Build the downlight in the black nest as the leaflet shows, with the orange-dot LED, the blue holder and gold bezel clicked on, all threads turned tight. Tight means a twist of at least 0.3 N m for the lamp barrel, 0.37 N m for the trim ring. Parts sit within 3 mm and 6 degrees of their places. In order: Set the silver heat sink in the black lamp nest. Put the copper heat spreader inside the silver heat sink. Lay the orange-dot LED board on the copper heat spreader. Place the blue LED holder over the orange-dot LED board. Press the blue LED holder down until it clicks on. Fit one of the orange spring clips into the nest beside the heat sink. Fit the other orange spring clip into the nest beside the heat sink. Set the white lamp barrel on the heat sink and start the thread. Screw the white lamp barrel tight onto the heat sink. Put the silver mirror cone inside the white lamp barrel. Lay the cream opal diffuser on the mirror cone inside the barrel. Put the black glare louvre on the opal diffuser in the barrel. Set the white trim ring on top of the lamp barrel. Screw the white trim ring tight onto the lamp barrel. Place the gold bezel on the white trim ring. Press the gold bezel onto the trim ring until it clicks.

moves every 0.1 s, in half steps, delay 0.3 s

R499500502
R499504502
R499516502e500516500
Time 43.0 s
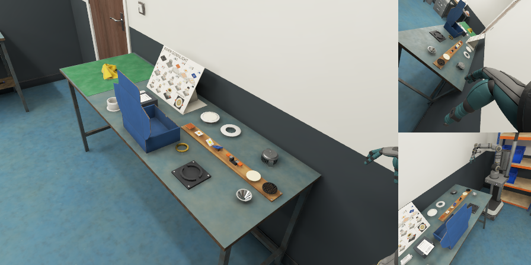C537 R652655414500600500448500585081t513490603i518589604m503590605e625614329

R499534502e500534500
R499550502e500548500
R499558502e500550500
R499556502e500550500
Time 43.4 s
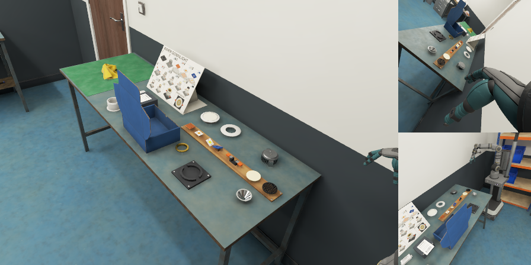C537 R652659414500600500448500585081t513490603i518589604m503590605e625617329

R499552502e500550500
R499548502e500550500
R502550501e500550500
R502548501e500550500
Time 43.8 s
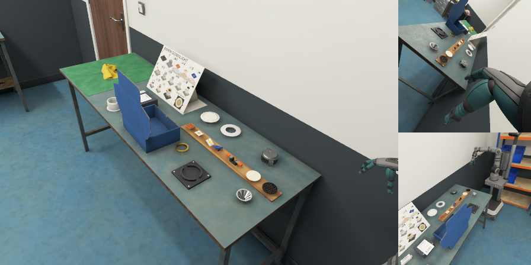C537 R652668414500600500448500585081t513490603i518589604m503590605e625624329

R499540502e500550500
R499524502e500538500
R499510502
hold
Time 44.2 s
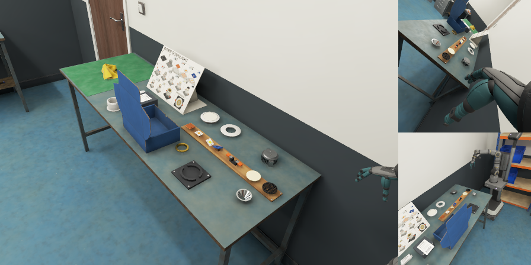C537 R652678414500600500448500585081t513490603i518589604m503590605e625635329

hold
hold
Rt500497499i500504498m500502499
Rt500490495i500512494m500508496
Rt498484491i500518489m500515491
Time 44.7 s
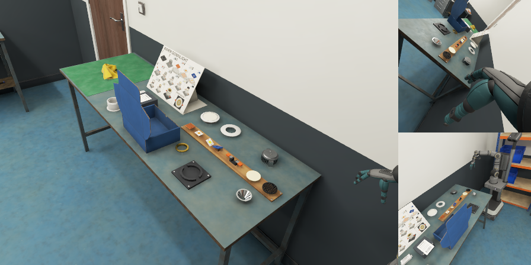C537 R652679414500600500448500585081t513490603i518589604m503590605e625638329

Rt500484488i500518487m500517488
Rt500489490i500513489
Rm500507494
Rt501497497
hold
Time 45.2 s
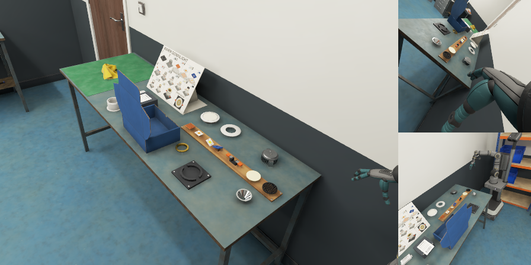C537 R652679414500600500448500585081t512473593i518606595m503606595e625638329

hold
B501504500
B502511500
B503519500
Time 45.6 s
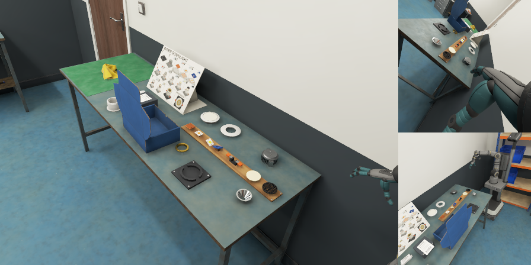C537 R652679414500600500448500585081t513469589i518610590m503610591e625638329

B505527500
B506534500
B507540500
B508546500
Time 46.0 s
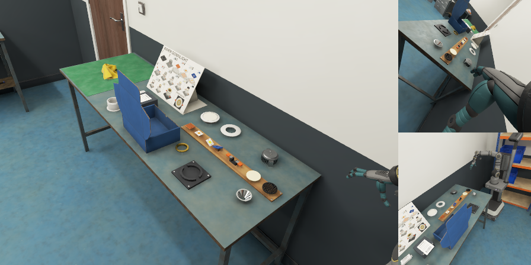C537 R646679411500600500448500585081t513469589i518610590m503610591e618638326

B510552500
B510557500
B511561500
B512565500
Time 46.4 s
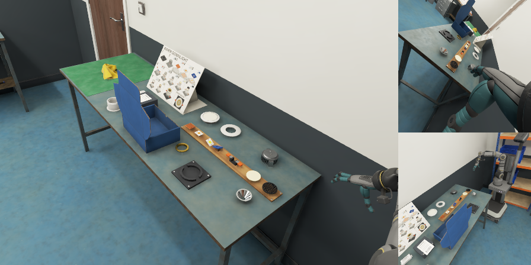C537 R630679405500600500448500585081t513469589i518610590m503610591e605638321

B512568500
B512570500
B513571500
B513571499
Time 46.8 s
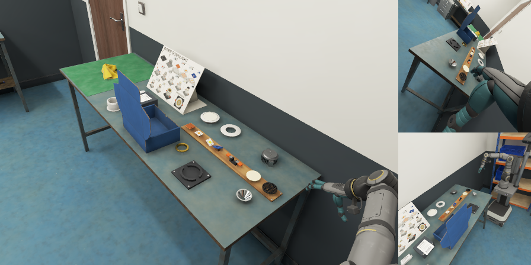C537 R601679394500600500448500585081t513469589i518610590m503610591e573638309

B513571499
B512570500
B512567500
B512564500
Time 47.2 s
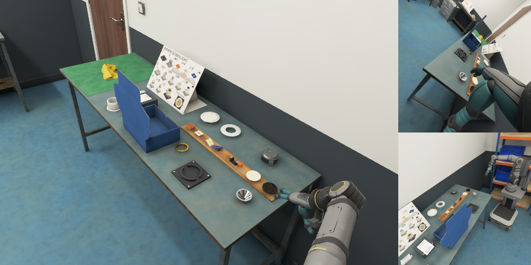C537 R575679384500600500448500586081t513469589i518610590m503610591e551638300

B511560500
B510556500
B509551500
B508546500
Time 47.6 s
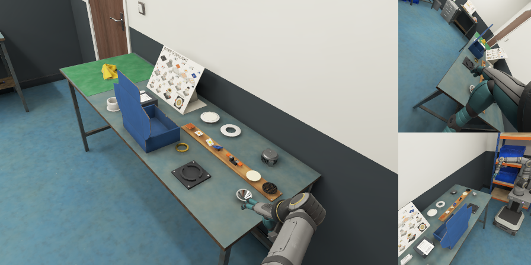C537 R548679374500600500448500586081t513469589i518610590m503610591e524638290

B507539500
B506532500
B504525500
B503518500
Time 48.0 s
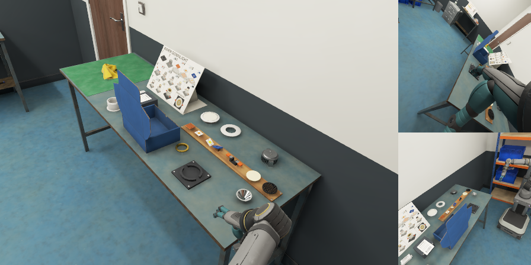C537 R528679366500600500448500586081t513469589i518610590m503610591e502638282

B502511500
B502504499
B504502495
B509504489
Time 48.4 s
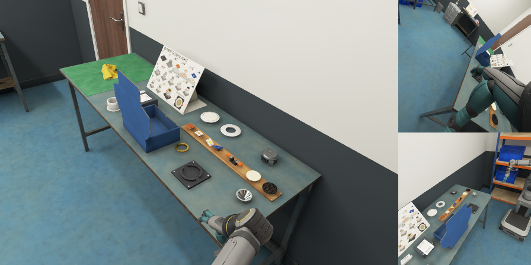C537 R518679362500600500448500586081t513469589i518610590m503610591e491638277

B514508482
B520510475
B526513469
B531515462
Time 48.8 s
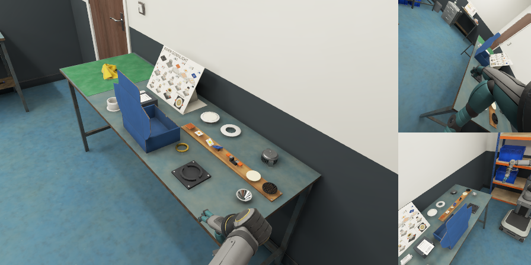C537 R518679363500600500450500587081t513469589i518610590m503610591e489638278

B535518456
B540520451
B545522446
B549523440
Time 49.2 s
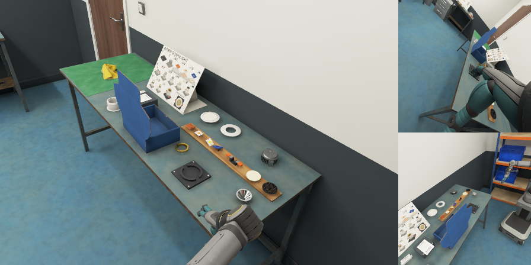C537 R516679368500600500461500592081t513469589i518610590m503610591e477638287

B553525436
B556526432
B559528428
B562529425
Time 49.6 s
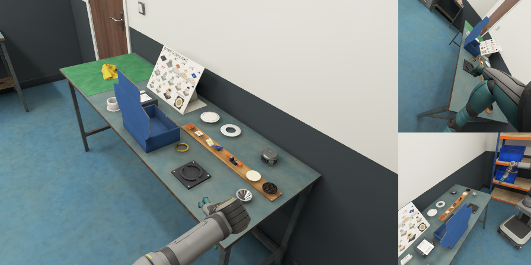C537 R514679374500600500475500597081t513469589i518610590m503610591e465638298

B564529423
B565530421
B567530419
B568531418
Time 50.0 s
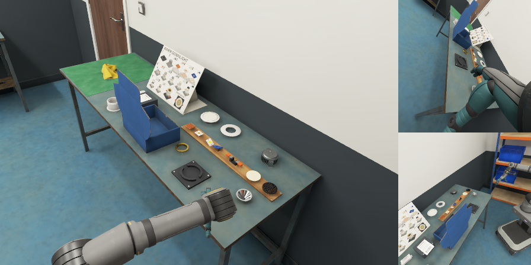C537 R513679383500600500497500600081t513469589i518610590m503610591e449638320

B568531418
B567531419
B566530420
B565529421
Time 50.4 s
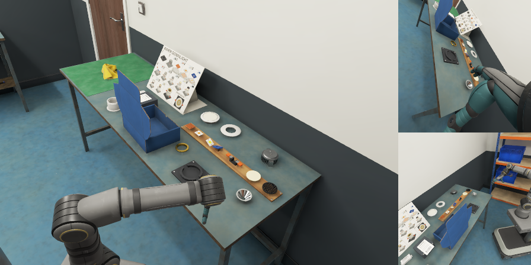C537 R515679395500600500524500597081t513469589i518610590m503610591e436638355

B564529423
B562529426
B559527429
B555526433
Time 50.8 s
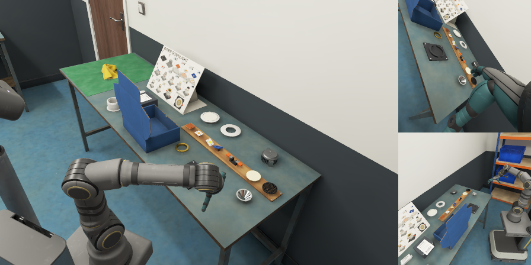C537 R519679404500600500544500590081t513469589i518610590m503610591e433638377

B552525437
B548523441
B544521446
B540519451
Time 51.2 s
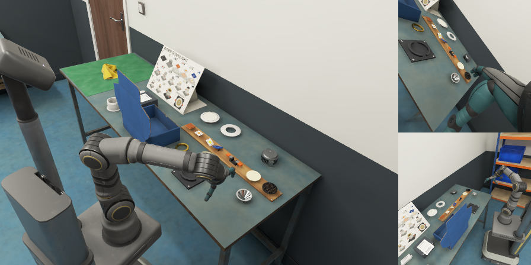C537 R525679412500600500563500578081t513469589i518610590m503610591e436638410

B535517457
B530515463
B524513470
B519510476
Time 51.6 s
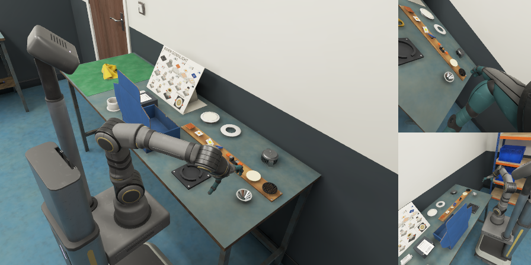C537 R530679417500600500574500567081t513469589i518610590m503610591e441638427

B514507483
B509504490
hold
hold
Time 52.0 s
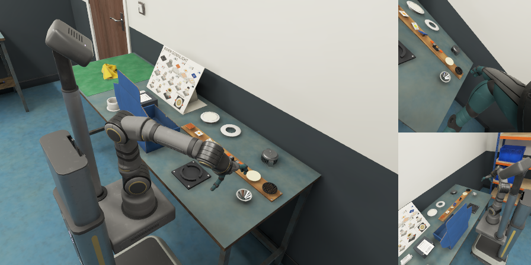C537 R533679418500600500579500561081t513469589i518610590m503610591e445638436

R502500501t500500501i500499501m500499501
R513502510500502500500t500506505i500493505m500494505
R527504522500506500500t500511509i500488509m500488509
R549510544500510500500t500511508i500488509m500488509
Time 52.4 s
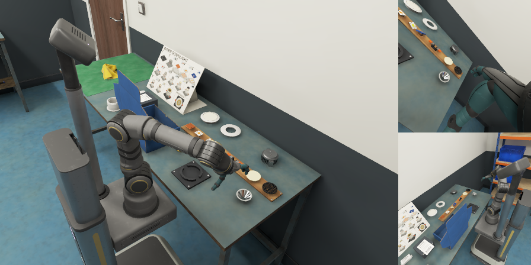C537 R533679418500600500579500561081t513469589i518610590m503610591e446638437

R567516564500514500500i500491507m500495504
R581520581500516500500t500504502m500495503
R584522587500518500500t500504502
R583524593500520500500t500499500i500496501
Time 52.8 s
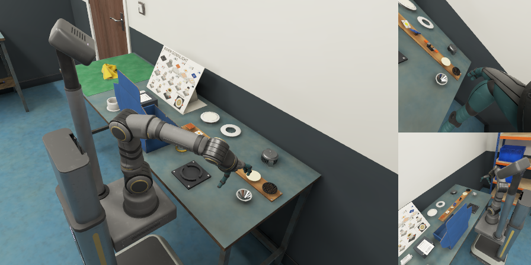C537 R541681425500600500583500556081t513480598i518598600m503599601e449638438

R581526597501520498500t500501500i500494502m500496501
R577528599499522497500t500499499i500500499m500499500
R572530601499522497500t500502500i500500499m500499500
R562532605501522498500t500507503i500497501m500498501
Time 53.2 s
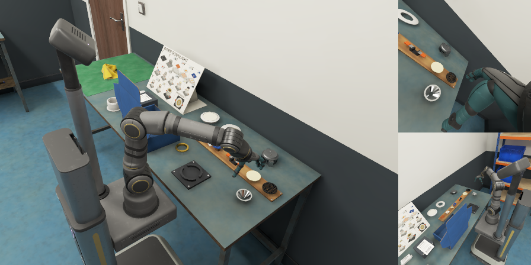C537 R556685442499600500589501546081t513482599i518592602m503595602e458638442

R554534607501522498500t500501500i500503499m500501500
R544538608501524498500t500505502i500500501m500499501
R538540607499524497500t500498499i500503499m500502499
R543542605500524500500
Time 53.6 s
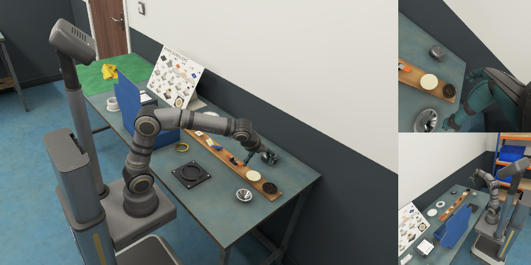C537 R566690459499600500594501535081t513486601i518591602m503593603e464639446

R554542602500522500500i500502499
R563544600501522498500
R566546598499522497500t500499500
R566546598499522497500
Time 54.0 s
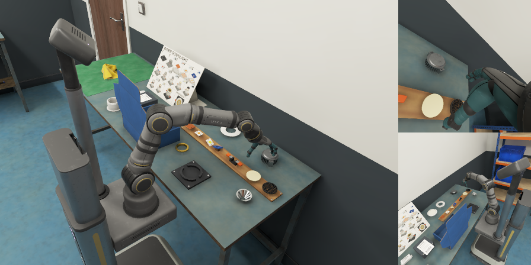C537 R576699481499600500598501518081t513485600i518594601m503595602e475644458

R567546596501520498500
R562546589501518498500
R555546577501516498500
R538540554501512498500
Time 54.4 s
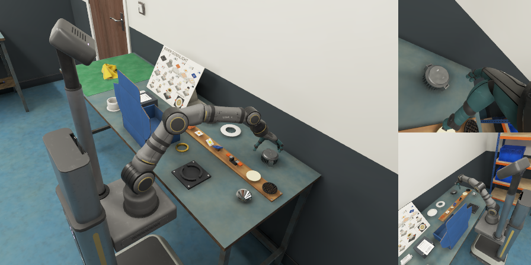C537 R588707499500600500600500504081t513484600i518595601m503595602e487657471

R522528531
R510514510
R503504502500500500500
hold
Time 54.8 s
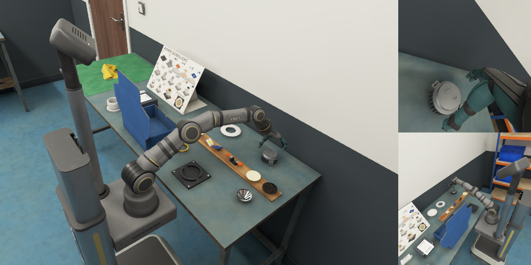C537 R595714510500600500600500496081t513484600i518595601m503595602e496670477

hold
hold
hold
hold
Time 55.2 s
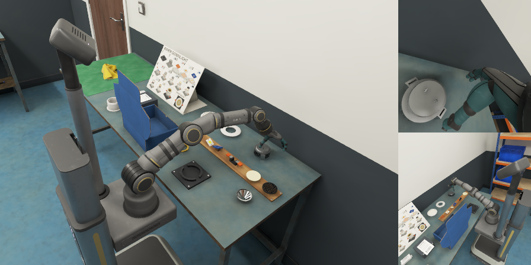C537 R596715511500600500600500496081t513484600i518595601m503595602e498674477

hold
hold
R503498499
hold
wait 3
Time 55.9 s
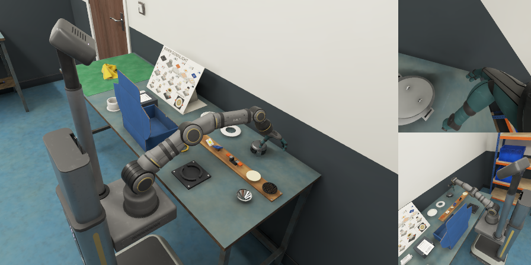C537 R596715511500600500600500496081t513484600i518595601m503595602e498674477

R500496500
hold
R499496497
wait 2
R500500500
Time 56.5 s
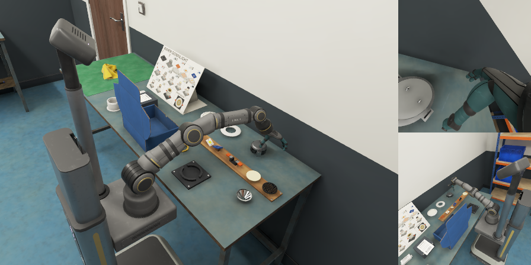C537 R596715511500600500600500496081t513484600i518595601m503595602e498674477

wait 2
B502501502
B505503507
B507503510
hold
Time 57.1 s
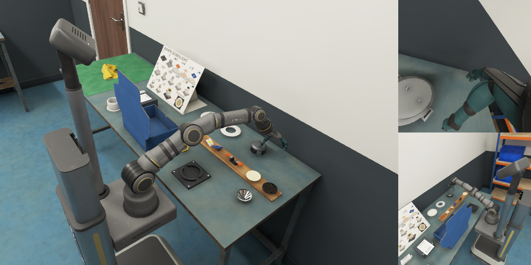C537 R596715511500600500600500496081t513484600i518595601m503595602e498674477

hold
hold
hold
hold
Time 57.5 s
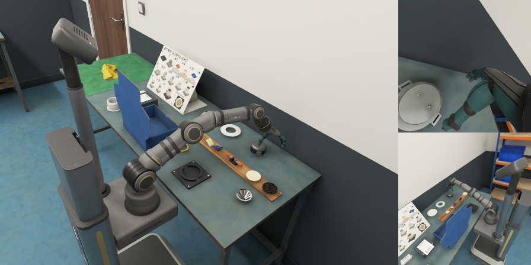C537 R596715517500600500600500498081t513484600i518595601m503595602e499674480

R494496506500502500500
R487494515500504500500
R473490531500508500500
R464490544500510500500
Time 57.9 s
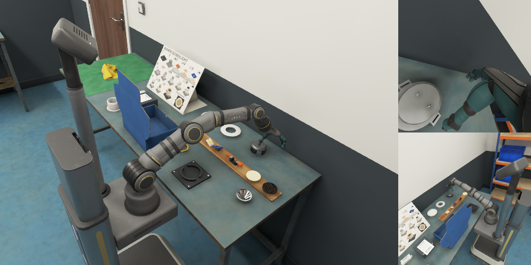C537 R595715516500600500600500498081t513484600i518595601m503595602e499674480

R458496550500510500500
R460502546500510500500
R472506533500508500500
R485508519
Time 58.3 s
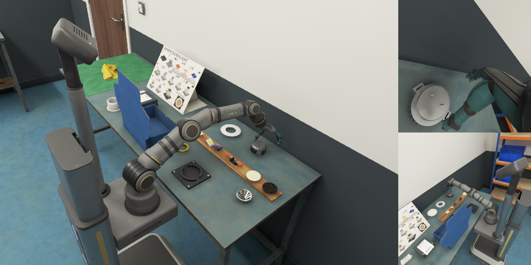C537 R590713522500600500600500493081t513484600i518595601m503595602e496673483

R494506506
hold
hold
hold
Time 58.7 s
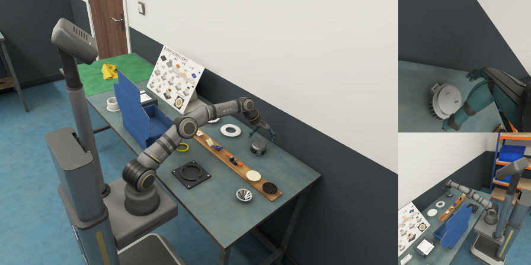C537 R585714528500600500599500488081t513484600i518595601m503595602e493673487

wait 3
R500506500
R500516500
R498530499
R499540497
R499548497
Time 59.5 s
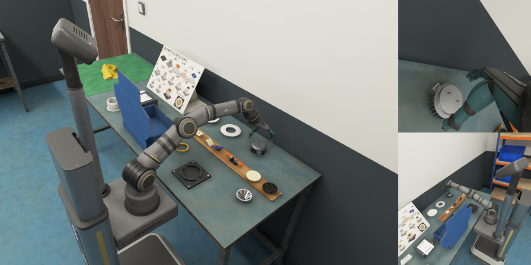C537 R585716528500600500599500488081t513484600i518595601m503595602e492673487

R501548498t500502501i500497501m500498501
R500540500t500507504i500492504m500492503
R498526499t500510504i500489504m500489503
R498512499t500511503i500489503m500490502
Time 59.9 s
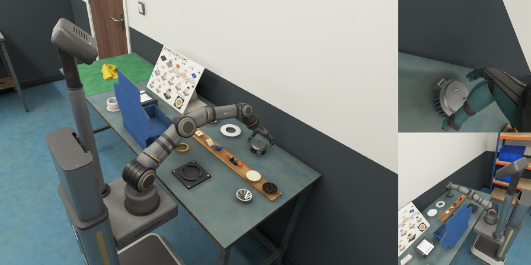C537 R585724528500600500599500488081t513484600i518594601m503595602e491673489

Rt500510502i500492501m500493501
Rt500503500i500499500m500494500
Rt500497499i500496501m500498500
Rt500508501i500489502m500495500
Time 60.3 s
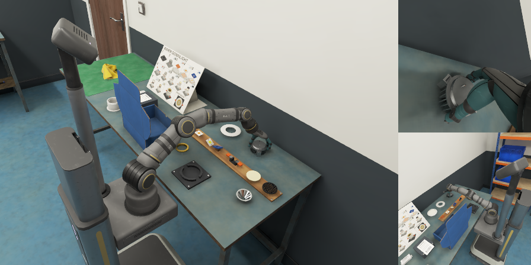C537 R585728528500600500599500489077t513494604i518584605m503584605e491674489

Rt500520502i499482501m500492500
Rt500526502i499482501m500492500
Rt500526502i499481500m500488499
Rt501531503i499477499m500487500
R501500498m501487499
Rt500530502
hold
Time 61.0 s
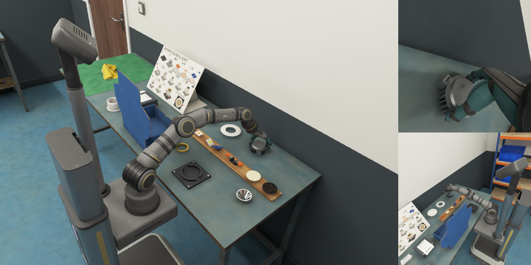C537 R585728528500600500599500488073t513494604i518580605m503580605e491674489

hold
R501496498
R501488498
R493476496501496498500
R484462491501492498500
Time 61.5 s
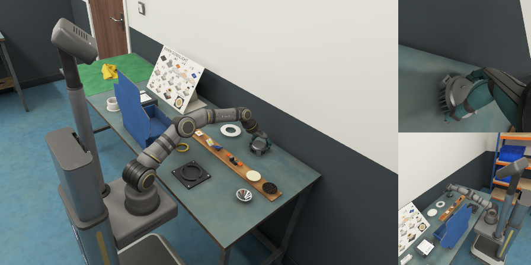C537 R585728528500600500599500488074t513493604i518580605m503580605e491674489

R468456479500482500500
R452454471500474500500
R438456463500468500500
R432460459500464500500
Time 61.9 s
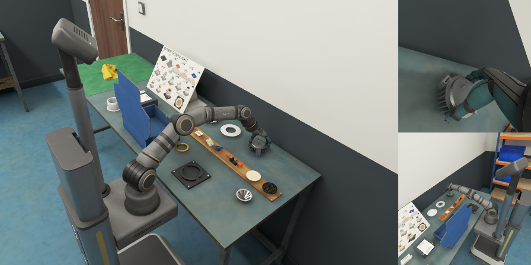C537 R583723527500600500600500492074t513493604i518580605m503580605e489670488

R433470460499464502500
R438478463499468502500
R454486472499476502500
R470492480499484502500
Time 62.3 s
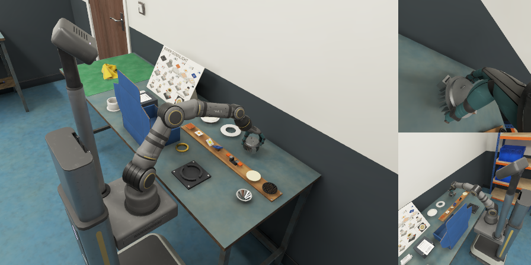C537 R570715519501600500599499515074t513493604i518580605m503580605e477651477

hold
R496498495
hold
hold
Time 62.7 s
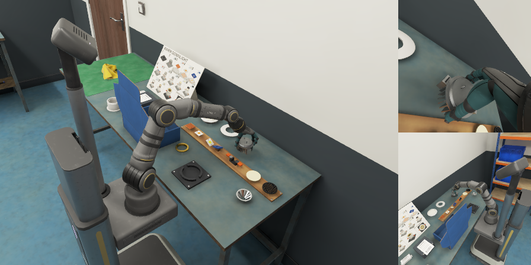C537 R564714515500600500596500527074t513493604i518580605m503580605e472646470

hold
B499500500
B491500500
B477500500
B462500500
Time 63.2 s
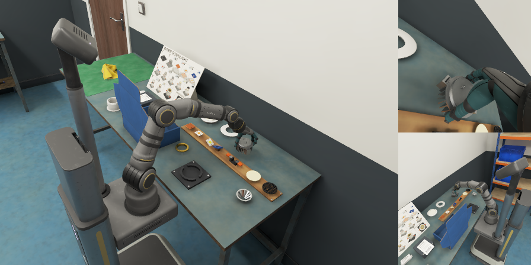C537 R563714515500600500596500527074t513493604i518580605m503580605e472646470

B451500501
B446500501
B446500500
B451500500
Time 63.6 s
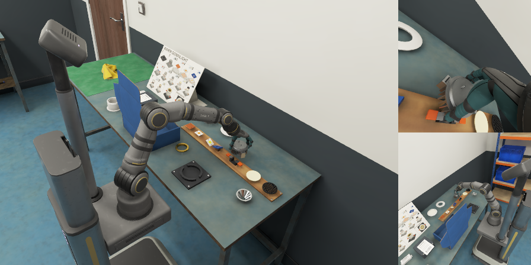C537 R552714506500600500596500527074t513493604i518580605m503580605e461646461

B462500501
B477500501
hold
hold
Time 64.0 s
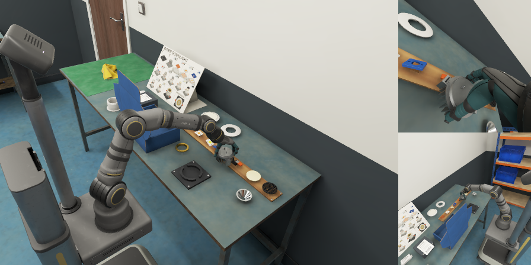C537 R537713494500600500596500527074t513493604i518580605m503580605e448646450

hold
hold
hold
R500498500
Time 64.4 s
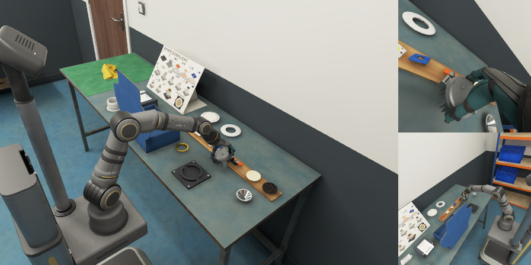C537 R534714492500600500596500528074t513493604i518580605m503580605e443646447

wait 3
R487498495500496500500
R472498489500490500500
R441500478500480500500
R417502471500470500500
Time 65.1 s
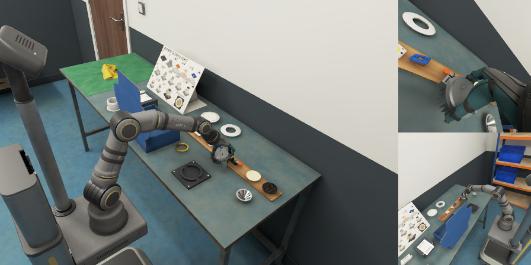C537 R534714492500600500596500528074t513493604i518580605m503580605e443645446

R396506464500464500500
R391512461500462500500t501531502i499478499
R396522464501464503500
R412526468501468503500
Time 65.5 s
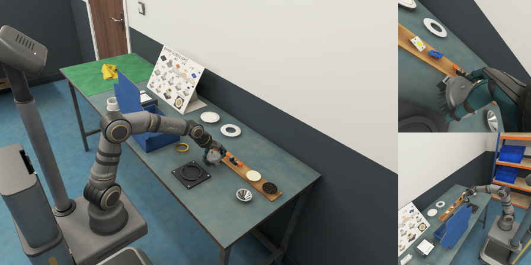C537 R520714487501600500590500544074t513493604i518580605m503580605e434640435

R438526479499478502500
R464520486499488502500
hold
R495504497
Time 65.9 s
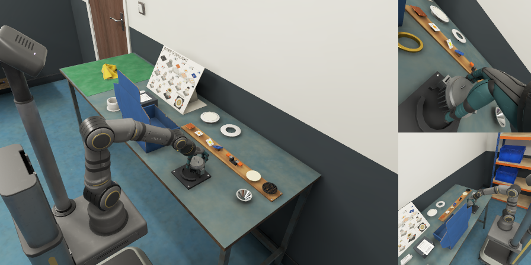C537 R503719481501600500579499561074t513493604i518580605m503580605e426637423

hold
R500498500
hold
hold
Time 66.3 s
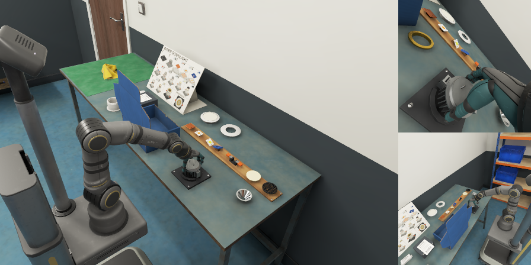C537 R501720480500600500578500562074t513493604i518580605m503580605e425637422

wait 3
R502504501500498500500
R502510501
R502518501
R502520501
R502518501
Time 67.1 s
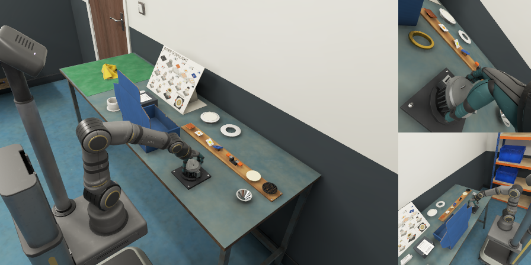C537 R501721480500600500578500563074t513493604i518580605m503580605e425637422

R503514499t501523503i499484500m501491500
Rt500508502i500495501m500497500
R500502500t499500500i500501500m500501500
R500500500t499500499i500501500
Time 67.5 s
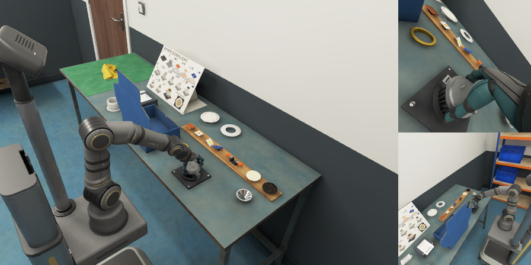C537 R501724481500600500578500563074t513493604i518580605m503580605e427637424

Rt499499499i500501500m500502500
Rt500498499i500502500m500502500
Rt500494497i500507499m500507500
Rt497491495i500512496m500513497
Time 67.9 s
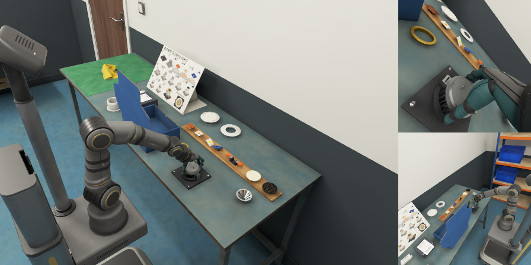C537 R501725481500600500578500563078t513491603i518582605m503582605e427637425

Rt500493496
Rt500497498
Rt503500501
R500494500t501502502
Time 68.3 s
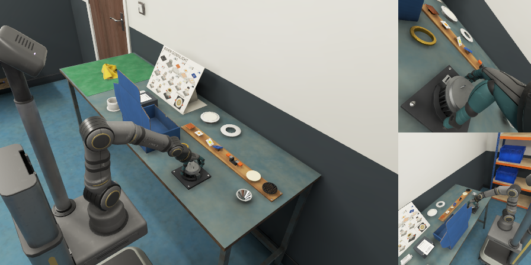C537 R501725480500600500578500563081t512483599i518593602m503593603e427637425

R501484498t501501501
R503468499t499501500
R503454499
R502444501
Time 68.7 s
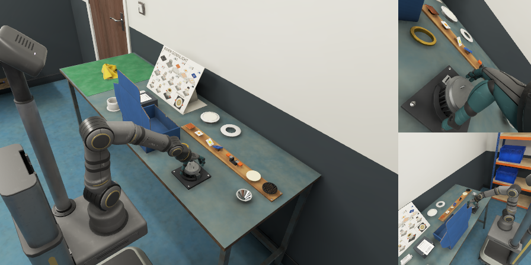C537 R501724480500600500578500563081t514483600i518595601m503595602e427637424

R500442500t500502501i500498502m500497502
R500450500t500507504i499492504m500491503
R501464498t500510504i499487504m500487502
R502480501t500511503i500486502m500488501
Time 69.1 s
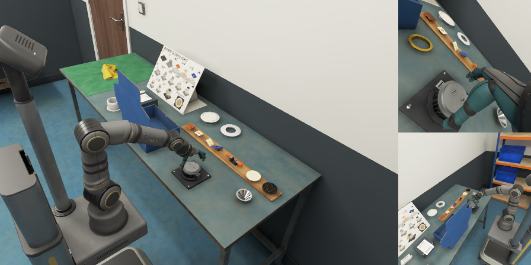C537 R501715480500600500578500563081t513484600i518595601m503595603e424637420

Rt500510502i500491501m500490501
Rt500505501i500495500
Rt500502500i500495500m500495500
Rt500504500m500496500
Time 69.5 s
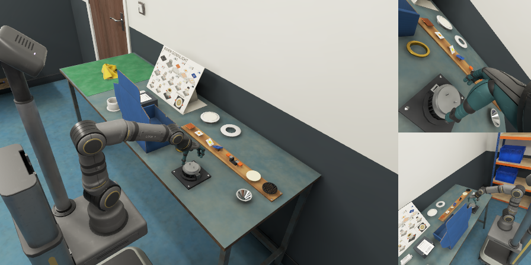C537 R501710480500600500578500563071t513496605i518579605m503580605e423637419

hold
Rt500504500
Rt500503500
R502500501i500497500m500498500
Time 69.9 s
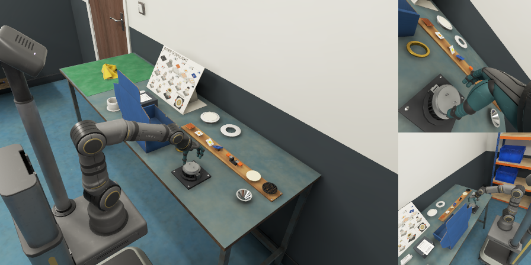C537 R501710480500600500578500563060t513501605i518574605m503575605e423637419

Rt500509500i500492500m500496499
Rt499500500i500499500m500499500
Rt500499500i500503500m500502500
hold
hold
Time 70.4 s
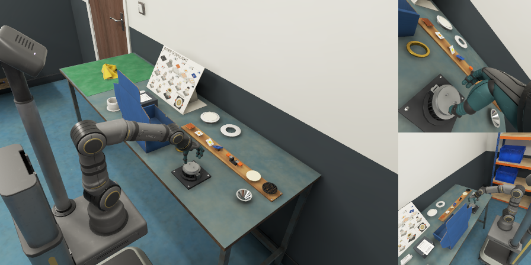C537 R501710481500600500578500563051t513507605i518570605m503572605e423637419

B504500500
B517500500
B533500500
B544501500
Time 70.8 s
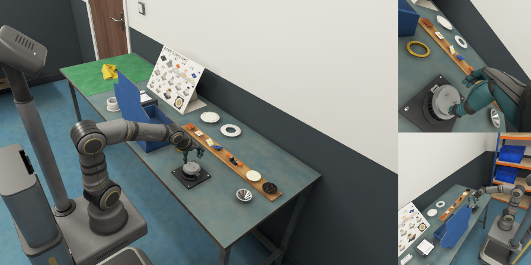C537 R501710481500600500578500563057t513505605i518574605m503574605e423637419

B547501499
B541500499
B527500500
hold
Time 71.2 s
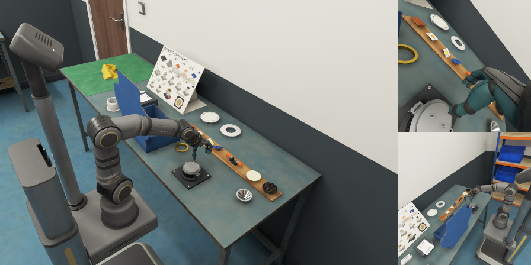C537 R515710492500600500578500563057t513505605i518574605m503574605e436637430

hold
hold
hold
hold
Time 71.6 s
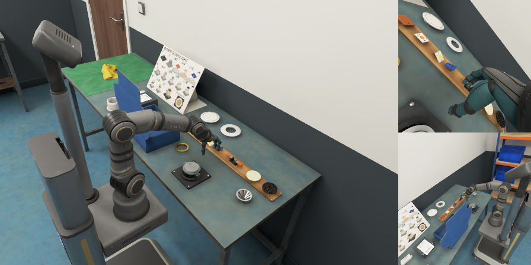C537 R520710496500600500578500563057t513505605i518574605m503574605e441637434

hold
R500500509500496500500
R500500521500488500500
R497498542500478500500
R494498559501468498500
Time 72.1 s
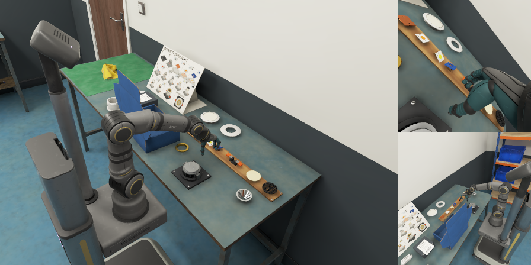C537 R520710496500600500578500563057t513505605i518574605m503574605e441637434

R490500570501462498500
R488500574503458499500
R487502575503456499500
R486502577503456499500
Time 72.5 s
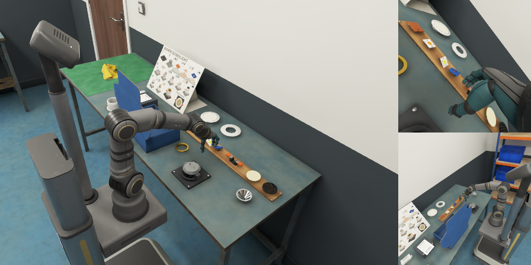C537 R519710502500600500569500572057t513505605i518574605m503574605e444637437

R482504575503456499500
R481504574502458501500
R480506571502458501500
R480508571503456499500
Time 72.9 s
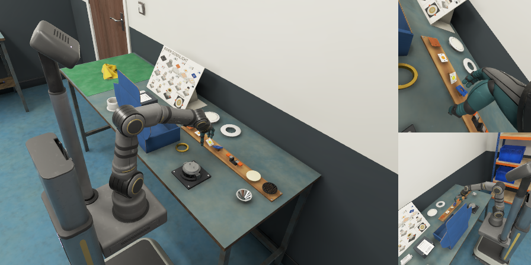C537 R516710518501600501544499590057t513505605i518574605m503574605e449639448

R477510565503456499500
R474510561503458499500
R470512557502458501500
R468512553503456502500
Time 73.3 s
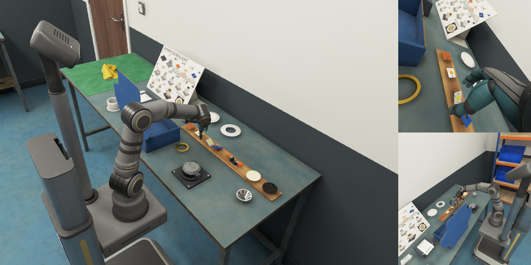C537 R512711532501600502517498598057t513505605i518574605m503574605e454642457

R472514553503456502500
R473514559503456499500
R477516565502458501500
R478518566502458501500
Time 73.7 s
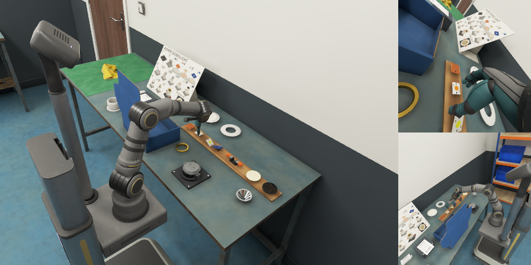C537 R506713542499600503489497599057t513505605i518574605m503574605e459646464

R480520567502458501500
R480520567502458501500
R482522564502460501500
R485526554503466502500
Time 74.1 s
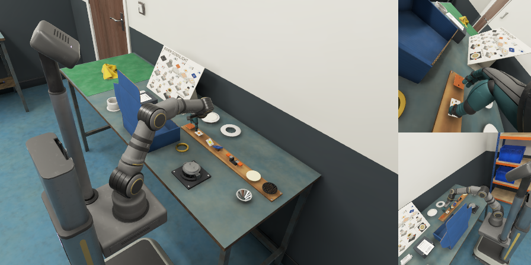C537 R501717555498600503462496592057t513505605i518574605m503574605e465654474

R488524537503476502500
R493518521503486499500
R497508510
hold
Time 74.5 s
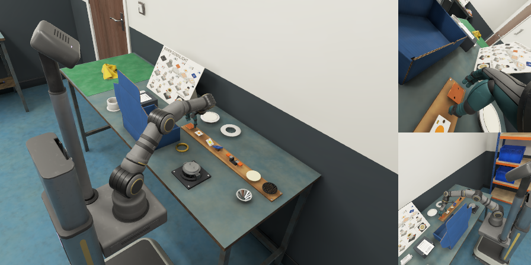C537 R498720565497600503442496582057t513505605i518574605m503574605e470665482

hold
hold
hold
hold
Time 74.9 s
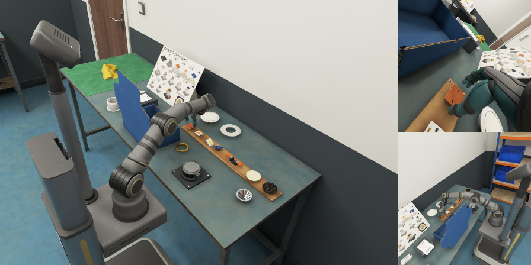C537 R497723568497600504437495578057t513505605i518574605m503574605e471669485

hold
hold
R501500498
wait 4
R501498498
R501496498
hold
hold
hold
R500504500
R500512500499498502500
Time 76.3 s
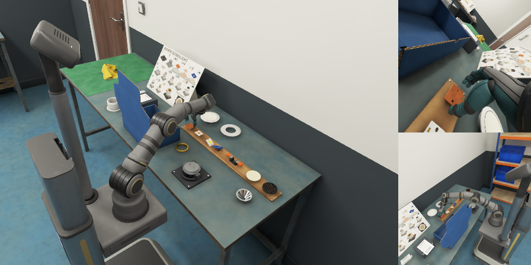C537 R497723568497600504438495578057t513505605i518574605m503574605e471669485

R499522502
R501528503t500501500i500497500m500497500
R498526503500498500500t500506500i500495500m500495500
R499520502t500508500i500495500m500495500
Rt500503500i500495500m500495500
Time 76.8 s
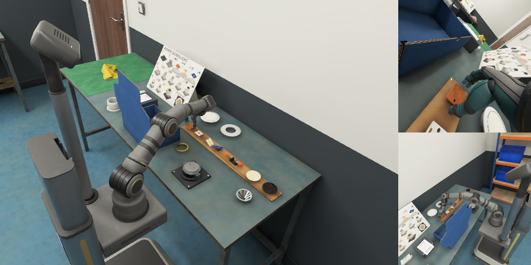C537 R497726568496600504437495577057t513505605i518574605m503574605e472670485

Rt500502500i500496500m500495500
Rt500500499i500499500m500499500
hold
Rt500502500i500499500m500499500
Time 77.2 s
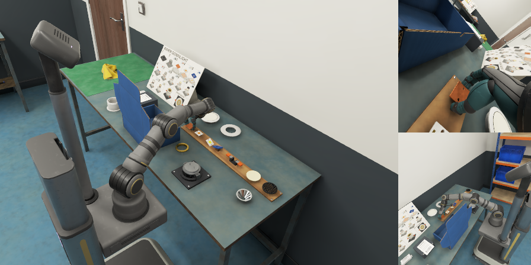C537 R497729569496600503436495577044t513510605i518567605m503567605e472672486

Rt500501500
Rt500502500
hold
Ri500499500
hold
R501492498
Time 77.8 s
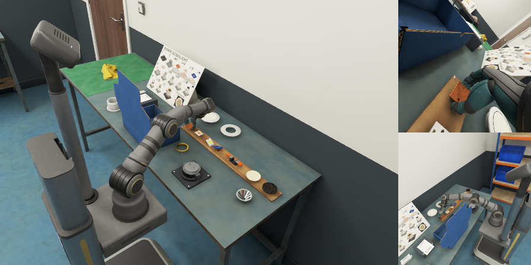C537 R497729569496600503436495577042t513512604i518566605m503566605e472672486

R502484497
R502466488
R502452471
R502444444
R504444420e474424448
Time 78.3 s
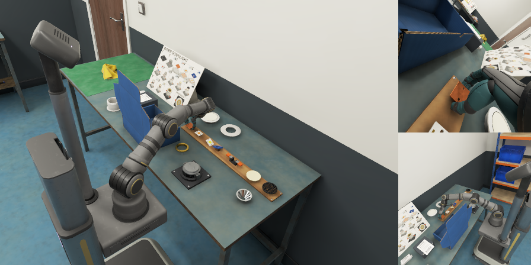C537 R497728568496600503436495577041t513512604i518566605m503566605e472671486

R509450399
R511456389
R514464383
R515470382
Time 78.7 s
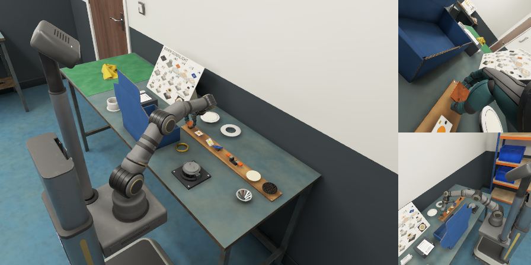C537 R497719560497600504436495577041t513512604i518566605m503566605e470661479

R516478380
R514486379
R510492377
R508494378
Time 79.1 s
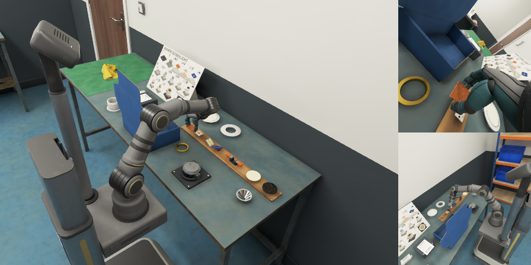C537 R500712539497600504437495577041t513512604i518566605m503566605e465649466

R506498377
R504500376
R501506376
R499512380
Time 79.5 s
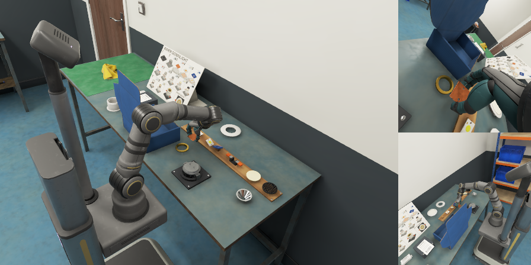C537 R502710517497600504437495577041t513512604i518566605m503566605e460643455

R496520390
R494522405
R496522434500500500500i500499500
R499516461
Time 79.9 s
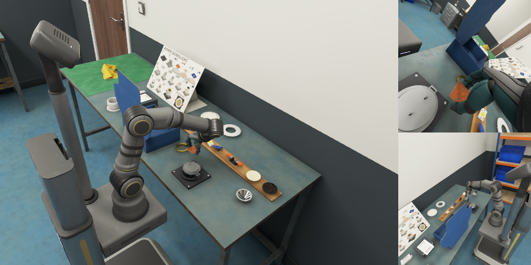C537 R502711494497600504436495577041t513512604i518566605m503566605e455639446

R500510484t500502500
hold
hold
hold
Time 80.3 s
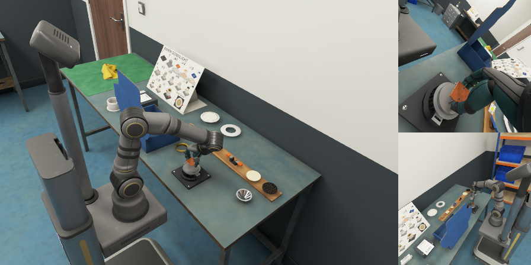C537 R501715480497600505437494577041t513512604i518566605m503566605e452638442

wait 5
R501504498
R501508498500498500500
R502516501
R502518501
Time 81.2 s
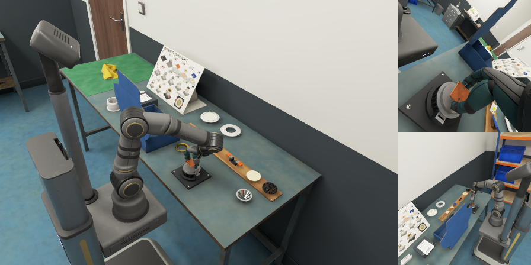C537 R501715480497600504436495577041t513512604i518566605m503566605e452638442

R502516501
R500510500
hold
hold
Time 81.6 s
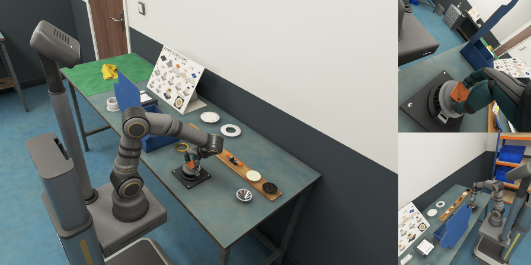C537 R501718480497600504436495576041t513512604i518566605m503566605e454639443

Rt500501500
R502504501
Rt500499500i500501500m500501500
Rt500498500i500502500m500502500
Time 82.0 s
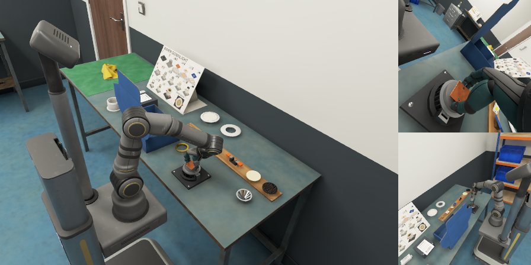C537 R501718480497600504436495577041t513512604i518566605m503566605e454639443

Rt500497500i500502500m500503500
Rt500496500i500503500m500503500
Rt500493500i500506500m500506500
Rt499490500i500506500
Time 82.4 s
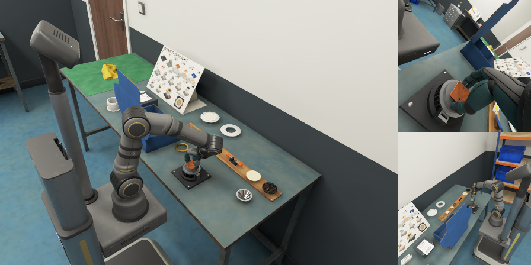C537 R501718480497600504436495577043t513512604i518568605m503568605e454639443

Rt499489500m500504500
R501500498t499494500
Rt500499500
R500494500t500502500
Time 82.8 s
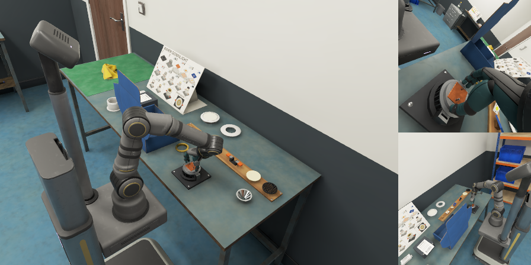C537 R501719480497600504436495577057t513504604i518574605m503573605e454639443

R502490501t500503500
R502482501
R500476500
R500468500
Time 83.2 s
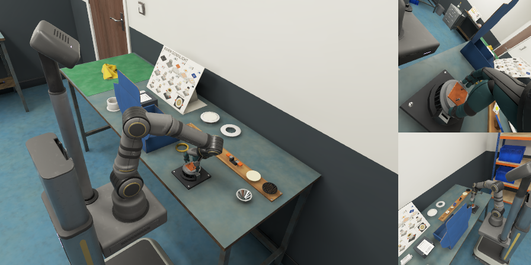C537 R501718480497600504436495577059t512503604i518574605m503574605e454639443

R501466498t500504500i500497500m500497500
R503470499t500506500i500496500m500495500
R503478499t500506500i500496500m500495500
R502488501t500504500i500495500m500496500
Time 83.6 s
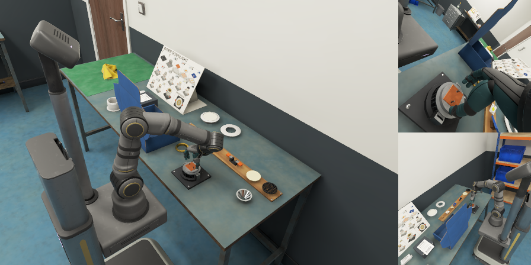C537 R501714480497600504436495577057t512504604i518574605m503574605e452638442

R500494500i500499500m500499500
Ri500498500m500498500
Rt500501500m500499500
hold
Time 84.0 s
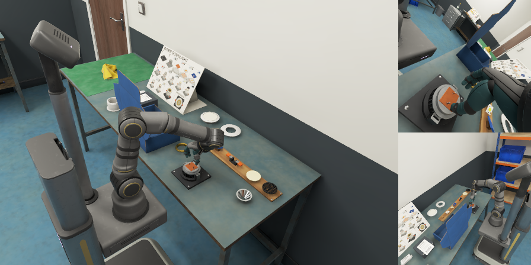C537 R501710480497600504436495577045t513510604i518568605m503569605e451638442

hold
hold
R502502501
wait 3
B499499500
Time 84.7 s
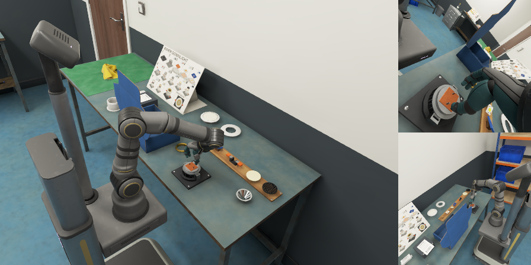C537 R501710480497600504436495577043t513511604i518567605m503568605e451638442

B495490500
B489476500
B482464500
B479457500
B479457500
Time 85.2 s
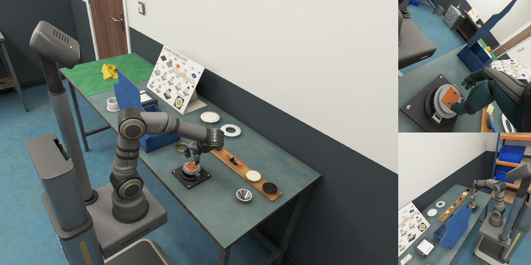C537 R502710478497600504436495577043t513511604i518567605m503568605e451638440

B482464500
B489477500
hold
hold
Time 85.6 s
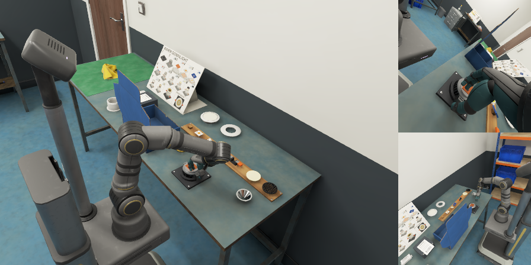C537 R506710457497600504436495577043t513511604i518567605m503568605e455638422

hold
hold
hold
hold
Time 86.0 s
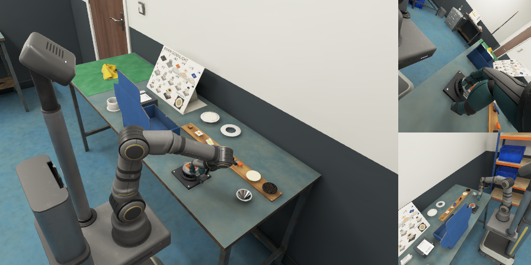C537 R507710454497600504436495577043t513511604i518567605m503568605e457638415

R502500513500506500500
R505498528500512500500
R509498556500522500500
R513496579500532500500
R513498595500540500500
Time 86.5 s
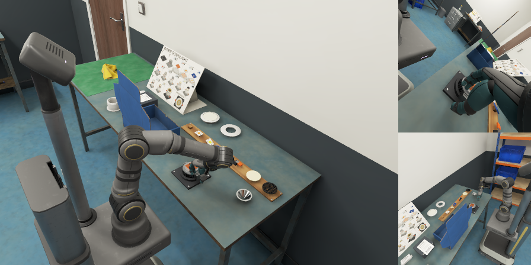C537 R507710454497600504437495577043t513511604i518567605m503568605e457638415

R510496603500544500500
R508498603500544500500
R506498602501544498500
R504498601501544498500
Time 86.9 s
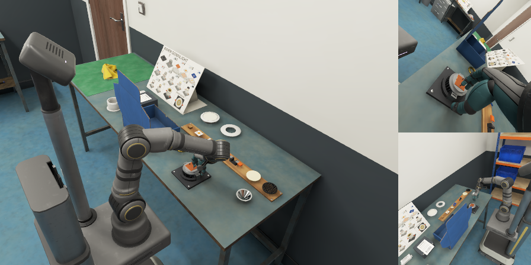C537 R509710467497600504452495587043t513511604i518567605m503568605e457638417

R504498601501546498500
R503500600501546498500
R502504598501546498500
R501508595501544498500
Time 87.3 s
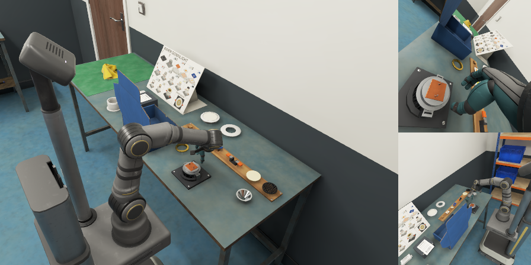C537 R510709488499600504481496598043t513511604i518567605m503568605e457639421

R499514591500544500500
R497516586500546500500
R493516581501546498500
R493514581501544498500
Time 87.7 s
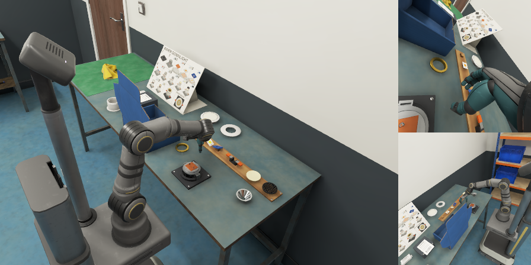C537 R510711506500600503510497599043t513511604i518567605m503568605e459640427

R495516585501544498500
R500516590501544498500
R502518593501546498500
R503518596501546498500
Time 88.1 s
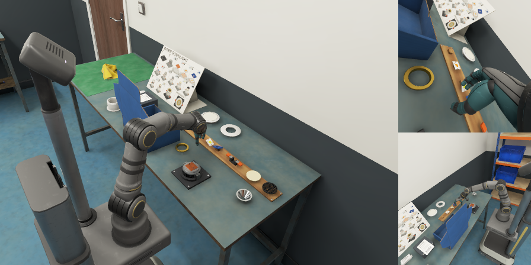C537 R509714520501600502535498594043t513511604i518567605m503568605e459642433

R503520596501544498500
R502522589501540498500
R504524578501536498500
R503522555501526498500
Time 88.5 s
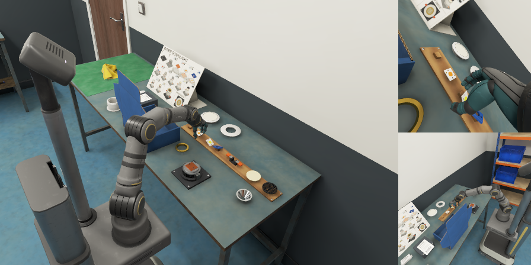C537 R509717537501600502560498580043t513511604i518567605m503568605e456649448

R500518532501516498500
R502508513
hold
hold
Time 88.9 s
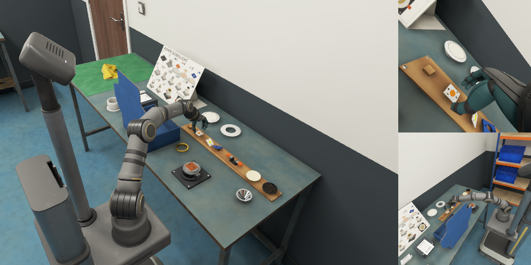C537 R509721551501600501577498564043t513511604i518567605m503568605e453663463

R501500498
hold
hold
hold
hold
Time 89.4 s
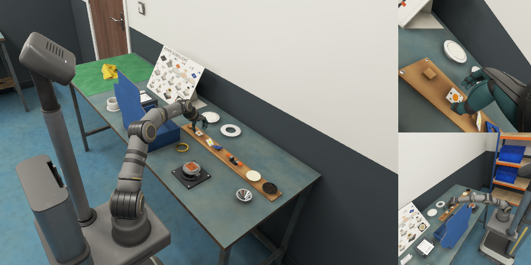C537 R509723553502600502578497562043t513511604i518567605m503568605e453665465

hold
hold
R501498498
R502496497
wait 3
R503504499
R504510498
R504520498
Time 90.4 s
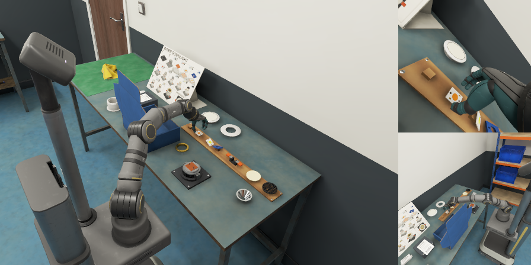C537 R509722553502600502578497562043t513511604i518567605m503568605e453665465

R503526495t500502500i500497500m500497500
R502524497t500505500i500495500m500495500
R502518497i500495500m500495500
Rt500504500i500495500m500495500
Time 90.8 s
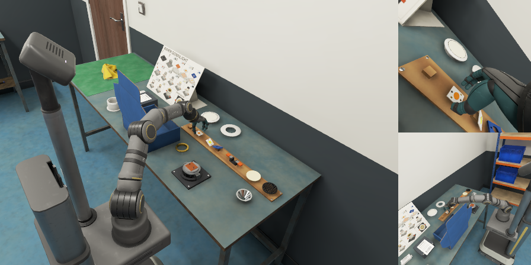C537 R509725553502600501578497562043t513512604i518567605m503567605e453665465

Rt500504500i500496500m500496500
Ri500497500m500497500
Rt500501500m500499500
Rt500501500i500498500m500499500
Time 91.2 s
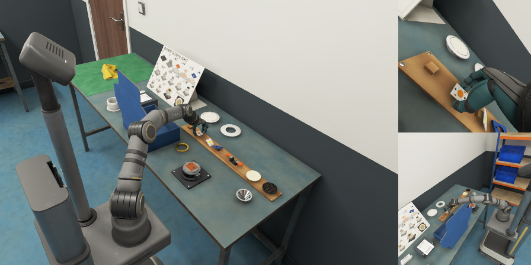C537 R509728552502600502578497562032t513516604i518561605m503561605e453666465

hold
Rm500499500
Rt500502500i500498500m500498500
hold
R503498499
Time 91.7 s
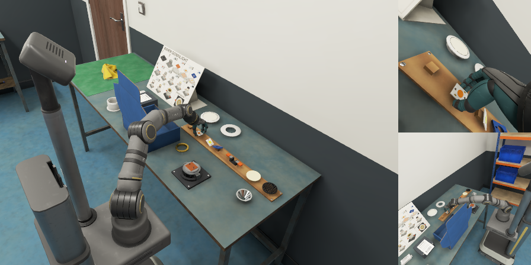C537 R509728552502600502578497562028t513518604i517559606m503559605e453666465

R503492499
R500484496
R498470480
R497458461
R494454430t500501500
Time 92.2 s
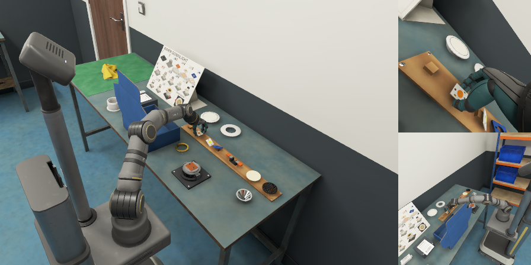C537 R510728553502600502578497562028t513518605i518558606m503558606e453665465

R491458403
R488462385
R487466377
R486468375499498502500
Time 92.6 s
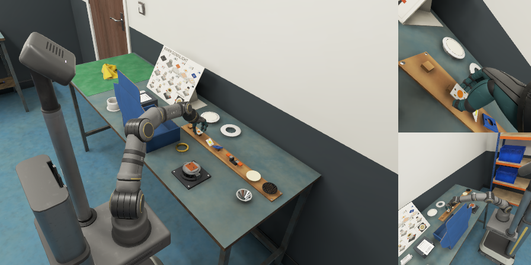C537 R509720544503600502578497562028t513517605i518558606m503558606e450655456

R486470375
R486472375
R486476375
R486488375
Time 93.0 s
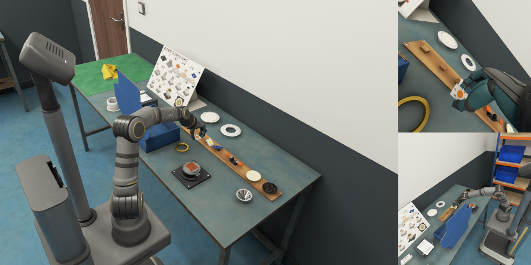C537 R506715525503600503578496563028t513517605i518558606m503558606e447644442

R486498375e550502347
R486510384
R489518399497498501500
R492520429
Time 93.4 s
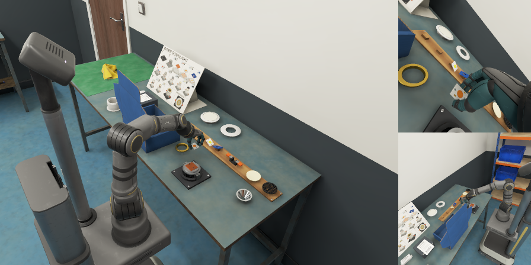C537 R504711501502600503578497563028t513517605i518558606m503558606e451637416

R497516457
R499510481
hold
hold
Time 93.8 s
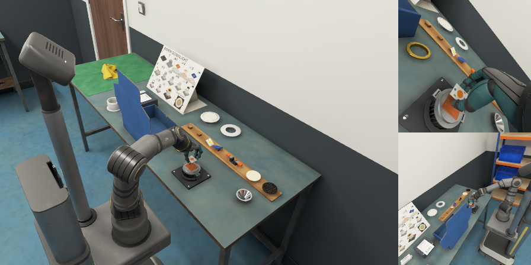C537 R501713483502600502577497564028t513517605i518558606m503558606e456641393

hold
hold
hold
hold
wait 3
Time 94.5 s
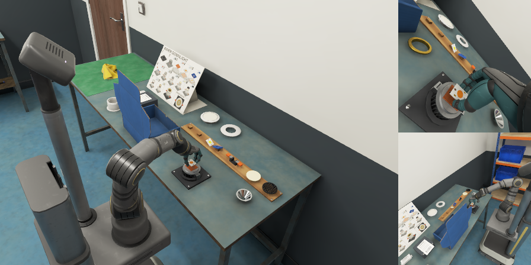C537 R501715480502600501577498564028t513517605i518558606m503558606e456641392

hold
hold
R502502501
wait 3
R503504499
R503508499
R503514499
R503518499
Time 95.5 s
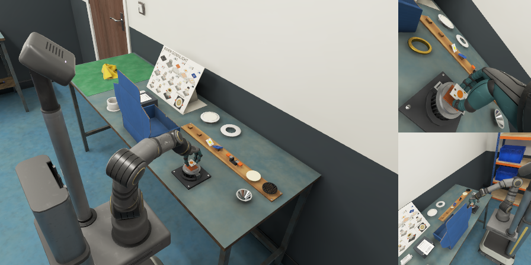C537 R501715480502600501577498564028t513517605i518558606m503558606e456641392

R503516499
R503512499
hold
hold
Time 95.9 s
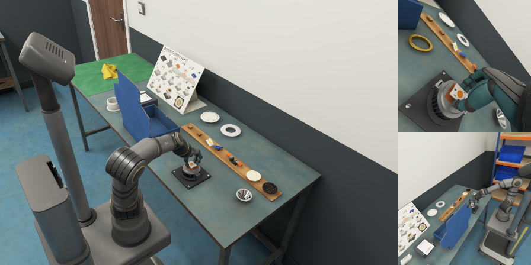C537 R501718480502600501577498564028t513517605i518558606m503558606e456641393

hold
R500502500t500501500
Rt500501500i500501500
Rt500499500m500501500
Rt500498500i500502500m500502500
Rt500497500i500503500m500503500
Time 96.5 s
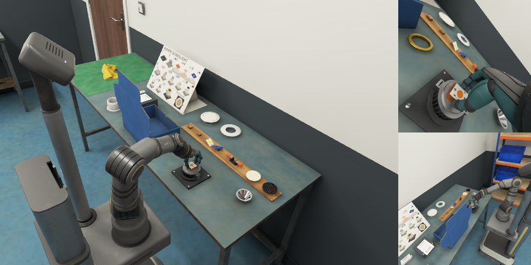C537 R502718480502600502577497564028t513517605i518558606m503558605e455640394

Rt500496500i500503500m500504500
Rt500492500i500508500m500510501
Rt500492500m500511501
Rm500505500
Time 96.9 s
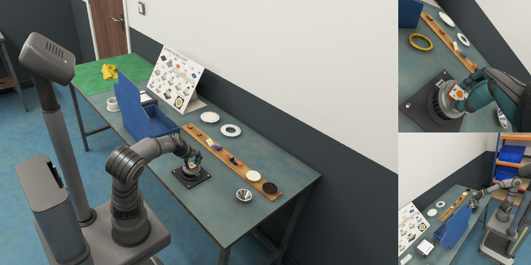C537 R501718480502600501577498564032t513515605i518561606m503559605e455640394

R502498501t500496499i500501499
R502492501t500502500
R503484502i500501500
R508472509497502501500
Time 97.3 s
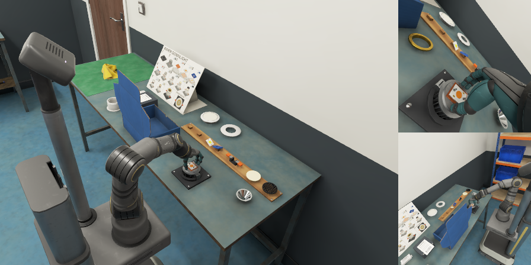C537 R501719480502600501577498564047t512508605i518567606m503569606e455640394

R518464524495502501500
R535466552486502501500t500501500
R550478577478502502500
R560486592476504502500
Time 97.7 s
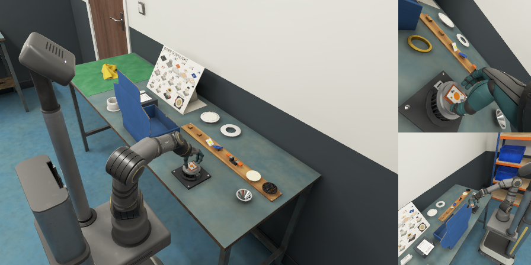C537 R502715481502600500577498563046t513510605i518568605m503568605e456640395

R565492597477504501500
R568502603476504498500
R570518607475504500500
R572530608473506503500
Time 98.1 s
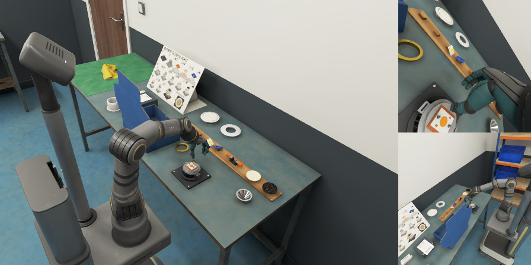C537 R510711492500599489578507562045t513510605i518568606m503568605e452638416

R572534603475506504500
R564536590477506503500
R551540573482502503500
R540540555486500504500
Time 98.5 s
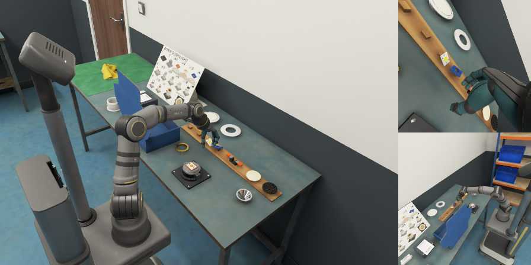C537 R522712512499596472580517557045t513510605i518568606m503568605e449651451

R529536535491492504500
R518526517496486502500
R509512505499488502500
hold
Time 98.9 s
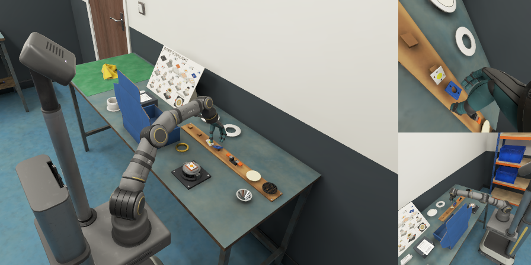C537 R532720527496591458580528553045t513510605i518568606m503568605e470678468

hold
hold
hold
hold
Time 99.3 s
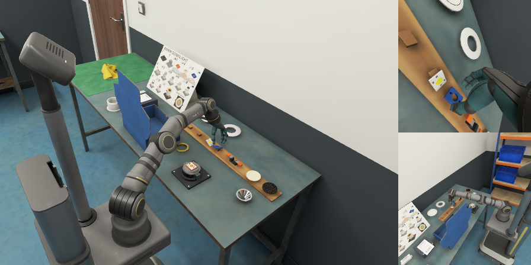C537 R533723529498590457576529557045t513510605i518568606m503568605e471680468

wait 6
R499498497
hold
hold
hold
R502504497501504498500
R501510494501508498500
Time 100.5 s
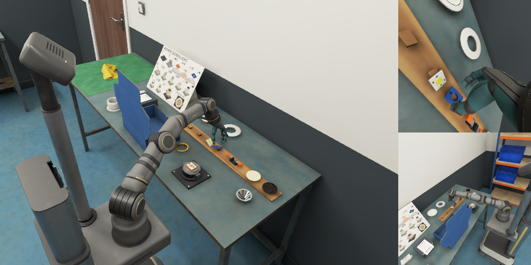C537 R533723528498590457577529557045t513510605i518568606m503568605e471679468

R500518488503508499500
R498522483t500503500i500497500m500497500
R498520483502496501500t500505500i500495500m500495500
R500516488501490503500i500495500m500495500
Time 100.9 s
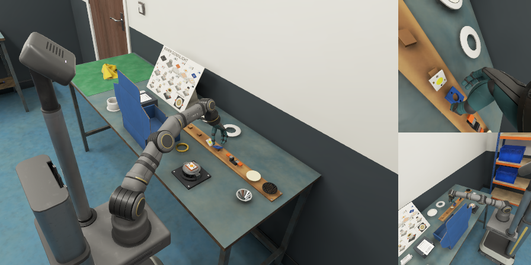C537 R533724528497590457578528555045t513510605i518568606m503568605e470679468

R499508493501490503500t500505500i500494500m500495500
Rt500505500i500495500m500496500
Rm500497500
R501502498t500503499i500497499
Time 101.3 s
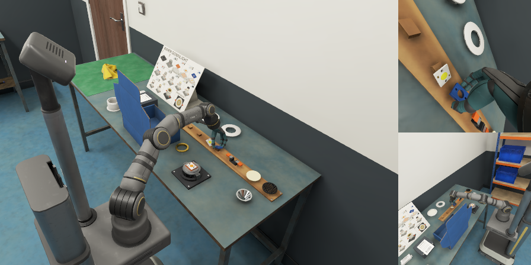C537 R533728526498591458577528558036t513514605i517563606m503563605e466674467

Rt500504499i500496499
Rt500505499i500495499m500498499
hold
hold
R501494498500506500500
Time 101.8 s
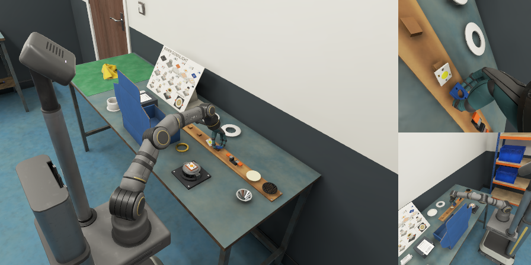C537 R533728525498591458576529559029t513518604i517560605m503560605e466674467

R499484497501510498500
R494466490502510497500
R484450475506506497500t501504500i500497500
R468442454513504498500
R455444433518502497500m500499500
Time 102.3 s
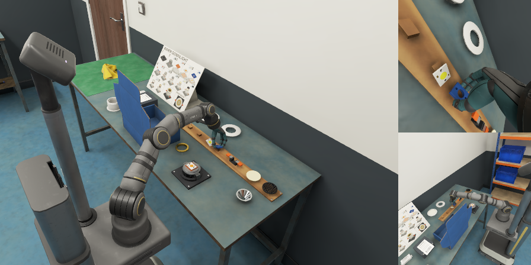C537 R532725525497591459579528555029t513518604i517560605m503560605e465673467

R443452414523500497500t500504499
R435460403525496496500
R432466397526496499500
R432472397526494499500
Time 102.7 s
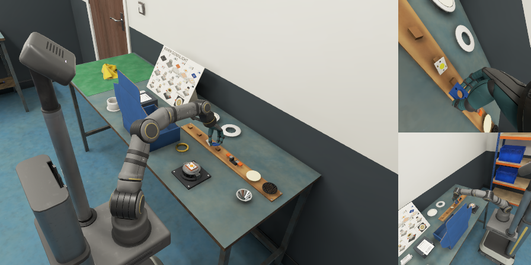C537 R527717517498594467580521556029t513518605i518560606m503560605e457660460

R435486403523496499500t500505499i500496499m500498500
R439502410522496501500e566476300
R444512417521496500500t501506499e568504316
R448512422522498498500e541522339
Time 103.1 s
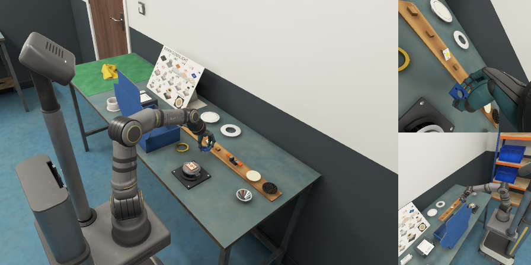C537 R514710498501599484579509561029t513518604i518560606m503560605e447641434

R457512439517498498500
R474512460510500499500
R490508481505500499500
Rt500505499
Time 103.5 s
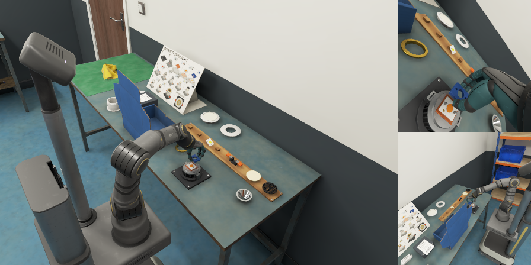C537 R502713482501600500577499564029t513518604i518559605m503559605e458641394

Rt500504500
hold
hold
Ri500497500
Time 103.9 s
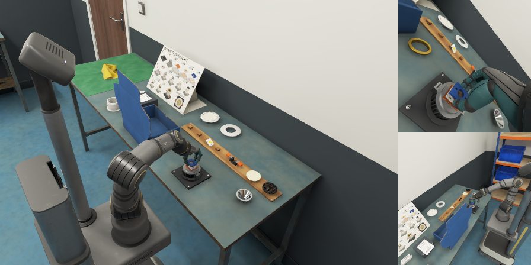C537 R501714480502600502577497564029t513518604i518559605m503559605e457642390

hold
Ri500498500
R500500500t501503499
Rm500499500
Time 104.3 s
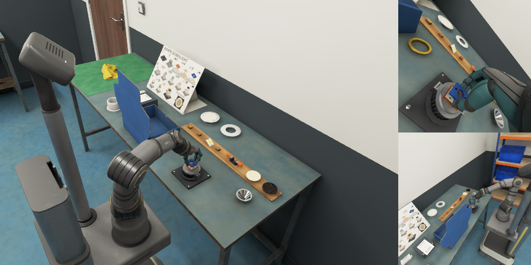C537 R501714480502600502577497564029t513518605i518559606m503559605e457642390

Rt500502500
Rt500502500
Rt500504499
Rt500504499
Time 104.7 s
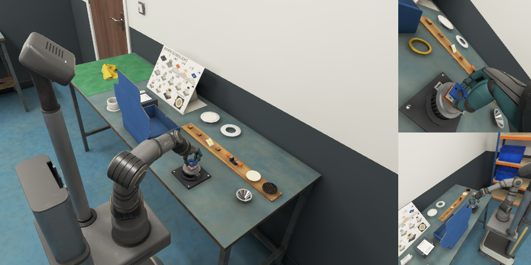C537 R501714480502600502577497564029t513517605i518559606m503559605e457642390

Rt500503500
R503500499t500503500
Rt500505499
Rt500504499
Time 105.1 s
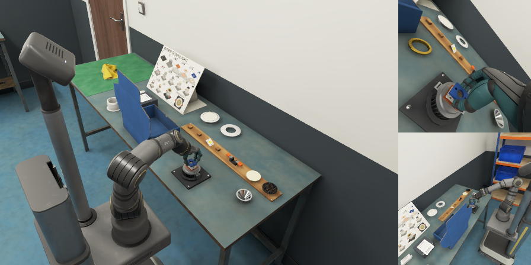C537 R501714480502600502577497564029t513517604i518559606m503559605e457642390

R502500501t500503499
Rt500502500
Rt500504499
Rt501505499i500497499
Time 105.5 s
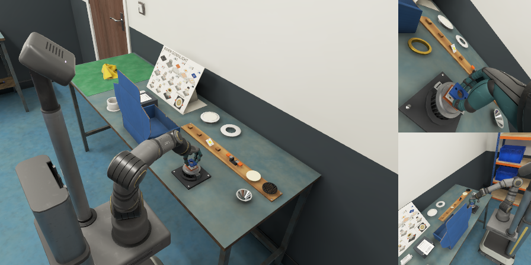C537 R501714480502600502577497564029t513517604i518559606m503559606e457642390

R503502499t501506499
R503504499500496500500m500498499
R503508499500494500500
R502512501500492500500
R503516502500494500500
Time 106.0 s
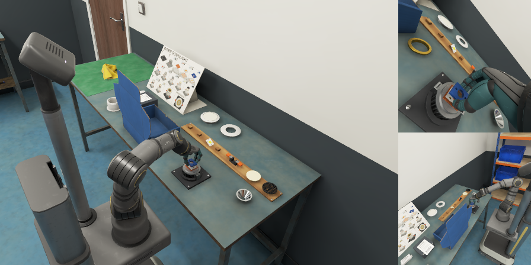C537 R501714480502600502577497564029t513518604i518559605m503559606e457642391

R504514500500496500500
R503510499
hold
hold
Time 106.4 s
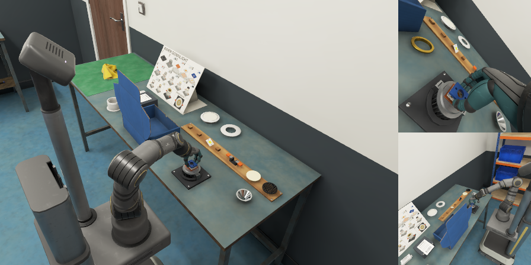C537 R501717480502600502574497567029t513518604i518559605m503559605e458642391

hold
Rt500503500i500498500m500499500
Rt500501500i500499500
R502498501t500499500i500501500m500501500
Rt500499500i500501500m500502500
Rt500498500i500502500m500502500
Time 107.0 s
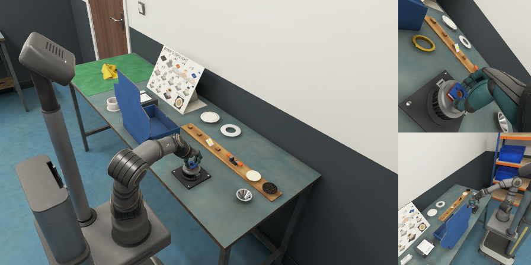C537 R501718480502600502574497567029t513517604i518559605m503559605e457641392

Rt500497500i500503500m500503500
Rt500497500i500503500m500503500
Rt500499500i500503500m500504500
R500498500499500502500
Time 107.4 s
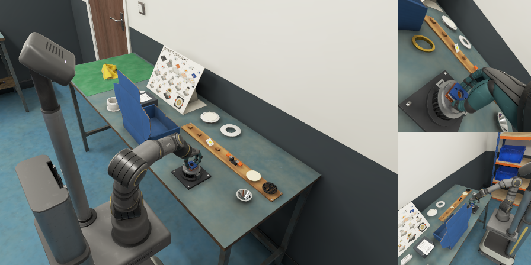C537 R501718480502600502574497567034t513515604i518562606m503561605e457641392

R500490500496500502500
R500480500495500504500
R500482500495500504500
Rt500503500i500497500m500497500
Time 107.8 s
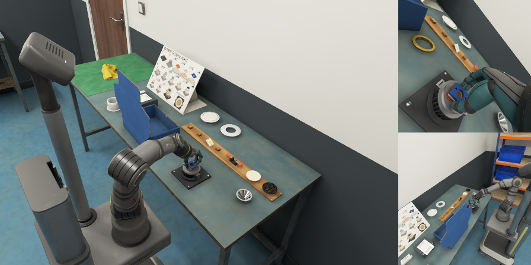C537 R501717480502600502574498567038t513514604i518564606m503565605e458641392

Rt500509500i500491500m500491500
R503502499t500512500i500488500m500488500
Rt500504499i500497499m500499499
Rt499500500i500498500m500498500
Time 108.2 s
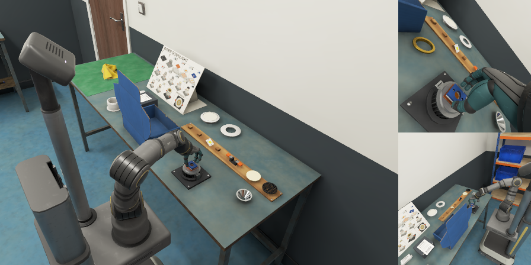C537 R501715480500600499574501567035t513516604i518563606m503563605e459642391

Rt500503500i500497500m500496500
Rt500503500m500495500
Rt500502500i500499500m500499500
Rt500502500i500497499m500500499
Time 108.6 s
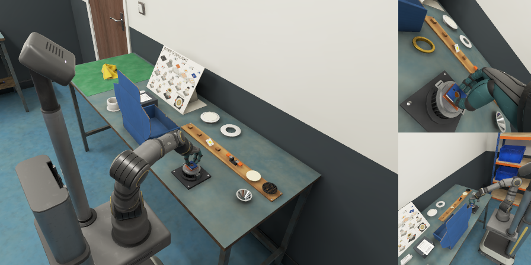C537 R501715480500600499574501567022t513522604i518556605m503557605e459642391

R500504500t500503499i500496498
R500508500
R500512500t500503499i500497499m500498500
R503518499i500498500
R503522499
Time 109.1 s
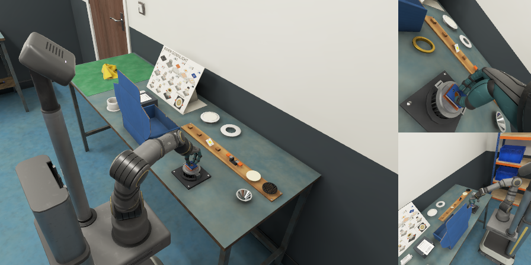C537 R501715480500600499574501567014t513526604i518552605m503553604e459642391

R503524499
R501524498
R501522498
R501510498
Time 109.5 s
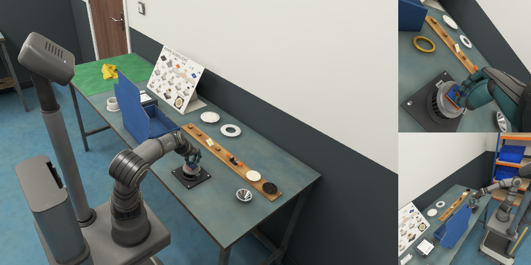C537 R501716480500600500574500568012t513526604i518549604m503552604e458641392

R501498498
R501496498e507504492
hold
Rt500497501i500504501m500503501
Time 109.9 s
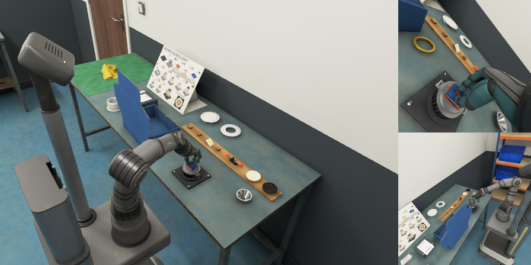C537 R501716480500600500574500568011t513526603i518549604m503552604e458641392

R502498501t500490501i500511501m500509501
R502502501t500486501i500515501m500513501
R502508501i500512500m500510500
R502512501t500493500i500507500
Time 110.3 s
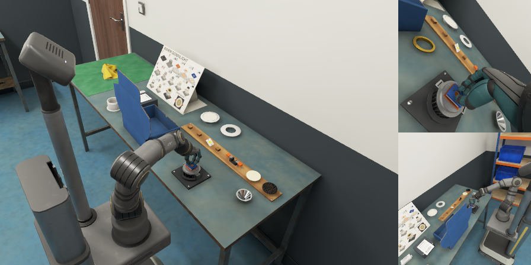C537 R501715480500600499574501567012t513527604i518551605m503553605e459642391

R502512501t500503500i500497500m500496500
R502510501t500508500i500496500m500497500
Rt500504500i500499500
Rt500501500i499500500m500499500
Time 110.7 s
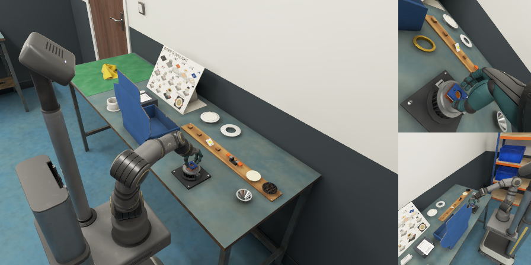C537 R501717480500600499574501567037t513515604i518564605m503564605e459642392

Rt500505499i500497499m500498499
hold
Ri500497500
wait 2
R500498500
R500496500
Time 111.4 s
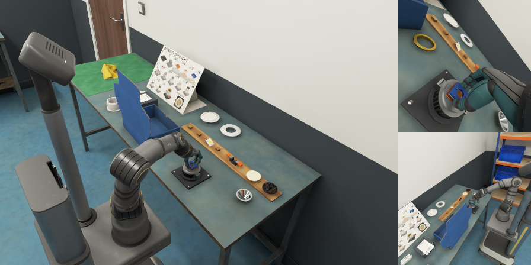C537 R501718480500600499574501567029t513519604i518560605m503560605e459641392

R503496499
R503496499
hold
hold
hold
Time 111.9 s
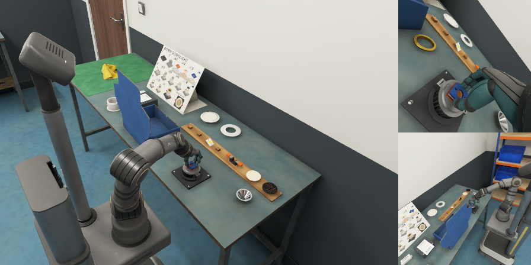C537 R501717480500600499574501567029t513519604i518561605m503561605e459641392

R500502500
R500504500t500504499
Rt500501500i500499500m500499500
Rt500499500i500501500m500501500
Rt500498500i500502500m500502500
Rt500498500i500502500m500502500
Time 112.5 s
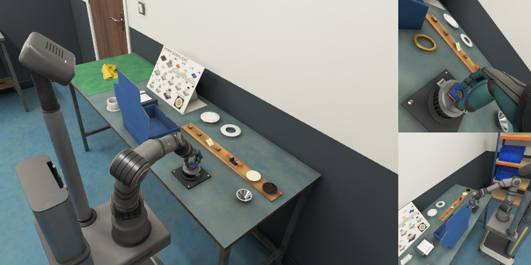C537 R501718480500600499574501567029t513519604i518561605m503561605e459641392

Rt500497500i500503500m500503500
Rt500497500
Rt500497500
R502498501
R502494501
R502488501
R501480498
R501476498
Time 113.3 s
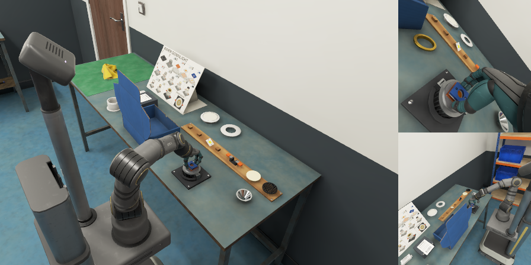C537 R501718480500600499574501567038t512514604i518565605m503565605e459641392

R503476499
R502482501
hold
hold
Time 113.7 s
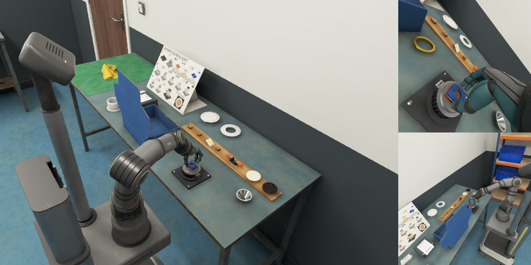C537 R501715480500600499574501567038t512514604i518565605m503565605e459642390

R502498501
hold
hold
hold
R506496501501500498500
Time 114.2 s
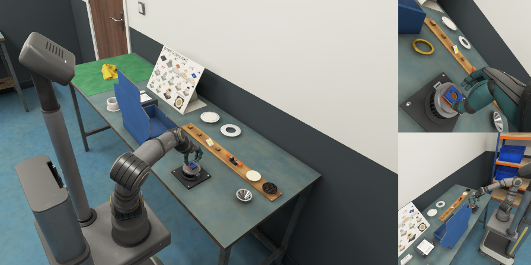C537 R501712480500600499574501567038t512514604i518565605m503565605e459642390

R519482504500502496500
R535466511499506490500e476488526
R552450518497510485500e461480549
R562442528495510481500e454476573
R568440541493508480500e460478590
R573452553491506483500e474484607
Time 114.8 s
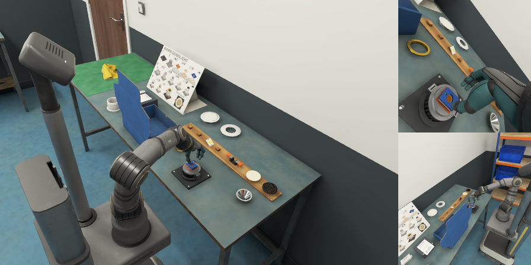C537 R504709481502600499575499566038t512514604i518565605m503565605e458642391

R575472566491504488500e494494616
R578496572492502493500e518506618
R581520576495500501500e540518612
R582540570498498508500e561528599
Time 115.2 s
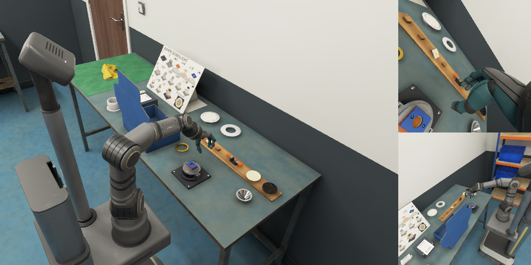C537 R518698489515599494578492562038t512514604i518565605m503565605e450637413

R581554560502498513500e572536580
R574556547508498514500e574538556
R565552535510498515500e568536539
R553540521512500511500e554530522
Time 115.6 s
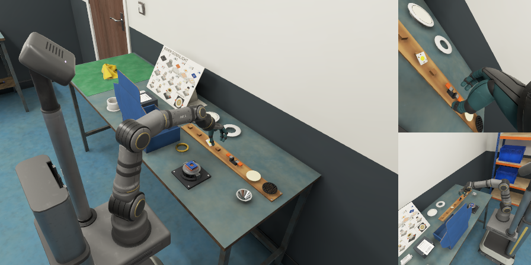C537 R531701501514599490578496562038t512514604i518565605m503565605e456640428

R535526511509500508500e535520511
R518512505e519510504
hold
hold
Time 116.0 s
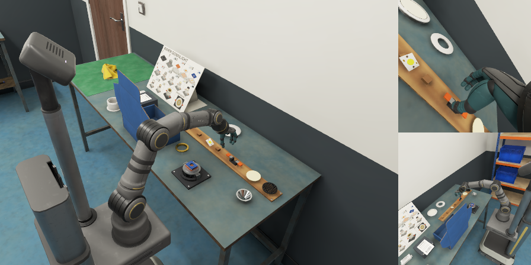C537 R544711509504600495578500563038t512514604i518565605m503565605e471648438

hold
hold
hold
R499498497
hold
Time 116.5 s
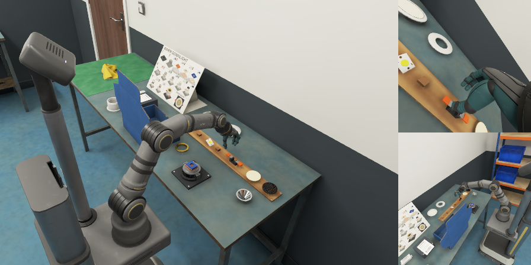C537 R545712510503600497578500563038t512514604i518565605m503565605e472648438

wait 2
R500508500t500504500i500496500m500497500
R500518500i500498500m500499500
R501532498499500502500t501509499i500495499m500498500
R501538498t501500500i500499500
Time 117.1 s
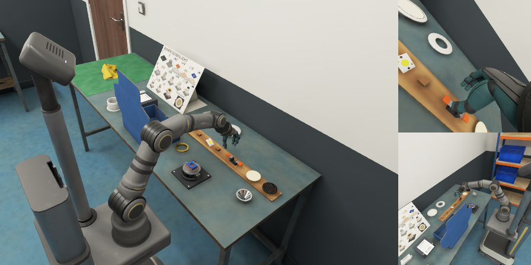C537 R545712510503600497578500563038t512514604i518565605m503565605e471648438

R501534498t500505499i500495499m500498500
R500526500t499499500i500499500
Rt500503500i500498500
Rt501508498i500495499m500497499
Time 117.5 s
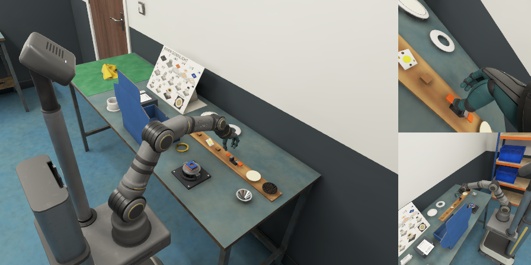C537 R545718510502600496578500563030t513519604i518561605m503562605e472649439

Rt500498500i500501500m500499500
hold
Rt499494501i500504501
hold
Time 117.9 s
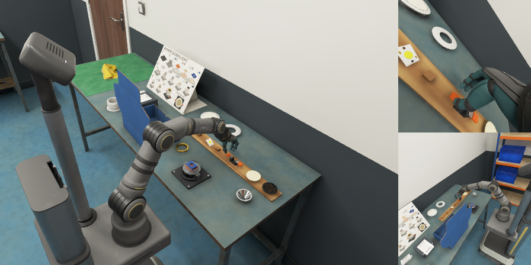C537 R545720510502600496578500563023t513523604i518557605m503560605e473650439

hold
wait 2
R501506498
R501512498
R501522498
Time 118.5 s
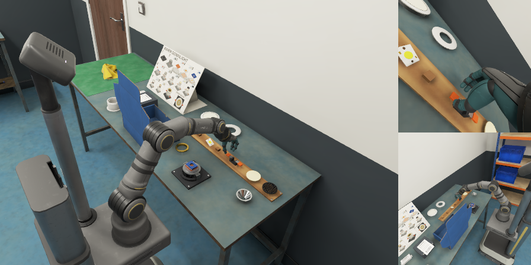C537 R545720510502600496578500563029t513518604i518560605m503560605e473649439

R501528498503500499500t500502500i500497500m500498500
R502528497t500504500i500495500m500496500
R502520497i500495500m500496500
R501510498t500504500i500495500m500496500
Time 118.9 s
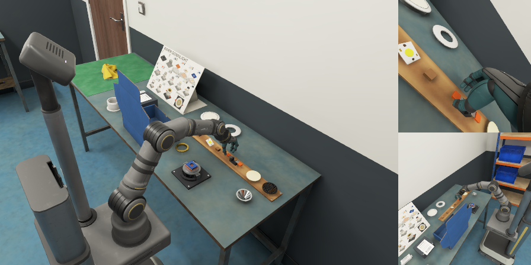C537 R545723510502600496578500563029t513518604i518560605m503560605e473650440

Ri500496500m500496500
Rt500503500i500497500m500496500
Rt500503500
Rt500500501i500498500m501500500
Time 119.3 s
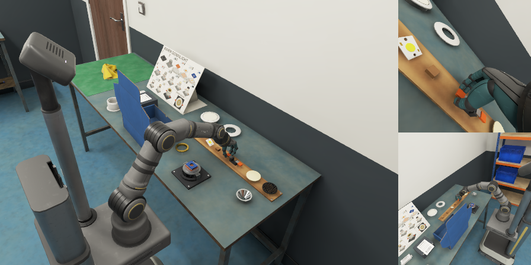C537 R545727509503600497578499563019t513523604i518554605m503555605e474650440

Rt500504499i500496499m500499500
Rt501508498i500493498m500498499
Rt501510497i500493498m500497499
Rt501510497i500492498m500496499
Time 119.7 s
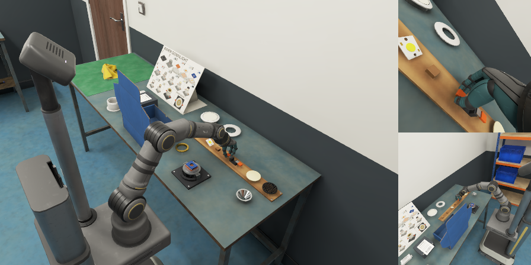C537 R545727509503600497578499563015t513524605i518552606m504553605e474651440

hold
hold
R501494498t500507498i499494498m500498499
R501488498t500506498i499495498
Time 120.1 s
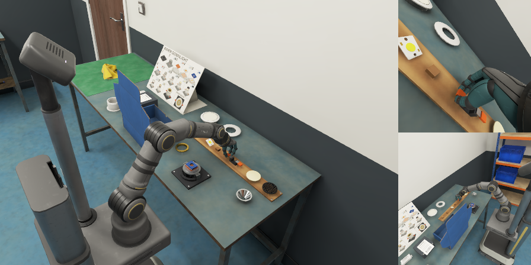C537 R545727509503600497578499563012t513526604i518550606m503551605e474650440

R501478498t500505499i499496498
R500470500t501504499m500499500
R500462500t501506499
R500458500t501508498i500495499m500498499
R490460497
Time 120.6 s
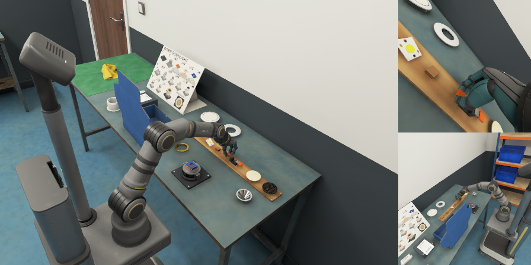C537 R545725509503600497578500563012t512525604i518550605m503551605e473650440

R474462492i500494498m500497499
R444468484t501507498m500498499
R419474477501500503500t501506499i500495499
R396478473i500496499
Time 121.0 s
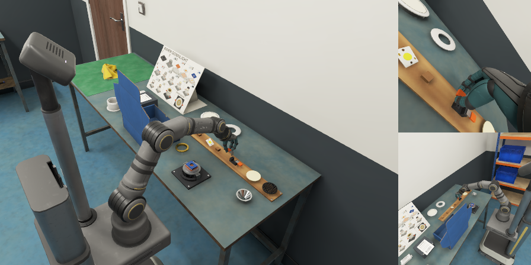C537 R544718509503600497578499563012t513526604i518550605m503551605e472648438

R384482469501500503500
R378484467501500503500t501505499m500499500
R378486467t500504499i499497499
R379492466502498504500t500503499i499498499
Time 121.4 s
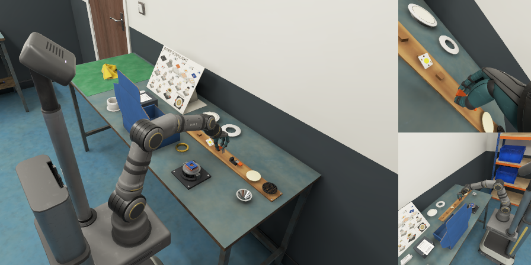C537 R531713506502600498578499563012t513525604i518550605m503551605e462642431

R385500464t500502499
R397518467i500498500m501500500
R415532472498500503500t501503499
R444538482t501507499i500496499m500499500
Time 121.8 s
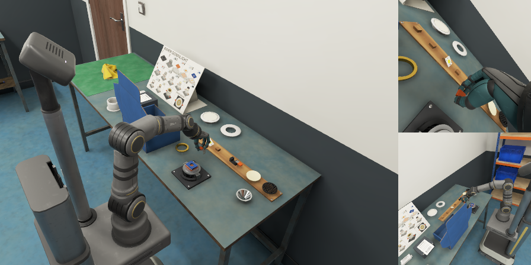C537 R508710500502600500578499563013t513525605i517550605m503551605e450638418

R469532489
R489520496501500503500m500498499
Rt500504499
Rt500503499i500497499
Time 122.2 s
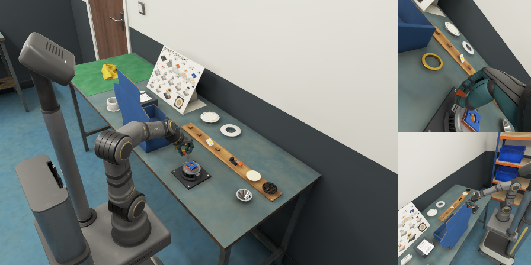C537 R492715494500600500577500564013t513525604i517550606m504551605e444637409

Rt500502499m500499500
Ri500498499
Rt500502500
Rt501504500
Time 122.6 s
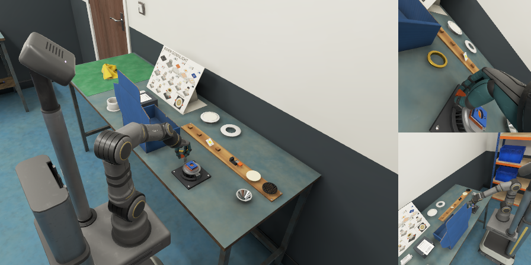C537 R490717494499600500577500563013t513525605i518550606m504551605e444637409

Rt501506499i500497500
Rt501505499
Rt500503499i500497499
hold
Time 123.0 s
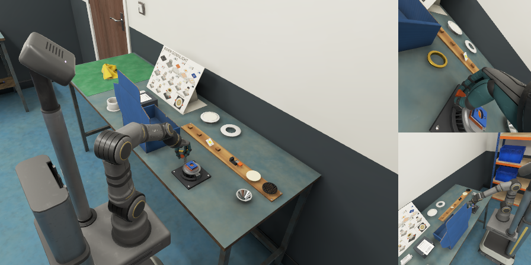C537 R490717494499600500577500563014t513524605i518550605m504551605e444637409

Rt500502499i500498499
hold
Ri500499500
hold
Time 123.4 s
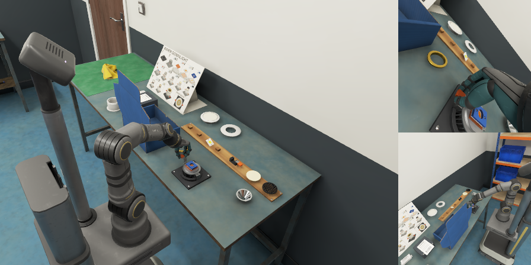C537 R490717494499600500577500564013t513524605i518550605m504551605e444637409

Rt501505499i500497499
R504500500
hold
Rt500504499
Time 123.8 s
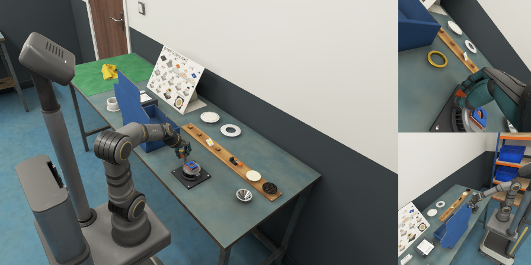C537 R490717494499600500577500564014t513524604i518550606m504551605e444637409

hold
R500500500
hold
R500502500500502500500t501505499
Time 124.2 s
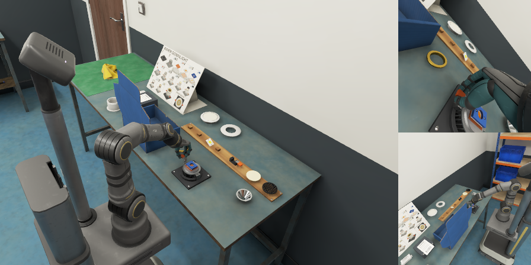C537 R490717494499600500577500564013t513525604i518550605m504551605e444637409

R502504501500504500500
R503508502500504500500
R503512502500506500500
R503512499
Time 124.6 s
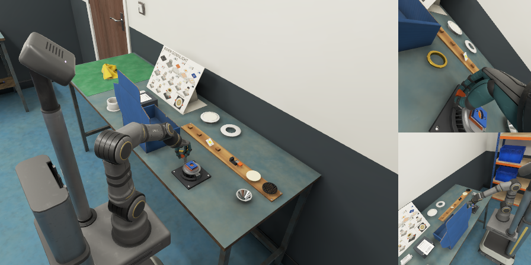C537 R490717494499600500577500563013t513525604i518550605m504551605e444637409

R503510499
R503506499t500503499
hold
hold
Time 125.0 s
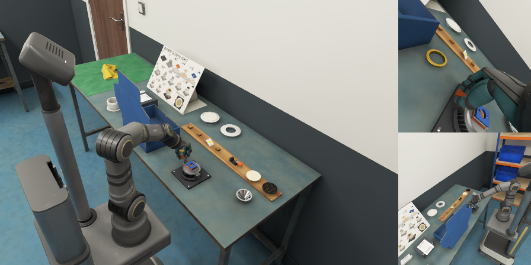C537 R490719494499600500579500561013t513525604i518550605m504551605e444637411

Rt501505499i499497499m500498499
Rt501507499i499496499
Rt501508499i499495499
Rm500498499
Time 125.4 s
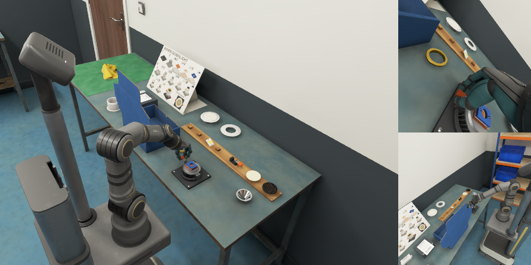C537 R490720494500600500580500561013t513524604i518550605m504551605e445637411

R501502498t501505499i500496499
R501506498t501504499
R501512498t500503499i500497499m500499500
R503514499t500502499i500498499
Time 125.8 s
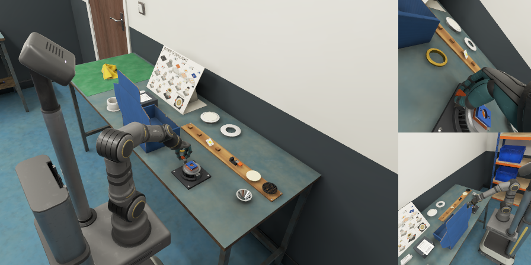C537 R490720494500600500580500561012t513525605i517550606m504551605e445637411

R503514499
R503510499t500501500i500499500m500499500
R501504498t500501500i500500501m500500499
Rt500499500i500501500m500501500
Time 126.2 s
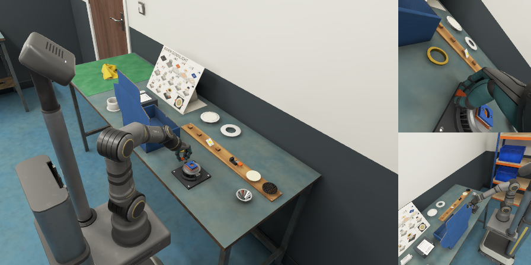C537 R490722494499600500580500561013t513524605i518550606m504551605e445637412

Rt500499500i500502500m500502500
Rt500498500i500502499m500503500
Rt500497500i500503500m500503500
Rt500494500i500509500m500507500
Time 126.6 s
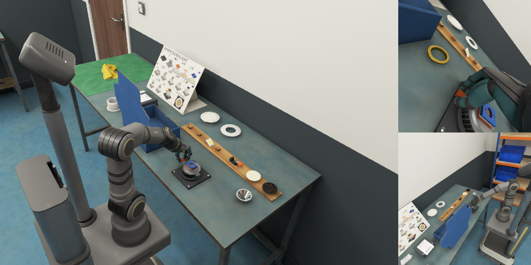C537 R490723494500600500580500561015t513523605i518551606m504552605e445637413

Rt500496500i500508500
Rt500498500
hold
R502496501
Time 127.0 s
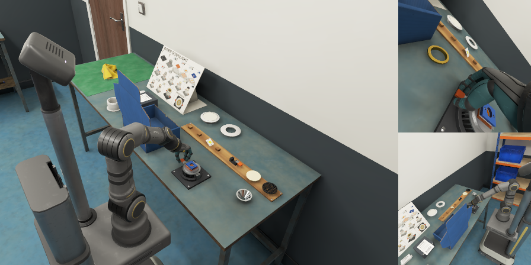C537 R490723494500600500580500561023t512520605i518555606m504556605e445637413

R502490501
R502478501
R501466498
R507456499
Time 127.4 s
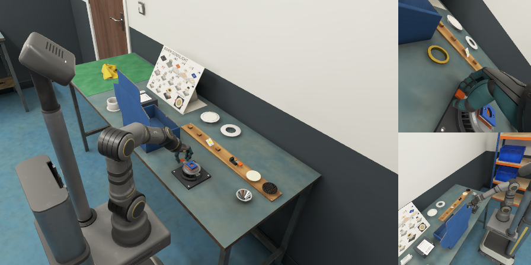C537 R490723494500600500580500561029t512518605i518560606m504560605e445637413

R516450500
R536452505
R565462507
R595476508502498501500
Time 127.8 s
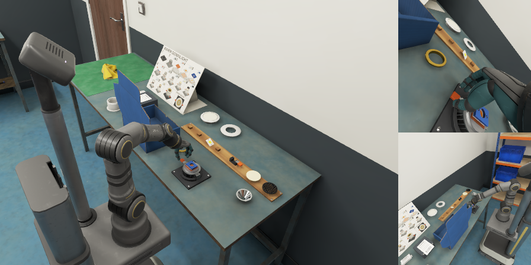C537 R491718494500600500580500561029t512518605i518560606m504560605e444637410

R613488507
R623498503
R625508502502498501500
R624516497
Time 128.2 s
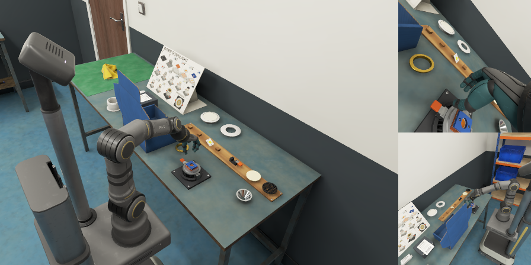C537 R501710495499600500579501561029t512518605i518560606m504560605e446637412

R624520492503498499500
R622522489503498499500
R622524489504498500500
R616528490
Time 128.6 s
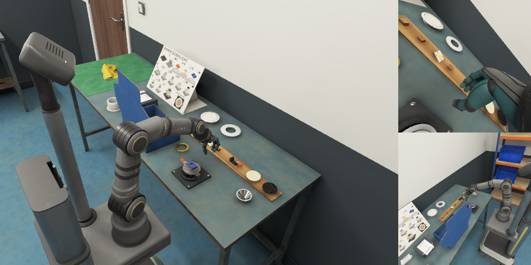C537 R526712496498600501578501562029t512518605i518560606m504560605e458640425

R604530495
R583528496502500501500
R553524500
R526516499
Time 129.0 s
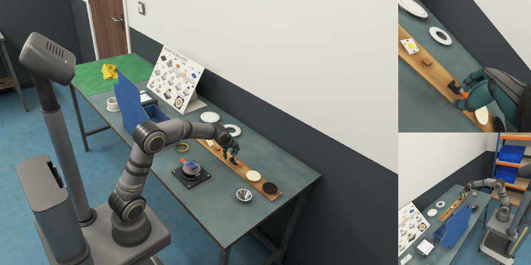C537 R546716494497600502578501563029t512518605i518561606m504560605e469644430

R509508500
hold
hold
hold
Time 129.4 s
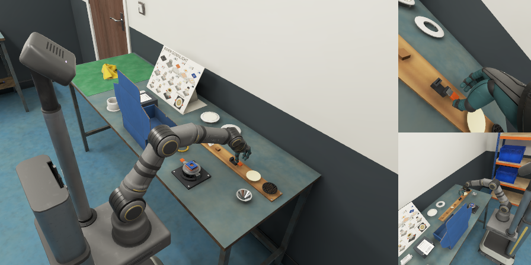C537 R557720494496600503578501563029t512518605i518561606m504560605e478650434

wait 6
R501504498
R500510500
R498522499501498498500
R497528501t500505500i500496500m500497500
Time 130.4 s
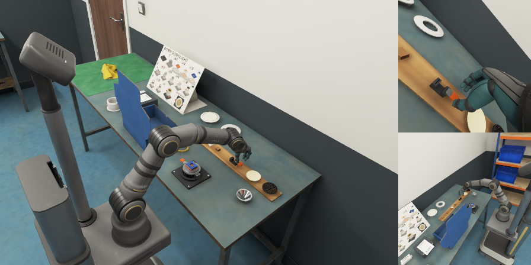C537 R558721494497600503578501563029t512518605i518560606m504560605e478650434

R498526499t500507500i500494500m500495500
R500518500t500507500i500494500m500495500
R501510498t500505500i500494500m500495500
Rt500503499i500497499m500499500
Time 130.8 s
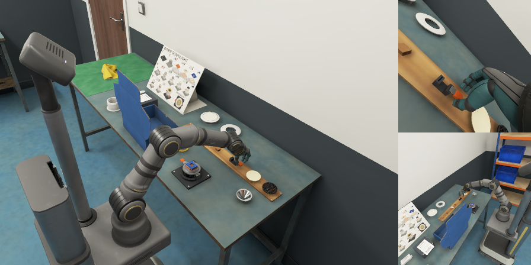C537 R557725494497600504577500564025t512520605i518558606m504558605e478650434

Rt501507498i500494498m500497499
Rt501511497i500492498m500496499
hold
hold
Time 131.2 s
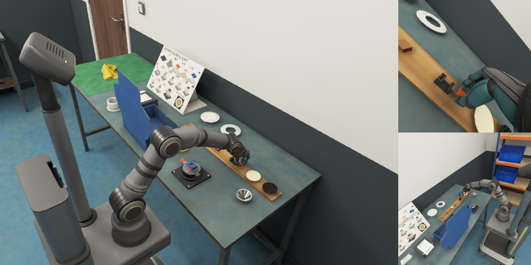C537 R557726494497600504577500564014t513526604i518553605m504554605e479651434

R500500500
Rt500507498i499495498m500498499
Rt500505499i499496499m500499500
Rt500503499i500497499
Ri500498499m500500499
Rt500502499m500500499
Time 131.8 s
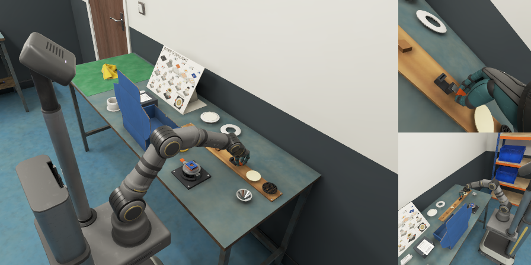C537 R557727494497600504577500564012t513527604i518551605m504552605e479651434

Ri500499500
Rt501506499i500496499m500498500
R498500499t501510497i500493498m500497499
Rt501510497
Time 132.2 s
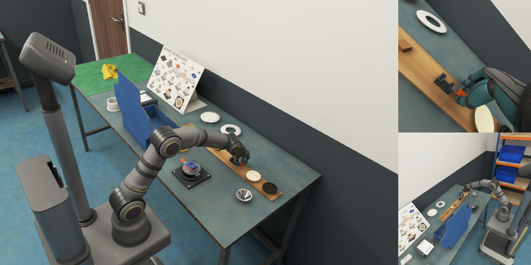C537 R557727494497600504577500564013t513526604i518552605m504553605e479651434

Rm500497499
Rt501508498
hold
hold
R500496500t500507498i499494498m500498499
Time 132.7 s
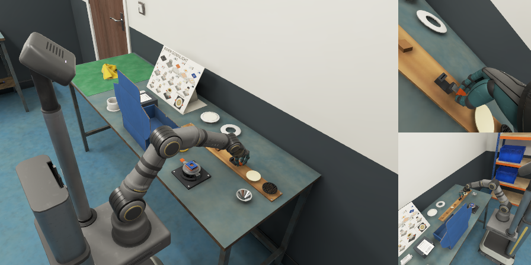C537 R557727494498600504577500564012t513528604i518552605m504553605e479650434

R500490500t500506498i499495498
R500480500i499495499
R501470498
R501464498t501508498i500494498
R501460498
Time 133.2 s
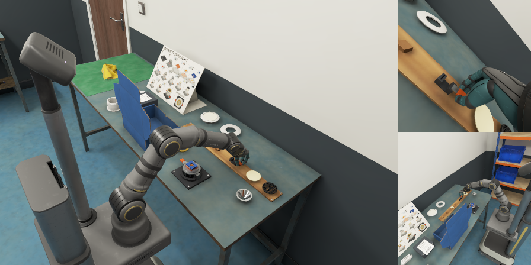C537 R557726494497600504577500564012t513527604i518552605m503552605e479650434

R495462497
R486464492
R465468480
R444474466498500499500
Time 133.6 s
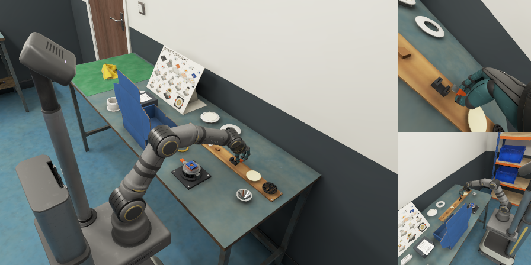C537 R557720494497600504577500564012t513527604i518551605m503552605e477649433

R419480452
R404488445497500501500
R398494442497500501500
R396500441496500500500
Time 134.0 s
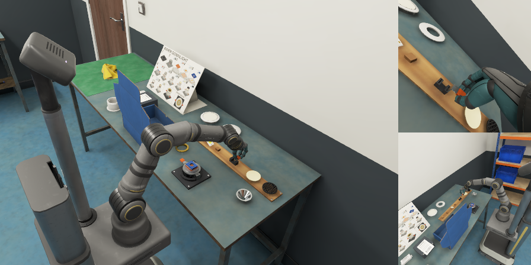C537 R550714490498600503577499564012t513527604i518551605m503552605e467643427

R397504439
R398508440
R407516445497502501500
R421520453
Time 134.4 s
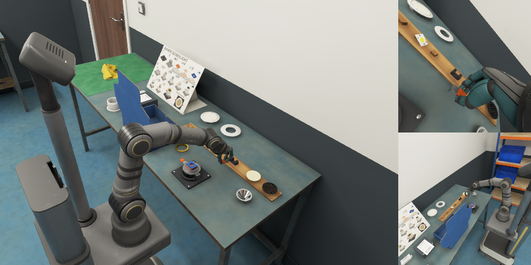C537 R533713480499600502577499563012t513527604i518551605m503552605e455638418

R446520469497500501500
R469518482
hold
hold
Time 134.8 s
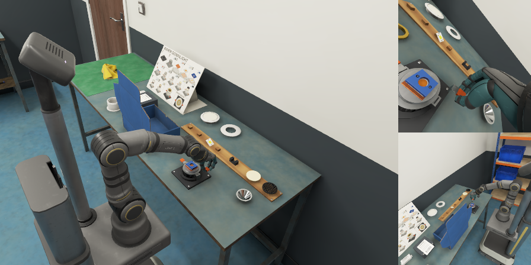C537 R516715470500600501578499563012t513527604i518551605m503552605e440638406

R500500500
hold
hold
hold
hold
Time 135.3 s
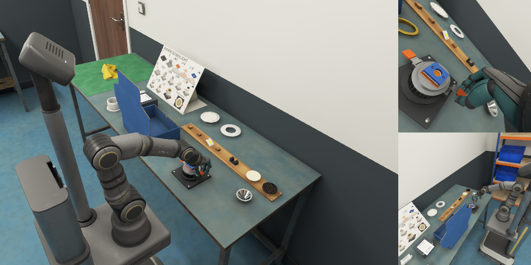C537 R511717467499600500578500563012t513527604i518551605m503552605e437638404

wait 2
R503504499500502500500
R504508498500504500500
R505512499
R505514499500504500500
R503514499
R500510500
R500506500
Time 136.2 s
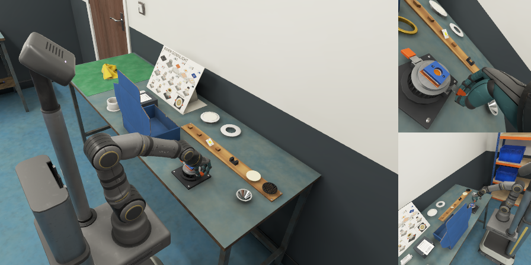C537 R512718467500600500579500562012t513527604i518551605m503552605e437638405

hold
hold
hold
R502500501
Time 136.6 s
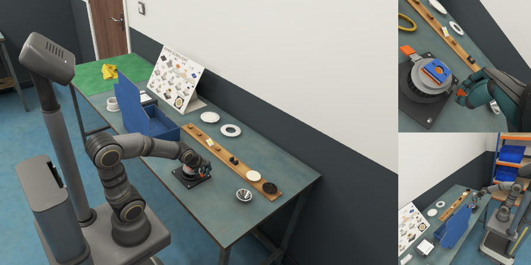C537 R512720467500600500579500561012t513527604i518551605m503552605e438638406

R502502501
R502508501
R502514501
R502514501
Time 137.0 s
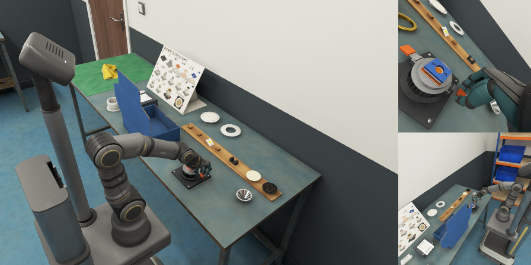C537 R512721467500600500579500561012t513527604i518551605m503552605e438638406

R502512501t500506498i500496499
R500506500t500502500i500499500m500499500
Rt500499500i500501500m500501500
Rt500499500i500501500m500502500
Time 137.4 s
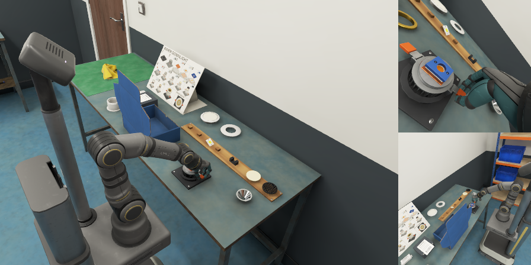C537 R512723467500600500579500561012t513527604i518551605m503552605e439638407

Rt500498500i500502500m500502500
Rt500498500i500502500m500503500
Rt500494500i500506500m500506500
Ri500506500m500505500
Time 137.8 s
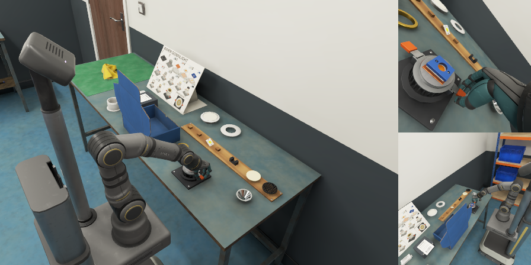C537 R512723467500600500579500561015t512525604i518553605m503554605e439638407

hold
hold
R503492499
R503486499
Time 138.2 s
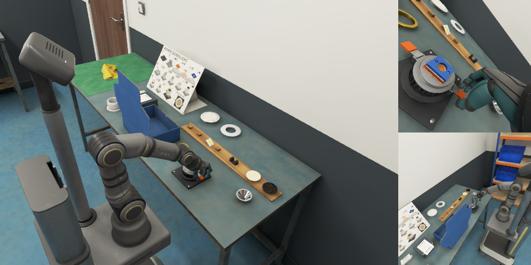C537 R512723467500600500579500561026t512520604i518559605m503559605e439638407

R502472501
R500462500
R499448502
R497438505500498500500t501497500i500503500m500503500
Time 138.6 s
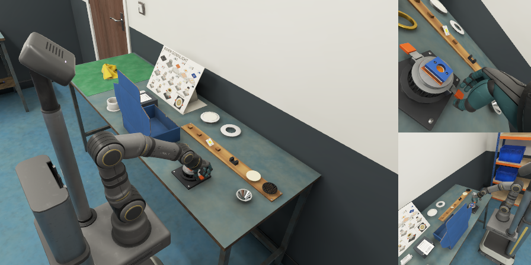C537 R512721467500600500579500561028t512519604i518560605m503560605e438638406

R490424513500496500500t501491500i500508500m500508500
R484410521499492502500t500486500i500513500m500513500
R478398527499490502500t500483500i500516500m500516500
R474390529500490500500t500482500i500517500m500517500
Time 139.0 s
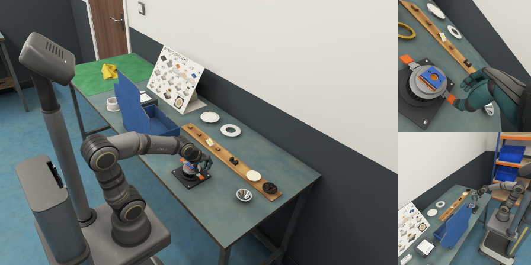C537 R511710468500600501579500562034t513516604i518563605m503563605e434639403

R471388530500490500500t500482498i500517498m500518500
R471386532500488500500t500486497i500513497m500514499
R469388531500488500500t500492497
R469388531500488500500
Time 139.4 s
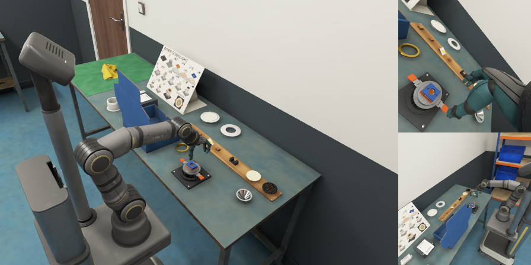C537 R507693473500600500575500566072t513497605i518582606m503581605e432640401

R467388530499488502500m500501499
R467390530499488502500
R465390529500488500500
R466390527502488501500
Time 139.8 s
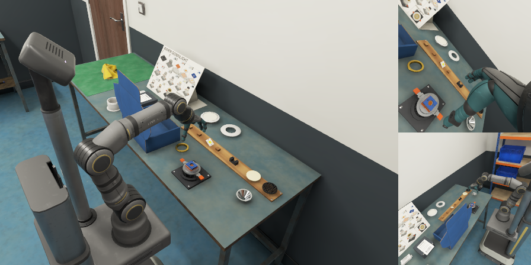C537 R500671478500600500570500571081t513487602i518592603m503592604e432640401

R466394524502488501500
R468404523500488500500
R476426518500492500500
R484450512500494500500
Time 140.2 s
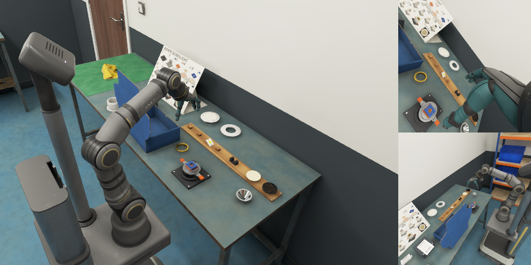C537 R494651483500600500564500577081t513486602i518592603m503592604e436638404

R493474505
R499490502
hold
hold
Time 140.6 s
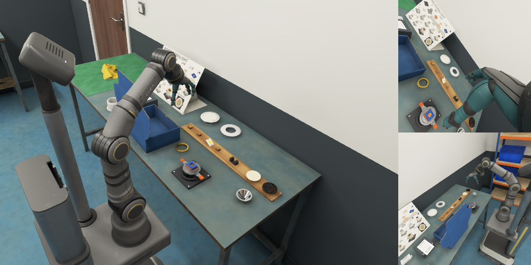C537 R489637486500600500560500580081t513486602i518592603m503592604e442637410

hold
hold
hold
R504500500
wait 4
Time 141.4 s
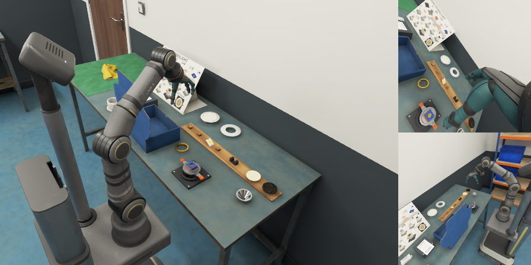C537 R489637486500600500560500580081t513486602i518592603m503592604e442637411

B500504500
B500511500
B500520500
B500528499
B500535499
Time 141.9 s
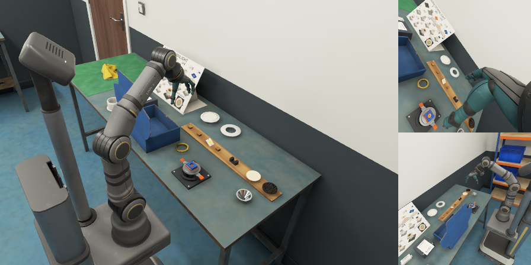C537 R489637487500600500560500580081t513486602i518592603m503592604e442637411

B500542499
B500549500
B500555499
B500560499
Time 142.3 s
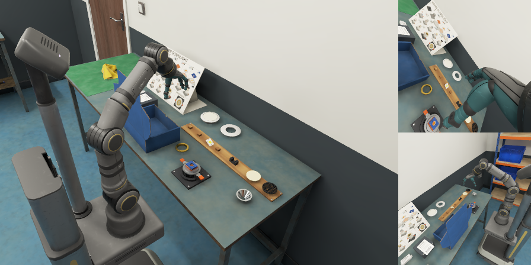C537 R481637497500600500560500580081t513486602i518592603m503592604e435637420

B500564499
B500568499
B500570499
B500571499
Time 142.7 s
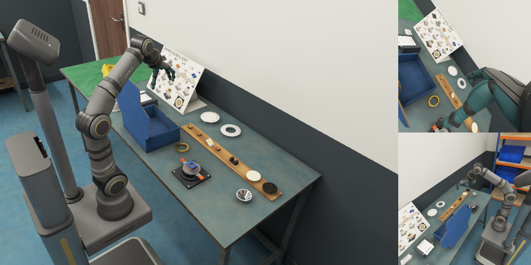C537 R466637516500600500560500580081t513486602i518592603m503592604e421637438

B501572499
B501572499
B500570499
B500567499
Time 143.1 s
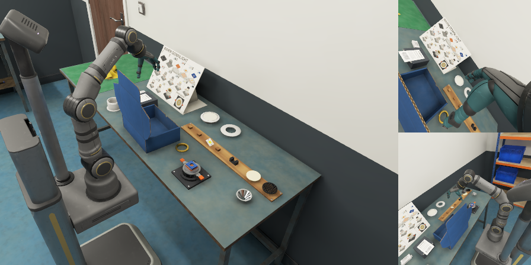C537 R447637540500600500560500580081t513486602i518592603m503592604e402637461

B500564499
B500560499
B500554499
B500548499
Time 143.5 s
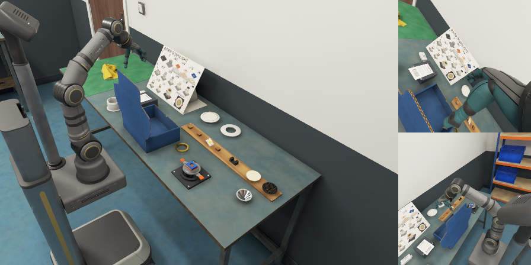C537 R429637563500600500561500580081t513486602i518592603m503592604e384637485

B500542499
B500535499
B500528500
B500520500
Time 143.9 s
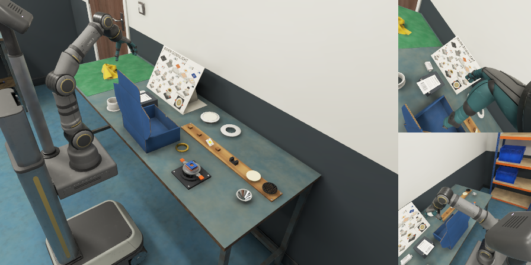C537 R415637581500600500561500579081t513486602i518592603m503592604e369637504

B500511500
hold
hold
hold
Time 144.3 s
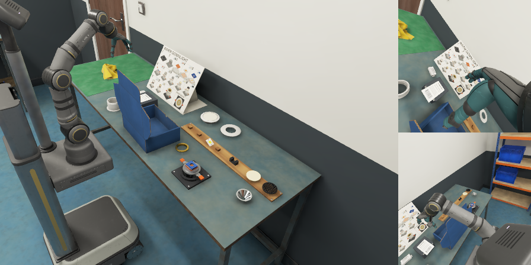C537 R408637589500600500561500579081t513486602i518592603m503592604e361637514

hold
hold
hold
R497512505500498500500
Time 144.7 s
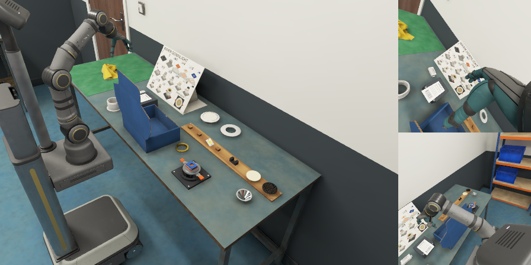C537 R408637589500600500561500579081t513486602i518592603m503592604e361637514

R492528514500496500500
R483556525500494500500
R475580536500492500500
R466600543500488500500
R464608544500488500500
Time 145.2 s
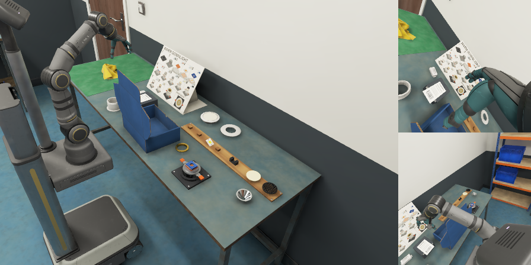C537 R407641591500600500560500580081t513486602i518592603m503592604e360637514

R462610543502488501500
R462612543502488501500
R463612541500486500500
R461612540500486500500
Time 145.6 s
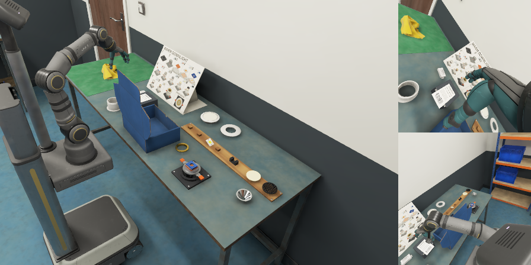C537 R400662600500600500553500585081t513486602i518592603m503592604e355638509

R462612538500488500500
R463614536502488501500
R462614534502488501500
R463614532502488501500
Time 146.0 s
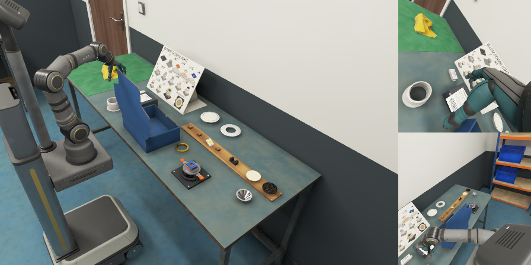C537 R393680607500600500547500588081t513486602i518592603m503592604e355638509

R465608529500490500500
R469600526500490500500
R478576518
R488550509
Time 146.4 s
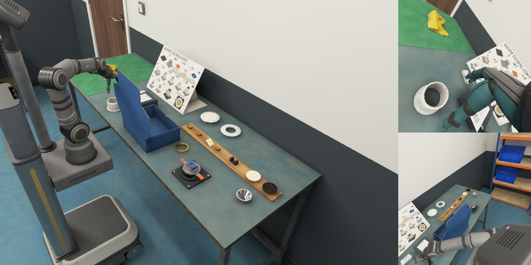C537 R386702613500600500540500592081t513486602i518592603m503592604e358638513

R495522504502498501500
hold
hold
R503500499
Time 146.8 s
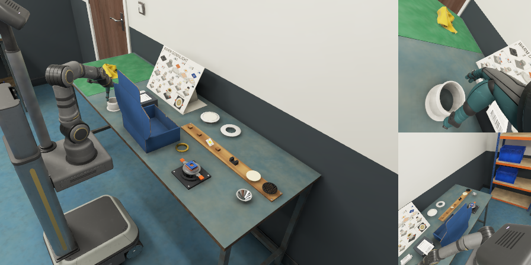C537 R382715616500600500537500593081t513486602i518592603m503592604e362637519

hold
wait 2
R503506499
R501516498
R501532498
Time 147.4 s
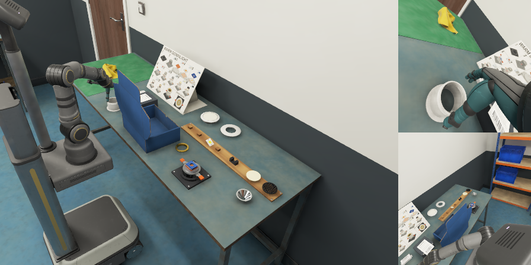C537 R382715616500600500536500593081t513486602i518592603m503592604e362637520

R501542498t500503501i500497501m500498501
R503540499499500502500t500508503i500492503m500492502
R503530499t500511502i500489502m500489501
Rt500509502m500493501
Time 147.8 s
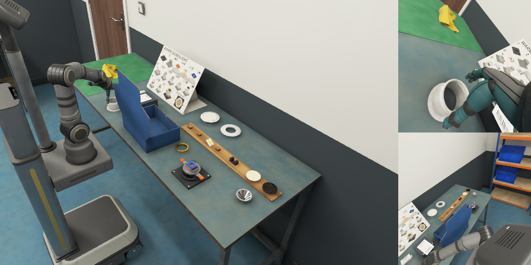C537 R382719616500600500536500593081t513486602i518592603m503592604e363637521

Ri500495500m500495500
R501500498t500505501m500499500
Rt500513501i500493501m500497500
Rt501521501i499488502m500494500
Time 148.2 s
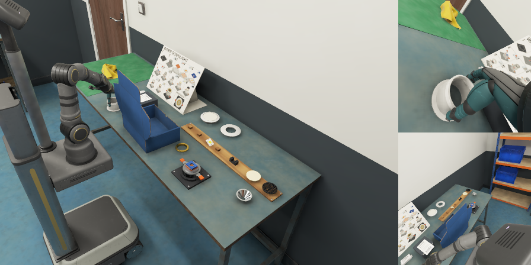C537 R382724616499600500536500593073t513496604i518581605m503581605e366638524

Rt501522501i499485502m500493500
Rt501522500i499484501m500492500
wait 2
R502494501
R503484499
R505460499t501520500i500487501m501494500
R508438498500496500500t501519500
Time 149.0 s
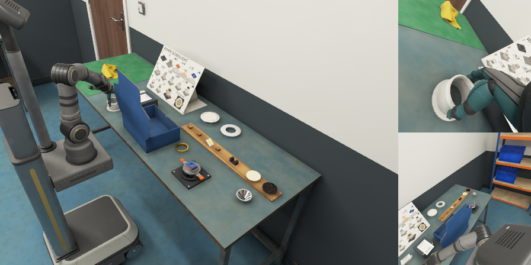C537 R382724616499600500536500593069t512499605i518581605m503580605e365638523

R513412498500492500500
R518396497500488500500t501518501i499488501m500495500
R525384493500484500500t501517501i499489501
R529382494500480500500t501515501i499490501m500496500
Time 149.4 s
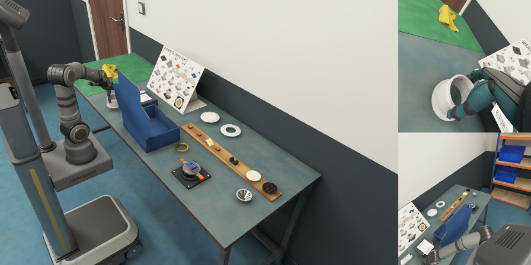C537 R383716616500600500535500594069t513499604i518581605m503580605e363637521

R537384491500476500500i499489501
R545388489500472500500t501516501
R553398484500468500500t501517501
R557410482500466500500
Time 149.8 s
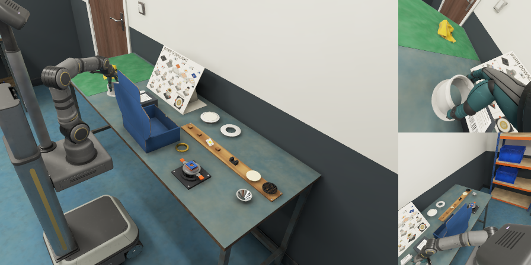C537 R387695615500600500525500597070t513498604i518581605m503580605e360637515

R560426479500462500500
R563442478500460500500
R565454475500460500500
R563462474500460500500
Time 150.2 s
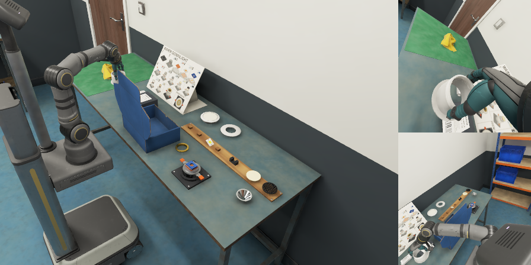C537 R396677612500600500504500600069t513498604i518581605m503580605e362637516

R560470472500460500500
R554478473498462499500
R542486478500472500500
R530494485500482500500
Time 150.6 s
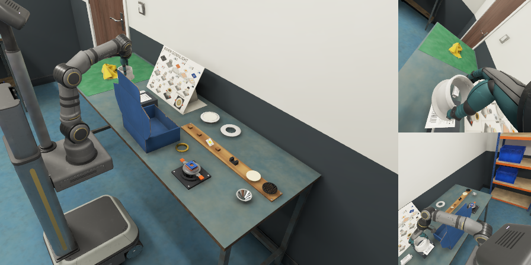C537 R409668607500600500475500597069t513498604i518581605m503580605e371638523

R516498493499490502500
hold
hold
R501498498
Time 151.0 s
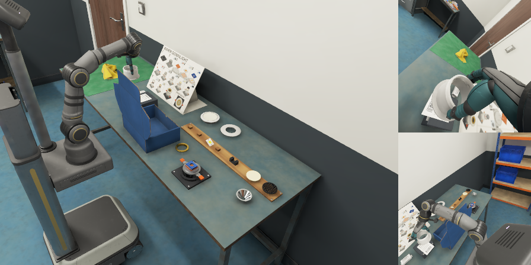C537 R415666604500600500462500592069t513498604i518581605m503580605e375639526

hold
hold
B500496500
B499489500
B498481500
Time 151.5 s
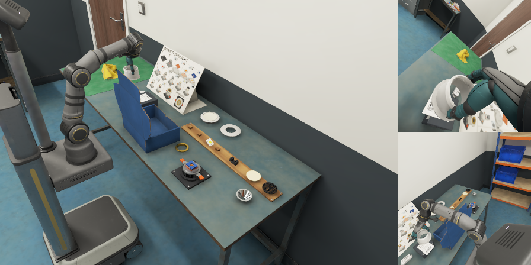C537 R415666604500600499461500592069t513498604i518581605m503580605e376639527

B497474500
B497467500
B497459500
B496453500
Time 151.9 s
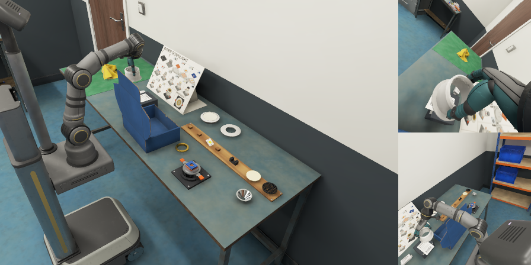C537 R419666598500600499461501592069t513498604i518581605m503580605e380639521

B495447501
B494442501
B494438500
B494434500
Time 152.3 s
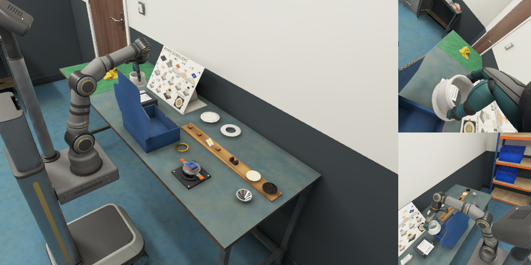C537 R430666581500600499461501592069t513498604i518581605m503580605e391639504

B494431500
B494429501
B494428501
B493428500
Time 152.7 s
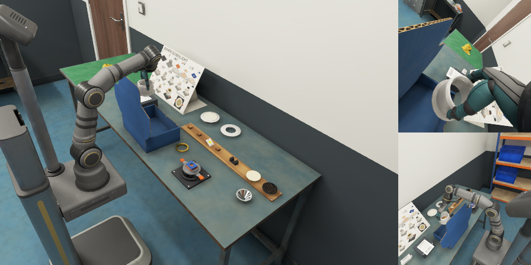C537 R443666561500600499461501592069t513498604i518581605m503580605e402639487

B493429500
B494431500
B494433501
B494436501
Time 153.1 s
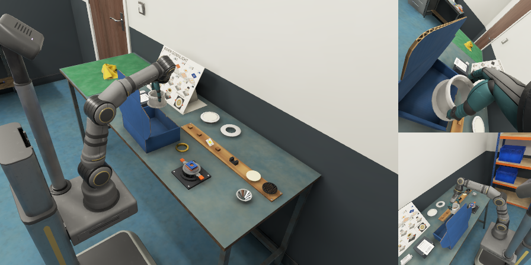C537 R460666534500600499461500592069t513498604i518581605m503580605e419639461

B494440500
B495445500
B496450500
B496456500
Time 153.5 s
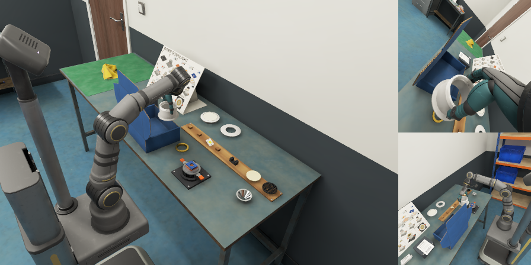C537 R475666510500600500460500592069t513498604i518581605m503580605e435639436

B497463500
B497471500
B498478500
B499485500
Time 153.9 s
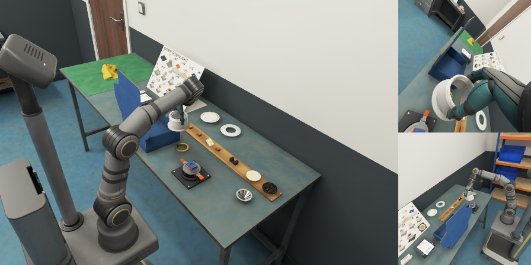C537 R487666493500600500460500592069t513498604i518581605m503580605e447639418

Rt500517501i500488501m500495500
hold
hold
hold
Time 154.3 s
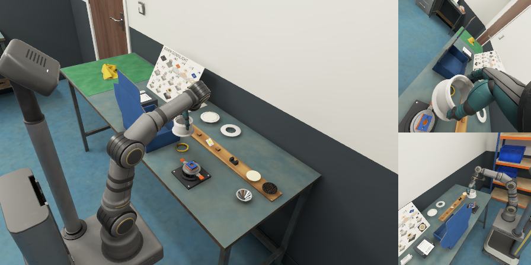C537 R491666486500600500460500592069t513498604i518581605m503580605e452639409

hold
R504510498
R507524495
R515548490
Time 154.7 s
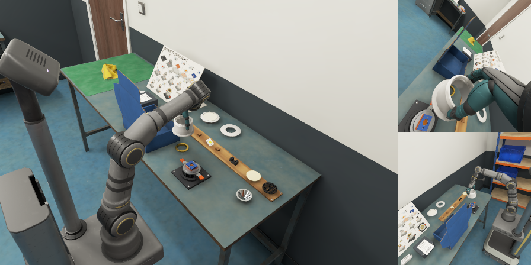C537 R491666486500600499460500592069t512498604i518580605m503580605e452639409

R521568487
R527586485
R529598482
R529602482
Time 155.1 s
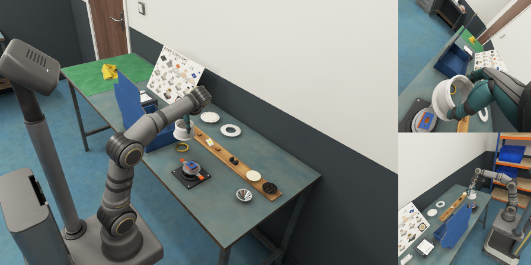C537 R493674485500600499460500592069t512498604i518580605m503580605e452639408

R527602481501498498500
R525594484
R520582486
R513560489500500500500t502518501
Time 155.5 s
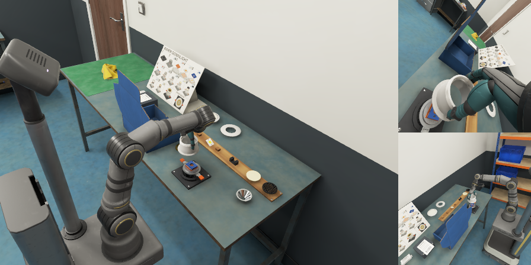C537 R498690482500600500460500592069t512498604i518580605m503580605e452639408

R508538493500494500500
R504516498500456500500
R502504501500416500500
R502500501500388500500
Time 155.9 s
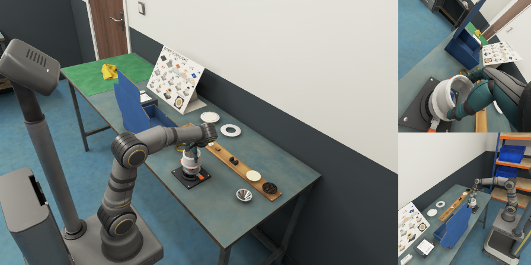C537 R501705480500600500459500591069t512498604i518581605m503580605e456640409

R503500499500380500500
R501500498499378502500
R501500498499386502500
R500500500499422502500
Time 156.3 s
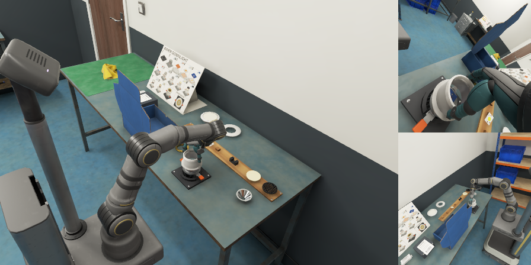C537 R501706480500600500419500558069t513498604i518581605m503580605e464644416

hold
hold
R501498498
hold
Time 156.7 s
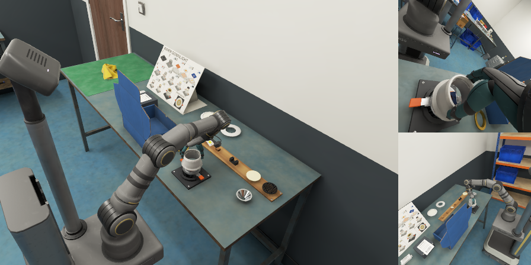C537 R501706480499600500400499498069t513498604i518581605m503580605e474655427

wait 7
R499498497
hold
hold
R500500500500498500500
hold
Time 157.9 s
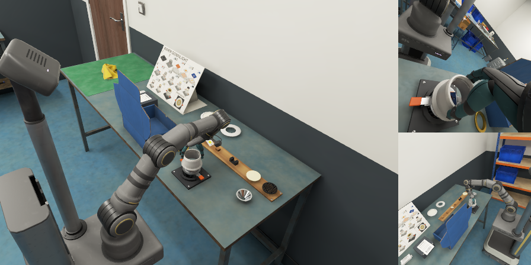C537 R501706480499600500400499498069t513498604i518581605m503580605e474655427

hold
R500506500
R502514501
R502524501
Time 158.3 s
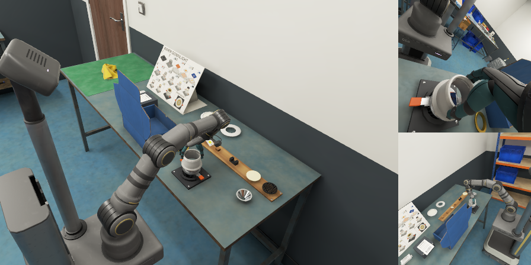C537 R501706480500600500400500497069t513498604i518581605m503580605e474655427

R502528501t501517501i499487501
R500524500
R500516500
R500508500
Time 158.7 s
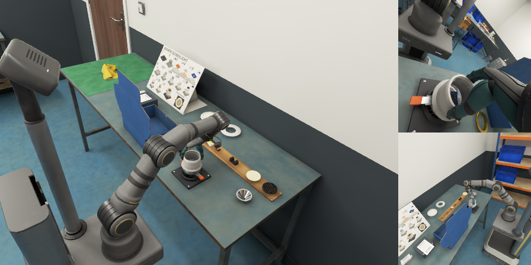C537 R501708480500600500400500497069t513498604i518581605m503580605e475655427

hold
hold
R501500498500546500500
R501500498500590500500
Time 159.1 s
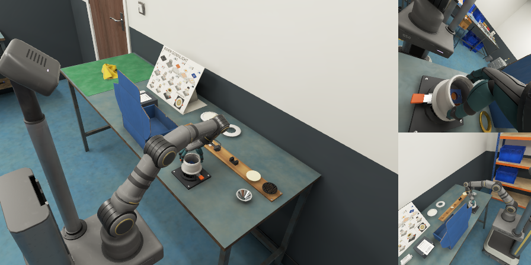C537 R501712480500600500400500497069t513498604i518580605m503580605e475656427

R501500498500620500500
R501500498500626500500
R503500499500628500500
R503500499502626501500
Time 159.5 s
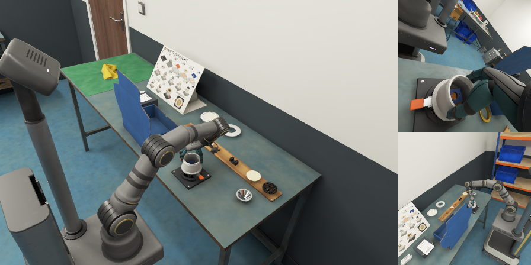C537 R501712480500600500403500522069t512498604i518580605m503580605e473652424

R500500500500626500500
R500500500500624500500
R500500500500616500500
R501500498501608498500
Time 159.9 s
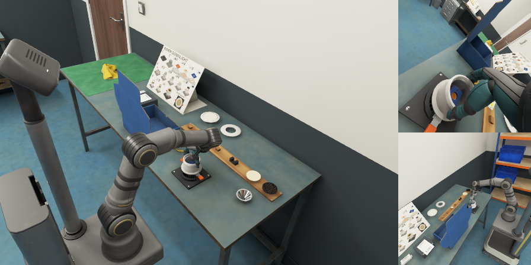C537 R501712480500600500449500586069t512498604i518580605m503580605e460642412

R500500500501598498500t503517501m501495500
R500500500501588498500
R499500502500580500500
R499502502498580499500
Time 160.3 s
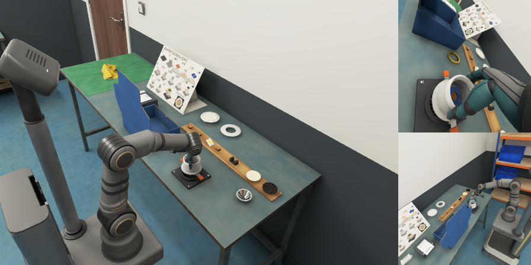C537 R501712480499600500531500595069t512498604i518580605m503580605e444637401

R501502503498584499500
R502500501498588499500
R503500502498596499500t505517501i498487501m500495500
R503500502499608497500
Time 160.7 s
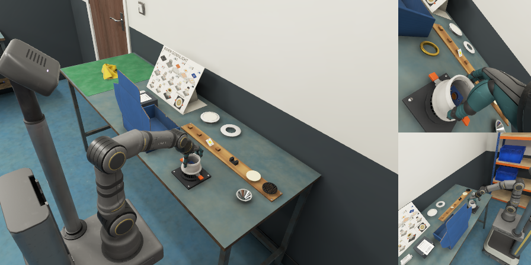C537 R501713480499600500570501571069t512498604i518580605m504580605e441637401

R503500502499620497500
R503500502498626499500
R503500502498628499500
R503500502497628501500
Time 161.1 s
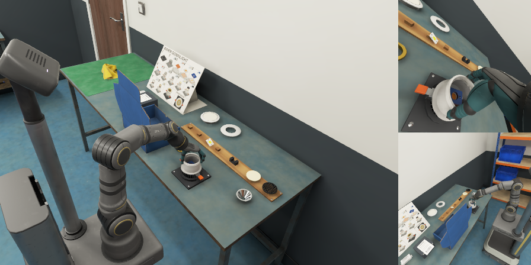C537 R501713480499600501598501518069t513498604i517580605m503580605e445638406

R503500502497626501500
R502502501497626501500t502517501i500488501
R502502501497602501500
R502500501497560501500
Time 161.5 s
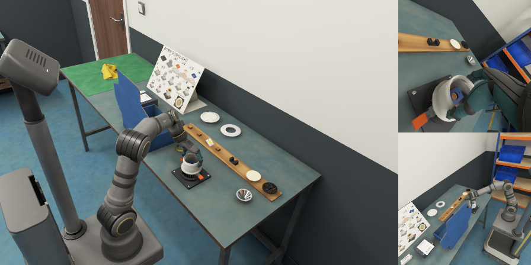C537 R501712480500600501574501433069t513498604i517580605m503580605e460646424

R503500499t502508501i500494501m500498500
R503500499t501500500i499500500m500499500
Rt501499500i499501500m500501500
Rt501499500i500501500m500502500
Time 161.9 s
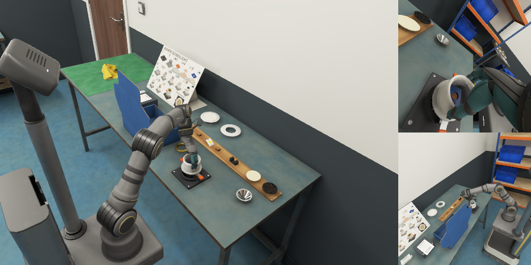C537 R501712480501600500528500404069t512498604i517581605m503580605e465653432

R503498499500476500500t501498500i500502500m500502500
R503498499500432500500t501497500i500502500m500503500
R501498498500396500500t500493499i500508499m500508500
R500498500500378500500t500494499
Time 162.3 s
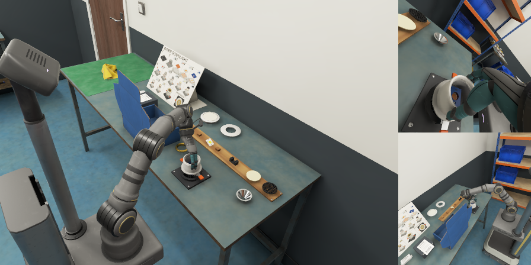C537 R501713480500600500527500404073t512496604i517583605m503582605e465653432

R501498498500374500500t500496499i501504499m501505499
R500498500500374500500
R499498497500374500500
R499498497500374500500
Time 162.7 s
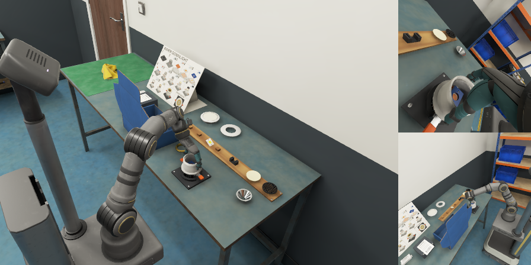C537 R501713481500600500580500440081t513489603i517590604m503590605e456643419

R501498498500382500500
R503498499502396501500
R503498499502408501500
R503498499502416501500
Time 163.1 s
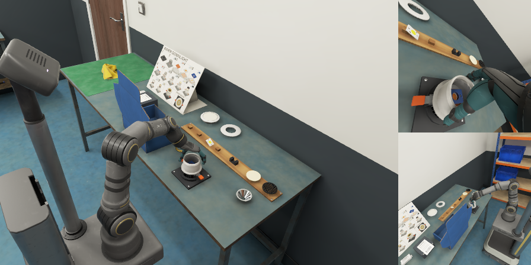C537 R501713480499600499600501508081t513488603i518590604m504591604e447638408

R504498500503420499500
R504498500502420501500
R504498500502416501500
R503498502502410501500
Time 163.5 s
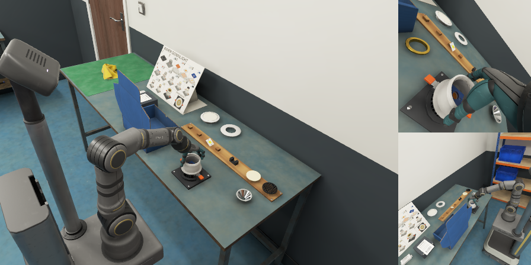C537 R501713480500600499572501570081t513488603i518590604m504591604e441637401

R503498502502402501500
R502498501502390501500
R502498501502380501500
R502500501502374501500
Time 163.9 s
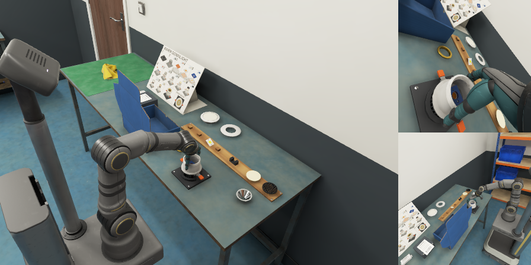C537 R501713480500600499525501597081t513488603i518590604m504591604e447638403

R502500501502374501500
R500502500499372502500
R501502498499372502500
R501502498499374502500
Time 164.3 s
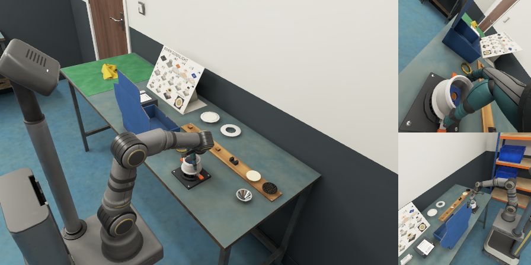C537 R501712480500600500451500587081t513488603i518590604m504591604e461642413

R501500498500380500500t500503501i500498501m500499501
R501500498500416500500t500509502i500493502m500493501
R501502498498458499500t500511502i500488502m500488501
Rt500502501i500499501m500501500
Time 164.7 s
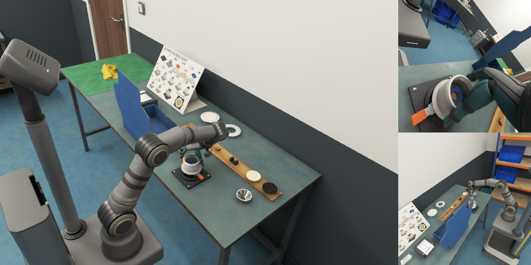C537 R501712480500600500406500534081t513488603i518590604m504591604e471650422

Rt500507502i500497501m500502500
Rt500515502i500493502m500500501
R500500500500506500500t500518503i499489503m500496501
R500502500500540500500t500521502i499485503m500492500
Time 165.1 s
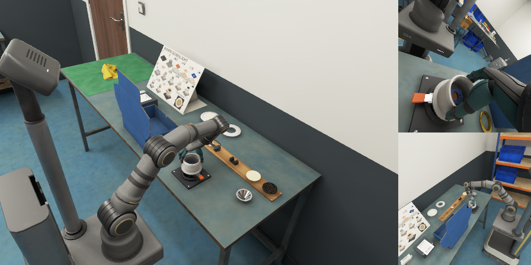C537 R501713480500600500400500497075t513495605i518584605m504583606e475655427

R500502500500584500500i499483503
R500504500500616500500
R500504500501626503500
R502502501502628501500
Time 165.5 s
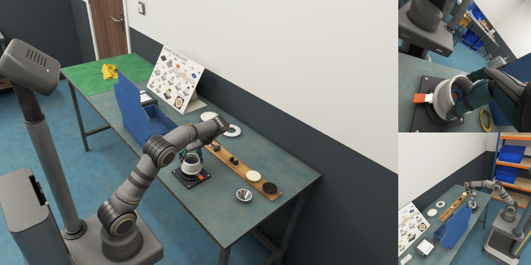C537 R501712480501600500401501511074t513498606i518586605m504582606e473652424

R502502501502628501500
R502502501500630500500
R502504501500628500500
R502504501500620500500
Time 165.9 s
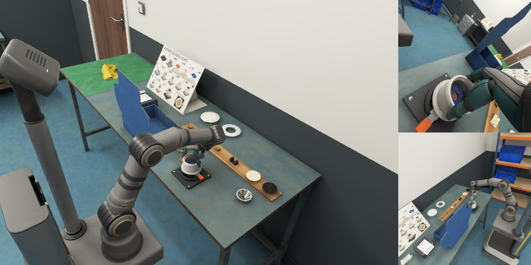C537 R501712480500600500430500571072t513498605i519584606m504581606e464644415

R503504499500610500500
R503504499500600500500t502520501i498487502
R503504499500590500500
R502504501501582498500
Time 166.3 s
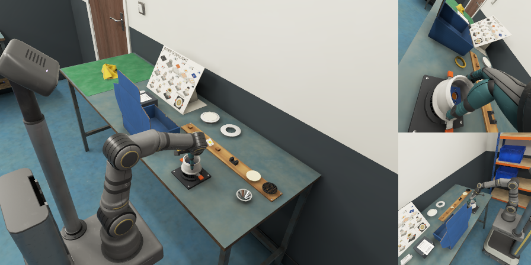C537 R501713480500600499512501599072t513497605i519584606m504581606e447638403

R502504501501580498500
R502504501500582500500
R504502500500586500500
R504502500498594499500
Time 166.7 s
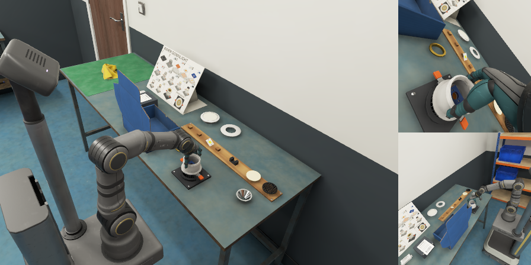C537 R501713480499600499559501581071t513499605i518584606m503582606e442637401

R504502500499606497500
R504502500499620497500
R504502500499626497500
R504502500498628499500
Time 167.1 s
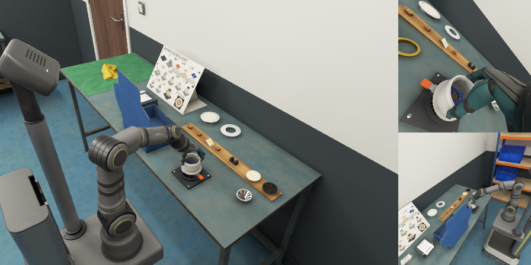C537 R501713480499600500592501539071t513499605i518584606m503581606e443637403

R503502499498628499500
R503502499497628501500
R504502498497628501500
R503502499497610501500
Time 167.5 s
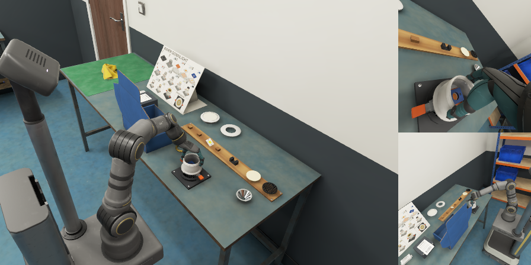C537 R501713480500600501593500463071t513499605i518583606m503581606e454641416

R501502498497568501500
hold
hold
R501502498500502500500
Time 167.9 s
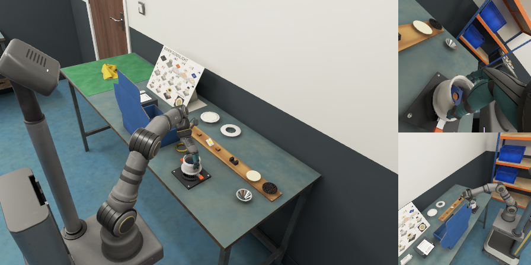C537 R501713481500600500533500406071t512499605i518584606m503582606e464652432

hold
hold
Rt501511501i499492501m500497500
R503500499t500502500i500499500m500499500
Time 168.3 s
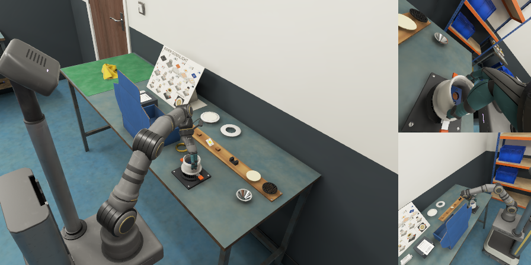C537 R501713480500600500528500404071t513499605i518584606m503581606e465653432

Rt500499500i500501500m500501500
R501500498499494502500t500499500i500502500m500502500
R501500498500456500500t500498500i500501500m500502500
R501500498500414500500i500501500m500503500
R501498498500386500500t500495499i500504498m500507500
R501498498500378500500t500494498i500505497m500506499
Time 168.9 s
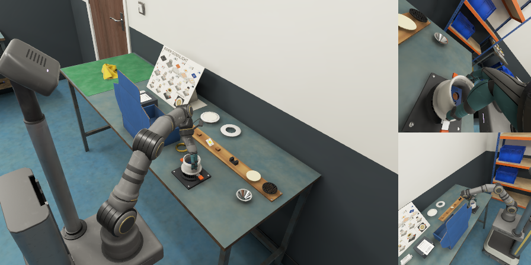C537 R501713480500600500528500404076t512496605i518587605m503583606e465653432

R501498498500376500500t499494498
R499498497500376500500i500504498
R499498497500376500500t500499500i500503499
R501498498500378500500i500501499
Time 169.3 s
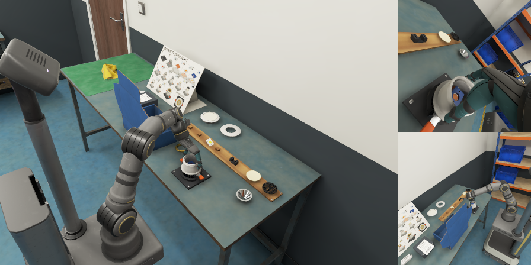C537 R501713481500600500579500439081t513490604i518589604m503589606e457644422

R501498498500388500500
R501498498502400501500t500501500
R502498501502408501500
R504498500503414499500
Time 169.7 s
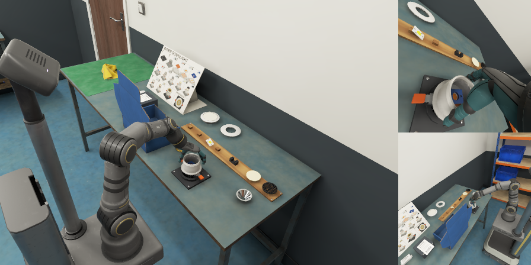C537 R501713480499600499597501523081t513487603i517590604m503590605e444638405

R504498500503418499500
R505498499502420501500
R504498500502414501500
R503498502502408501500
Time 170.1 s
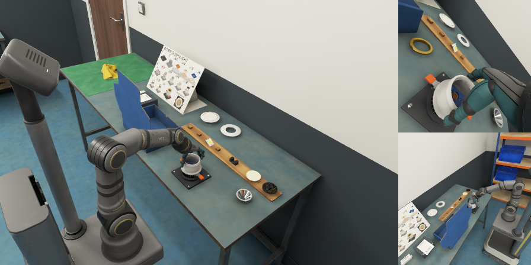C537 R501713480500600499572501569081t513488603i517590603m503590605e441637401

R501498503503398499500
R501498503502388501500
R502500501502380501500
R503500499502376501500
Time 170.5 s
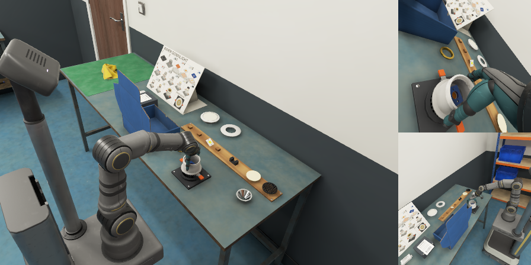C537 R501713480500600499519501598081t513488602i517590603m503590605e448638404

R501500498500374500500
R501500498499376502500
R501502498499376502500
R501502498499376502500t500502501i500501500
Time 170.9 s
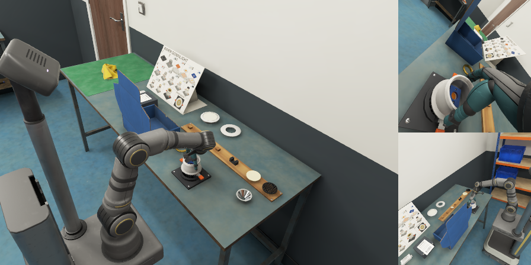C537 R501713480501600500446500584081t513488602i517590603m503590605e462643414

R500502500499404502500t500512502i500497502m500494501
R500502500498448499500t500511502i500491503m500489501
Ri500489502m500494500
Rt499500500i500502499m500496500
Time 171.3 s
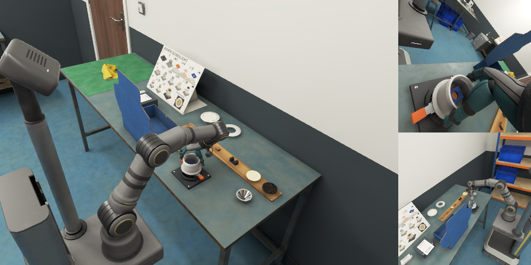C537 R501713480500600501404500529081t513489603i517591603m503590605e471651423

R503500499500500500500t500505501i500498501m501500500
Rt500514501i500493502m500497500
R501500498500528500500t501522501i500484503m500494500
R501500498500572500500t501523500i500483503m500493500
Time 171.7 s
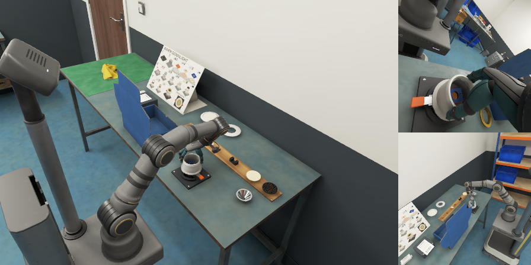C537 R501713480500600500400500507074t513497604i517585605m503582605e474654426

R501500498500606500500i499486502m500493500
R501500498500622500500
R500500500502626501500
R500500500502626501500
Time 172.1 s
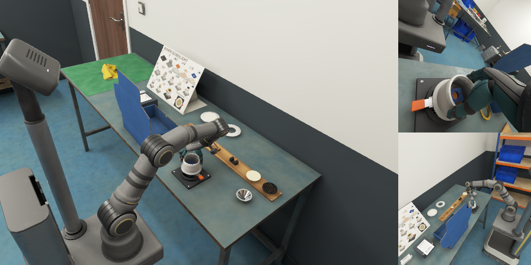C537 R501713480500600500403500524071t512499605i518584605m503581605e472652424

R500502500500624500500
R502502501500624500500
R502502501500616500500
R502502501500604500500
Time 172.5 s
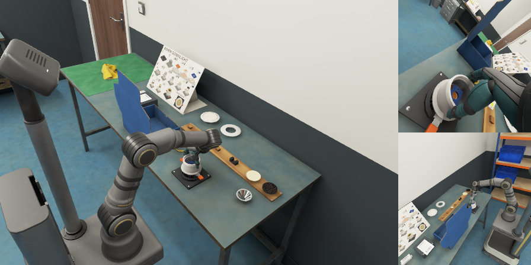C537 R501713480500600500458500591070t513499605i518583606m503581605e456640410

R502502501500594500500
R502502501501586498500
R502502501501580498500
R501502503500578500500t503522500
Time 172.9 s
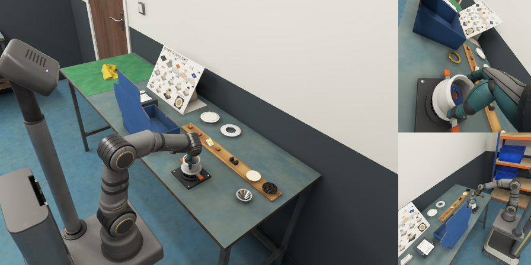C537 R501713480499600499522501598070t513499605i518583605m503581605e447638403

R501502503498582499500
R503502502498588499500
R503502502499594497500
R503502502499606497500
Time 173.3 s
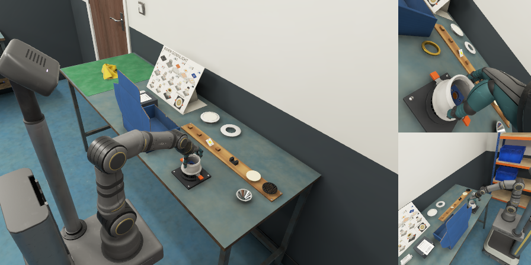C537 R501713480499600500569501573070t512499605i518583605m503581605e442637401

R505502503499618497500
R505502503498624499500
R506502501498626499500
R504502500497626501500
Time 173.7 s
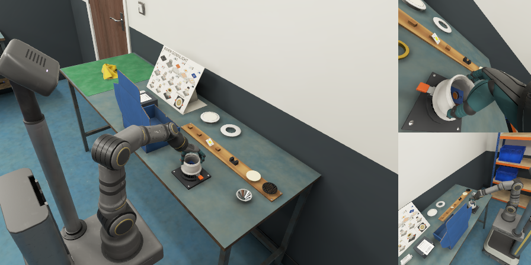C537 R501713480499600501599501512070t513499605i518583605m503581605e447638408

R504502500496618500500t506522500i498489502
R503502499496582500500
Rt513522501
R504502498498514499500t515522501i496489502
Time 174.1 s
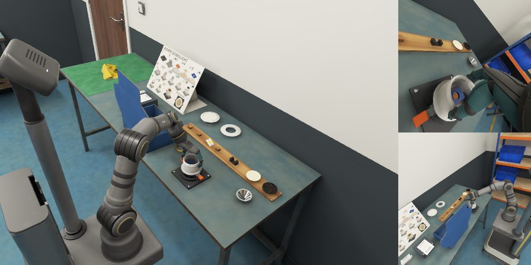C537 R501713480500600501578501437070t508499604i519583606m504581605e459645424

hold
Rt517522500
Rt513517501i497491501m500495500
Rt504506501i499497501m500498500
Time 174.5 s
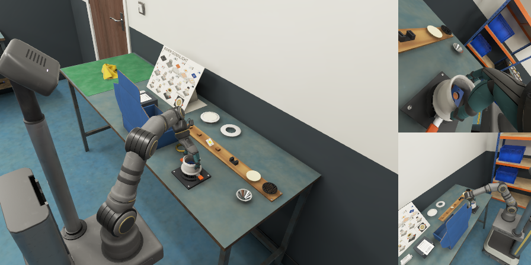C537 R501713480500600500560500420070t506500604i519583606m504581605e460648427

R504500500t499500500i500501500m500501500
Rt500499500i500501500m500502500
Rt501499500i500501500m500502500
R503500499t501499501i500501500m500503500
Rt502494500i500504498m500506500
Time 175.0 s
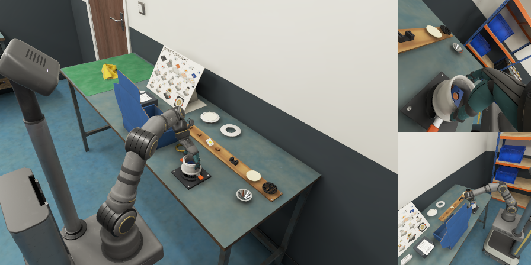C537 R501713480501600500559500420073t505498604i519586605m504582605e460648427

Rt505491499i499507497m500507500
Rt508493499i498507496
Rt508494499i498508495m500503499
Rt504499500i499502498
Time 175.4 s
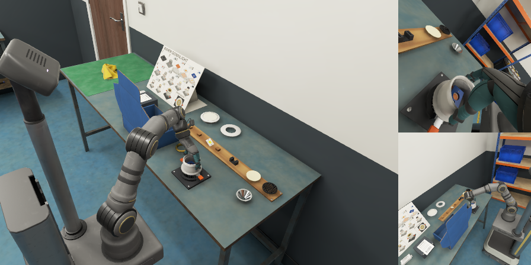C537 R501713480501600500559499419081t506492603i519588604m504587605e461648427

R501494498t500501500i500499500
R501486498t499502501i501498501
R501474498
R503466499t500503501i500497501m500497501
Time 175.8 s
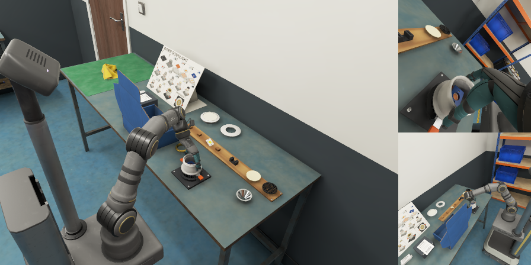C537 R501713480501600500559499419081t514486602i517591603m504591605e461648427

R512460495500496500500t500505502i500495501m500495501
R527460490500490500500i500496501
R555466481500480500500t500503501m500496500
R580474469500470500500i500499500m500499500
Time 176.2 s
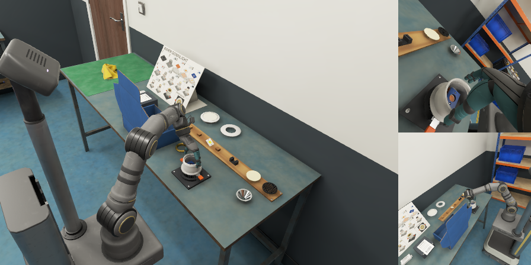C537 R502708480501600500559499419081t513490603i518586605m504588605e460647426

R599482460500464500500t500502500i500499500m500499500
R606494452498460499500
R606510448499458497500i500501500
R603528444499458497500
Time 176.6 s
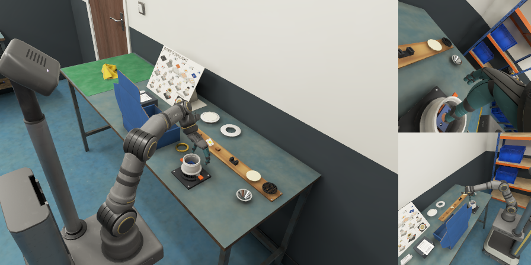C537 R514702475500600500572500430078t513494604i518584605m504585605e460645422

R599542439499456497500
R596550437499456497500
R590552434499456497500
R585552431501458498500
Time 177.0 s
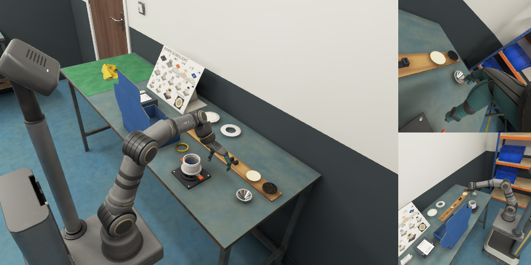C537 R534707466501600499588498452078t513494604i518585605m504585605e462643416

R575554437501462498500
R567550444501466498500
R549540463501476498500
R531530478501486498500
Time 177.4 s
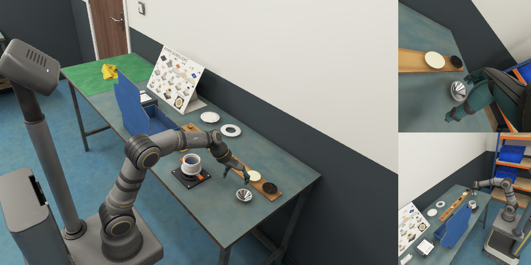C537 R550716454502600499597497477078t513494604i518585605m504585605e465643411

R514516492501494498500
hold
hold
R500500500
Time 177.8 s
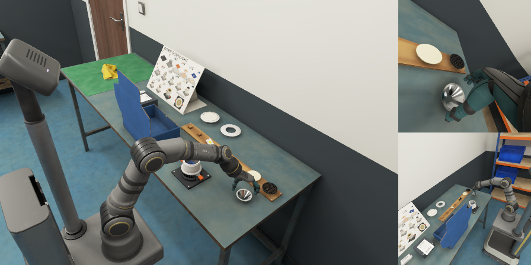C537 R556722449503600499599497489078t513494604i518585605m504585605e468645410

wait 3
R500506500
R502512501
R502522501
R500528500t500504500i500497500m500497500
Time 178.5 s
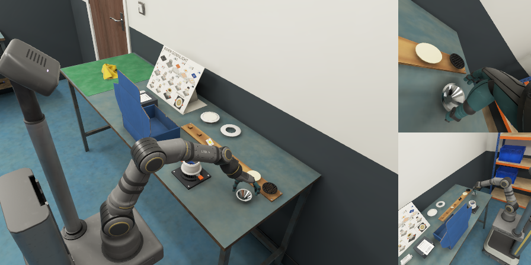C537 R557722449504600500599496489078t513494604i518585605m504585605e469645410

R500528500t500506500i500495500m500495500
R500520500502500501500t500506500i500495500m500495500
Rt500505500i500496500m500495500
R501504498i500496500m500495500
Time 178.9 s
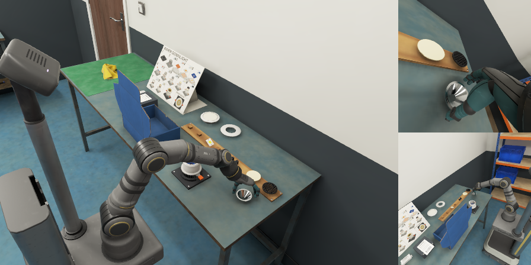C537 R557727449504600499599496489074t513497604i518583606m504583605e470645410

Rt500504500i500498500m500499500
Rt500501500m500498500
Rt500504500i500499500m500499500
hold
Ri500498500m500499500
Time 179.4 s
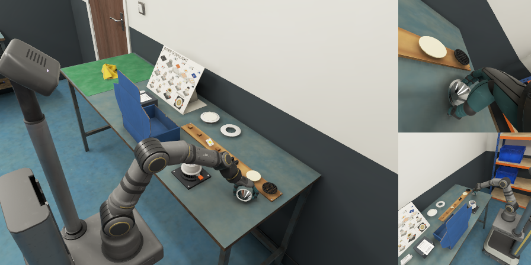C537 R557729449503600500599497489062t513503604i518577605m504577605e471646411

hold
hold
R502492501t500502500i500499500
R499484502500498500500
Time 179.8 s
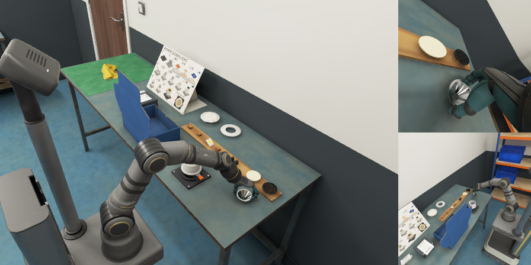C537 R557729449503600500599497489060t513504604i518577605m504577605e471646411

R488468509500494500500t500501500
R472456516500488500500
R453444533500480500500
R438440548500470500500
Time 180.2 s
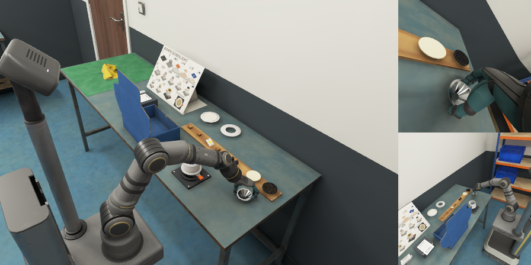C537 R557727449503600500599497489060t513504604i518577605m504577605e470646411

R427438560500464500500
R420438563499462502500
R414438562499462502500
R412438558499462502500
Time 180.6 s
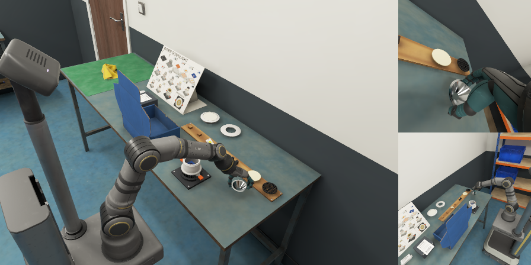C537 R547717456504600501600496504060t513504604i518577605m504577605e460641407

R408440556500462500500
R405448554500462500500
R400464551501462503500
R397480547501462503500
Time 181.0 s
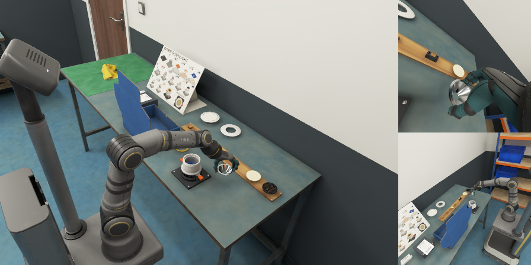C537 R531705467504600501596496529060t513504604i518577605m504577605e449638404

R400498542499464502500
R409512534500468500500
R436518523500476500500
R463516513501486503500
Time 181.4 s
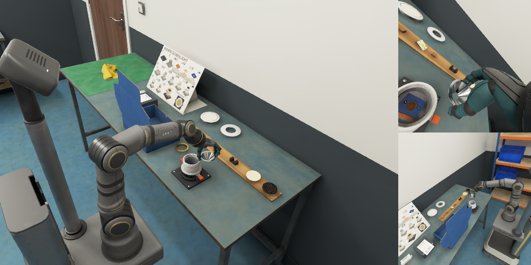C537 R515699475503600502588496548060t513504604i518577605m504577605e441637401

R485510505501494503500
hold
hold
R503500499
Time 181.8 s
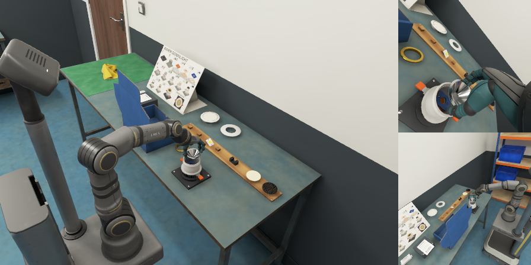C537 R501702480503600502578496562060t513504604i518577605m504577605e436637399

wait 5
R500506500
R500512500
R500520500
R500524500
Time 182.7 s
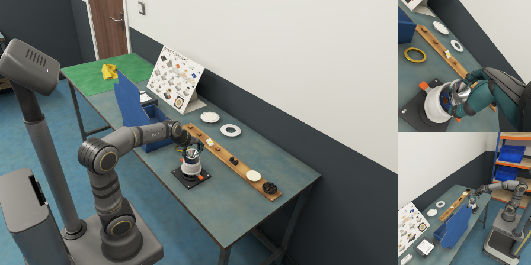C537 R501702480503600502578496562060t513504604i518577605m504577605e436637399

R502522501
R502514501
Rt500501500i500499500
Rt500499500i500501500m500501500
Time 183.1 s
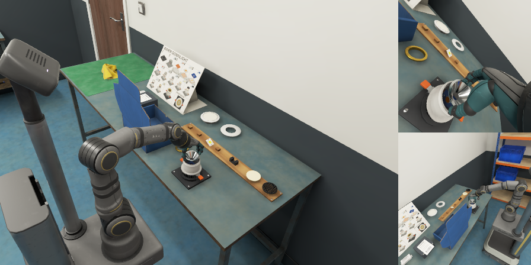C537 R500706480503600502578496563060t513504604i518577605m504577605e437637400

Rt500498500i500502500m500502500
Rt500498500i500503500m500503500
Rt500497500i500503500m500503500
Rt500492500i500507500m500507500
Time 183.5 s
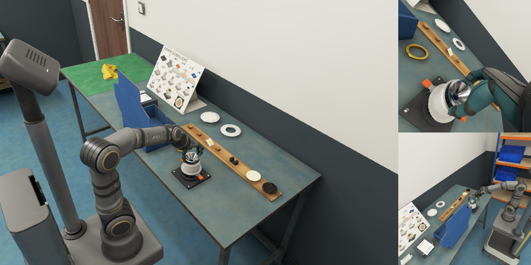C537 R500707480503600502578496562062t513503604i518577605m504577605e437637400

Rt500492500i500505500
Rm500503500
R503498499
R505494499
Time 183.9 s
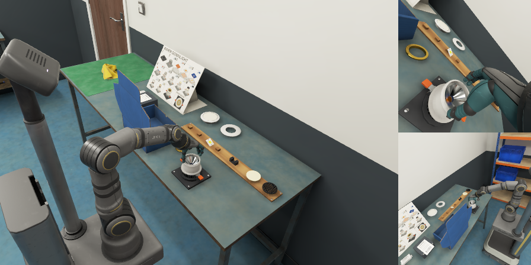C537 R500707480503600502578496562074t513497604i518584605m504583606e437637400

R510488499
R531480502
R556476502t500501500
R587478501
R607484499
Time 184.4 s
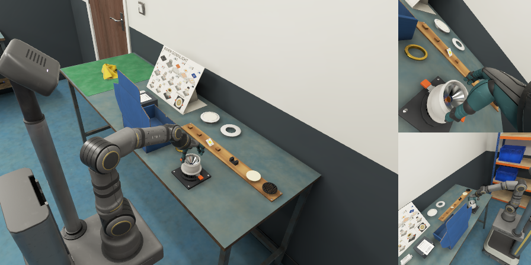C537 R501706480503600503578496563079t513493604i518585605m504585605e438637400

R616498495
R618514491
R615530488
R614538487e585526516
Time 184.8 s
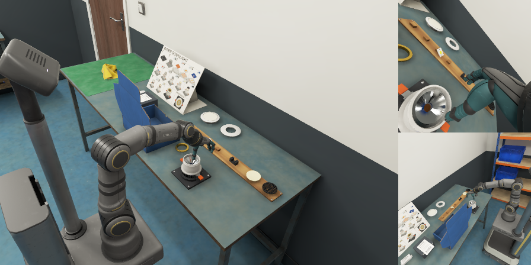C537 R515702481502600502578497563078t513494604i518585605m504585605e445638403

R614544487e590534512
R613544488
R613546491
R612544493
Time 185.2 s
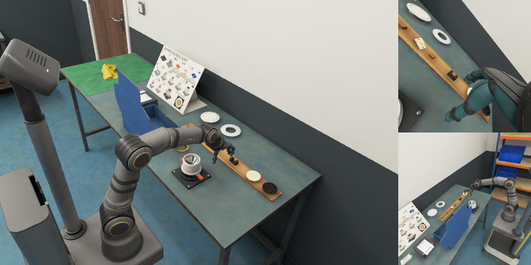C537 R536707479502600502578497563078t513494604i518585605m504585605e460641408

R602546494
R588544495
R561536498
R537524500
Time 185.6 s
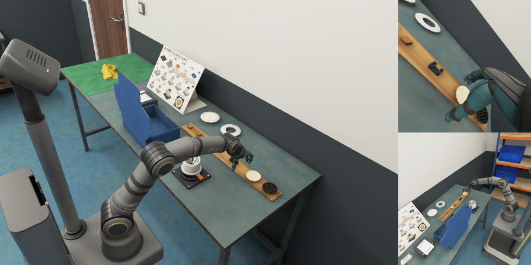C537 R557715477502600502578497563078t513494604i518585605m504585605e478650411

hold
R505504499
R501500498
hold
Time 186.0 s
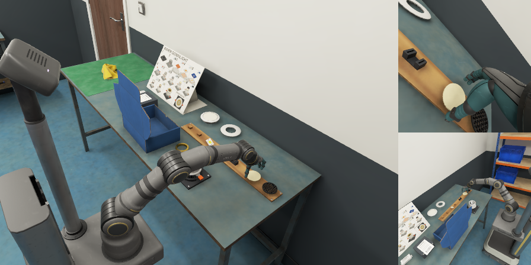C537 R570722477502600502578497563078t513494604i518585605m504585605e487660413

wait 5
R500504500
R500510500
R501522503
R501528503498500499500t500504500i500497500m500498500
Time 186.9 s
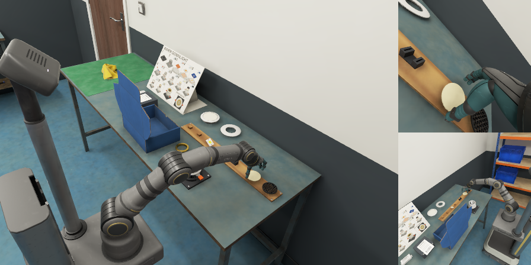C537 R571722477503600503578496562078t513494604i518585605m504585605e488660413

R501526503t500507500i500495500m500496500
R500518500i500495500m500495500
R500510500t499505500i500495500m500495500
Ri500496500m500495500
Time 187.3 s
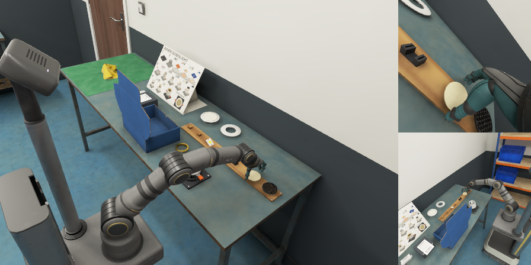C537 R571727477503600502578497563074t513497604i518583605m504584605e489661414

Rt500504500i500499500m500499500
Rt500501500i500498500m500498500
hold
hold
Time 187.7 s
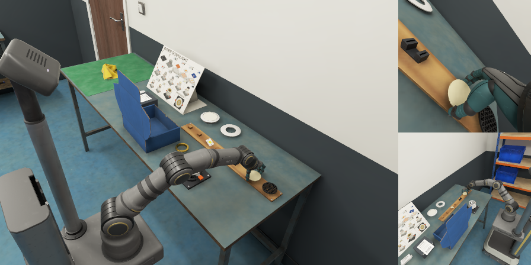C537 R571729477503600502578497563063t513502604i518577605m504578605e489662414

R500492500i500498500
R497482501
R482468499t500501501i500498500
R462456502
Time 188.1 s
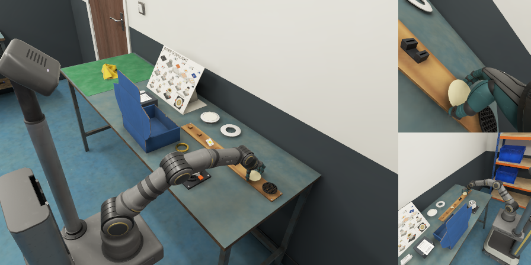C537 R571729477503600502578497563062t513502604i518576605m504577605e489662414

R432446503t500502501
R407444505t500501500i500498500
R391444505t500502500i500497500m500499500
R387446505
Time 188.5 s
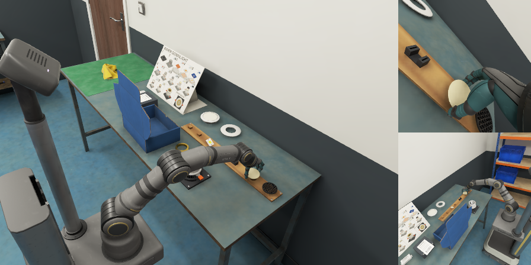C537 R566722478503600502578496562062t513502605i518576605m504576605e483655413

R384446505t500503500i500498500
R384446510
R385448512
R385454512
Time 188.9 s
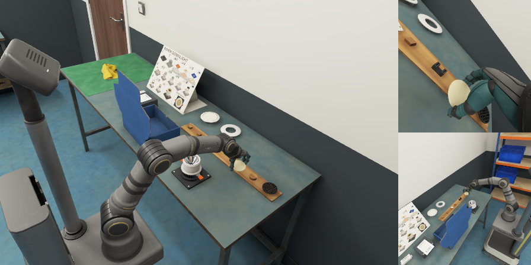C537 R549713478504600502578496562061t513501605i518575605m504576605e471646411

R382468509
R380482505501500503500
R384498501
R398510497
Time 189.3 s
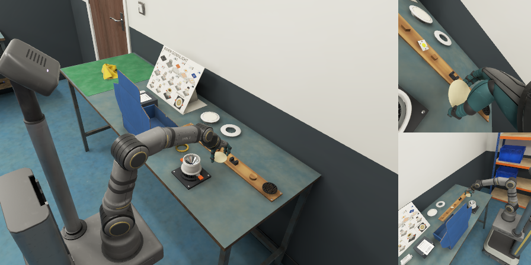C537 R528704480504600502578496563061t512502605i518575605m504576605e454639406

R429516496
R457514499
R482510499
hold
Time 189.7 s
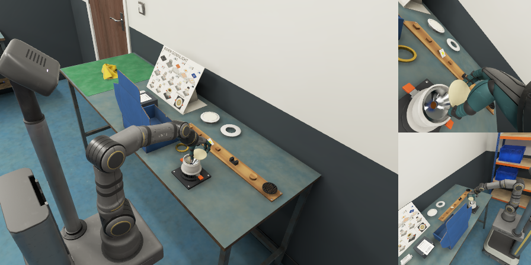C537 R506703480503600503578496562061t512502605i518575605m504576605e439637401

hold
hold
hold
hold
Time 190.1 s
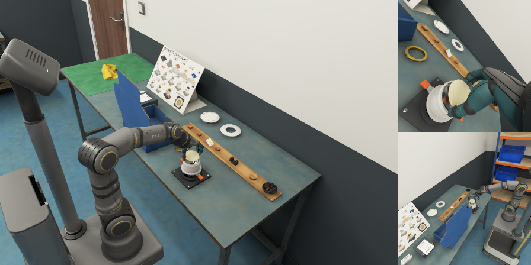C537 R500705480503600503578496563061t512502605i518575605m504576605e436637399

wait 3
R501504503494500499500
R500510504489500496500
R501514505488500493500
R501512503491500495500t500502500
Rt500501500i500499500
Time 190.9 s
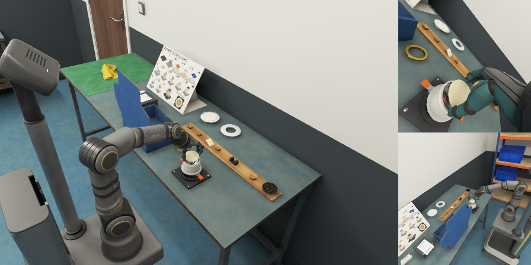C537 R500706480504600499578498563061t512502605i518575605m504576605e437637400

Rt500499500i500501500m500501500
Rt500499500i500502500m500502500
Rt500498500i500502500m500503500
Rt500497500i500503500m500503500
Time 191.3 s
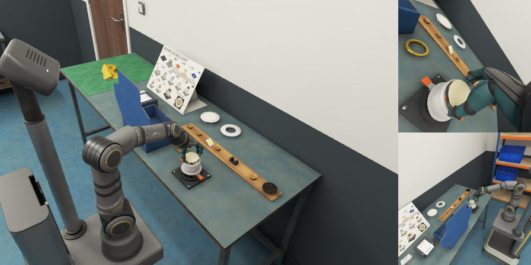C537 R500707481506600495578498563062t512501604i518575605m504576605e438637401

Rt500494500i500507500m500506500
Ri500507500m500506500
hold
R503498499
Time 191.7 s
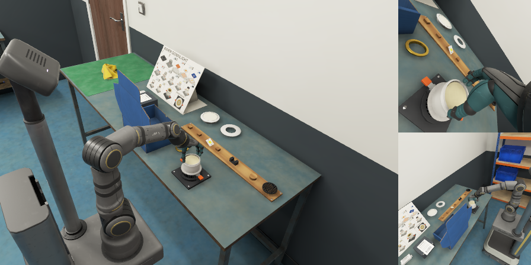C537 R500707481506600495578498563068t512498604i518579605m504579606e438637401

R505494499
R513488498
R536480497
R566474494
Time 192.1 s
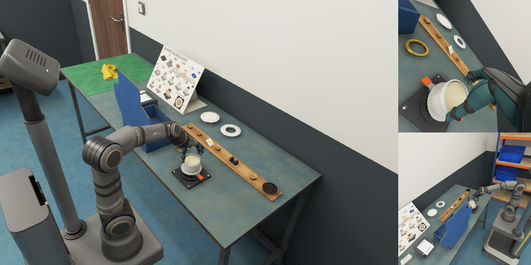C537 R501707481506600495578498563077t512494604i518585605m504584606e438637401

R595478490502500501500
R613486484
R621500477504500500500
R622512468
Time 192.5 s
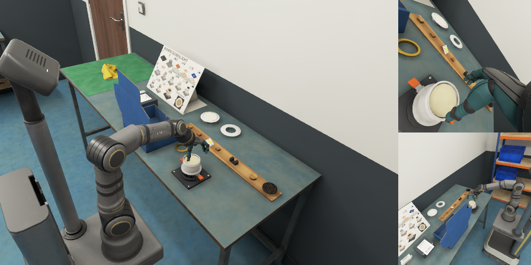C537 R508703480506600495578498563077t512494604i518585605m504584606e441637402

R618524459504500500500
R614530454
R612532453503500502500e578524496
R614534457
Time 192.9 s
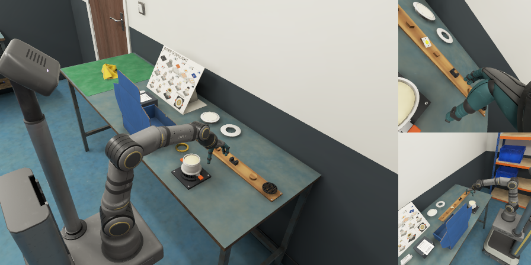C537 R533704475505600498578498563077t512494604i518585605m504584605e456639406

R619534462504500500500
R620534467
R619534469504500500500
R617534468
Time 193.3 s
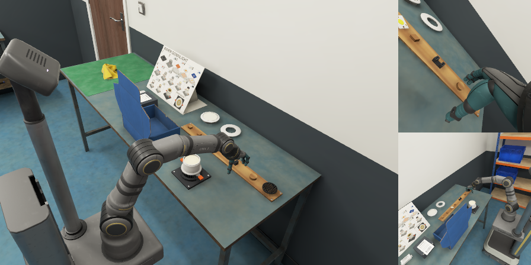C537 R551710468503600499578498563077t512494604i518585605m504584605e467643406

R609536470503500499500
R597538475503500499500
R567532483
R540524491
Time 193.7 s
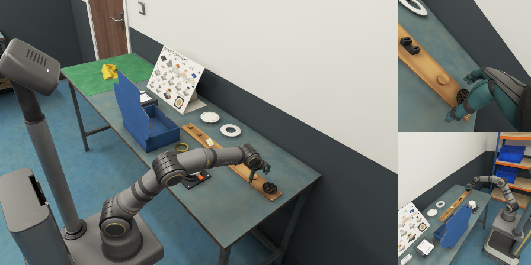C537 R573716462502600501578497563077t512494604i518585605m504584605e484654406

R515512497501502498500
hold
R502500501
hold
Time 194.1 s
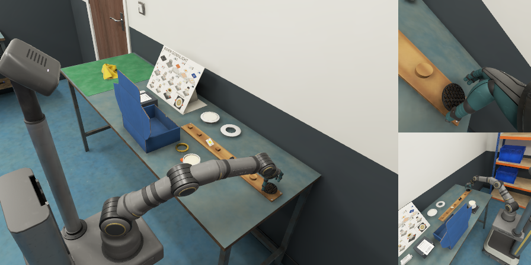C537 R585722459502600502578497563077t512494604i518585605m504584605e495666407

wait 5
R500504500
R500510500
R499520502
R499526502t500503500i500496500m500498500
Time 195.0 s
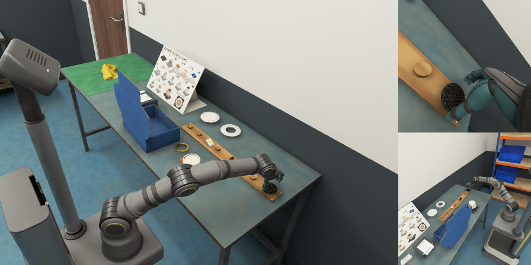C537 R586722459503600502578496562077t512494604i518585605m504584605e495667407

R501526503t500505500i500494500m500496500
R502520501i500494500m500496500
Rt500504500i500495500m500495500
Rt500504500m500495500
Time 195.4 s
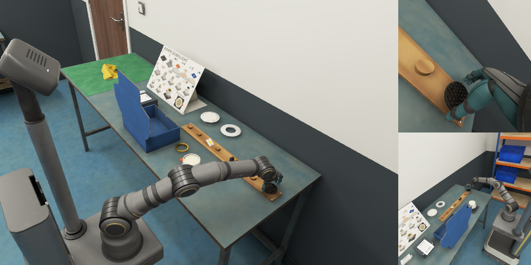C537 R586726459503600502578496562074t512496605i518582605m504583605e495668407

Rt500501500m500500499
Rt500503500i500497500m500500499
hold
Ri500497500m500499500
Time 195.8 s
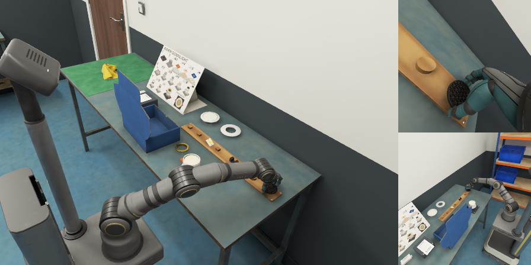C537 R586728459503600502578496562063t512501605i518576605m504577605e496669407

Rt500503500i500497500
hold
Rm500499500
hold
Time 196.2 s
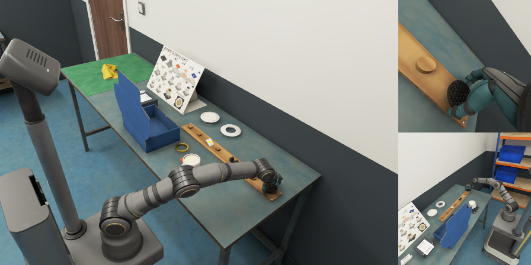C537 R586728459503600502578496562062t512502604i518575605m504578605e496669407

R500494500
R497486501t501502500
R485472503500498500500
R468460507500496500500
R441454515500494500500i500498500
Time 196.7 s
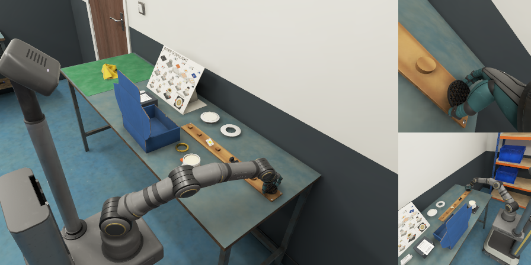C537 R586728459503600502578496562062t512502604i518575605m504577605e496669407

R416454521500492500500t500502500
R398458525500492500500
R391460525499490502500
R388462526499490502500
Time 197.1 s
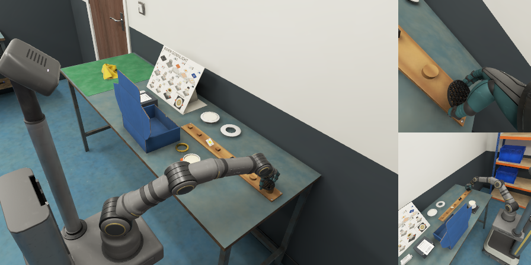C537 R580722461503600502577496564062t513501604i518575605m504577605e492662406

R387464528501490503500
R388466531501490503500m500501501
R391466534501490503500
R394466541499488502500
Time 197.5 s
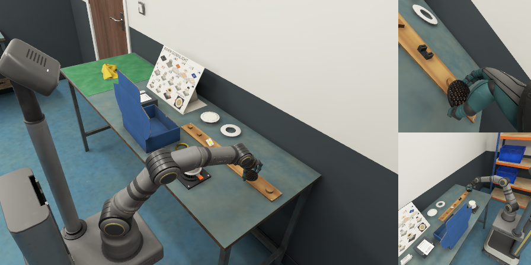C537 R558713466503600502572496569062t513501604i518575605m504577605e474647403

R396466544499488502500
R394468541499488502500
R392470533499490502500
R388476526500490500500
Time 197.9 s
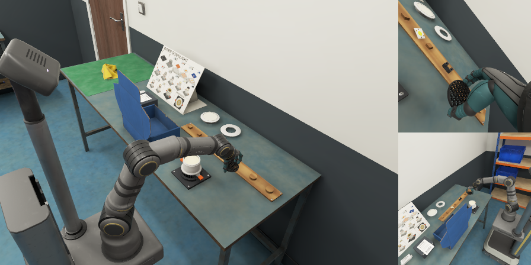C537 R540708471503600503568496573062t513501604i518575605m504578606e463641403

R387486521500490500500
R395500514501492503500
R410510508501494503500
R438516504499496502500
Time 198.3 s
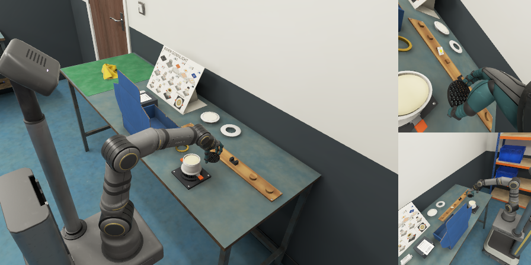C537 R520702478503600503563496577062t513501604i518575605m504578606e448638403

R464514503499496502500
R486510501
hold
hold
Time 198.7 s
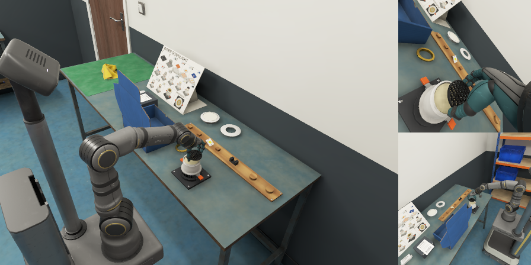C537 R502703480503600503560496580062t513501604i518575605m504578606e435638402

hold
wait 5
R500504500499500495500
R499510502498500492500
R501514503498500492500
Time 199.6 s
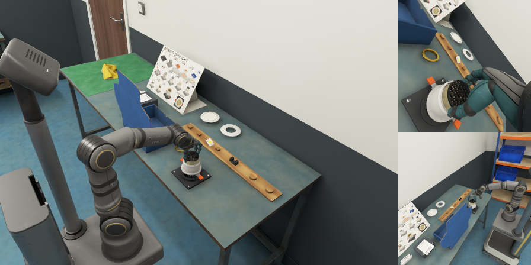C537 R500705480502600503559497581062t513501604i518575605m504578606e434638402

R501514503499500495500t500501500i500499500
R502508501
Rt500499500i500501500m500501500
Rt500499500m500502500
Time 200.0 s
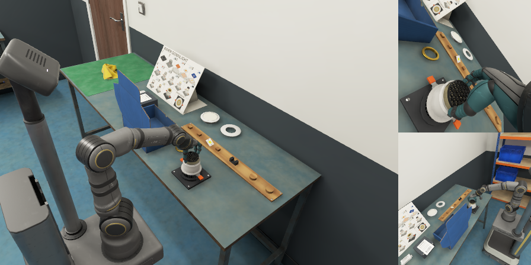C537 R500706480506600502559495581062t513501604i518575605m504578606e433638402

Rt500498500i500502500m500503500
Rt500497500i500503500m500503500
Rt500494500i500508500m500506500
Rt500494500i500508500
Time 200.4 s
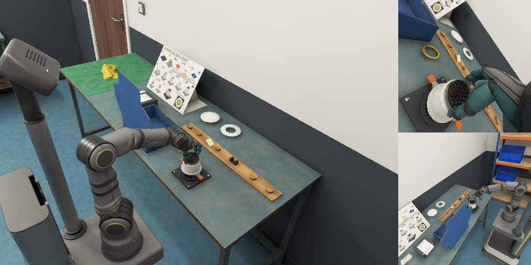C537 R500707480507600501559495581064t513500604i518576605m504579606e433638402

Rt500497500m500502499
R503498499i499501500
R503494499
R502488501t500505500i500496500m500497500
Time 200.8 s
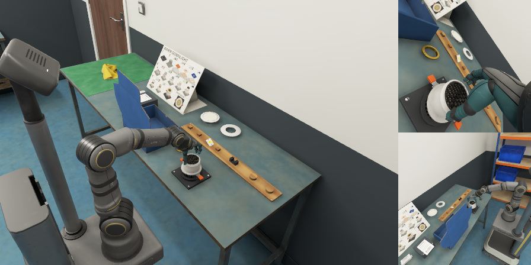C537 R500707480507600501559495581079t513494604i518585605m504585605e433638402

R500480500t500510500i500490500m500492500
R500474500t500513500i500487500m500487500
R503474499t500513500i500487500m500487500
R503478499t500504500i500497500m500499500e488502505
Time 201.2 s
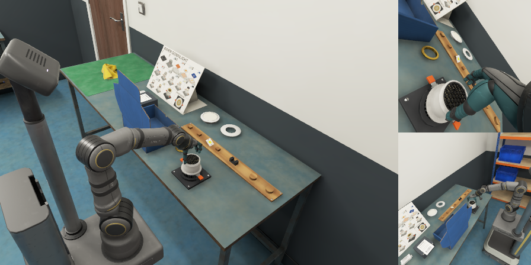C537 R500705480507600501559495581069t513499604i518580605m504581605e433638402

Rt500504500i500497500m500499500e491502504
Rt500503500i500497500m500496500
R500498500i500497500m500498500
Rt500503500m500499500
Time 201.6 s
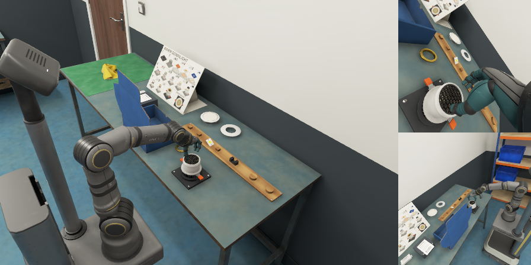C537 R500701480507600501559495581050t513509604i518570605m504573605e431638402

Rt500499500
Rt500502500i500498500m500499500
Rt500500501i500499500m500500501 B505506500
Rt500503500i500498500m500499500 B514517501
Rt500499500i500500501m500497500 B523530502
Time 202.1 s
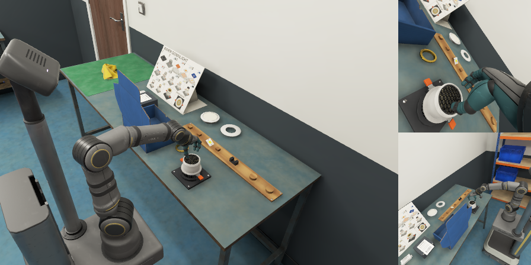C537 R500701480507600501559495581044t513512604i518567605m504570605e431638402

Rt500499500i500501500 B530539502
Rt500499500i500501500 B535543502
B536544503
B533542502
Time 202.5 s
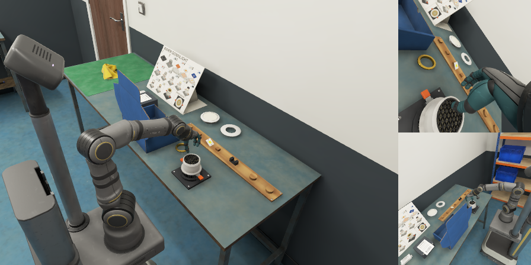C537 R500701492507600502559495581042t513513605i518566606m504568605e431638411

B527535502
B519525501
R503498495 B510512501
hold
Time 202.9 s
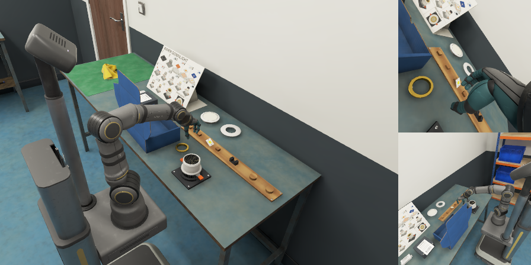C537 R499701516507600501558495581042t513512605i518567605m504567605e431638435

hold
hold
hold
hold
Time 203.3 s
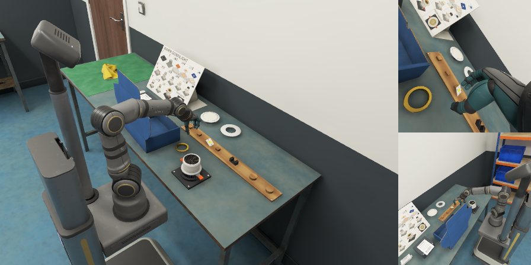C537 R499701522507600502558495581042t513512605i518567605m504567605e431638443

R514502508
R530506520
R556516539499500502500
R578522556500500504500
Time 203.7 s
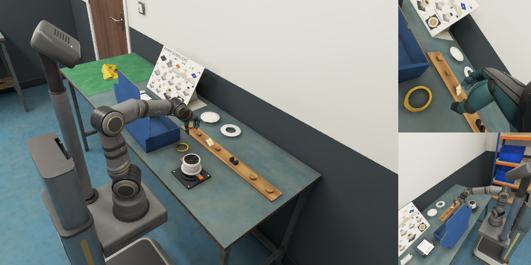C537 R500701522507600502558495581042t513512605i518567605m504567605e431638443

R595528568
R602532572502502504500
R603540575501502503500
R603546575500502504500
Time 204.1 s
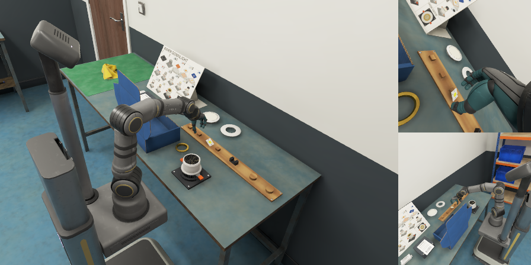C537 R510704530505600501558497582042t513512605i518567605m504567605e446638445

R601552574
R597556569499500502500
R590558565500500500500
R578556556500500500500
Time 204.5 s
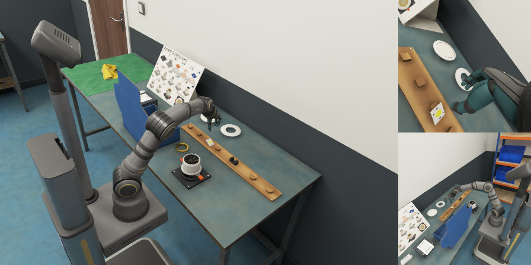C537 R528711544502600500559499581042t513512605i518567605m504567605e473648453

R555546541502502501500
R533532523
R516516509
hold
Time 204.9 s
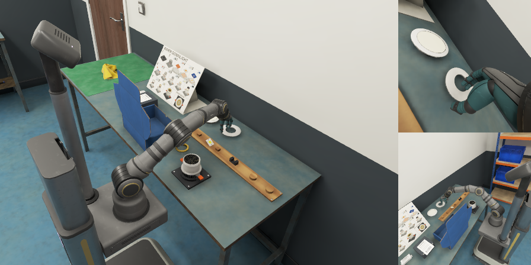C537 R544722555500600500559500581042t513512605i518567605m504567605e486665466

hold
R500498500
hold
hold
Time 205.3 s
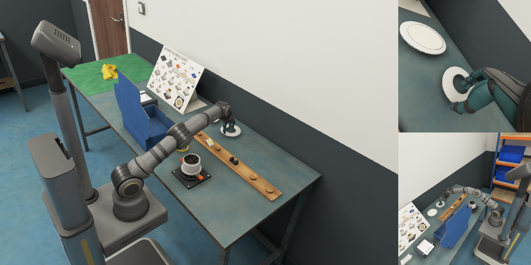C537 R547725557500600500559500580042t513512605i518567605m504567605e489672471

hold
R498504499
R498510499
R498520499498500499500
R498526499t500503500i500497500m500497500
R497524501t500508500i500492500m500492500
R500518500t500503500i500496500m500497500
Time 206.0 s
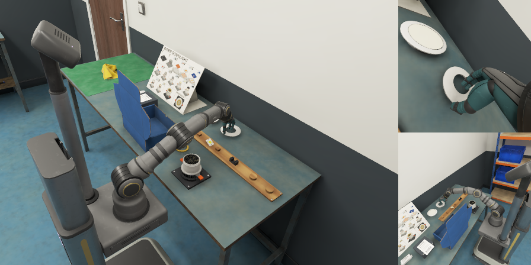C537 R547726557500600500559500580042t513512605i518567605m504567605e489672471

R500510500t500506499i500497499m500498499
Rt500501500i500498500m500498500
Rt500504500i500495500m500495500
Rt500503500
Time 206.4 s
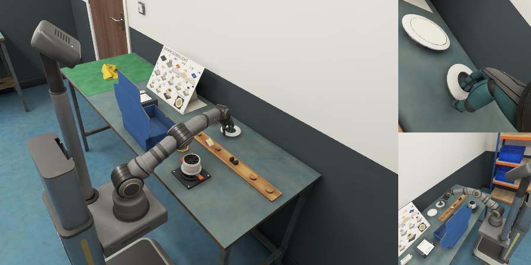C537 R547730558500600500559500580032t513517605i518561605m504561605e489673471

Rt500504500i500496500m500498500
Rt500504499i500498499
Rt501509498i500495499m500498499
Rt501513497i500493498m500496499
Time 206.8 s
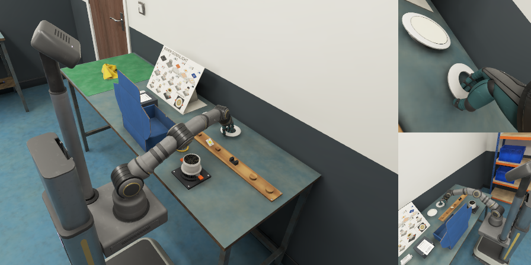C537 R547731558500600500559500580026t513520605i518558605m504558605e489673471

Rm500496498
Rt501513497i500491498m500494499
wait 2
R501492498m500495498
R501482498
R501462498
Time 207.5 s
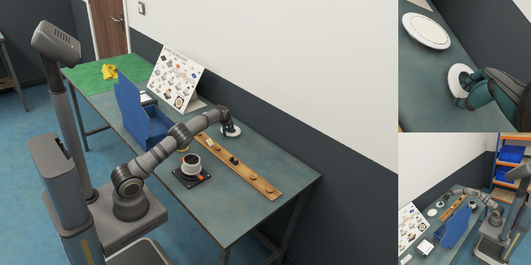C537 R547731558500600500559500580023t513522604i518556605m504557606e489673471

R500448500
R500446500
R498456499
R500474500
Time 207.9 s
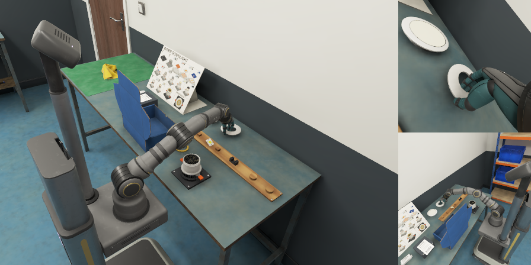C537 R547725558500600500559500580023t513521604i518556605m504557605e488672471

R500488500
hold
hold
hold
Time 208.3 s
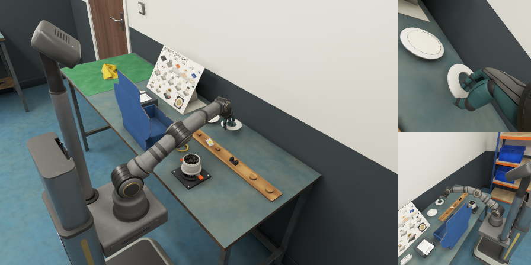C537 R547720558500600500559500580023t513521604i518556605m504557605e487671471

B495494500
B486482500
B476470500
R500494491 B469462499
B465458499
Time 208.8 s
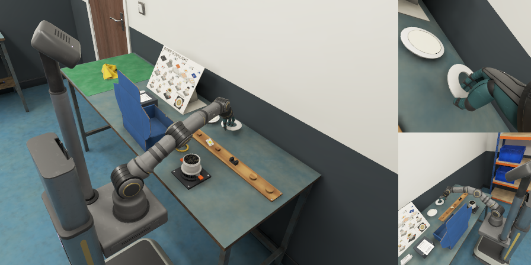C537 R546720556500600499559501580023t513521604i518556605m504557605e487671470

B465457499
B468460500
B473467500
B482477500
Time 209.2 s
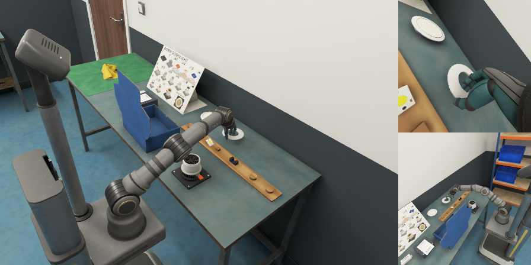C537 R547720531500600500560500580023t513521604i518556605m504557605e487671444

B492489500
hold
hold
hold
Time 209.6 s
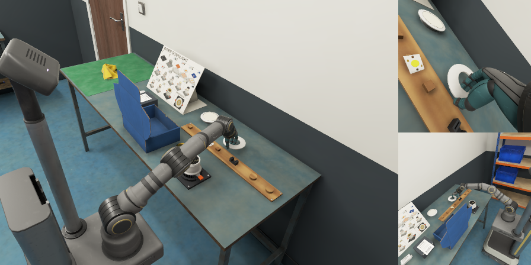C537 R547719517500600500560500580023t513521604i518556605m504557605e487671431

hold
hold
R492492491500496500500
R481484477500490500500
R462470458500480500500
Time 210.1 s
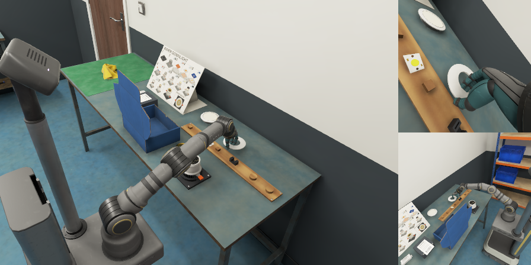C537 R547720518500600500560500580023t513521604i518556605m504557605e487671431

R447460440500472500500
R433450427500466500500
R427448419500462500500
R423446417499462502500
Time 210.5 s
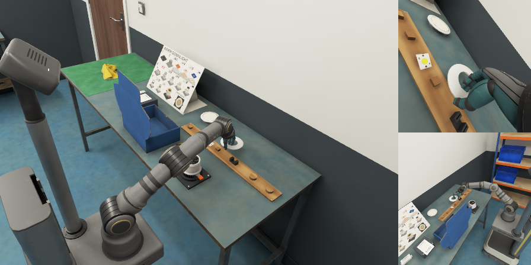C537 R542716513500600500553500585023t513521604i518556605m504557605e487665426

R423448417501460503500
R421452416501460503500e460462413
R422462414499458502500
R421476413499458502500
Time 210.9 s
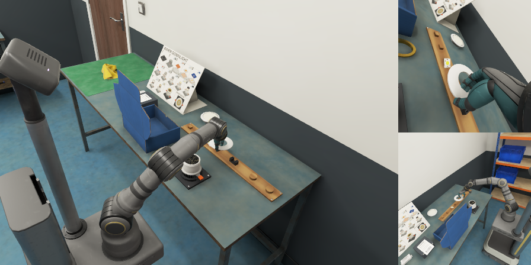C537 R527706496501600500529500596023t513521604i518556605m504557605e479650405

R420490415499458502500
R424502420498462503500
R435512428498466503500
R455514449501476503500
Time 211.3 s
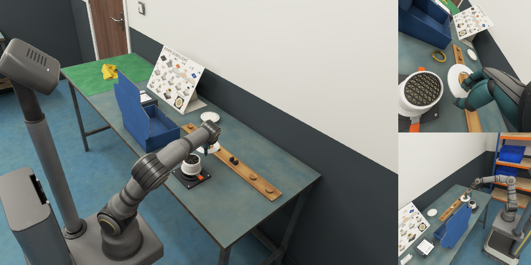C537 R514701482501600500506499600023t513521604i518556605m504557605e473646393

R474512469501484503500
R489508487
hold
R500500500
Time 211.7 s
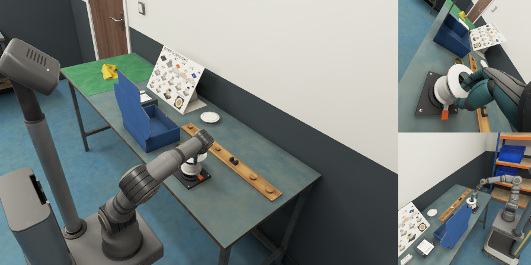C537 R503703470501600501486500599023t513521604i518556605m504557605e467646380

hold
hold
hold
hold
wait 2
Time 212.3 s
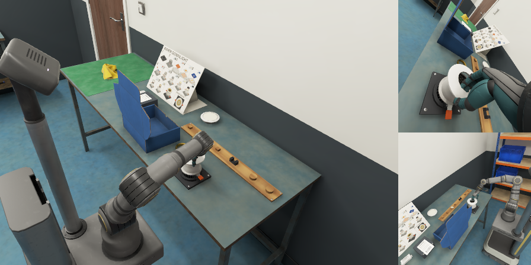C537 R502704470500600500485500599023t513521604i518556605m504557605e467646379

R501504503
R501510503501500503500
R499512502
R501510498503500502500
R501508498506500501500
R502508497506500501500
R501508498504500500500
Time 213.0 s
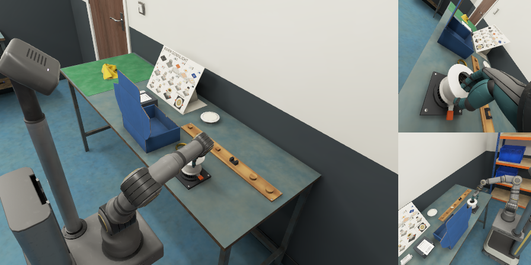C537 R502706470499600500485499599023t513521604i518556605m504557605e468646379

R500508500t501510498i499494499m500497499
Rt500503500i500498500m500499500
R502500501t500499500i501500500m500501500
Rt500499500i500501500m500501500
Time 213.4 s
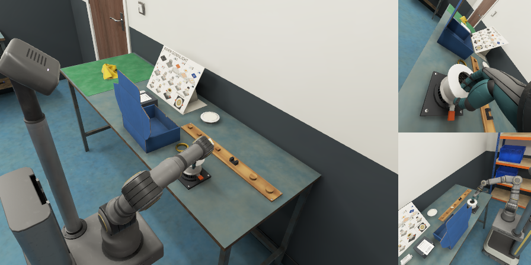C537 R502707470498600504485496599023t513522604i518556605m504557605e469648377

Rt500498500i500502500m500502500
Rt500498500i500502500m500502500
Rt500495500i500506500m500505500
Rt500493500i500508500m500507500
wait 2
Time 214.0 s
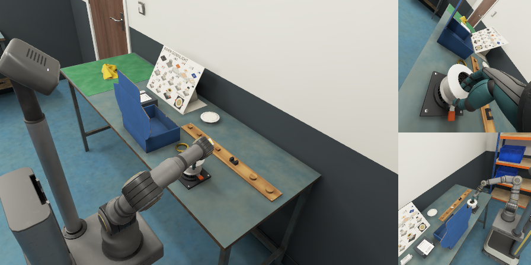C537 R502708470498600504485496599029t513518605i518559606m504560606e469648377

hold
R500488500
R501478503t500498500i500501500m500502500
R498474520498500499500t500493500i500507500m500507500
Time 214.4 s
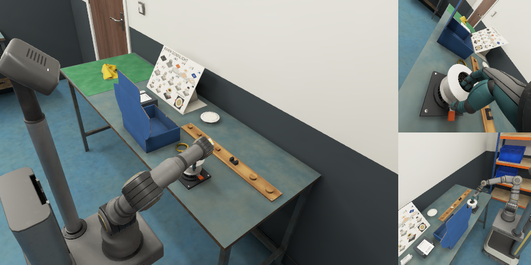C537 R502708470498600504485496599042t513512605i518567606m504567606e469648377

R495480541497500498500t500488500i500512500m500512500
R493492553494500499500t500484500i500516500m500516500
R494500552495494497500t500483498i500515498m500517499
R496502535497460498500t500483494i500516494m500518495
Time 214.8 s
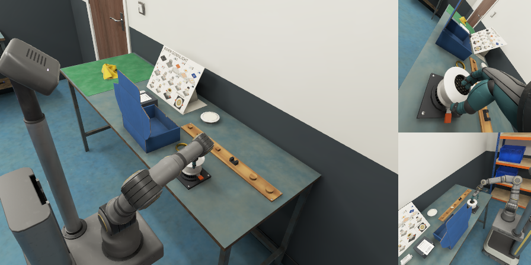C537 R502704473499600503485497599055t513506605i518574606m504573606e469646380

R500500516498422499500t500483492i500515492m500517492
R502502504500398500500t499483490i500520488m500517489
R503502499500390500500t499487491i500515490m500513492
R500502500500388500500t500492494i500512491
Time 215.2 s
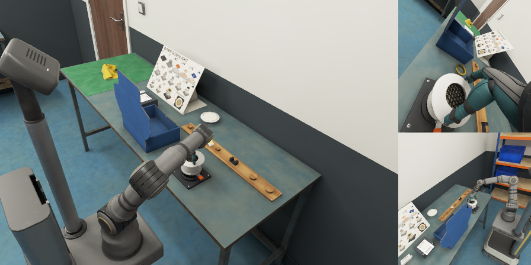C537 R501704480500600500463500593081t513484601i518592603m504596601e477650388

R500502500500388500500i500508493m500503498
R500500500500390500500i500506494
R500500500498396499500i500504495
R500498500498428499500i500503497
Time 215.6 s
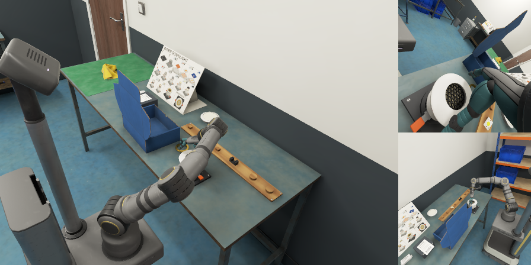C537 R501704480500600500415500553081t512472592i518605596m504608594e490660396

Ri501502497
Ri501502497
Ri500502497
Ri500503497
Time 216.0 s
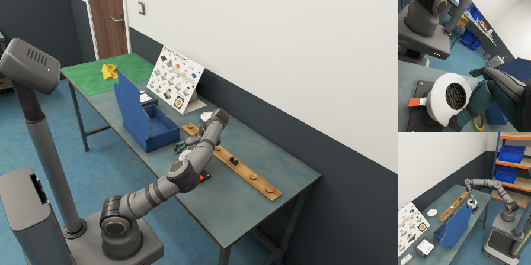C537 R501704480500600500400500498081t513471592i517608594m504608593e495669414

Ri500503497
Ri500503497
Ri500503497
Ri500503497
Ri500503497
Ri500503497
Ri501502497e491486504
R500500500i501502497e477470508
Ri500502497e468460512
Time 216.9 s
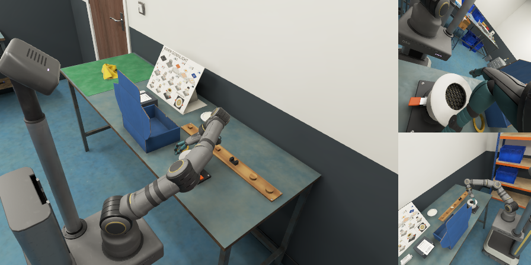C537 R501704480500600500400500498081t513471592i517608594m504608593e495669414

Ri500503497e463460516
Ri500503497e464464519
Ri500503497e463468520
Ri500503497e465472521
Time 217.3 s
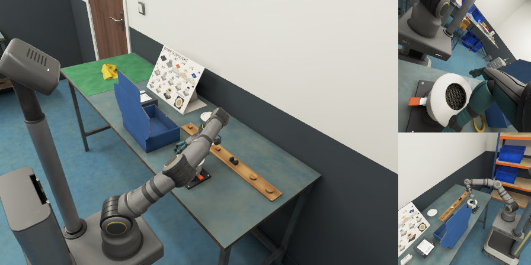C537 R501704480500600500400500498081t513471592i518607594m504608593e490663416

Ri500503497e466476524
Ri500503497e466480524
R501498498i500503497
Ri501503497
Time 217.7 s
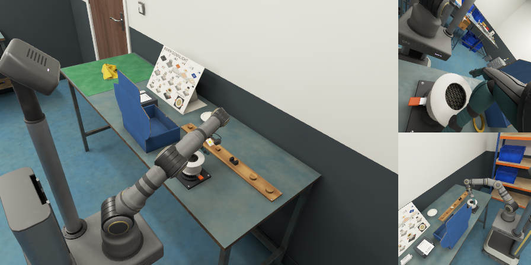C537 R501704480500600500400500498081t513471592i517608594m504608593e485658418

Ri501503497
Ri500502497
Ri500502497
Ri500502497
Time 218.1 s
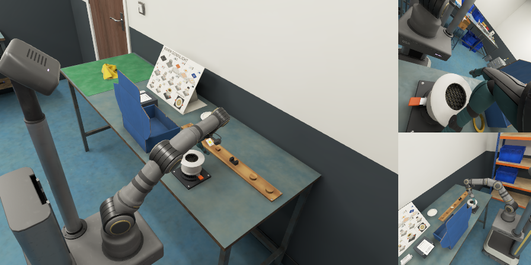C537 R501704480500600500400500498081t513471592i517608594m504608593e480656421

Ri500503497
Ri500503497
Ri500503497
Ri500503497
Ri501503497
Ri501503497
Ri500503497
hold
Ri500502497
Ri500502497
R501506498i500502497
R501512498i501503497
R501524498i501503497
R502530501i500503497
R502528501i500503497
R500520500i500503497
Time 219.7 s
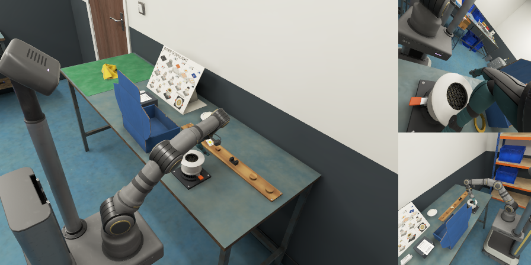C537 R501706480500600500400500498081t513471592i518607594m504608593e480656421

R501510498i500503497
Ri500503497
Ri500503497
R500500500t500502502i500491505m500497503
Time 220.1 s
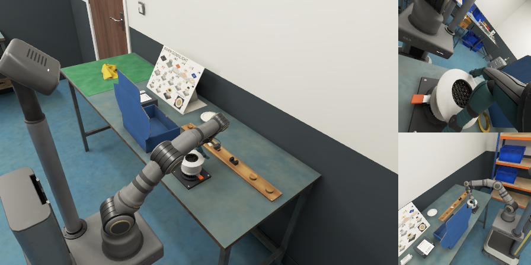C537 R501710480500600500400500498081t513471592i518608594m504608593e481656421

Rt500508505i500486507m500491506
Rt500511508m500487509
R503502499500500500500t500507505i500488506m500496503
Rt500501500i500486506m500503497
R504504500t500501499i499485507m500504496
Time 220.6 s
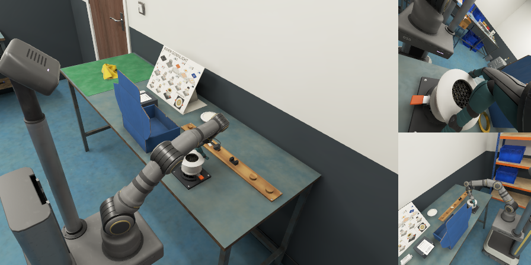C537 R500710480500600500400500498081t513474594i518601598m504603597e481656421

Rt500502500i499486506
Rt500504502i499489505m500501499
hold
hold
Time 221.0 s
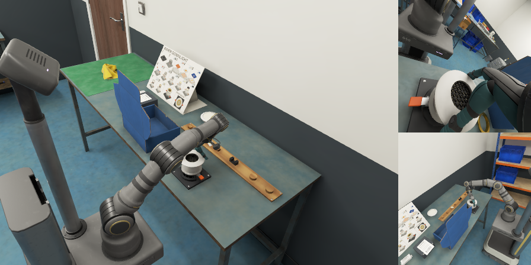C537 R500710480499600500400499498081t513473594i518598600m504602597e481656421

hold
R504504500500544500500
R504504500500590500500
R504504500500620500500
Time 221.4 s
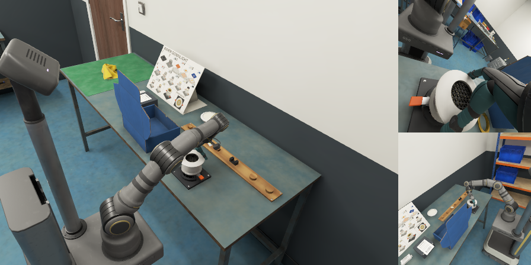C537 R500710480500600500400500498081t513476595i518599599m504603596e481656421

R504504500500628500500
R505504499500628500500
R504504498500628500500t501500500i498487506
R504506498501628498500
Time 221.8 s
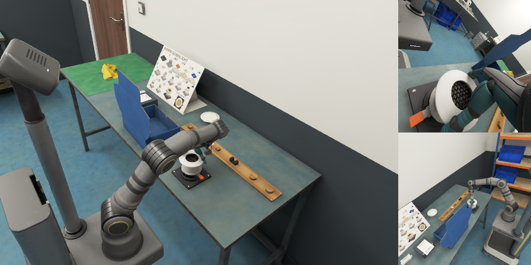C537 R500710480500600500413500550081t513476595i519600599m504603596e476650414

R505506496501628498500
R503504495500626500500
R503504495500624500500
R502504497500616500500
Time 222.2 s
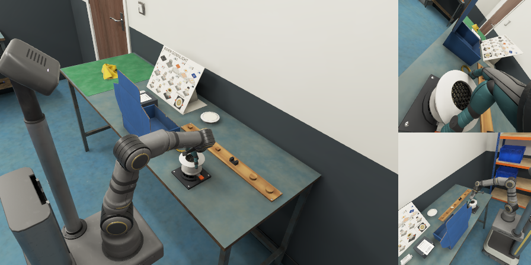C537 R501710481500600500486500599081t513476595i519599600m504603596e452639405

R500504496501608498500e427502511
R499502497501606498500
R499502497500610500500e418518564
R498502499500616500500
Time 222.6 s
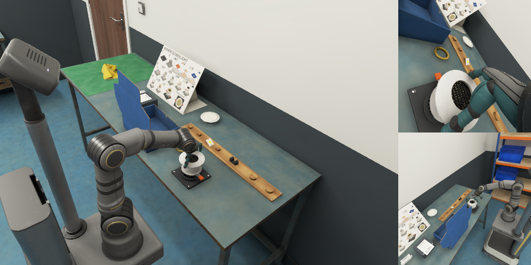C537 R501710480500600500557500582081t513476595i519599600m504603596e437638404

R501506498498622499500
R499508497498626499500t502501500i498489504
R499510497497628501500
R498508499499628502500
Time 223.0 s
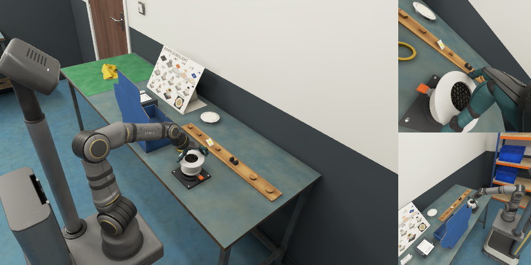C537 R501709480500600501597500524081t513476595i519598601m504603596e422643418

R500508500499628502500
R500508500498626499500
R500508500498626499500e578570586
R497508501497614501500t502501500i498487505m500499500e586554563
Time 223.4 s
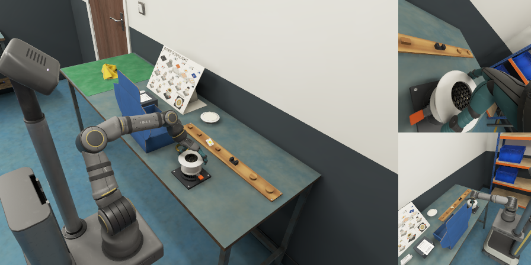C537 R501710480500600501589500454081t513478596i518598600m504603596e417654436

R497508501499574502500t501502501i498486506
Ri499491504
R499506502t499499500i500497502m500501500
R499504502t498498499i500499500
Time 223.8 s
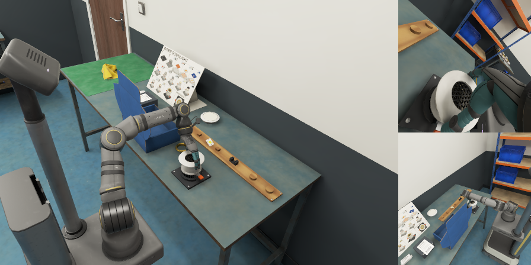C537 R501710480500600500534500406081t514478596i518599600m504602596e428667452

Rt498498498i499501499m500503498
R499504502497488501500t499497498i499502499m500503498
R499504502500448500500t499498498i499503497m500504497
R499502502500406500500t500495495i500508493m500505496
R500498500500380500500t499495495i500507492
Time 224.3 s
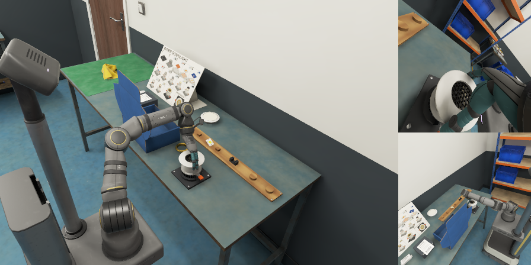C537 R501710480500600500527500404081t514475595i519601599m504603596e432668454

R500498500498374499500t500497498i500508490m500502499
R501498498501372498500t500500501i500504495m500499501e462418389
R501500498501372498500t500501502i500499500
R501500498500372500500t500501501m500499501
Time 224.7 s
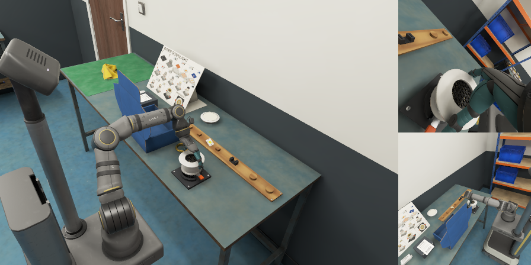C537 R501711480500600500568500427081t513470590i518607594m504609592e421662446

R500500500500376500500
R500502500500382500500i500499501
R501506498500388500500
R503508499500394500500
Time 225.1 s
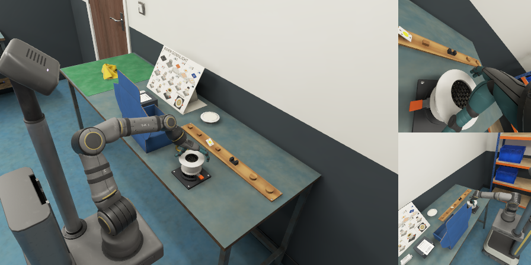C537 R501710480500600500599500511081t513471591i518608591m504608593e422643418

R503506499500400500500
R504502498500400500500
R503498499500392500500
R504496500503382499500
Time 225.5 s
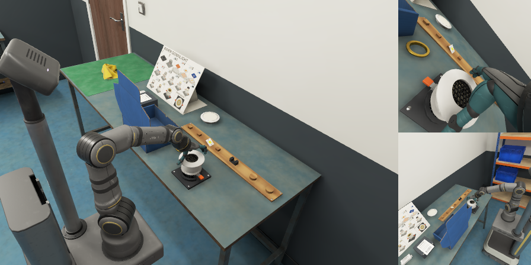C537 R500711480500600500568500573081t513471591i518608592m504608593e437638404

R503496502503376499500
R503496502502374501500
R503496499502374501500
R504498498502374501500
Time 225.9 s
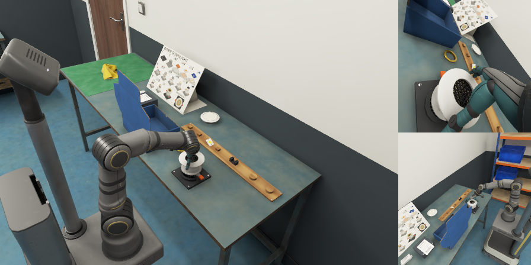C537 R501711480500600499515501599081t513471591i518608592m504608593e446638404

R502498497500374500500
R501498498500374500500
R501498498497374501500
R503498499497388501500t500503503i500496503m500497503
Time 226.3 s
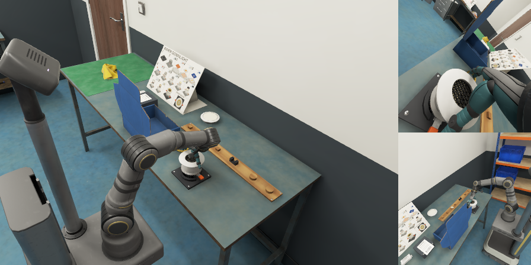C537 R501711480500600501431500572081t513471591i518608592m504608593e469645412

R503498499498428499500t500508506i500491507m500491507
R501498498t500511508i500488509m500488509
R499498497500492500500t500506504i500497502m500498501
Rt499501499i500500498m500503496
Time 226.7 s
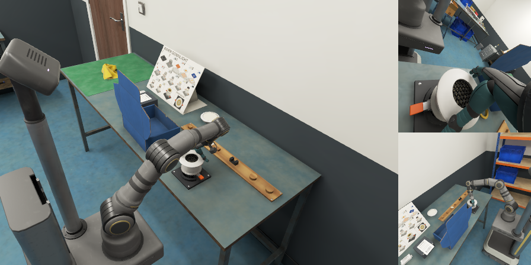C537 R501711480500600500400500505081t513472593i518606593m504606595e480656422

Rt499501499i500500498m500504496
R500500500500514500500t499505502i500497502m500498501
R500500500500554500500t499506504i500496503m500497502
R500500500500596500500
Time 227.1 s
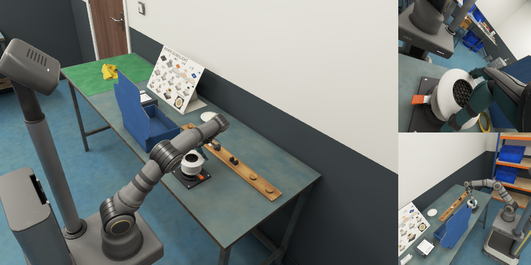C537 R501711480500600500400500497081t514474594i518602596m504602597e480656422

R501500498500620500500
R501500498500626500500t501504502i498497501
R500500500500626500500i498496502m500499501
R500500500500626500500t502504502
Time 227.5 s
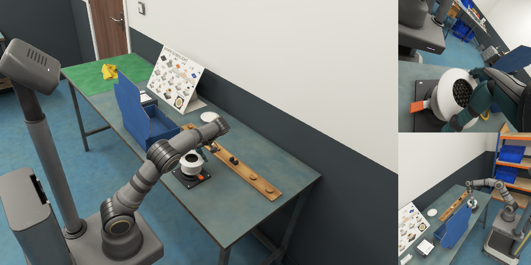C537 R501711480500600500404500526081t512476595i519601597m504600598e477652417

R502500501501626498500t502505503i498495503m500499501
R503500499501626498500
R503500499501622498500t500507503i499492503m500497501
R502500501500618500500t500509504i499491504m500496502
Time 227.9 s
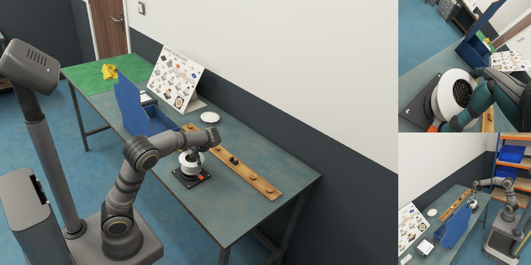C537 R501711480500600500453500588081t513477596i518601597m504599599e461641408

R502500501500610500500e426498497
R502500501501604498500t500510504i499490504m500496501
R502500501501602498500e428510537
R501498503500606500500
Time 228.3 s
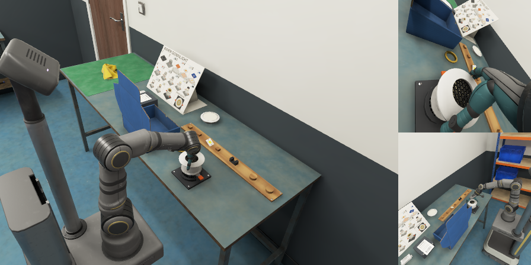C537 R501711480500600500530501595081t514478596i518601597m503598600e443637403

R502498501500614500500e411538596
R502498501500622500500
R503502499501626498500
R502504501501626498500i498490504m500496501
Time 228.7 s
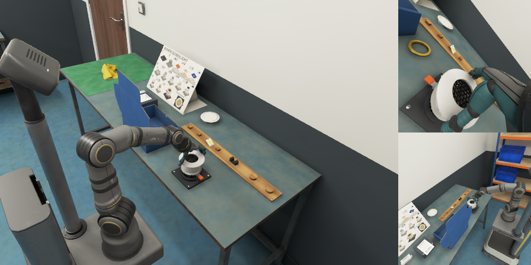C537 R501711480500600500583500556081t514479597i519600597m503598600e430639409

R502502501501626498500
R502502501500626500500
R503502499500626500500
R501502498500626500500t500507503m501495501e582560579
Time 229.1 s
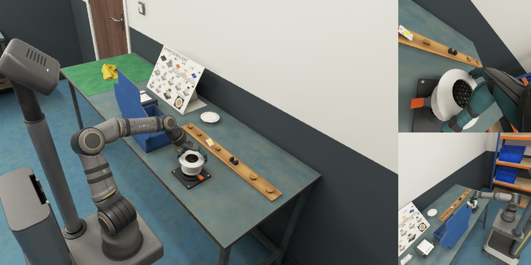C537 R501711480500600500596500471081t514480597i518600597m503598600e416655437

R500502500500608500500
R500500500500568500500
R500500500
hold
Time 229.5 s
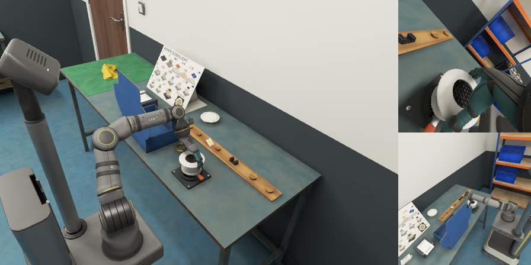C537 R501711480500600500545500411081t514480597i518600597m503598600e429667453

Rt499506503m501495502
hold
Rt499504502i499494503m500497501
Rt500501500i500499500m500500499
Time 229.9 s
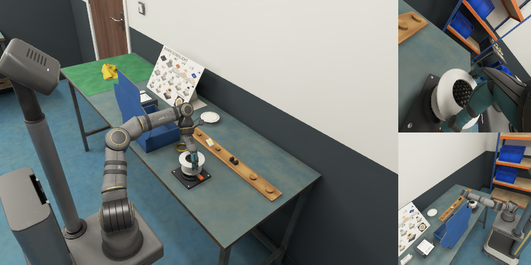C537 R501711480500600500526500403081t514479597i518600597m504598600e432669454

Rt499500499i500501499m500501499
R500498500t500499499i500501499m500501499
R501498498500482500500t499497498i500501499m500502498
R501496498500442500500t499497498i500502499m500502498
R501496498500404500500t499493495i499506495m500508494
R500496500500382500500t499494495i499505497e425434422
R500496500500376500500i499503498
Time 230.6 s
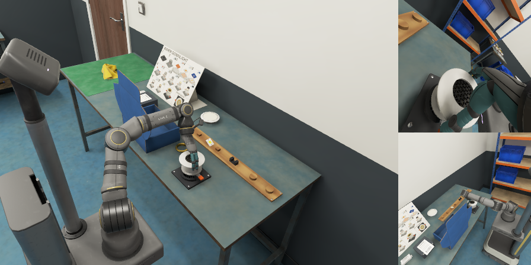C537 R501711480500600500532500405081t515477596i519603595m504600598e429667453

R500498500501374498500t499499499
R501498498501374498500
R501498498501374498500
R501498498500376500500
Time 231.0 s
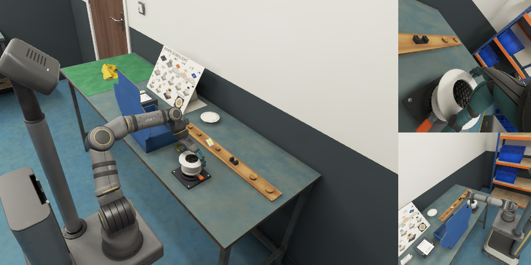C537 R501711480500600500581500442081t514470591i518608592m504608593e419658442

R500500500500378500500
R500504500500384500500
R503508499500394500500
R503508499500400500500
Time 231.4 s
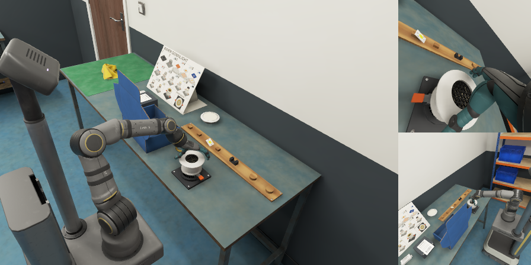C537 R501710480500600500598500519081t513471591i518608592m504608593e422643419

R504504498500400500500
R503500499500396500500
R503496502500388500500
R503496502502382501500
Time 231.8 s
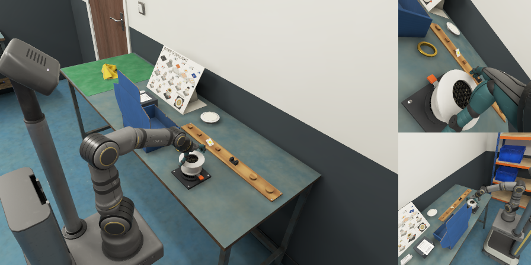C537 R501711480500600500563500578081t513471591i518608592m504608593e437637404

R503496499502378501500
R503496499502376501500
R503498499502376501500
R503498499499376502500
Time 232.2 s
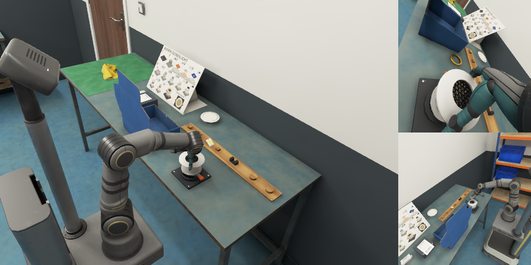C537 R501711480500600500488500599081t513471591i518608592m504608593e454639406

R501498498499376502500
R501498498500378500500
R501500498500398500500t500505504i500493505m500496504
R504500498498440499500t500510508i500488509m500490508
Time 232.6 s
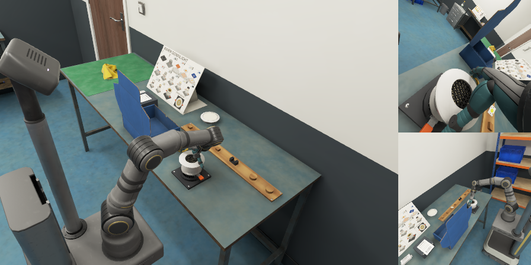C537 R501711480500600500427500568081t513471591i518608592m504608593e469645411

R501500498498476499500t500511508i500488508m500488509
Rt499501502i500497502m500494504
Rt499497497i500496502m500497502
Rt499503500i500490505m500499499
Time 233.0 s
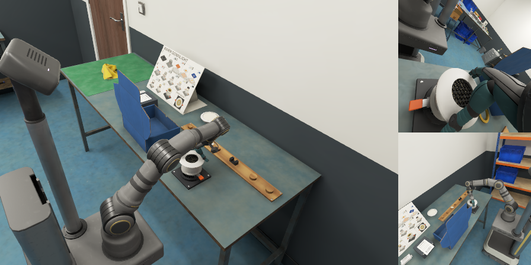C537 R501711480500600500401500510081t514474594i517602597m504604597e479654420

R503500499500522500500t499505502
R503500499500562500500t499507504m500499500
R503500499500602500500t500506504
R501500498500622500500t501505503
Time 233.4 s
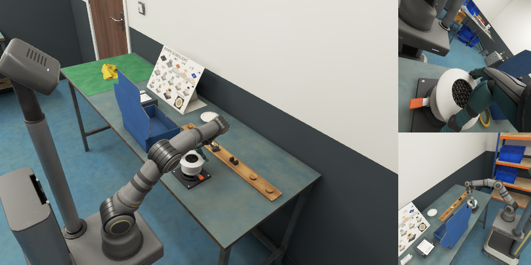C537 R501711480500600500400500508081t514473593i517601598m504597601e479655421

R501502498500626500500t502504502
R501502498500626500500i498490504m500498500
R500502500500626500500
R500502500500628500500t501503501i498488505m500497501
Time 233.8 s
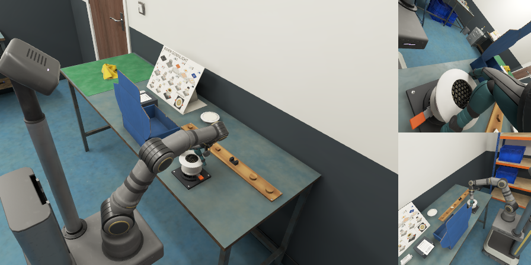C537 R501711480500600500417500556081t513477596i519600599m504597601e472647413

R500502500500626500500
R500502500500622500500t500504502i499487505m501496501
R500502500501614498500e421496489
R500502500501606498500t500506502i499485506m501495501e427502507
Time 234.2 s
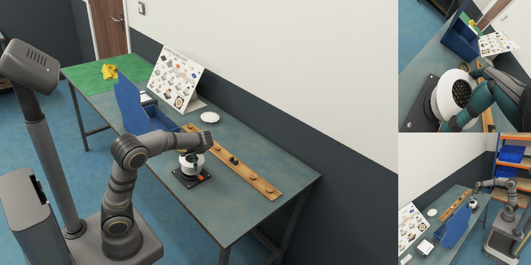C537 R501711480500600500493500600081t514478597i518600598m503597601e449638405

R500502500501602498500
R499500502500604500500t501507503i498484506m500494501e425514551
R501498503501614498500
R502502501499622497500t501508504i498483507m501493502
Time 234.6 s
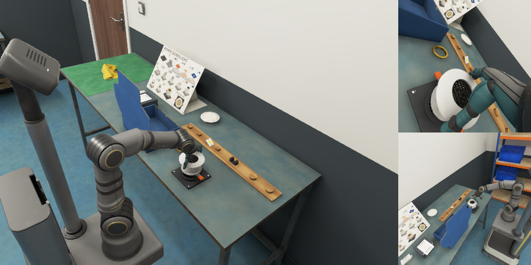C537 R501711480499600500561500580081t514479597i518600598m503597601e435638405

R503504499498626499500
R503506499498628499500
R500508500498628499500
R500508500498626499500
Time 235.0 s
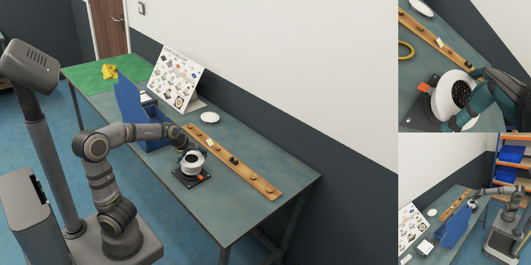C537 R501711480500600501596500529081t514479597i517599599m503596601e423642416

R500506500498624499500
R500508500497598501500
R498508499497556501500
Rt506508503i495484505m498493501
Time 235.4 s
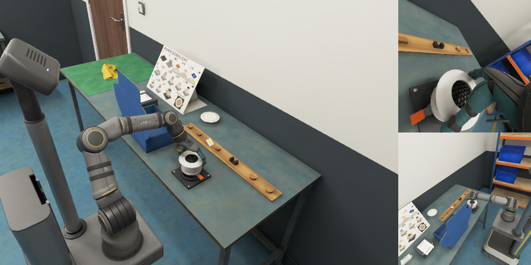C537 R501711480500600501587500451081t513479598i518600599m504596601e417657440

R497506498500508500500
Rt508507503
Rt507507503i497485505
Rt503503502i498493503m498496501
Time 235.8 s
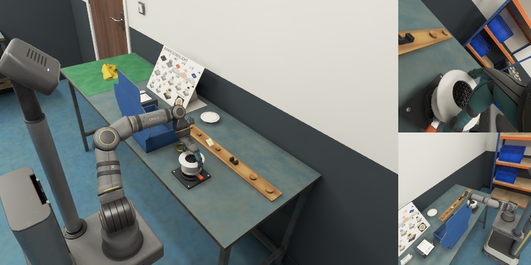C537 R501711480500600500560500420081t510479598i520599599m506597601e423665449

R500504500t499500500i500501500m500501500
Rt499499499m500501499
R501502498t501498499i499501500m500501499
Rt500497498i499500499m500501498
Rt499497498i499501498m500502498
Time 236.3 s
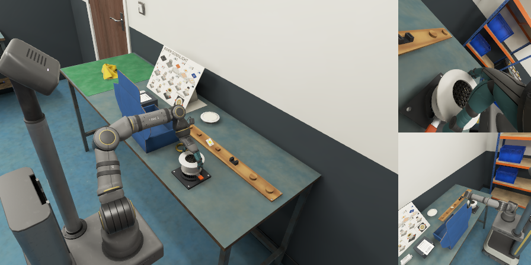C537 R501711480500600500559500419081t510479597i520602597m507599600e423665449

Rt501493493i499507492m498509493
R501500498t503493493i498507493m497509493
Rt503496497i499504497m498505496
Rt502500500i499500500m499501499
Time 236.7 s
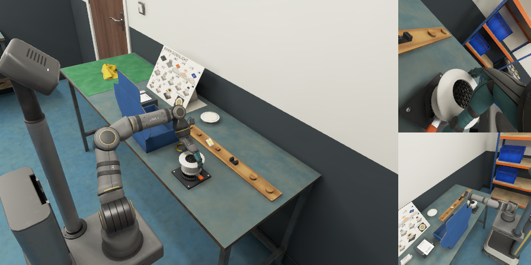C537 R501712480500600500558500418081t510474594i519604595m506603597e423665450

R501496498
R501492498t500501501
R503480499
R503470499
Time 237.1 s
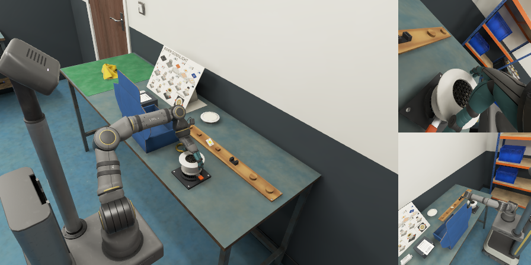C537 R501712480500600500558500418081t513470591i518608591m504608593e423665450

R503464502500498500500t500506505i500495505m499494505
R504464505500492500500t500511507i500489508m499489508
R510470510500484500500t500511507i500488509m500488509
R515478518500472500500i500486508m500488507
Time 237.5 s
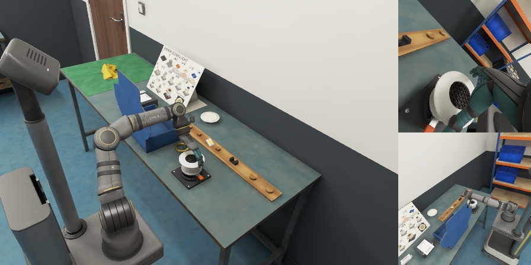C537 R501708480500600500558500418081t513471592i518608592m504608593e424664449

R520486525500464500500t500504502i500487506m500488505
R523490529500458500500t500503502i500493503m500494503
R522494531500458500500t500505503i500497502m500496502
R518494533500456500500t500507504i500499501m500497501
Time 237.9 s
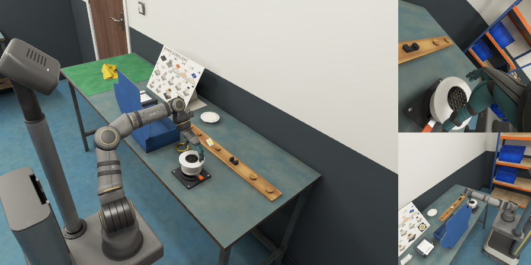C537 R503703483500600500568500426081t513482599i518593602m503594603e425663448

R512494535500456500500m500497500
R505492535500456500500t500506502i500498501
R499494534501456498500i500496501
R494494535501456498500t500501500i500499500
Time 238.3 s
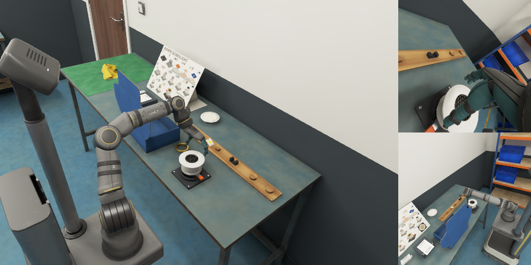C537 R506701490500600499587499451081t513489603i518587605m503587606e426660446

R491500536501456498500t500503501i500498500m500499500
R493504537502456501500t500499500i500502500m500501500e502480480
R491512536502456501500t500499500m500501500e505480480
R491518536502456501500t500499500e505482482
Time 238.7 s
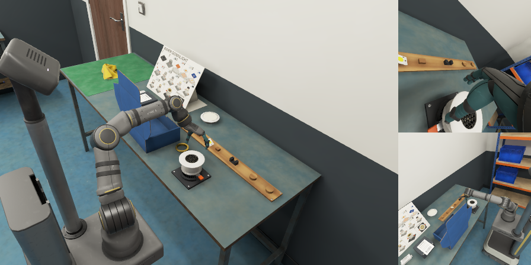C537 R505700496501600499597499474080t513493604i518585605m503586605e425658444

R491522536500456500500e505486487
R491526536500456500500
R493526537501456498500
R493526537503458499500
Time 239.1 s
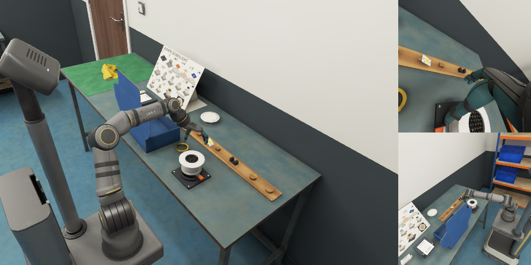C537 R503704504501600500600499506081t513492604i518586605m503587605e425654440

R491526536502458501500
R491526536502456501500
R491526536500456500500
R491526536500456500500
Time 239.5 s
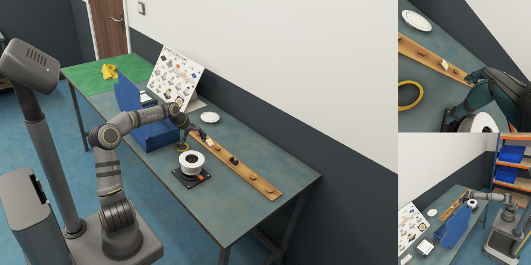C537 R501708510501600500595499530081t513492604i518586605m503587605e427653439

R489526535502456501500
R487524532502456501500
R481524529502456501500
R475524523502456501500e518498497
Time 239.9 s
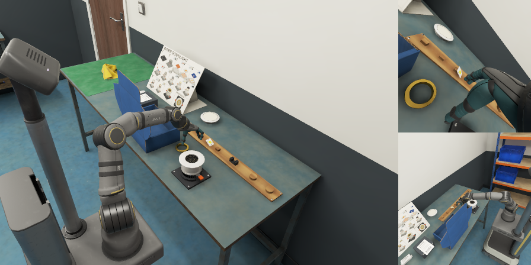C537 R499714518501600500581499559081t513492604i518586605m503587605e433651439

R470524520502456501500e510500499
R468526516503456499500e509500500
R469526514500458500500e513498501
R472528512500462500500e515500502
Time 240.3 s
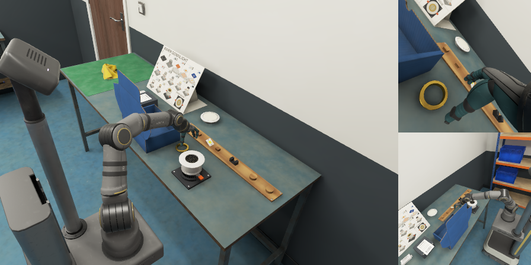C537 R495718522501600501564499577081t513492604i518586605m503587605e437651438

R478526510500470500500e511502504
R485522505502482501500e506504506
R495514501502490501500
hold
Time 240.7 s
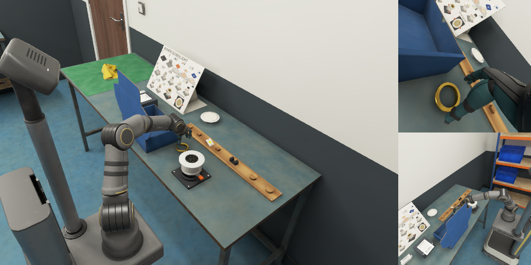C537 R489723525501600501542499591081t513492604i518586605m503587605e438651439

hold
R500500500
hold
hold
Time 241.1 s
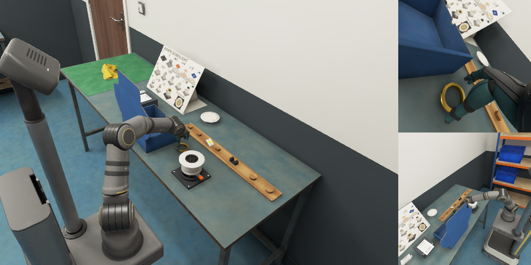C537 R488726526501600502536498593081t513492604i518586605m503587605e440651439

R501498498
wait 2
R501500498
R501504498
R501510498
R503520499e490512513
R503526499t500504500i500497500m500497500e487516518
R502526501498500499500t500506500i500495500m500495500
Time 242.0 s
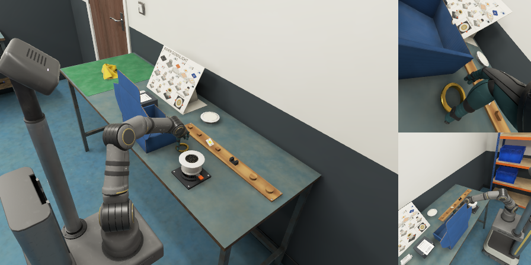C537 R488726526501600502536498593081t513492604i518586605m503587605e439651439

R503518499i500495500m500495500
Rt500505500i500496500m500495500
R501504498i500496500m500495500
Rt500505500m500499500
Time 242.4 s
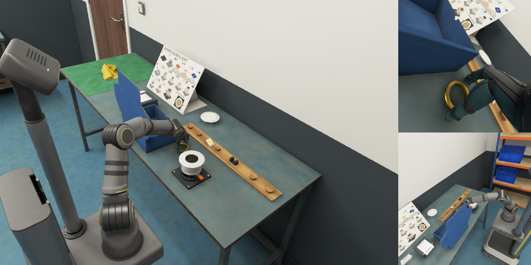C537 R488730526501600502536498593074t513496605i518583605m503584605e438653442

R501500498t500501500m500498500
Rt500504500i500498500
hold
Rt500505500i500497500m500498500
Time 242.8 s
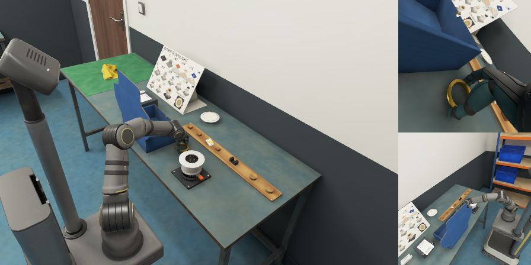C537 R488732526501600501536498593064t513501604i518578605m504578605e438654442

Rt500504500
Rt500503500i500498500m500499500
Rt500502501
R501492498
R502482497e488500500
R504462489e478496494
R508444477t500505500i500497501m500499500e474490485
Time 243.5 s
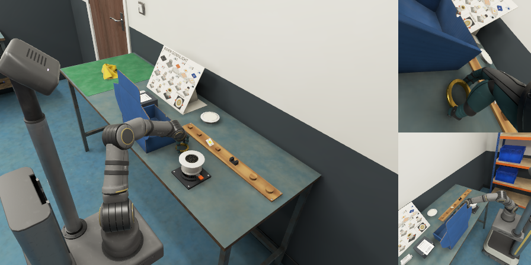C537 R488732526501600501536498593064t513501604i518578605m504578605e438654442

R512424459m500498500e480474466
R517412443
R521406431i500496500
R524406426
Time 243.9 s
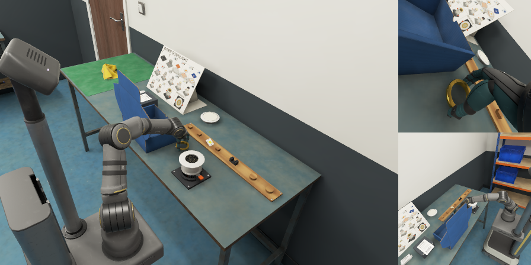C537 R488726524501600501536498593064t513501605i518578605m504578605e435653441

R526416418
R528434410
R527460412t501504500i499498500m500499500
R524484417t501503500
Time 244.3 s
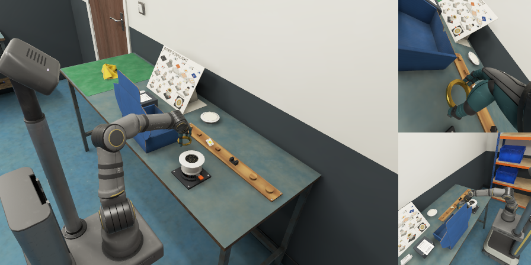C537 R492709513501600502536498593063t513501604i518577605m504577605e434645430

R523500423i500499500e511486440
R521510420t500502500m500499500
R520514417499500502500m500500499
R515514430
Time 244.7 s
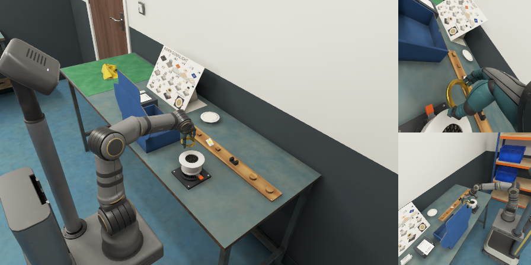C537 R496700497501600502536498593064t513501604i517578605m504577605e438639413

R512514454
R506510478m500500501
hold
hold
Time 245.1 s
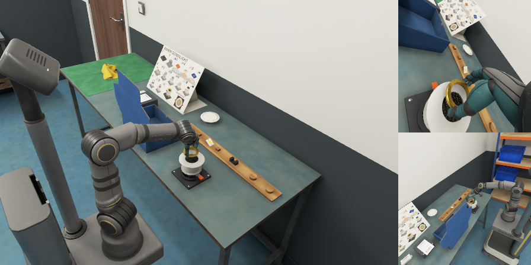C537 R500703482500600502536498593064t513501604i518578605m503578604e433638409

hold
hold
hold
hold
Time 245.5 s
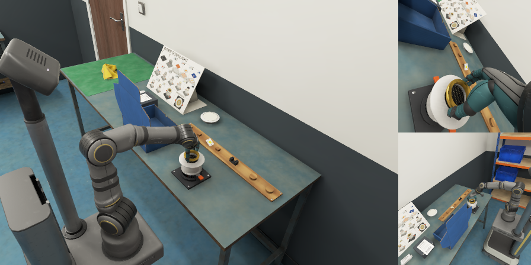C537 R500704480500600502536498593064t513501604i518578605m503578605e432638409

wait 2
R503506499499500497500
R504512498499500495500
R502514497
R501512498500500496500t499501500i500499500
Rt500501500
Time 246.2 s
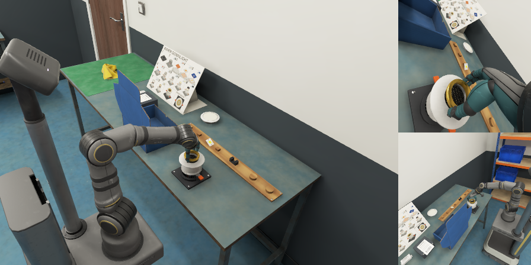C537 R501704480501600501536498593064t513501604i518578605m503578606e432638409

Rt500499500i500501500m500501500
Rt500499500m500502500
Rt500498500i500502500m500503500
Rt500497500i500503500m500503500
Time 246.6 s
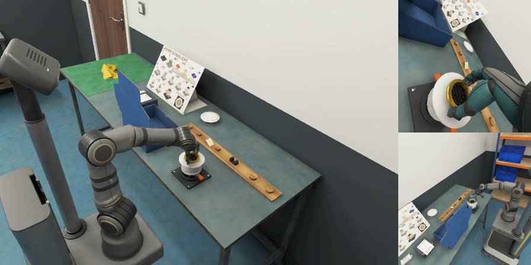C537 R501706480504600501536498593065t513501604i518578605m503578606e432639409

Rt500495500i500505500m500504500
Ri500503500m500502500
hold
R503498499
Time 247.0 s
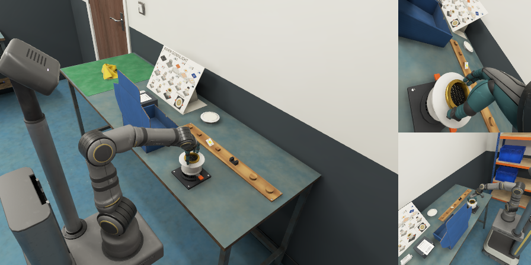C537 R501706480504600501536498593073t513497604i518582605m503582606e432639409

R504492500499500506500t500501500
R504484500498500508500
R504486500498500508500
Rt500504500i500496500m500498499
Rt500510500i500490500m500492499
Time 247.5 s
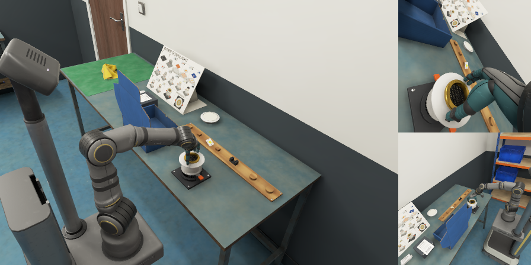C537 R501705480502600501536499593075t513495604i518584605m503583606e432638409

R500502500t500512500i500487500m500488500
Rt500504500i500498500m500499500
Rt500506500i500497500m500498500
Rt500503500i500497500m500496500
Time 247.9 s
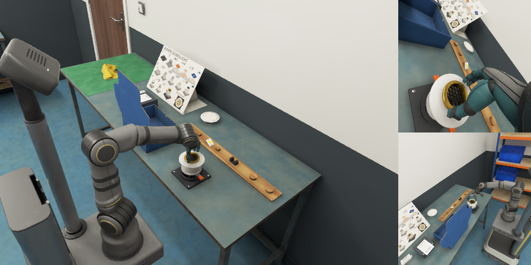C537 R501704480500600500536500593062t513502604i518576605m503578605e434638409

Rt500505500m500497500
Rt500501500
R503500499m500498500
R503504499
R503510499
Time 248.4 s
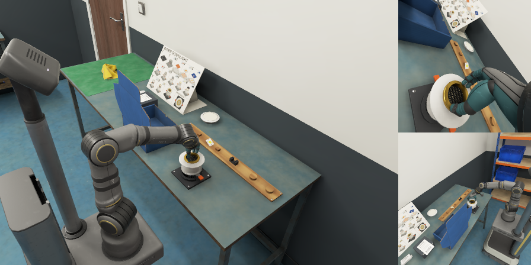C537 R501704480500600500536500593049t513509604i518570605m503572605e434638409

R500514500m500499500
R500520500
R501524498
R501528498m500499501
hold
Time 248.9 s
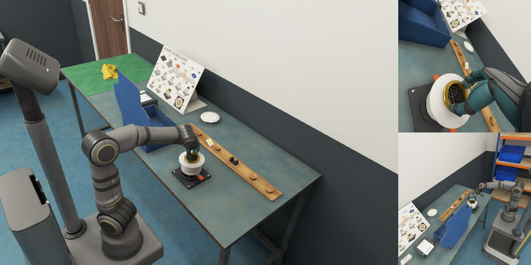C537 R501705480500600500536500593049t513509604i518570605m504570605e435638408

Rt500501501
R501520498
R501512498
R501504498
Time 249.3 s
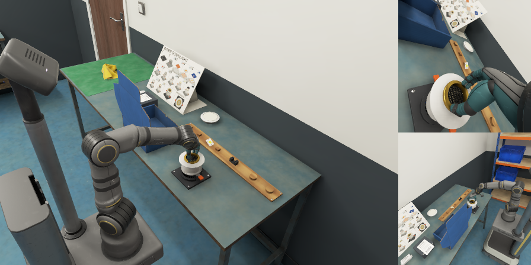C537 R501705480500600501536499593049t513508604i518569605m504570605e435638408

R501498498i500500501
R501496498t500501500
Rt500497500i500503500m500502501
Rt500491500i500509500m500509500
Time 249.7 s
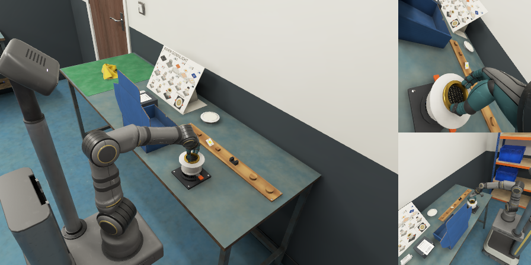C537 R501705480500600500536500593048t513509605i518570605m504570605e435638408

Rt500487500i500513500m500513500
R500502500m500510499
R500506500
R500510500
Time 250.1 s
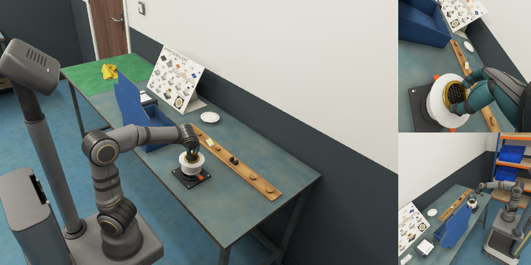C537 R501704480500600500536500593054t513506605i518573606m503573606e434638408

R503512499t500501500i500499500m500497500
R503510499t500504500i500496500m500495500
Rm500495500
Rt500503499i500497499
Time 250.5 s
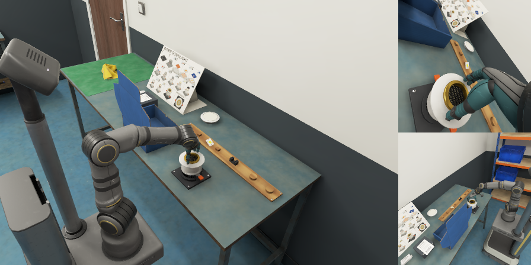C537 R501706480500600500536500593074t513496605i518583606m503583605e435638408

Rt500501499i500499499m500499500
Rt500502500i499500500m500498500
Rt500502501i500501501
Rt500505501i500497501m500495501
Rm500495500
R501500498
R501498498
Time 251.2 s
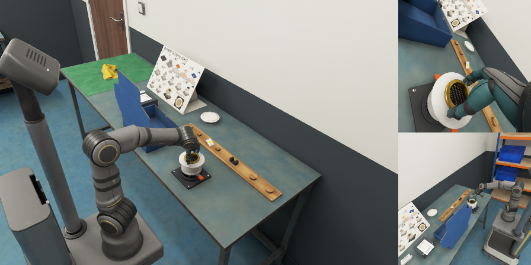C537 R501706480500600500536500593066t513500605i518579606m504580605e435638408

Rt500505500
R502496501i500497500
hold
hold
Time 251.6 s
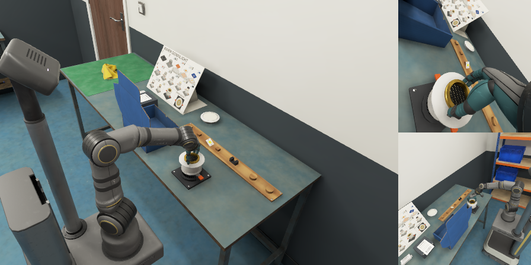C537 R501706480500600500536500593064t513501605i518578606m504577605e435638408

hold
R501502498
R501506498t500503500i500498500m500499500
Rt500501500i500499500m500499500
R502502501t500499500i500501500m500501500
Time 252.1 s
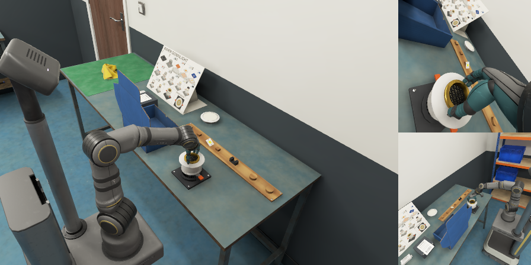C537 R501706480500600500536500593063t513502605i518578606m504577605e435638408

Rt500499500
Rt500498500i500502500m500503500
Rt500498500i500503500m500503500
Rt500496500i500503500m500505500
Ri500501500m500506500
hold
R501500498m500504500
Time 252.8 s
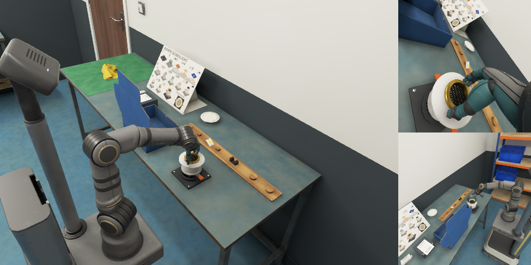C537 R501707480500600500536500593069t513498604i518581606m504578605e435638408

R501494498
R501486498
R501470498
R497456494i500501500m500499500e471506511
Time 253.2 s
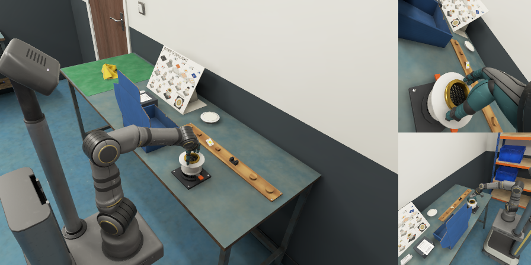C537 R501707480500600500536500593074t513496604i518582606m504583605e435638408

R489442482m500499501e451510513
R479432472
R472428461
R469430457
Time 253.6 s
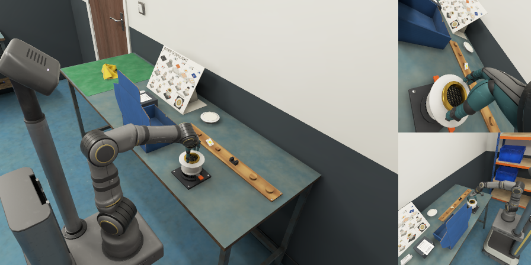C537 R501702479500600500536500593075t513496604i518582606m503584605e433638409

R474444465
R483462474
hold
R499494495
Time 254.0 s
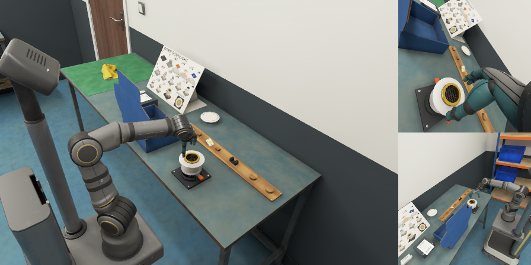C537 R496689473500600500536500593075t513496604i518583606m503584606e421641410

hold
hold
hold
hold
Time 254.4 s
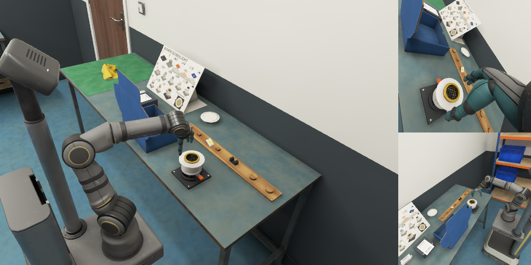C537 R493684470500600500536500593075t513496604i518583606m503583606e417643410

hold
hold
hold
hold
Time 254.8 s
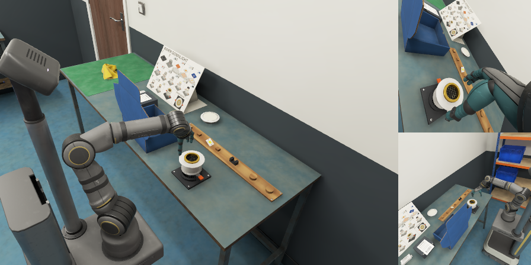C537 R493684470500600500536500593075t513496604i518583606m503583606e417643410

hold
hold
hold
hold
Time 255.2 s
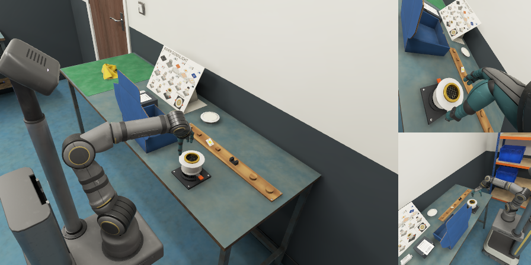C537 R493684470500600500536500593075t513496604i518583606m503583606e417643410

done
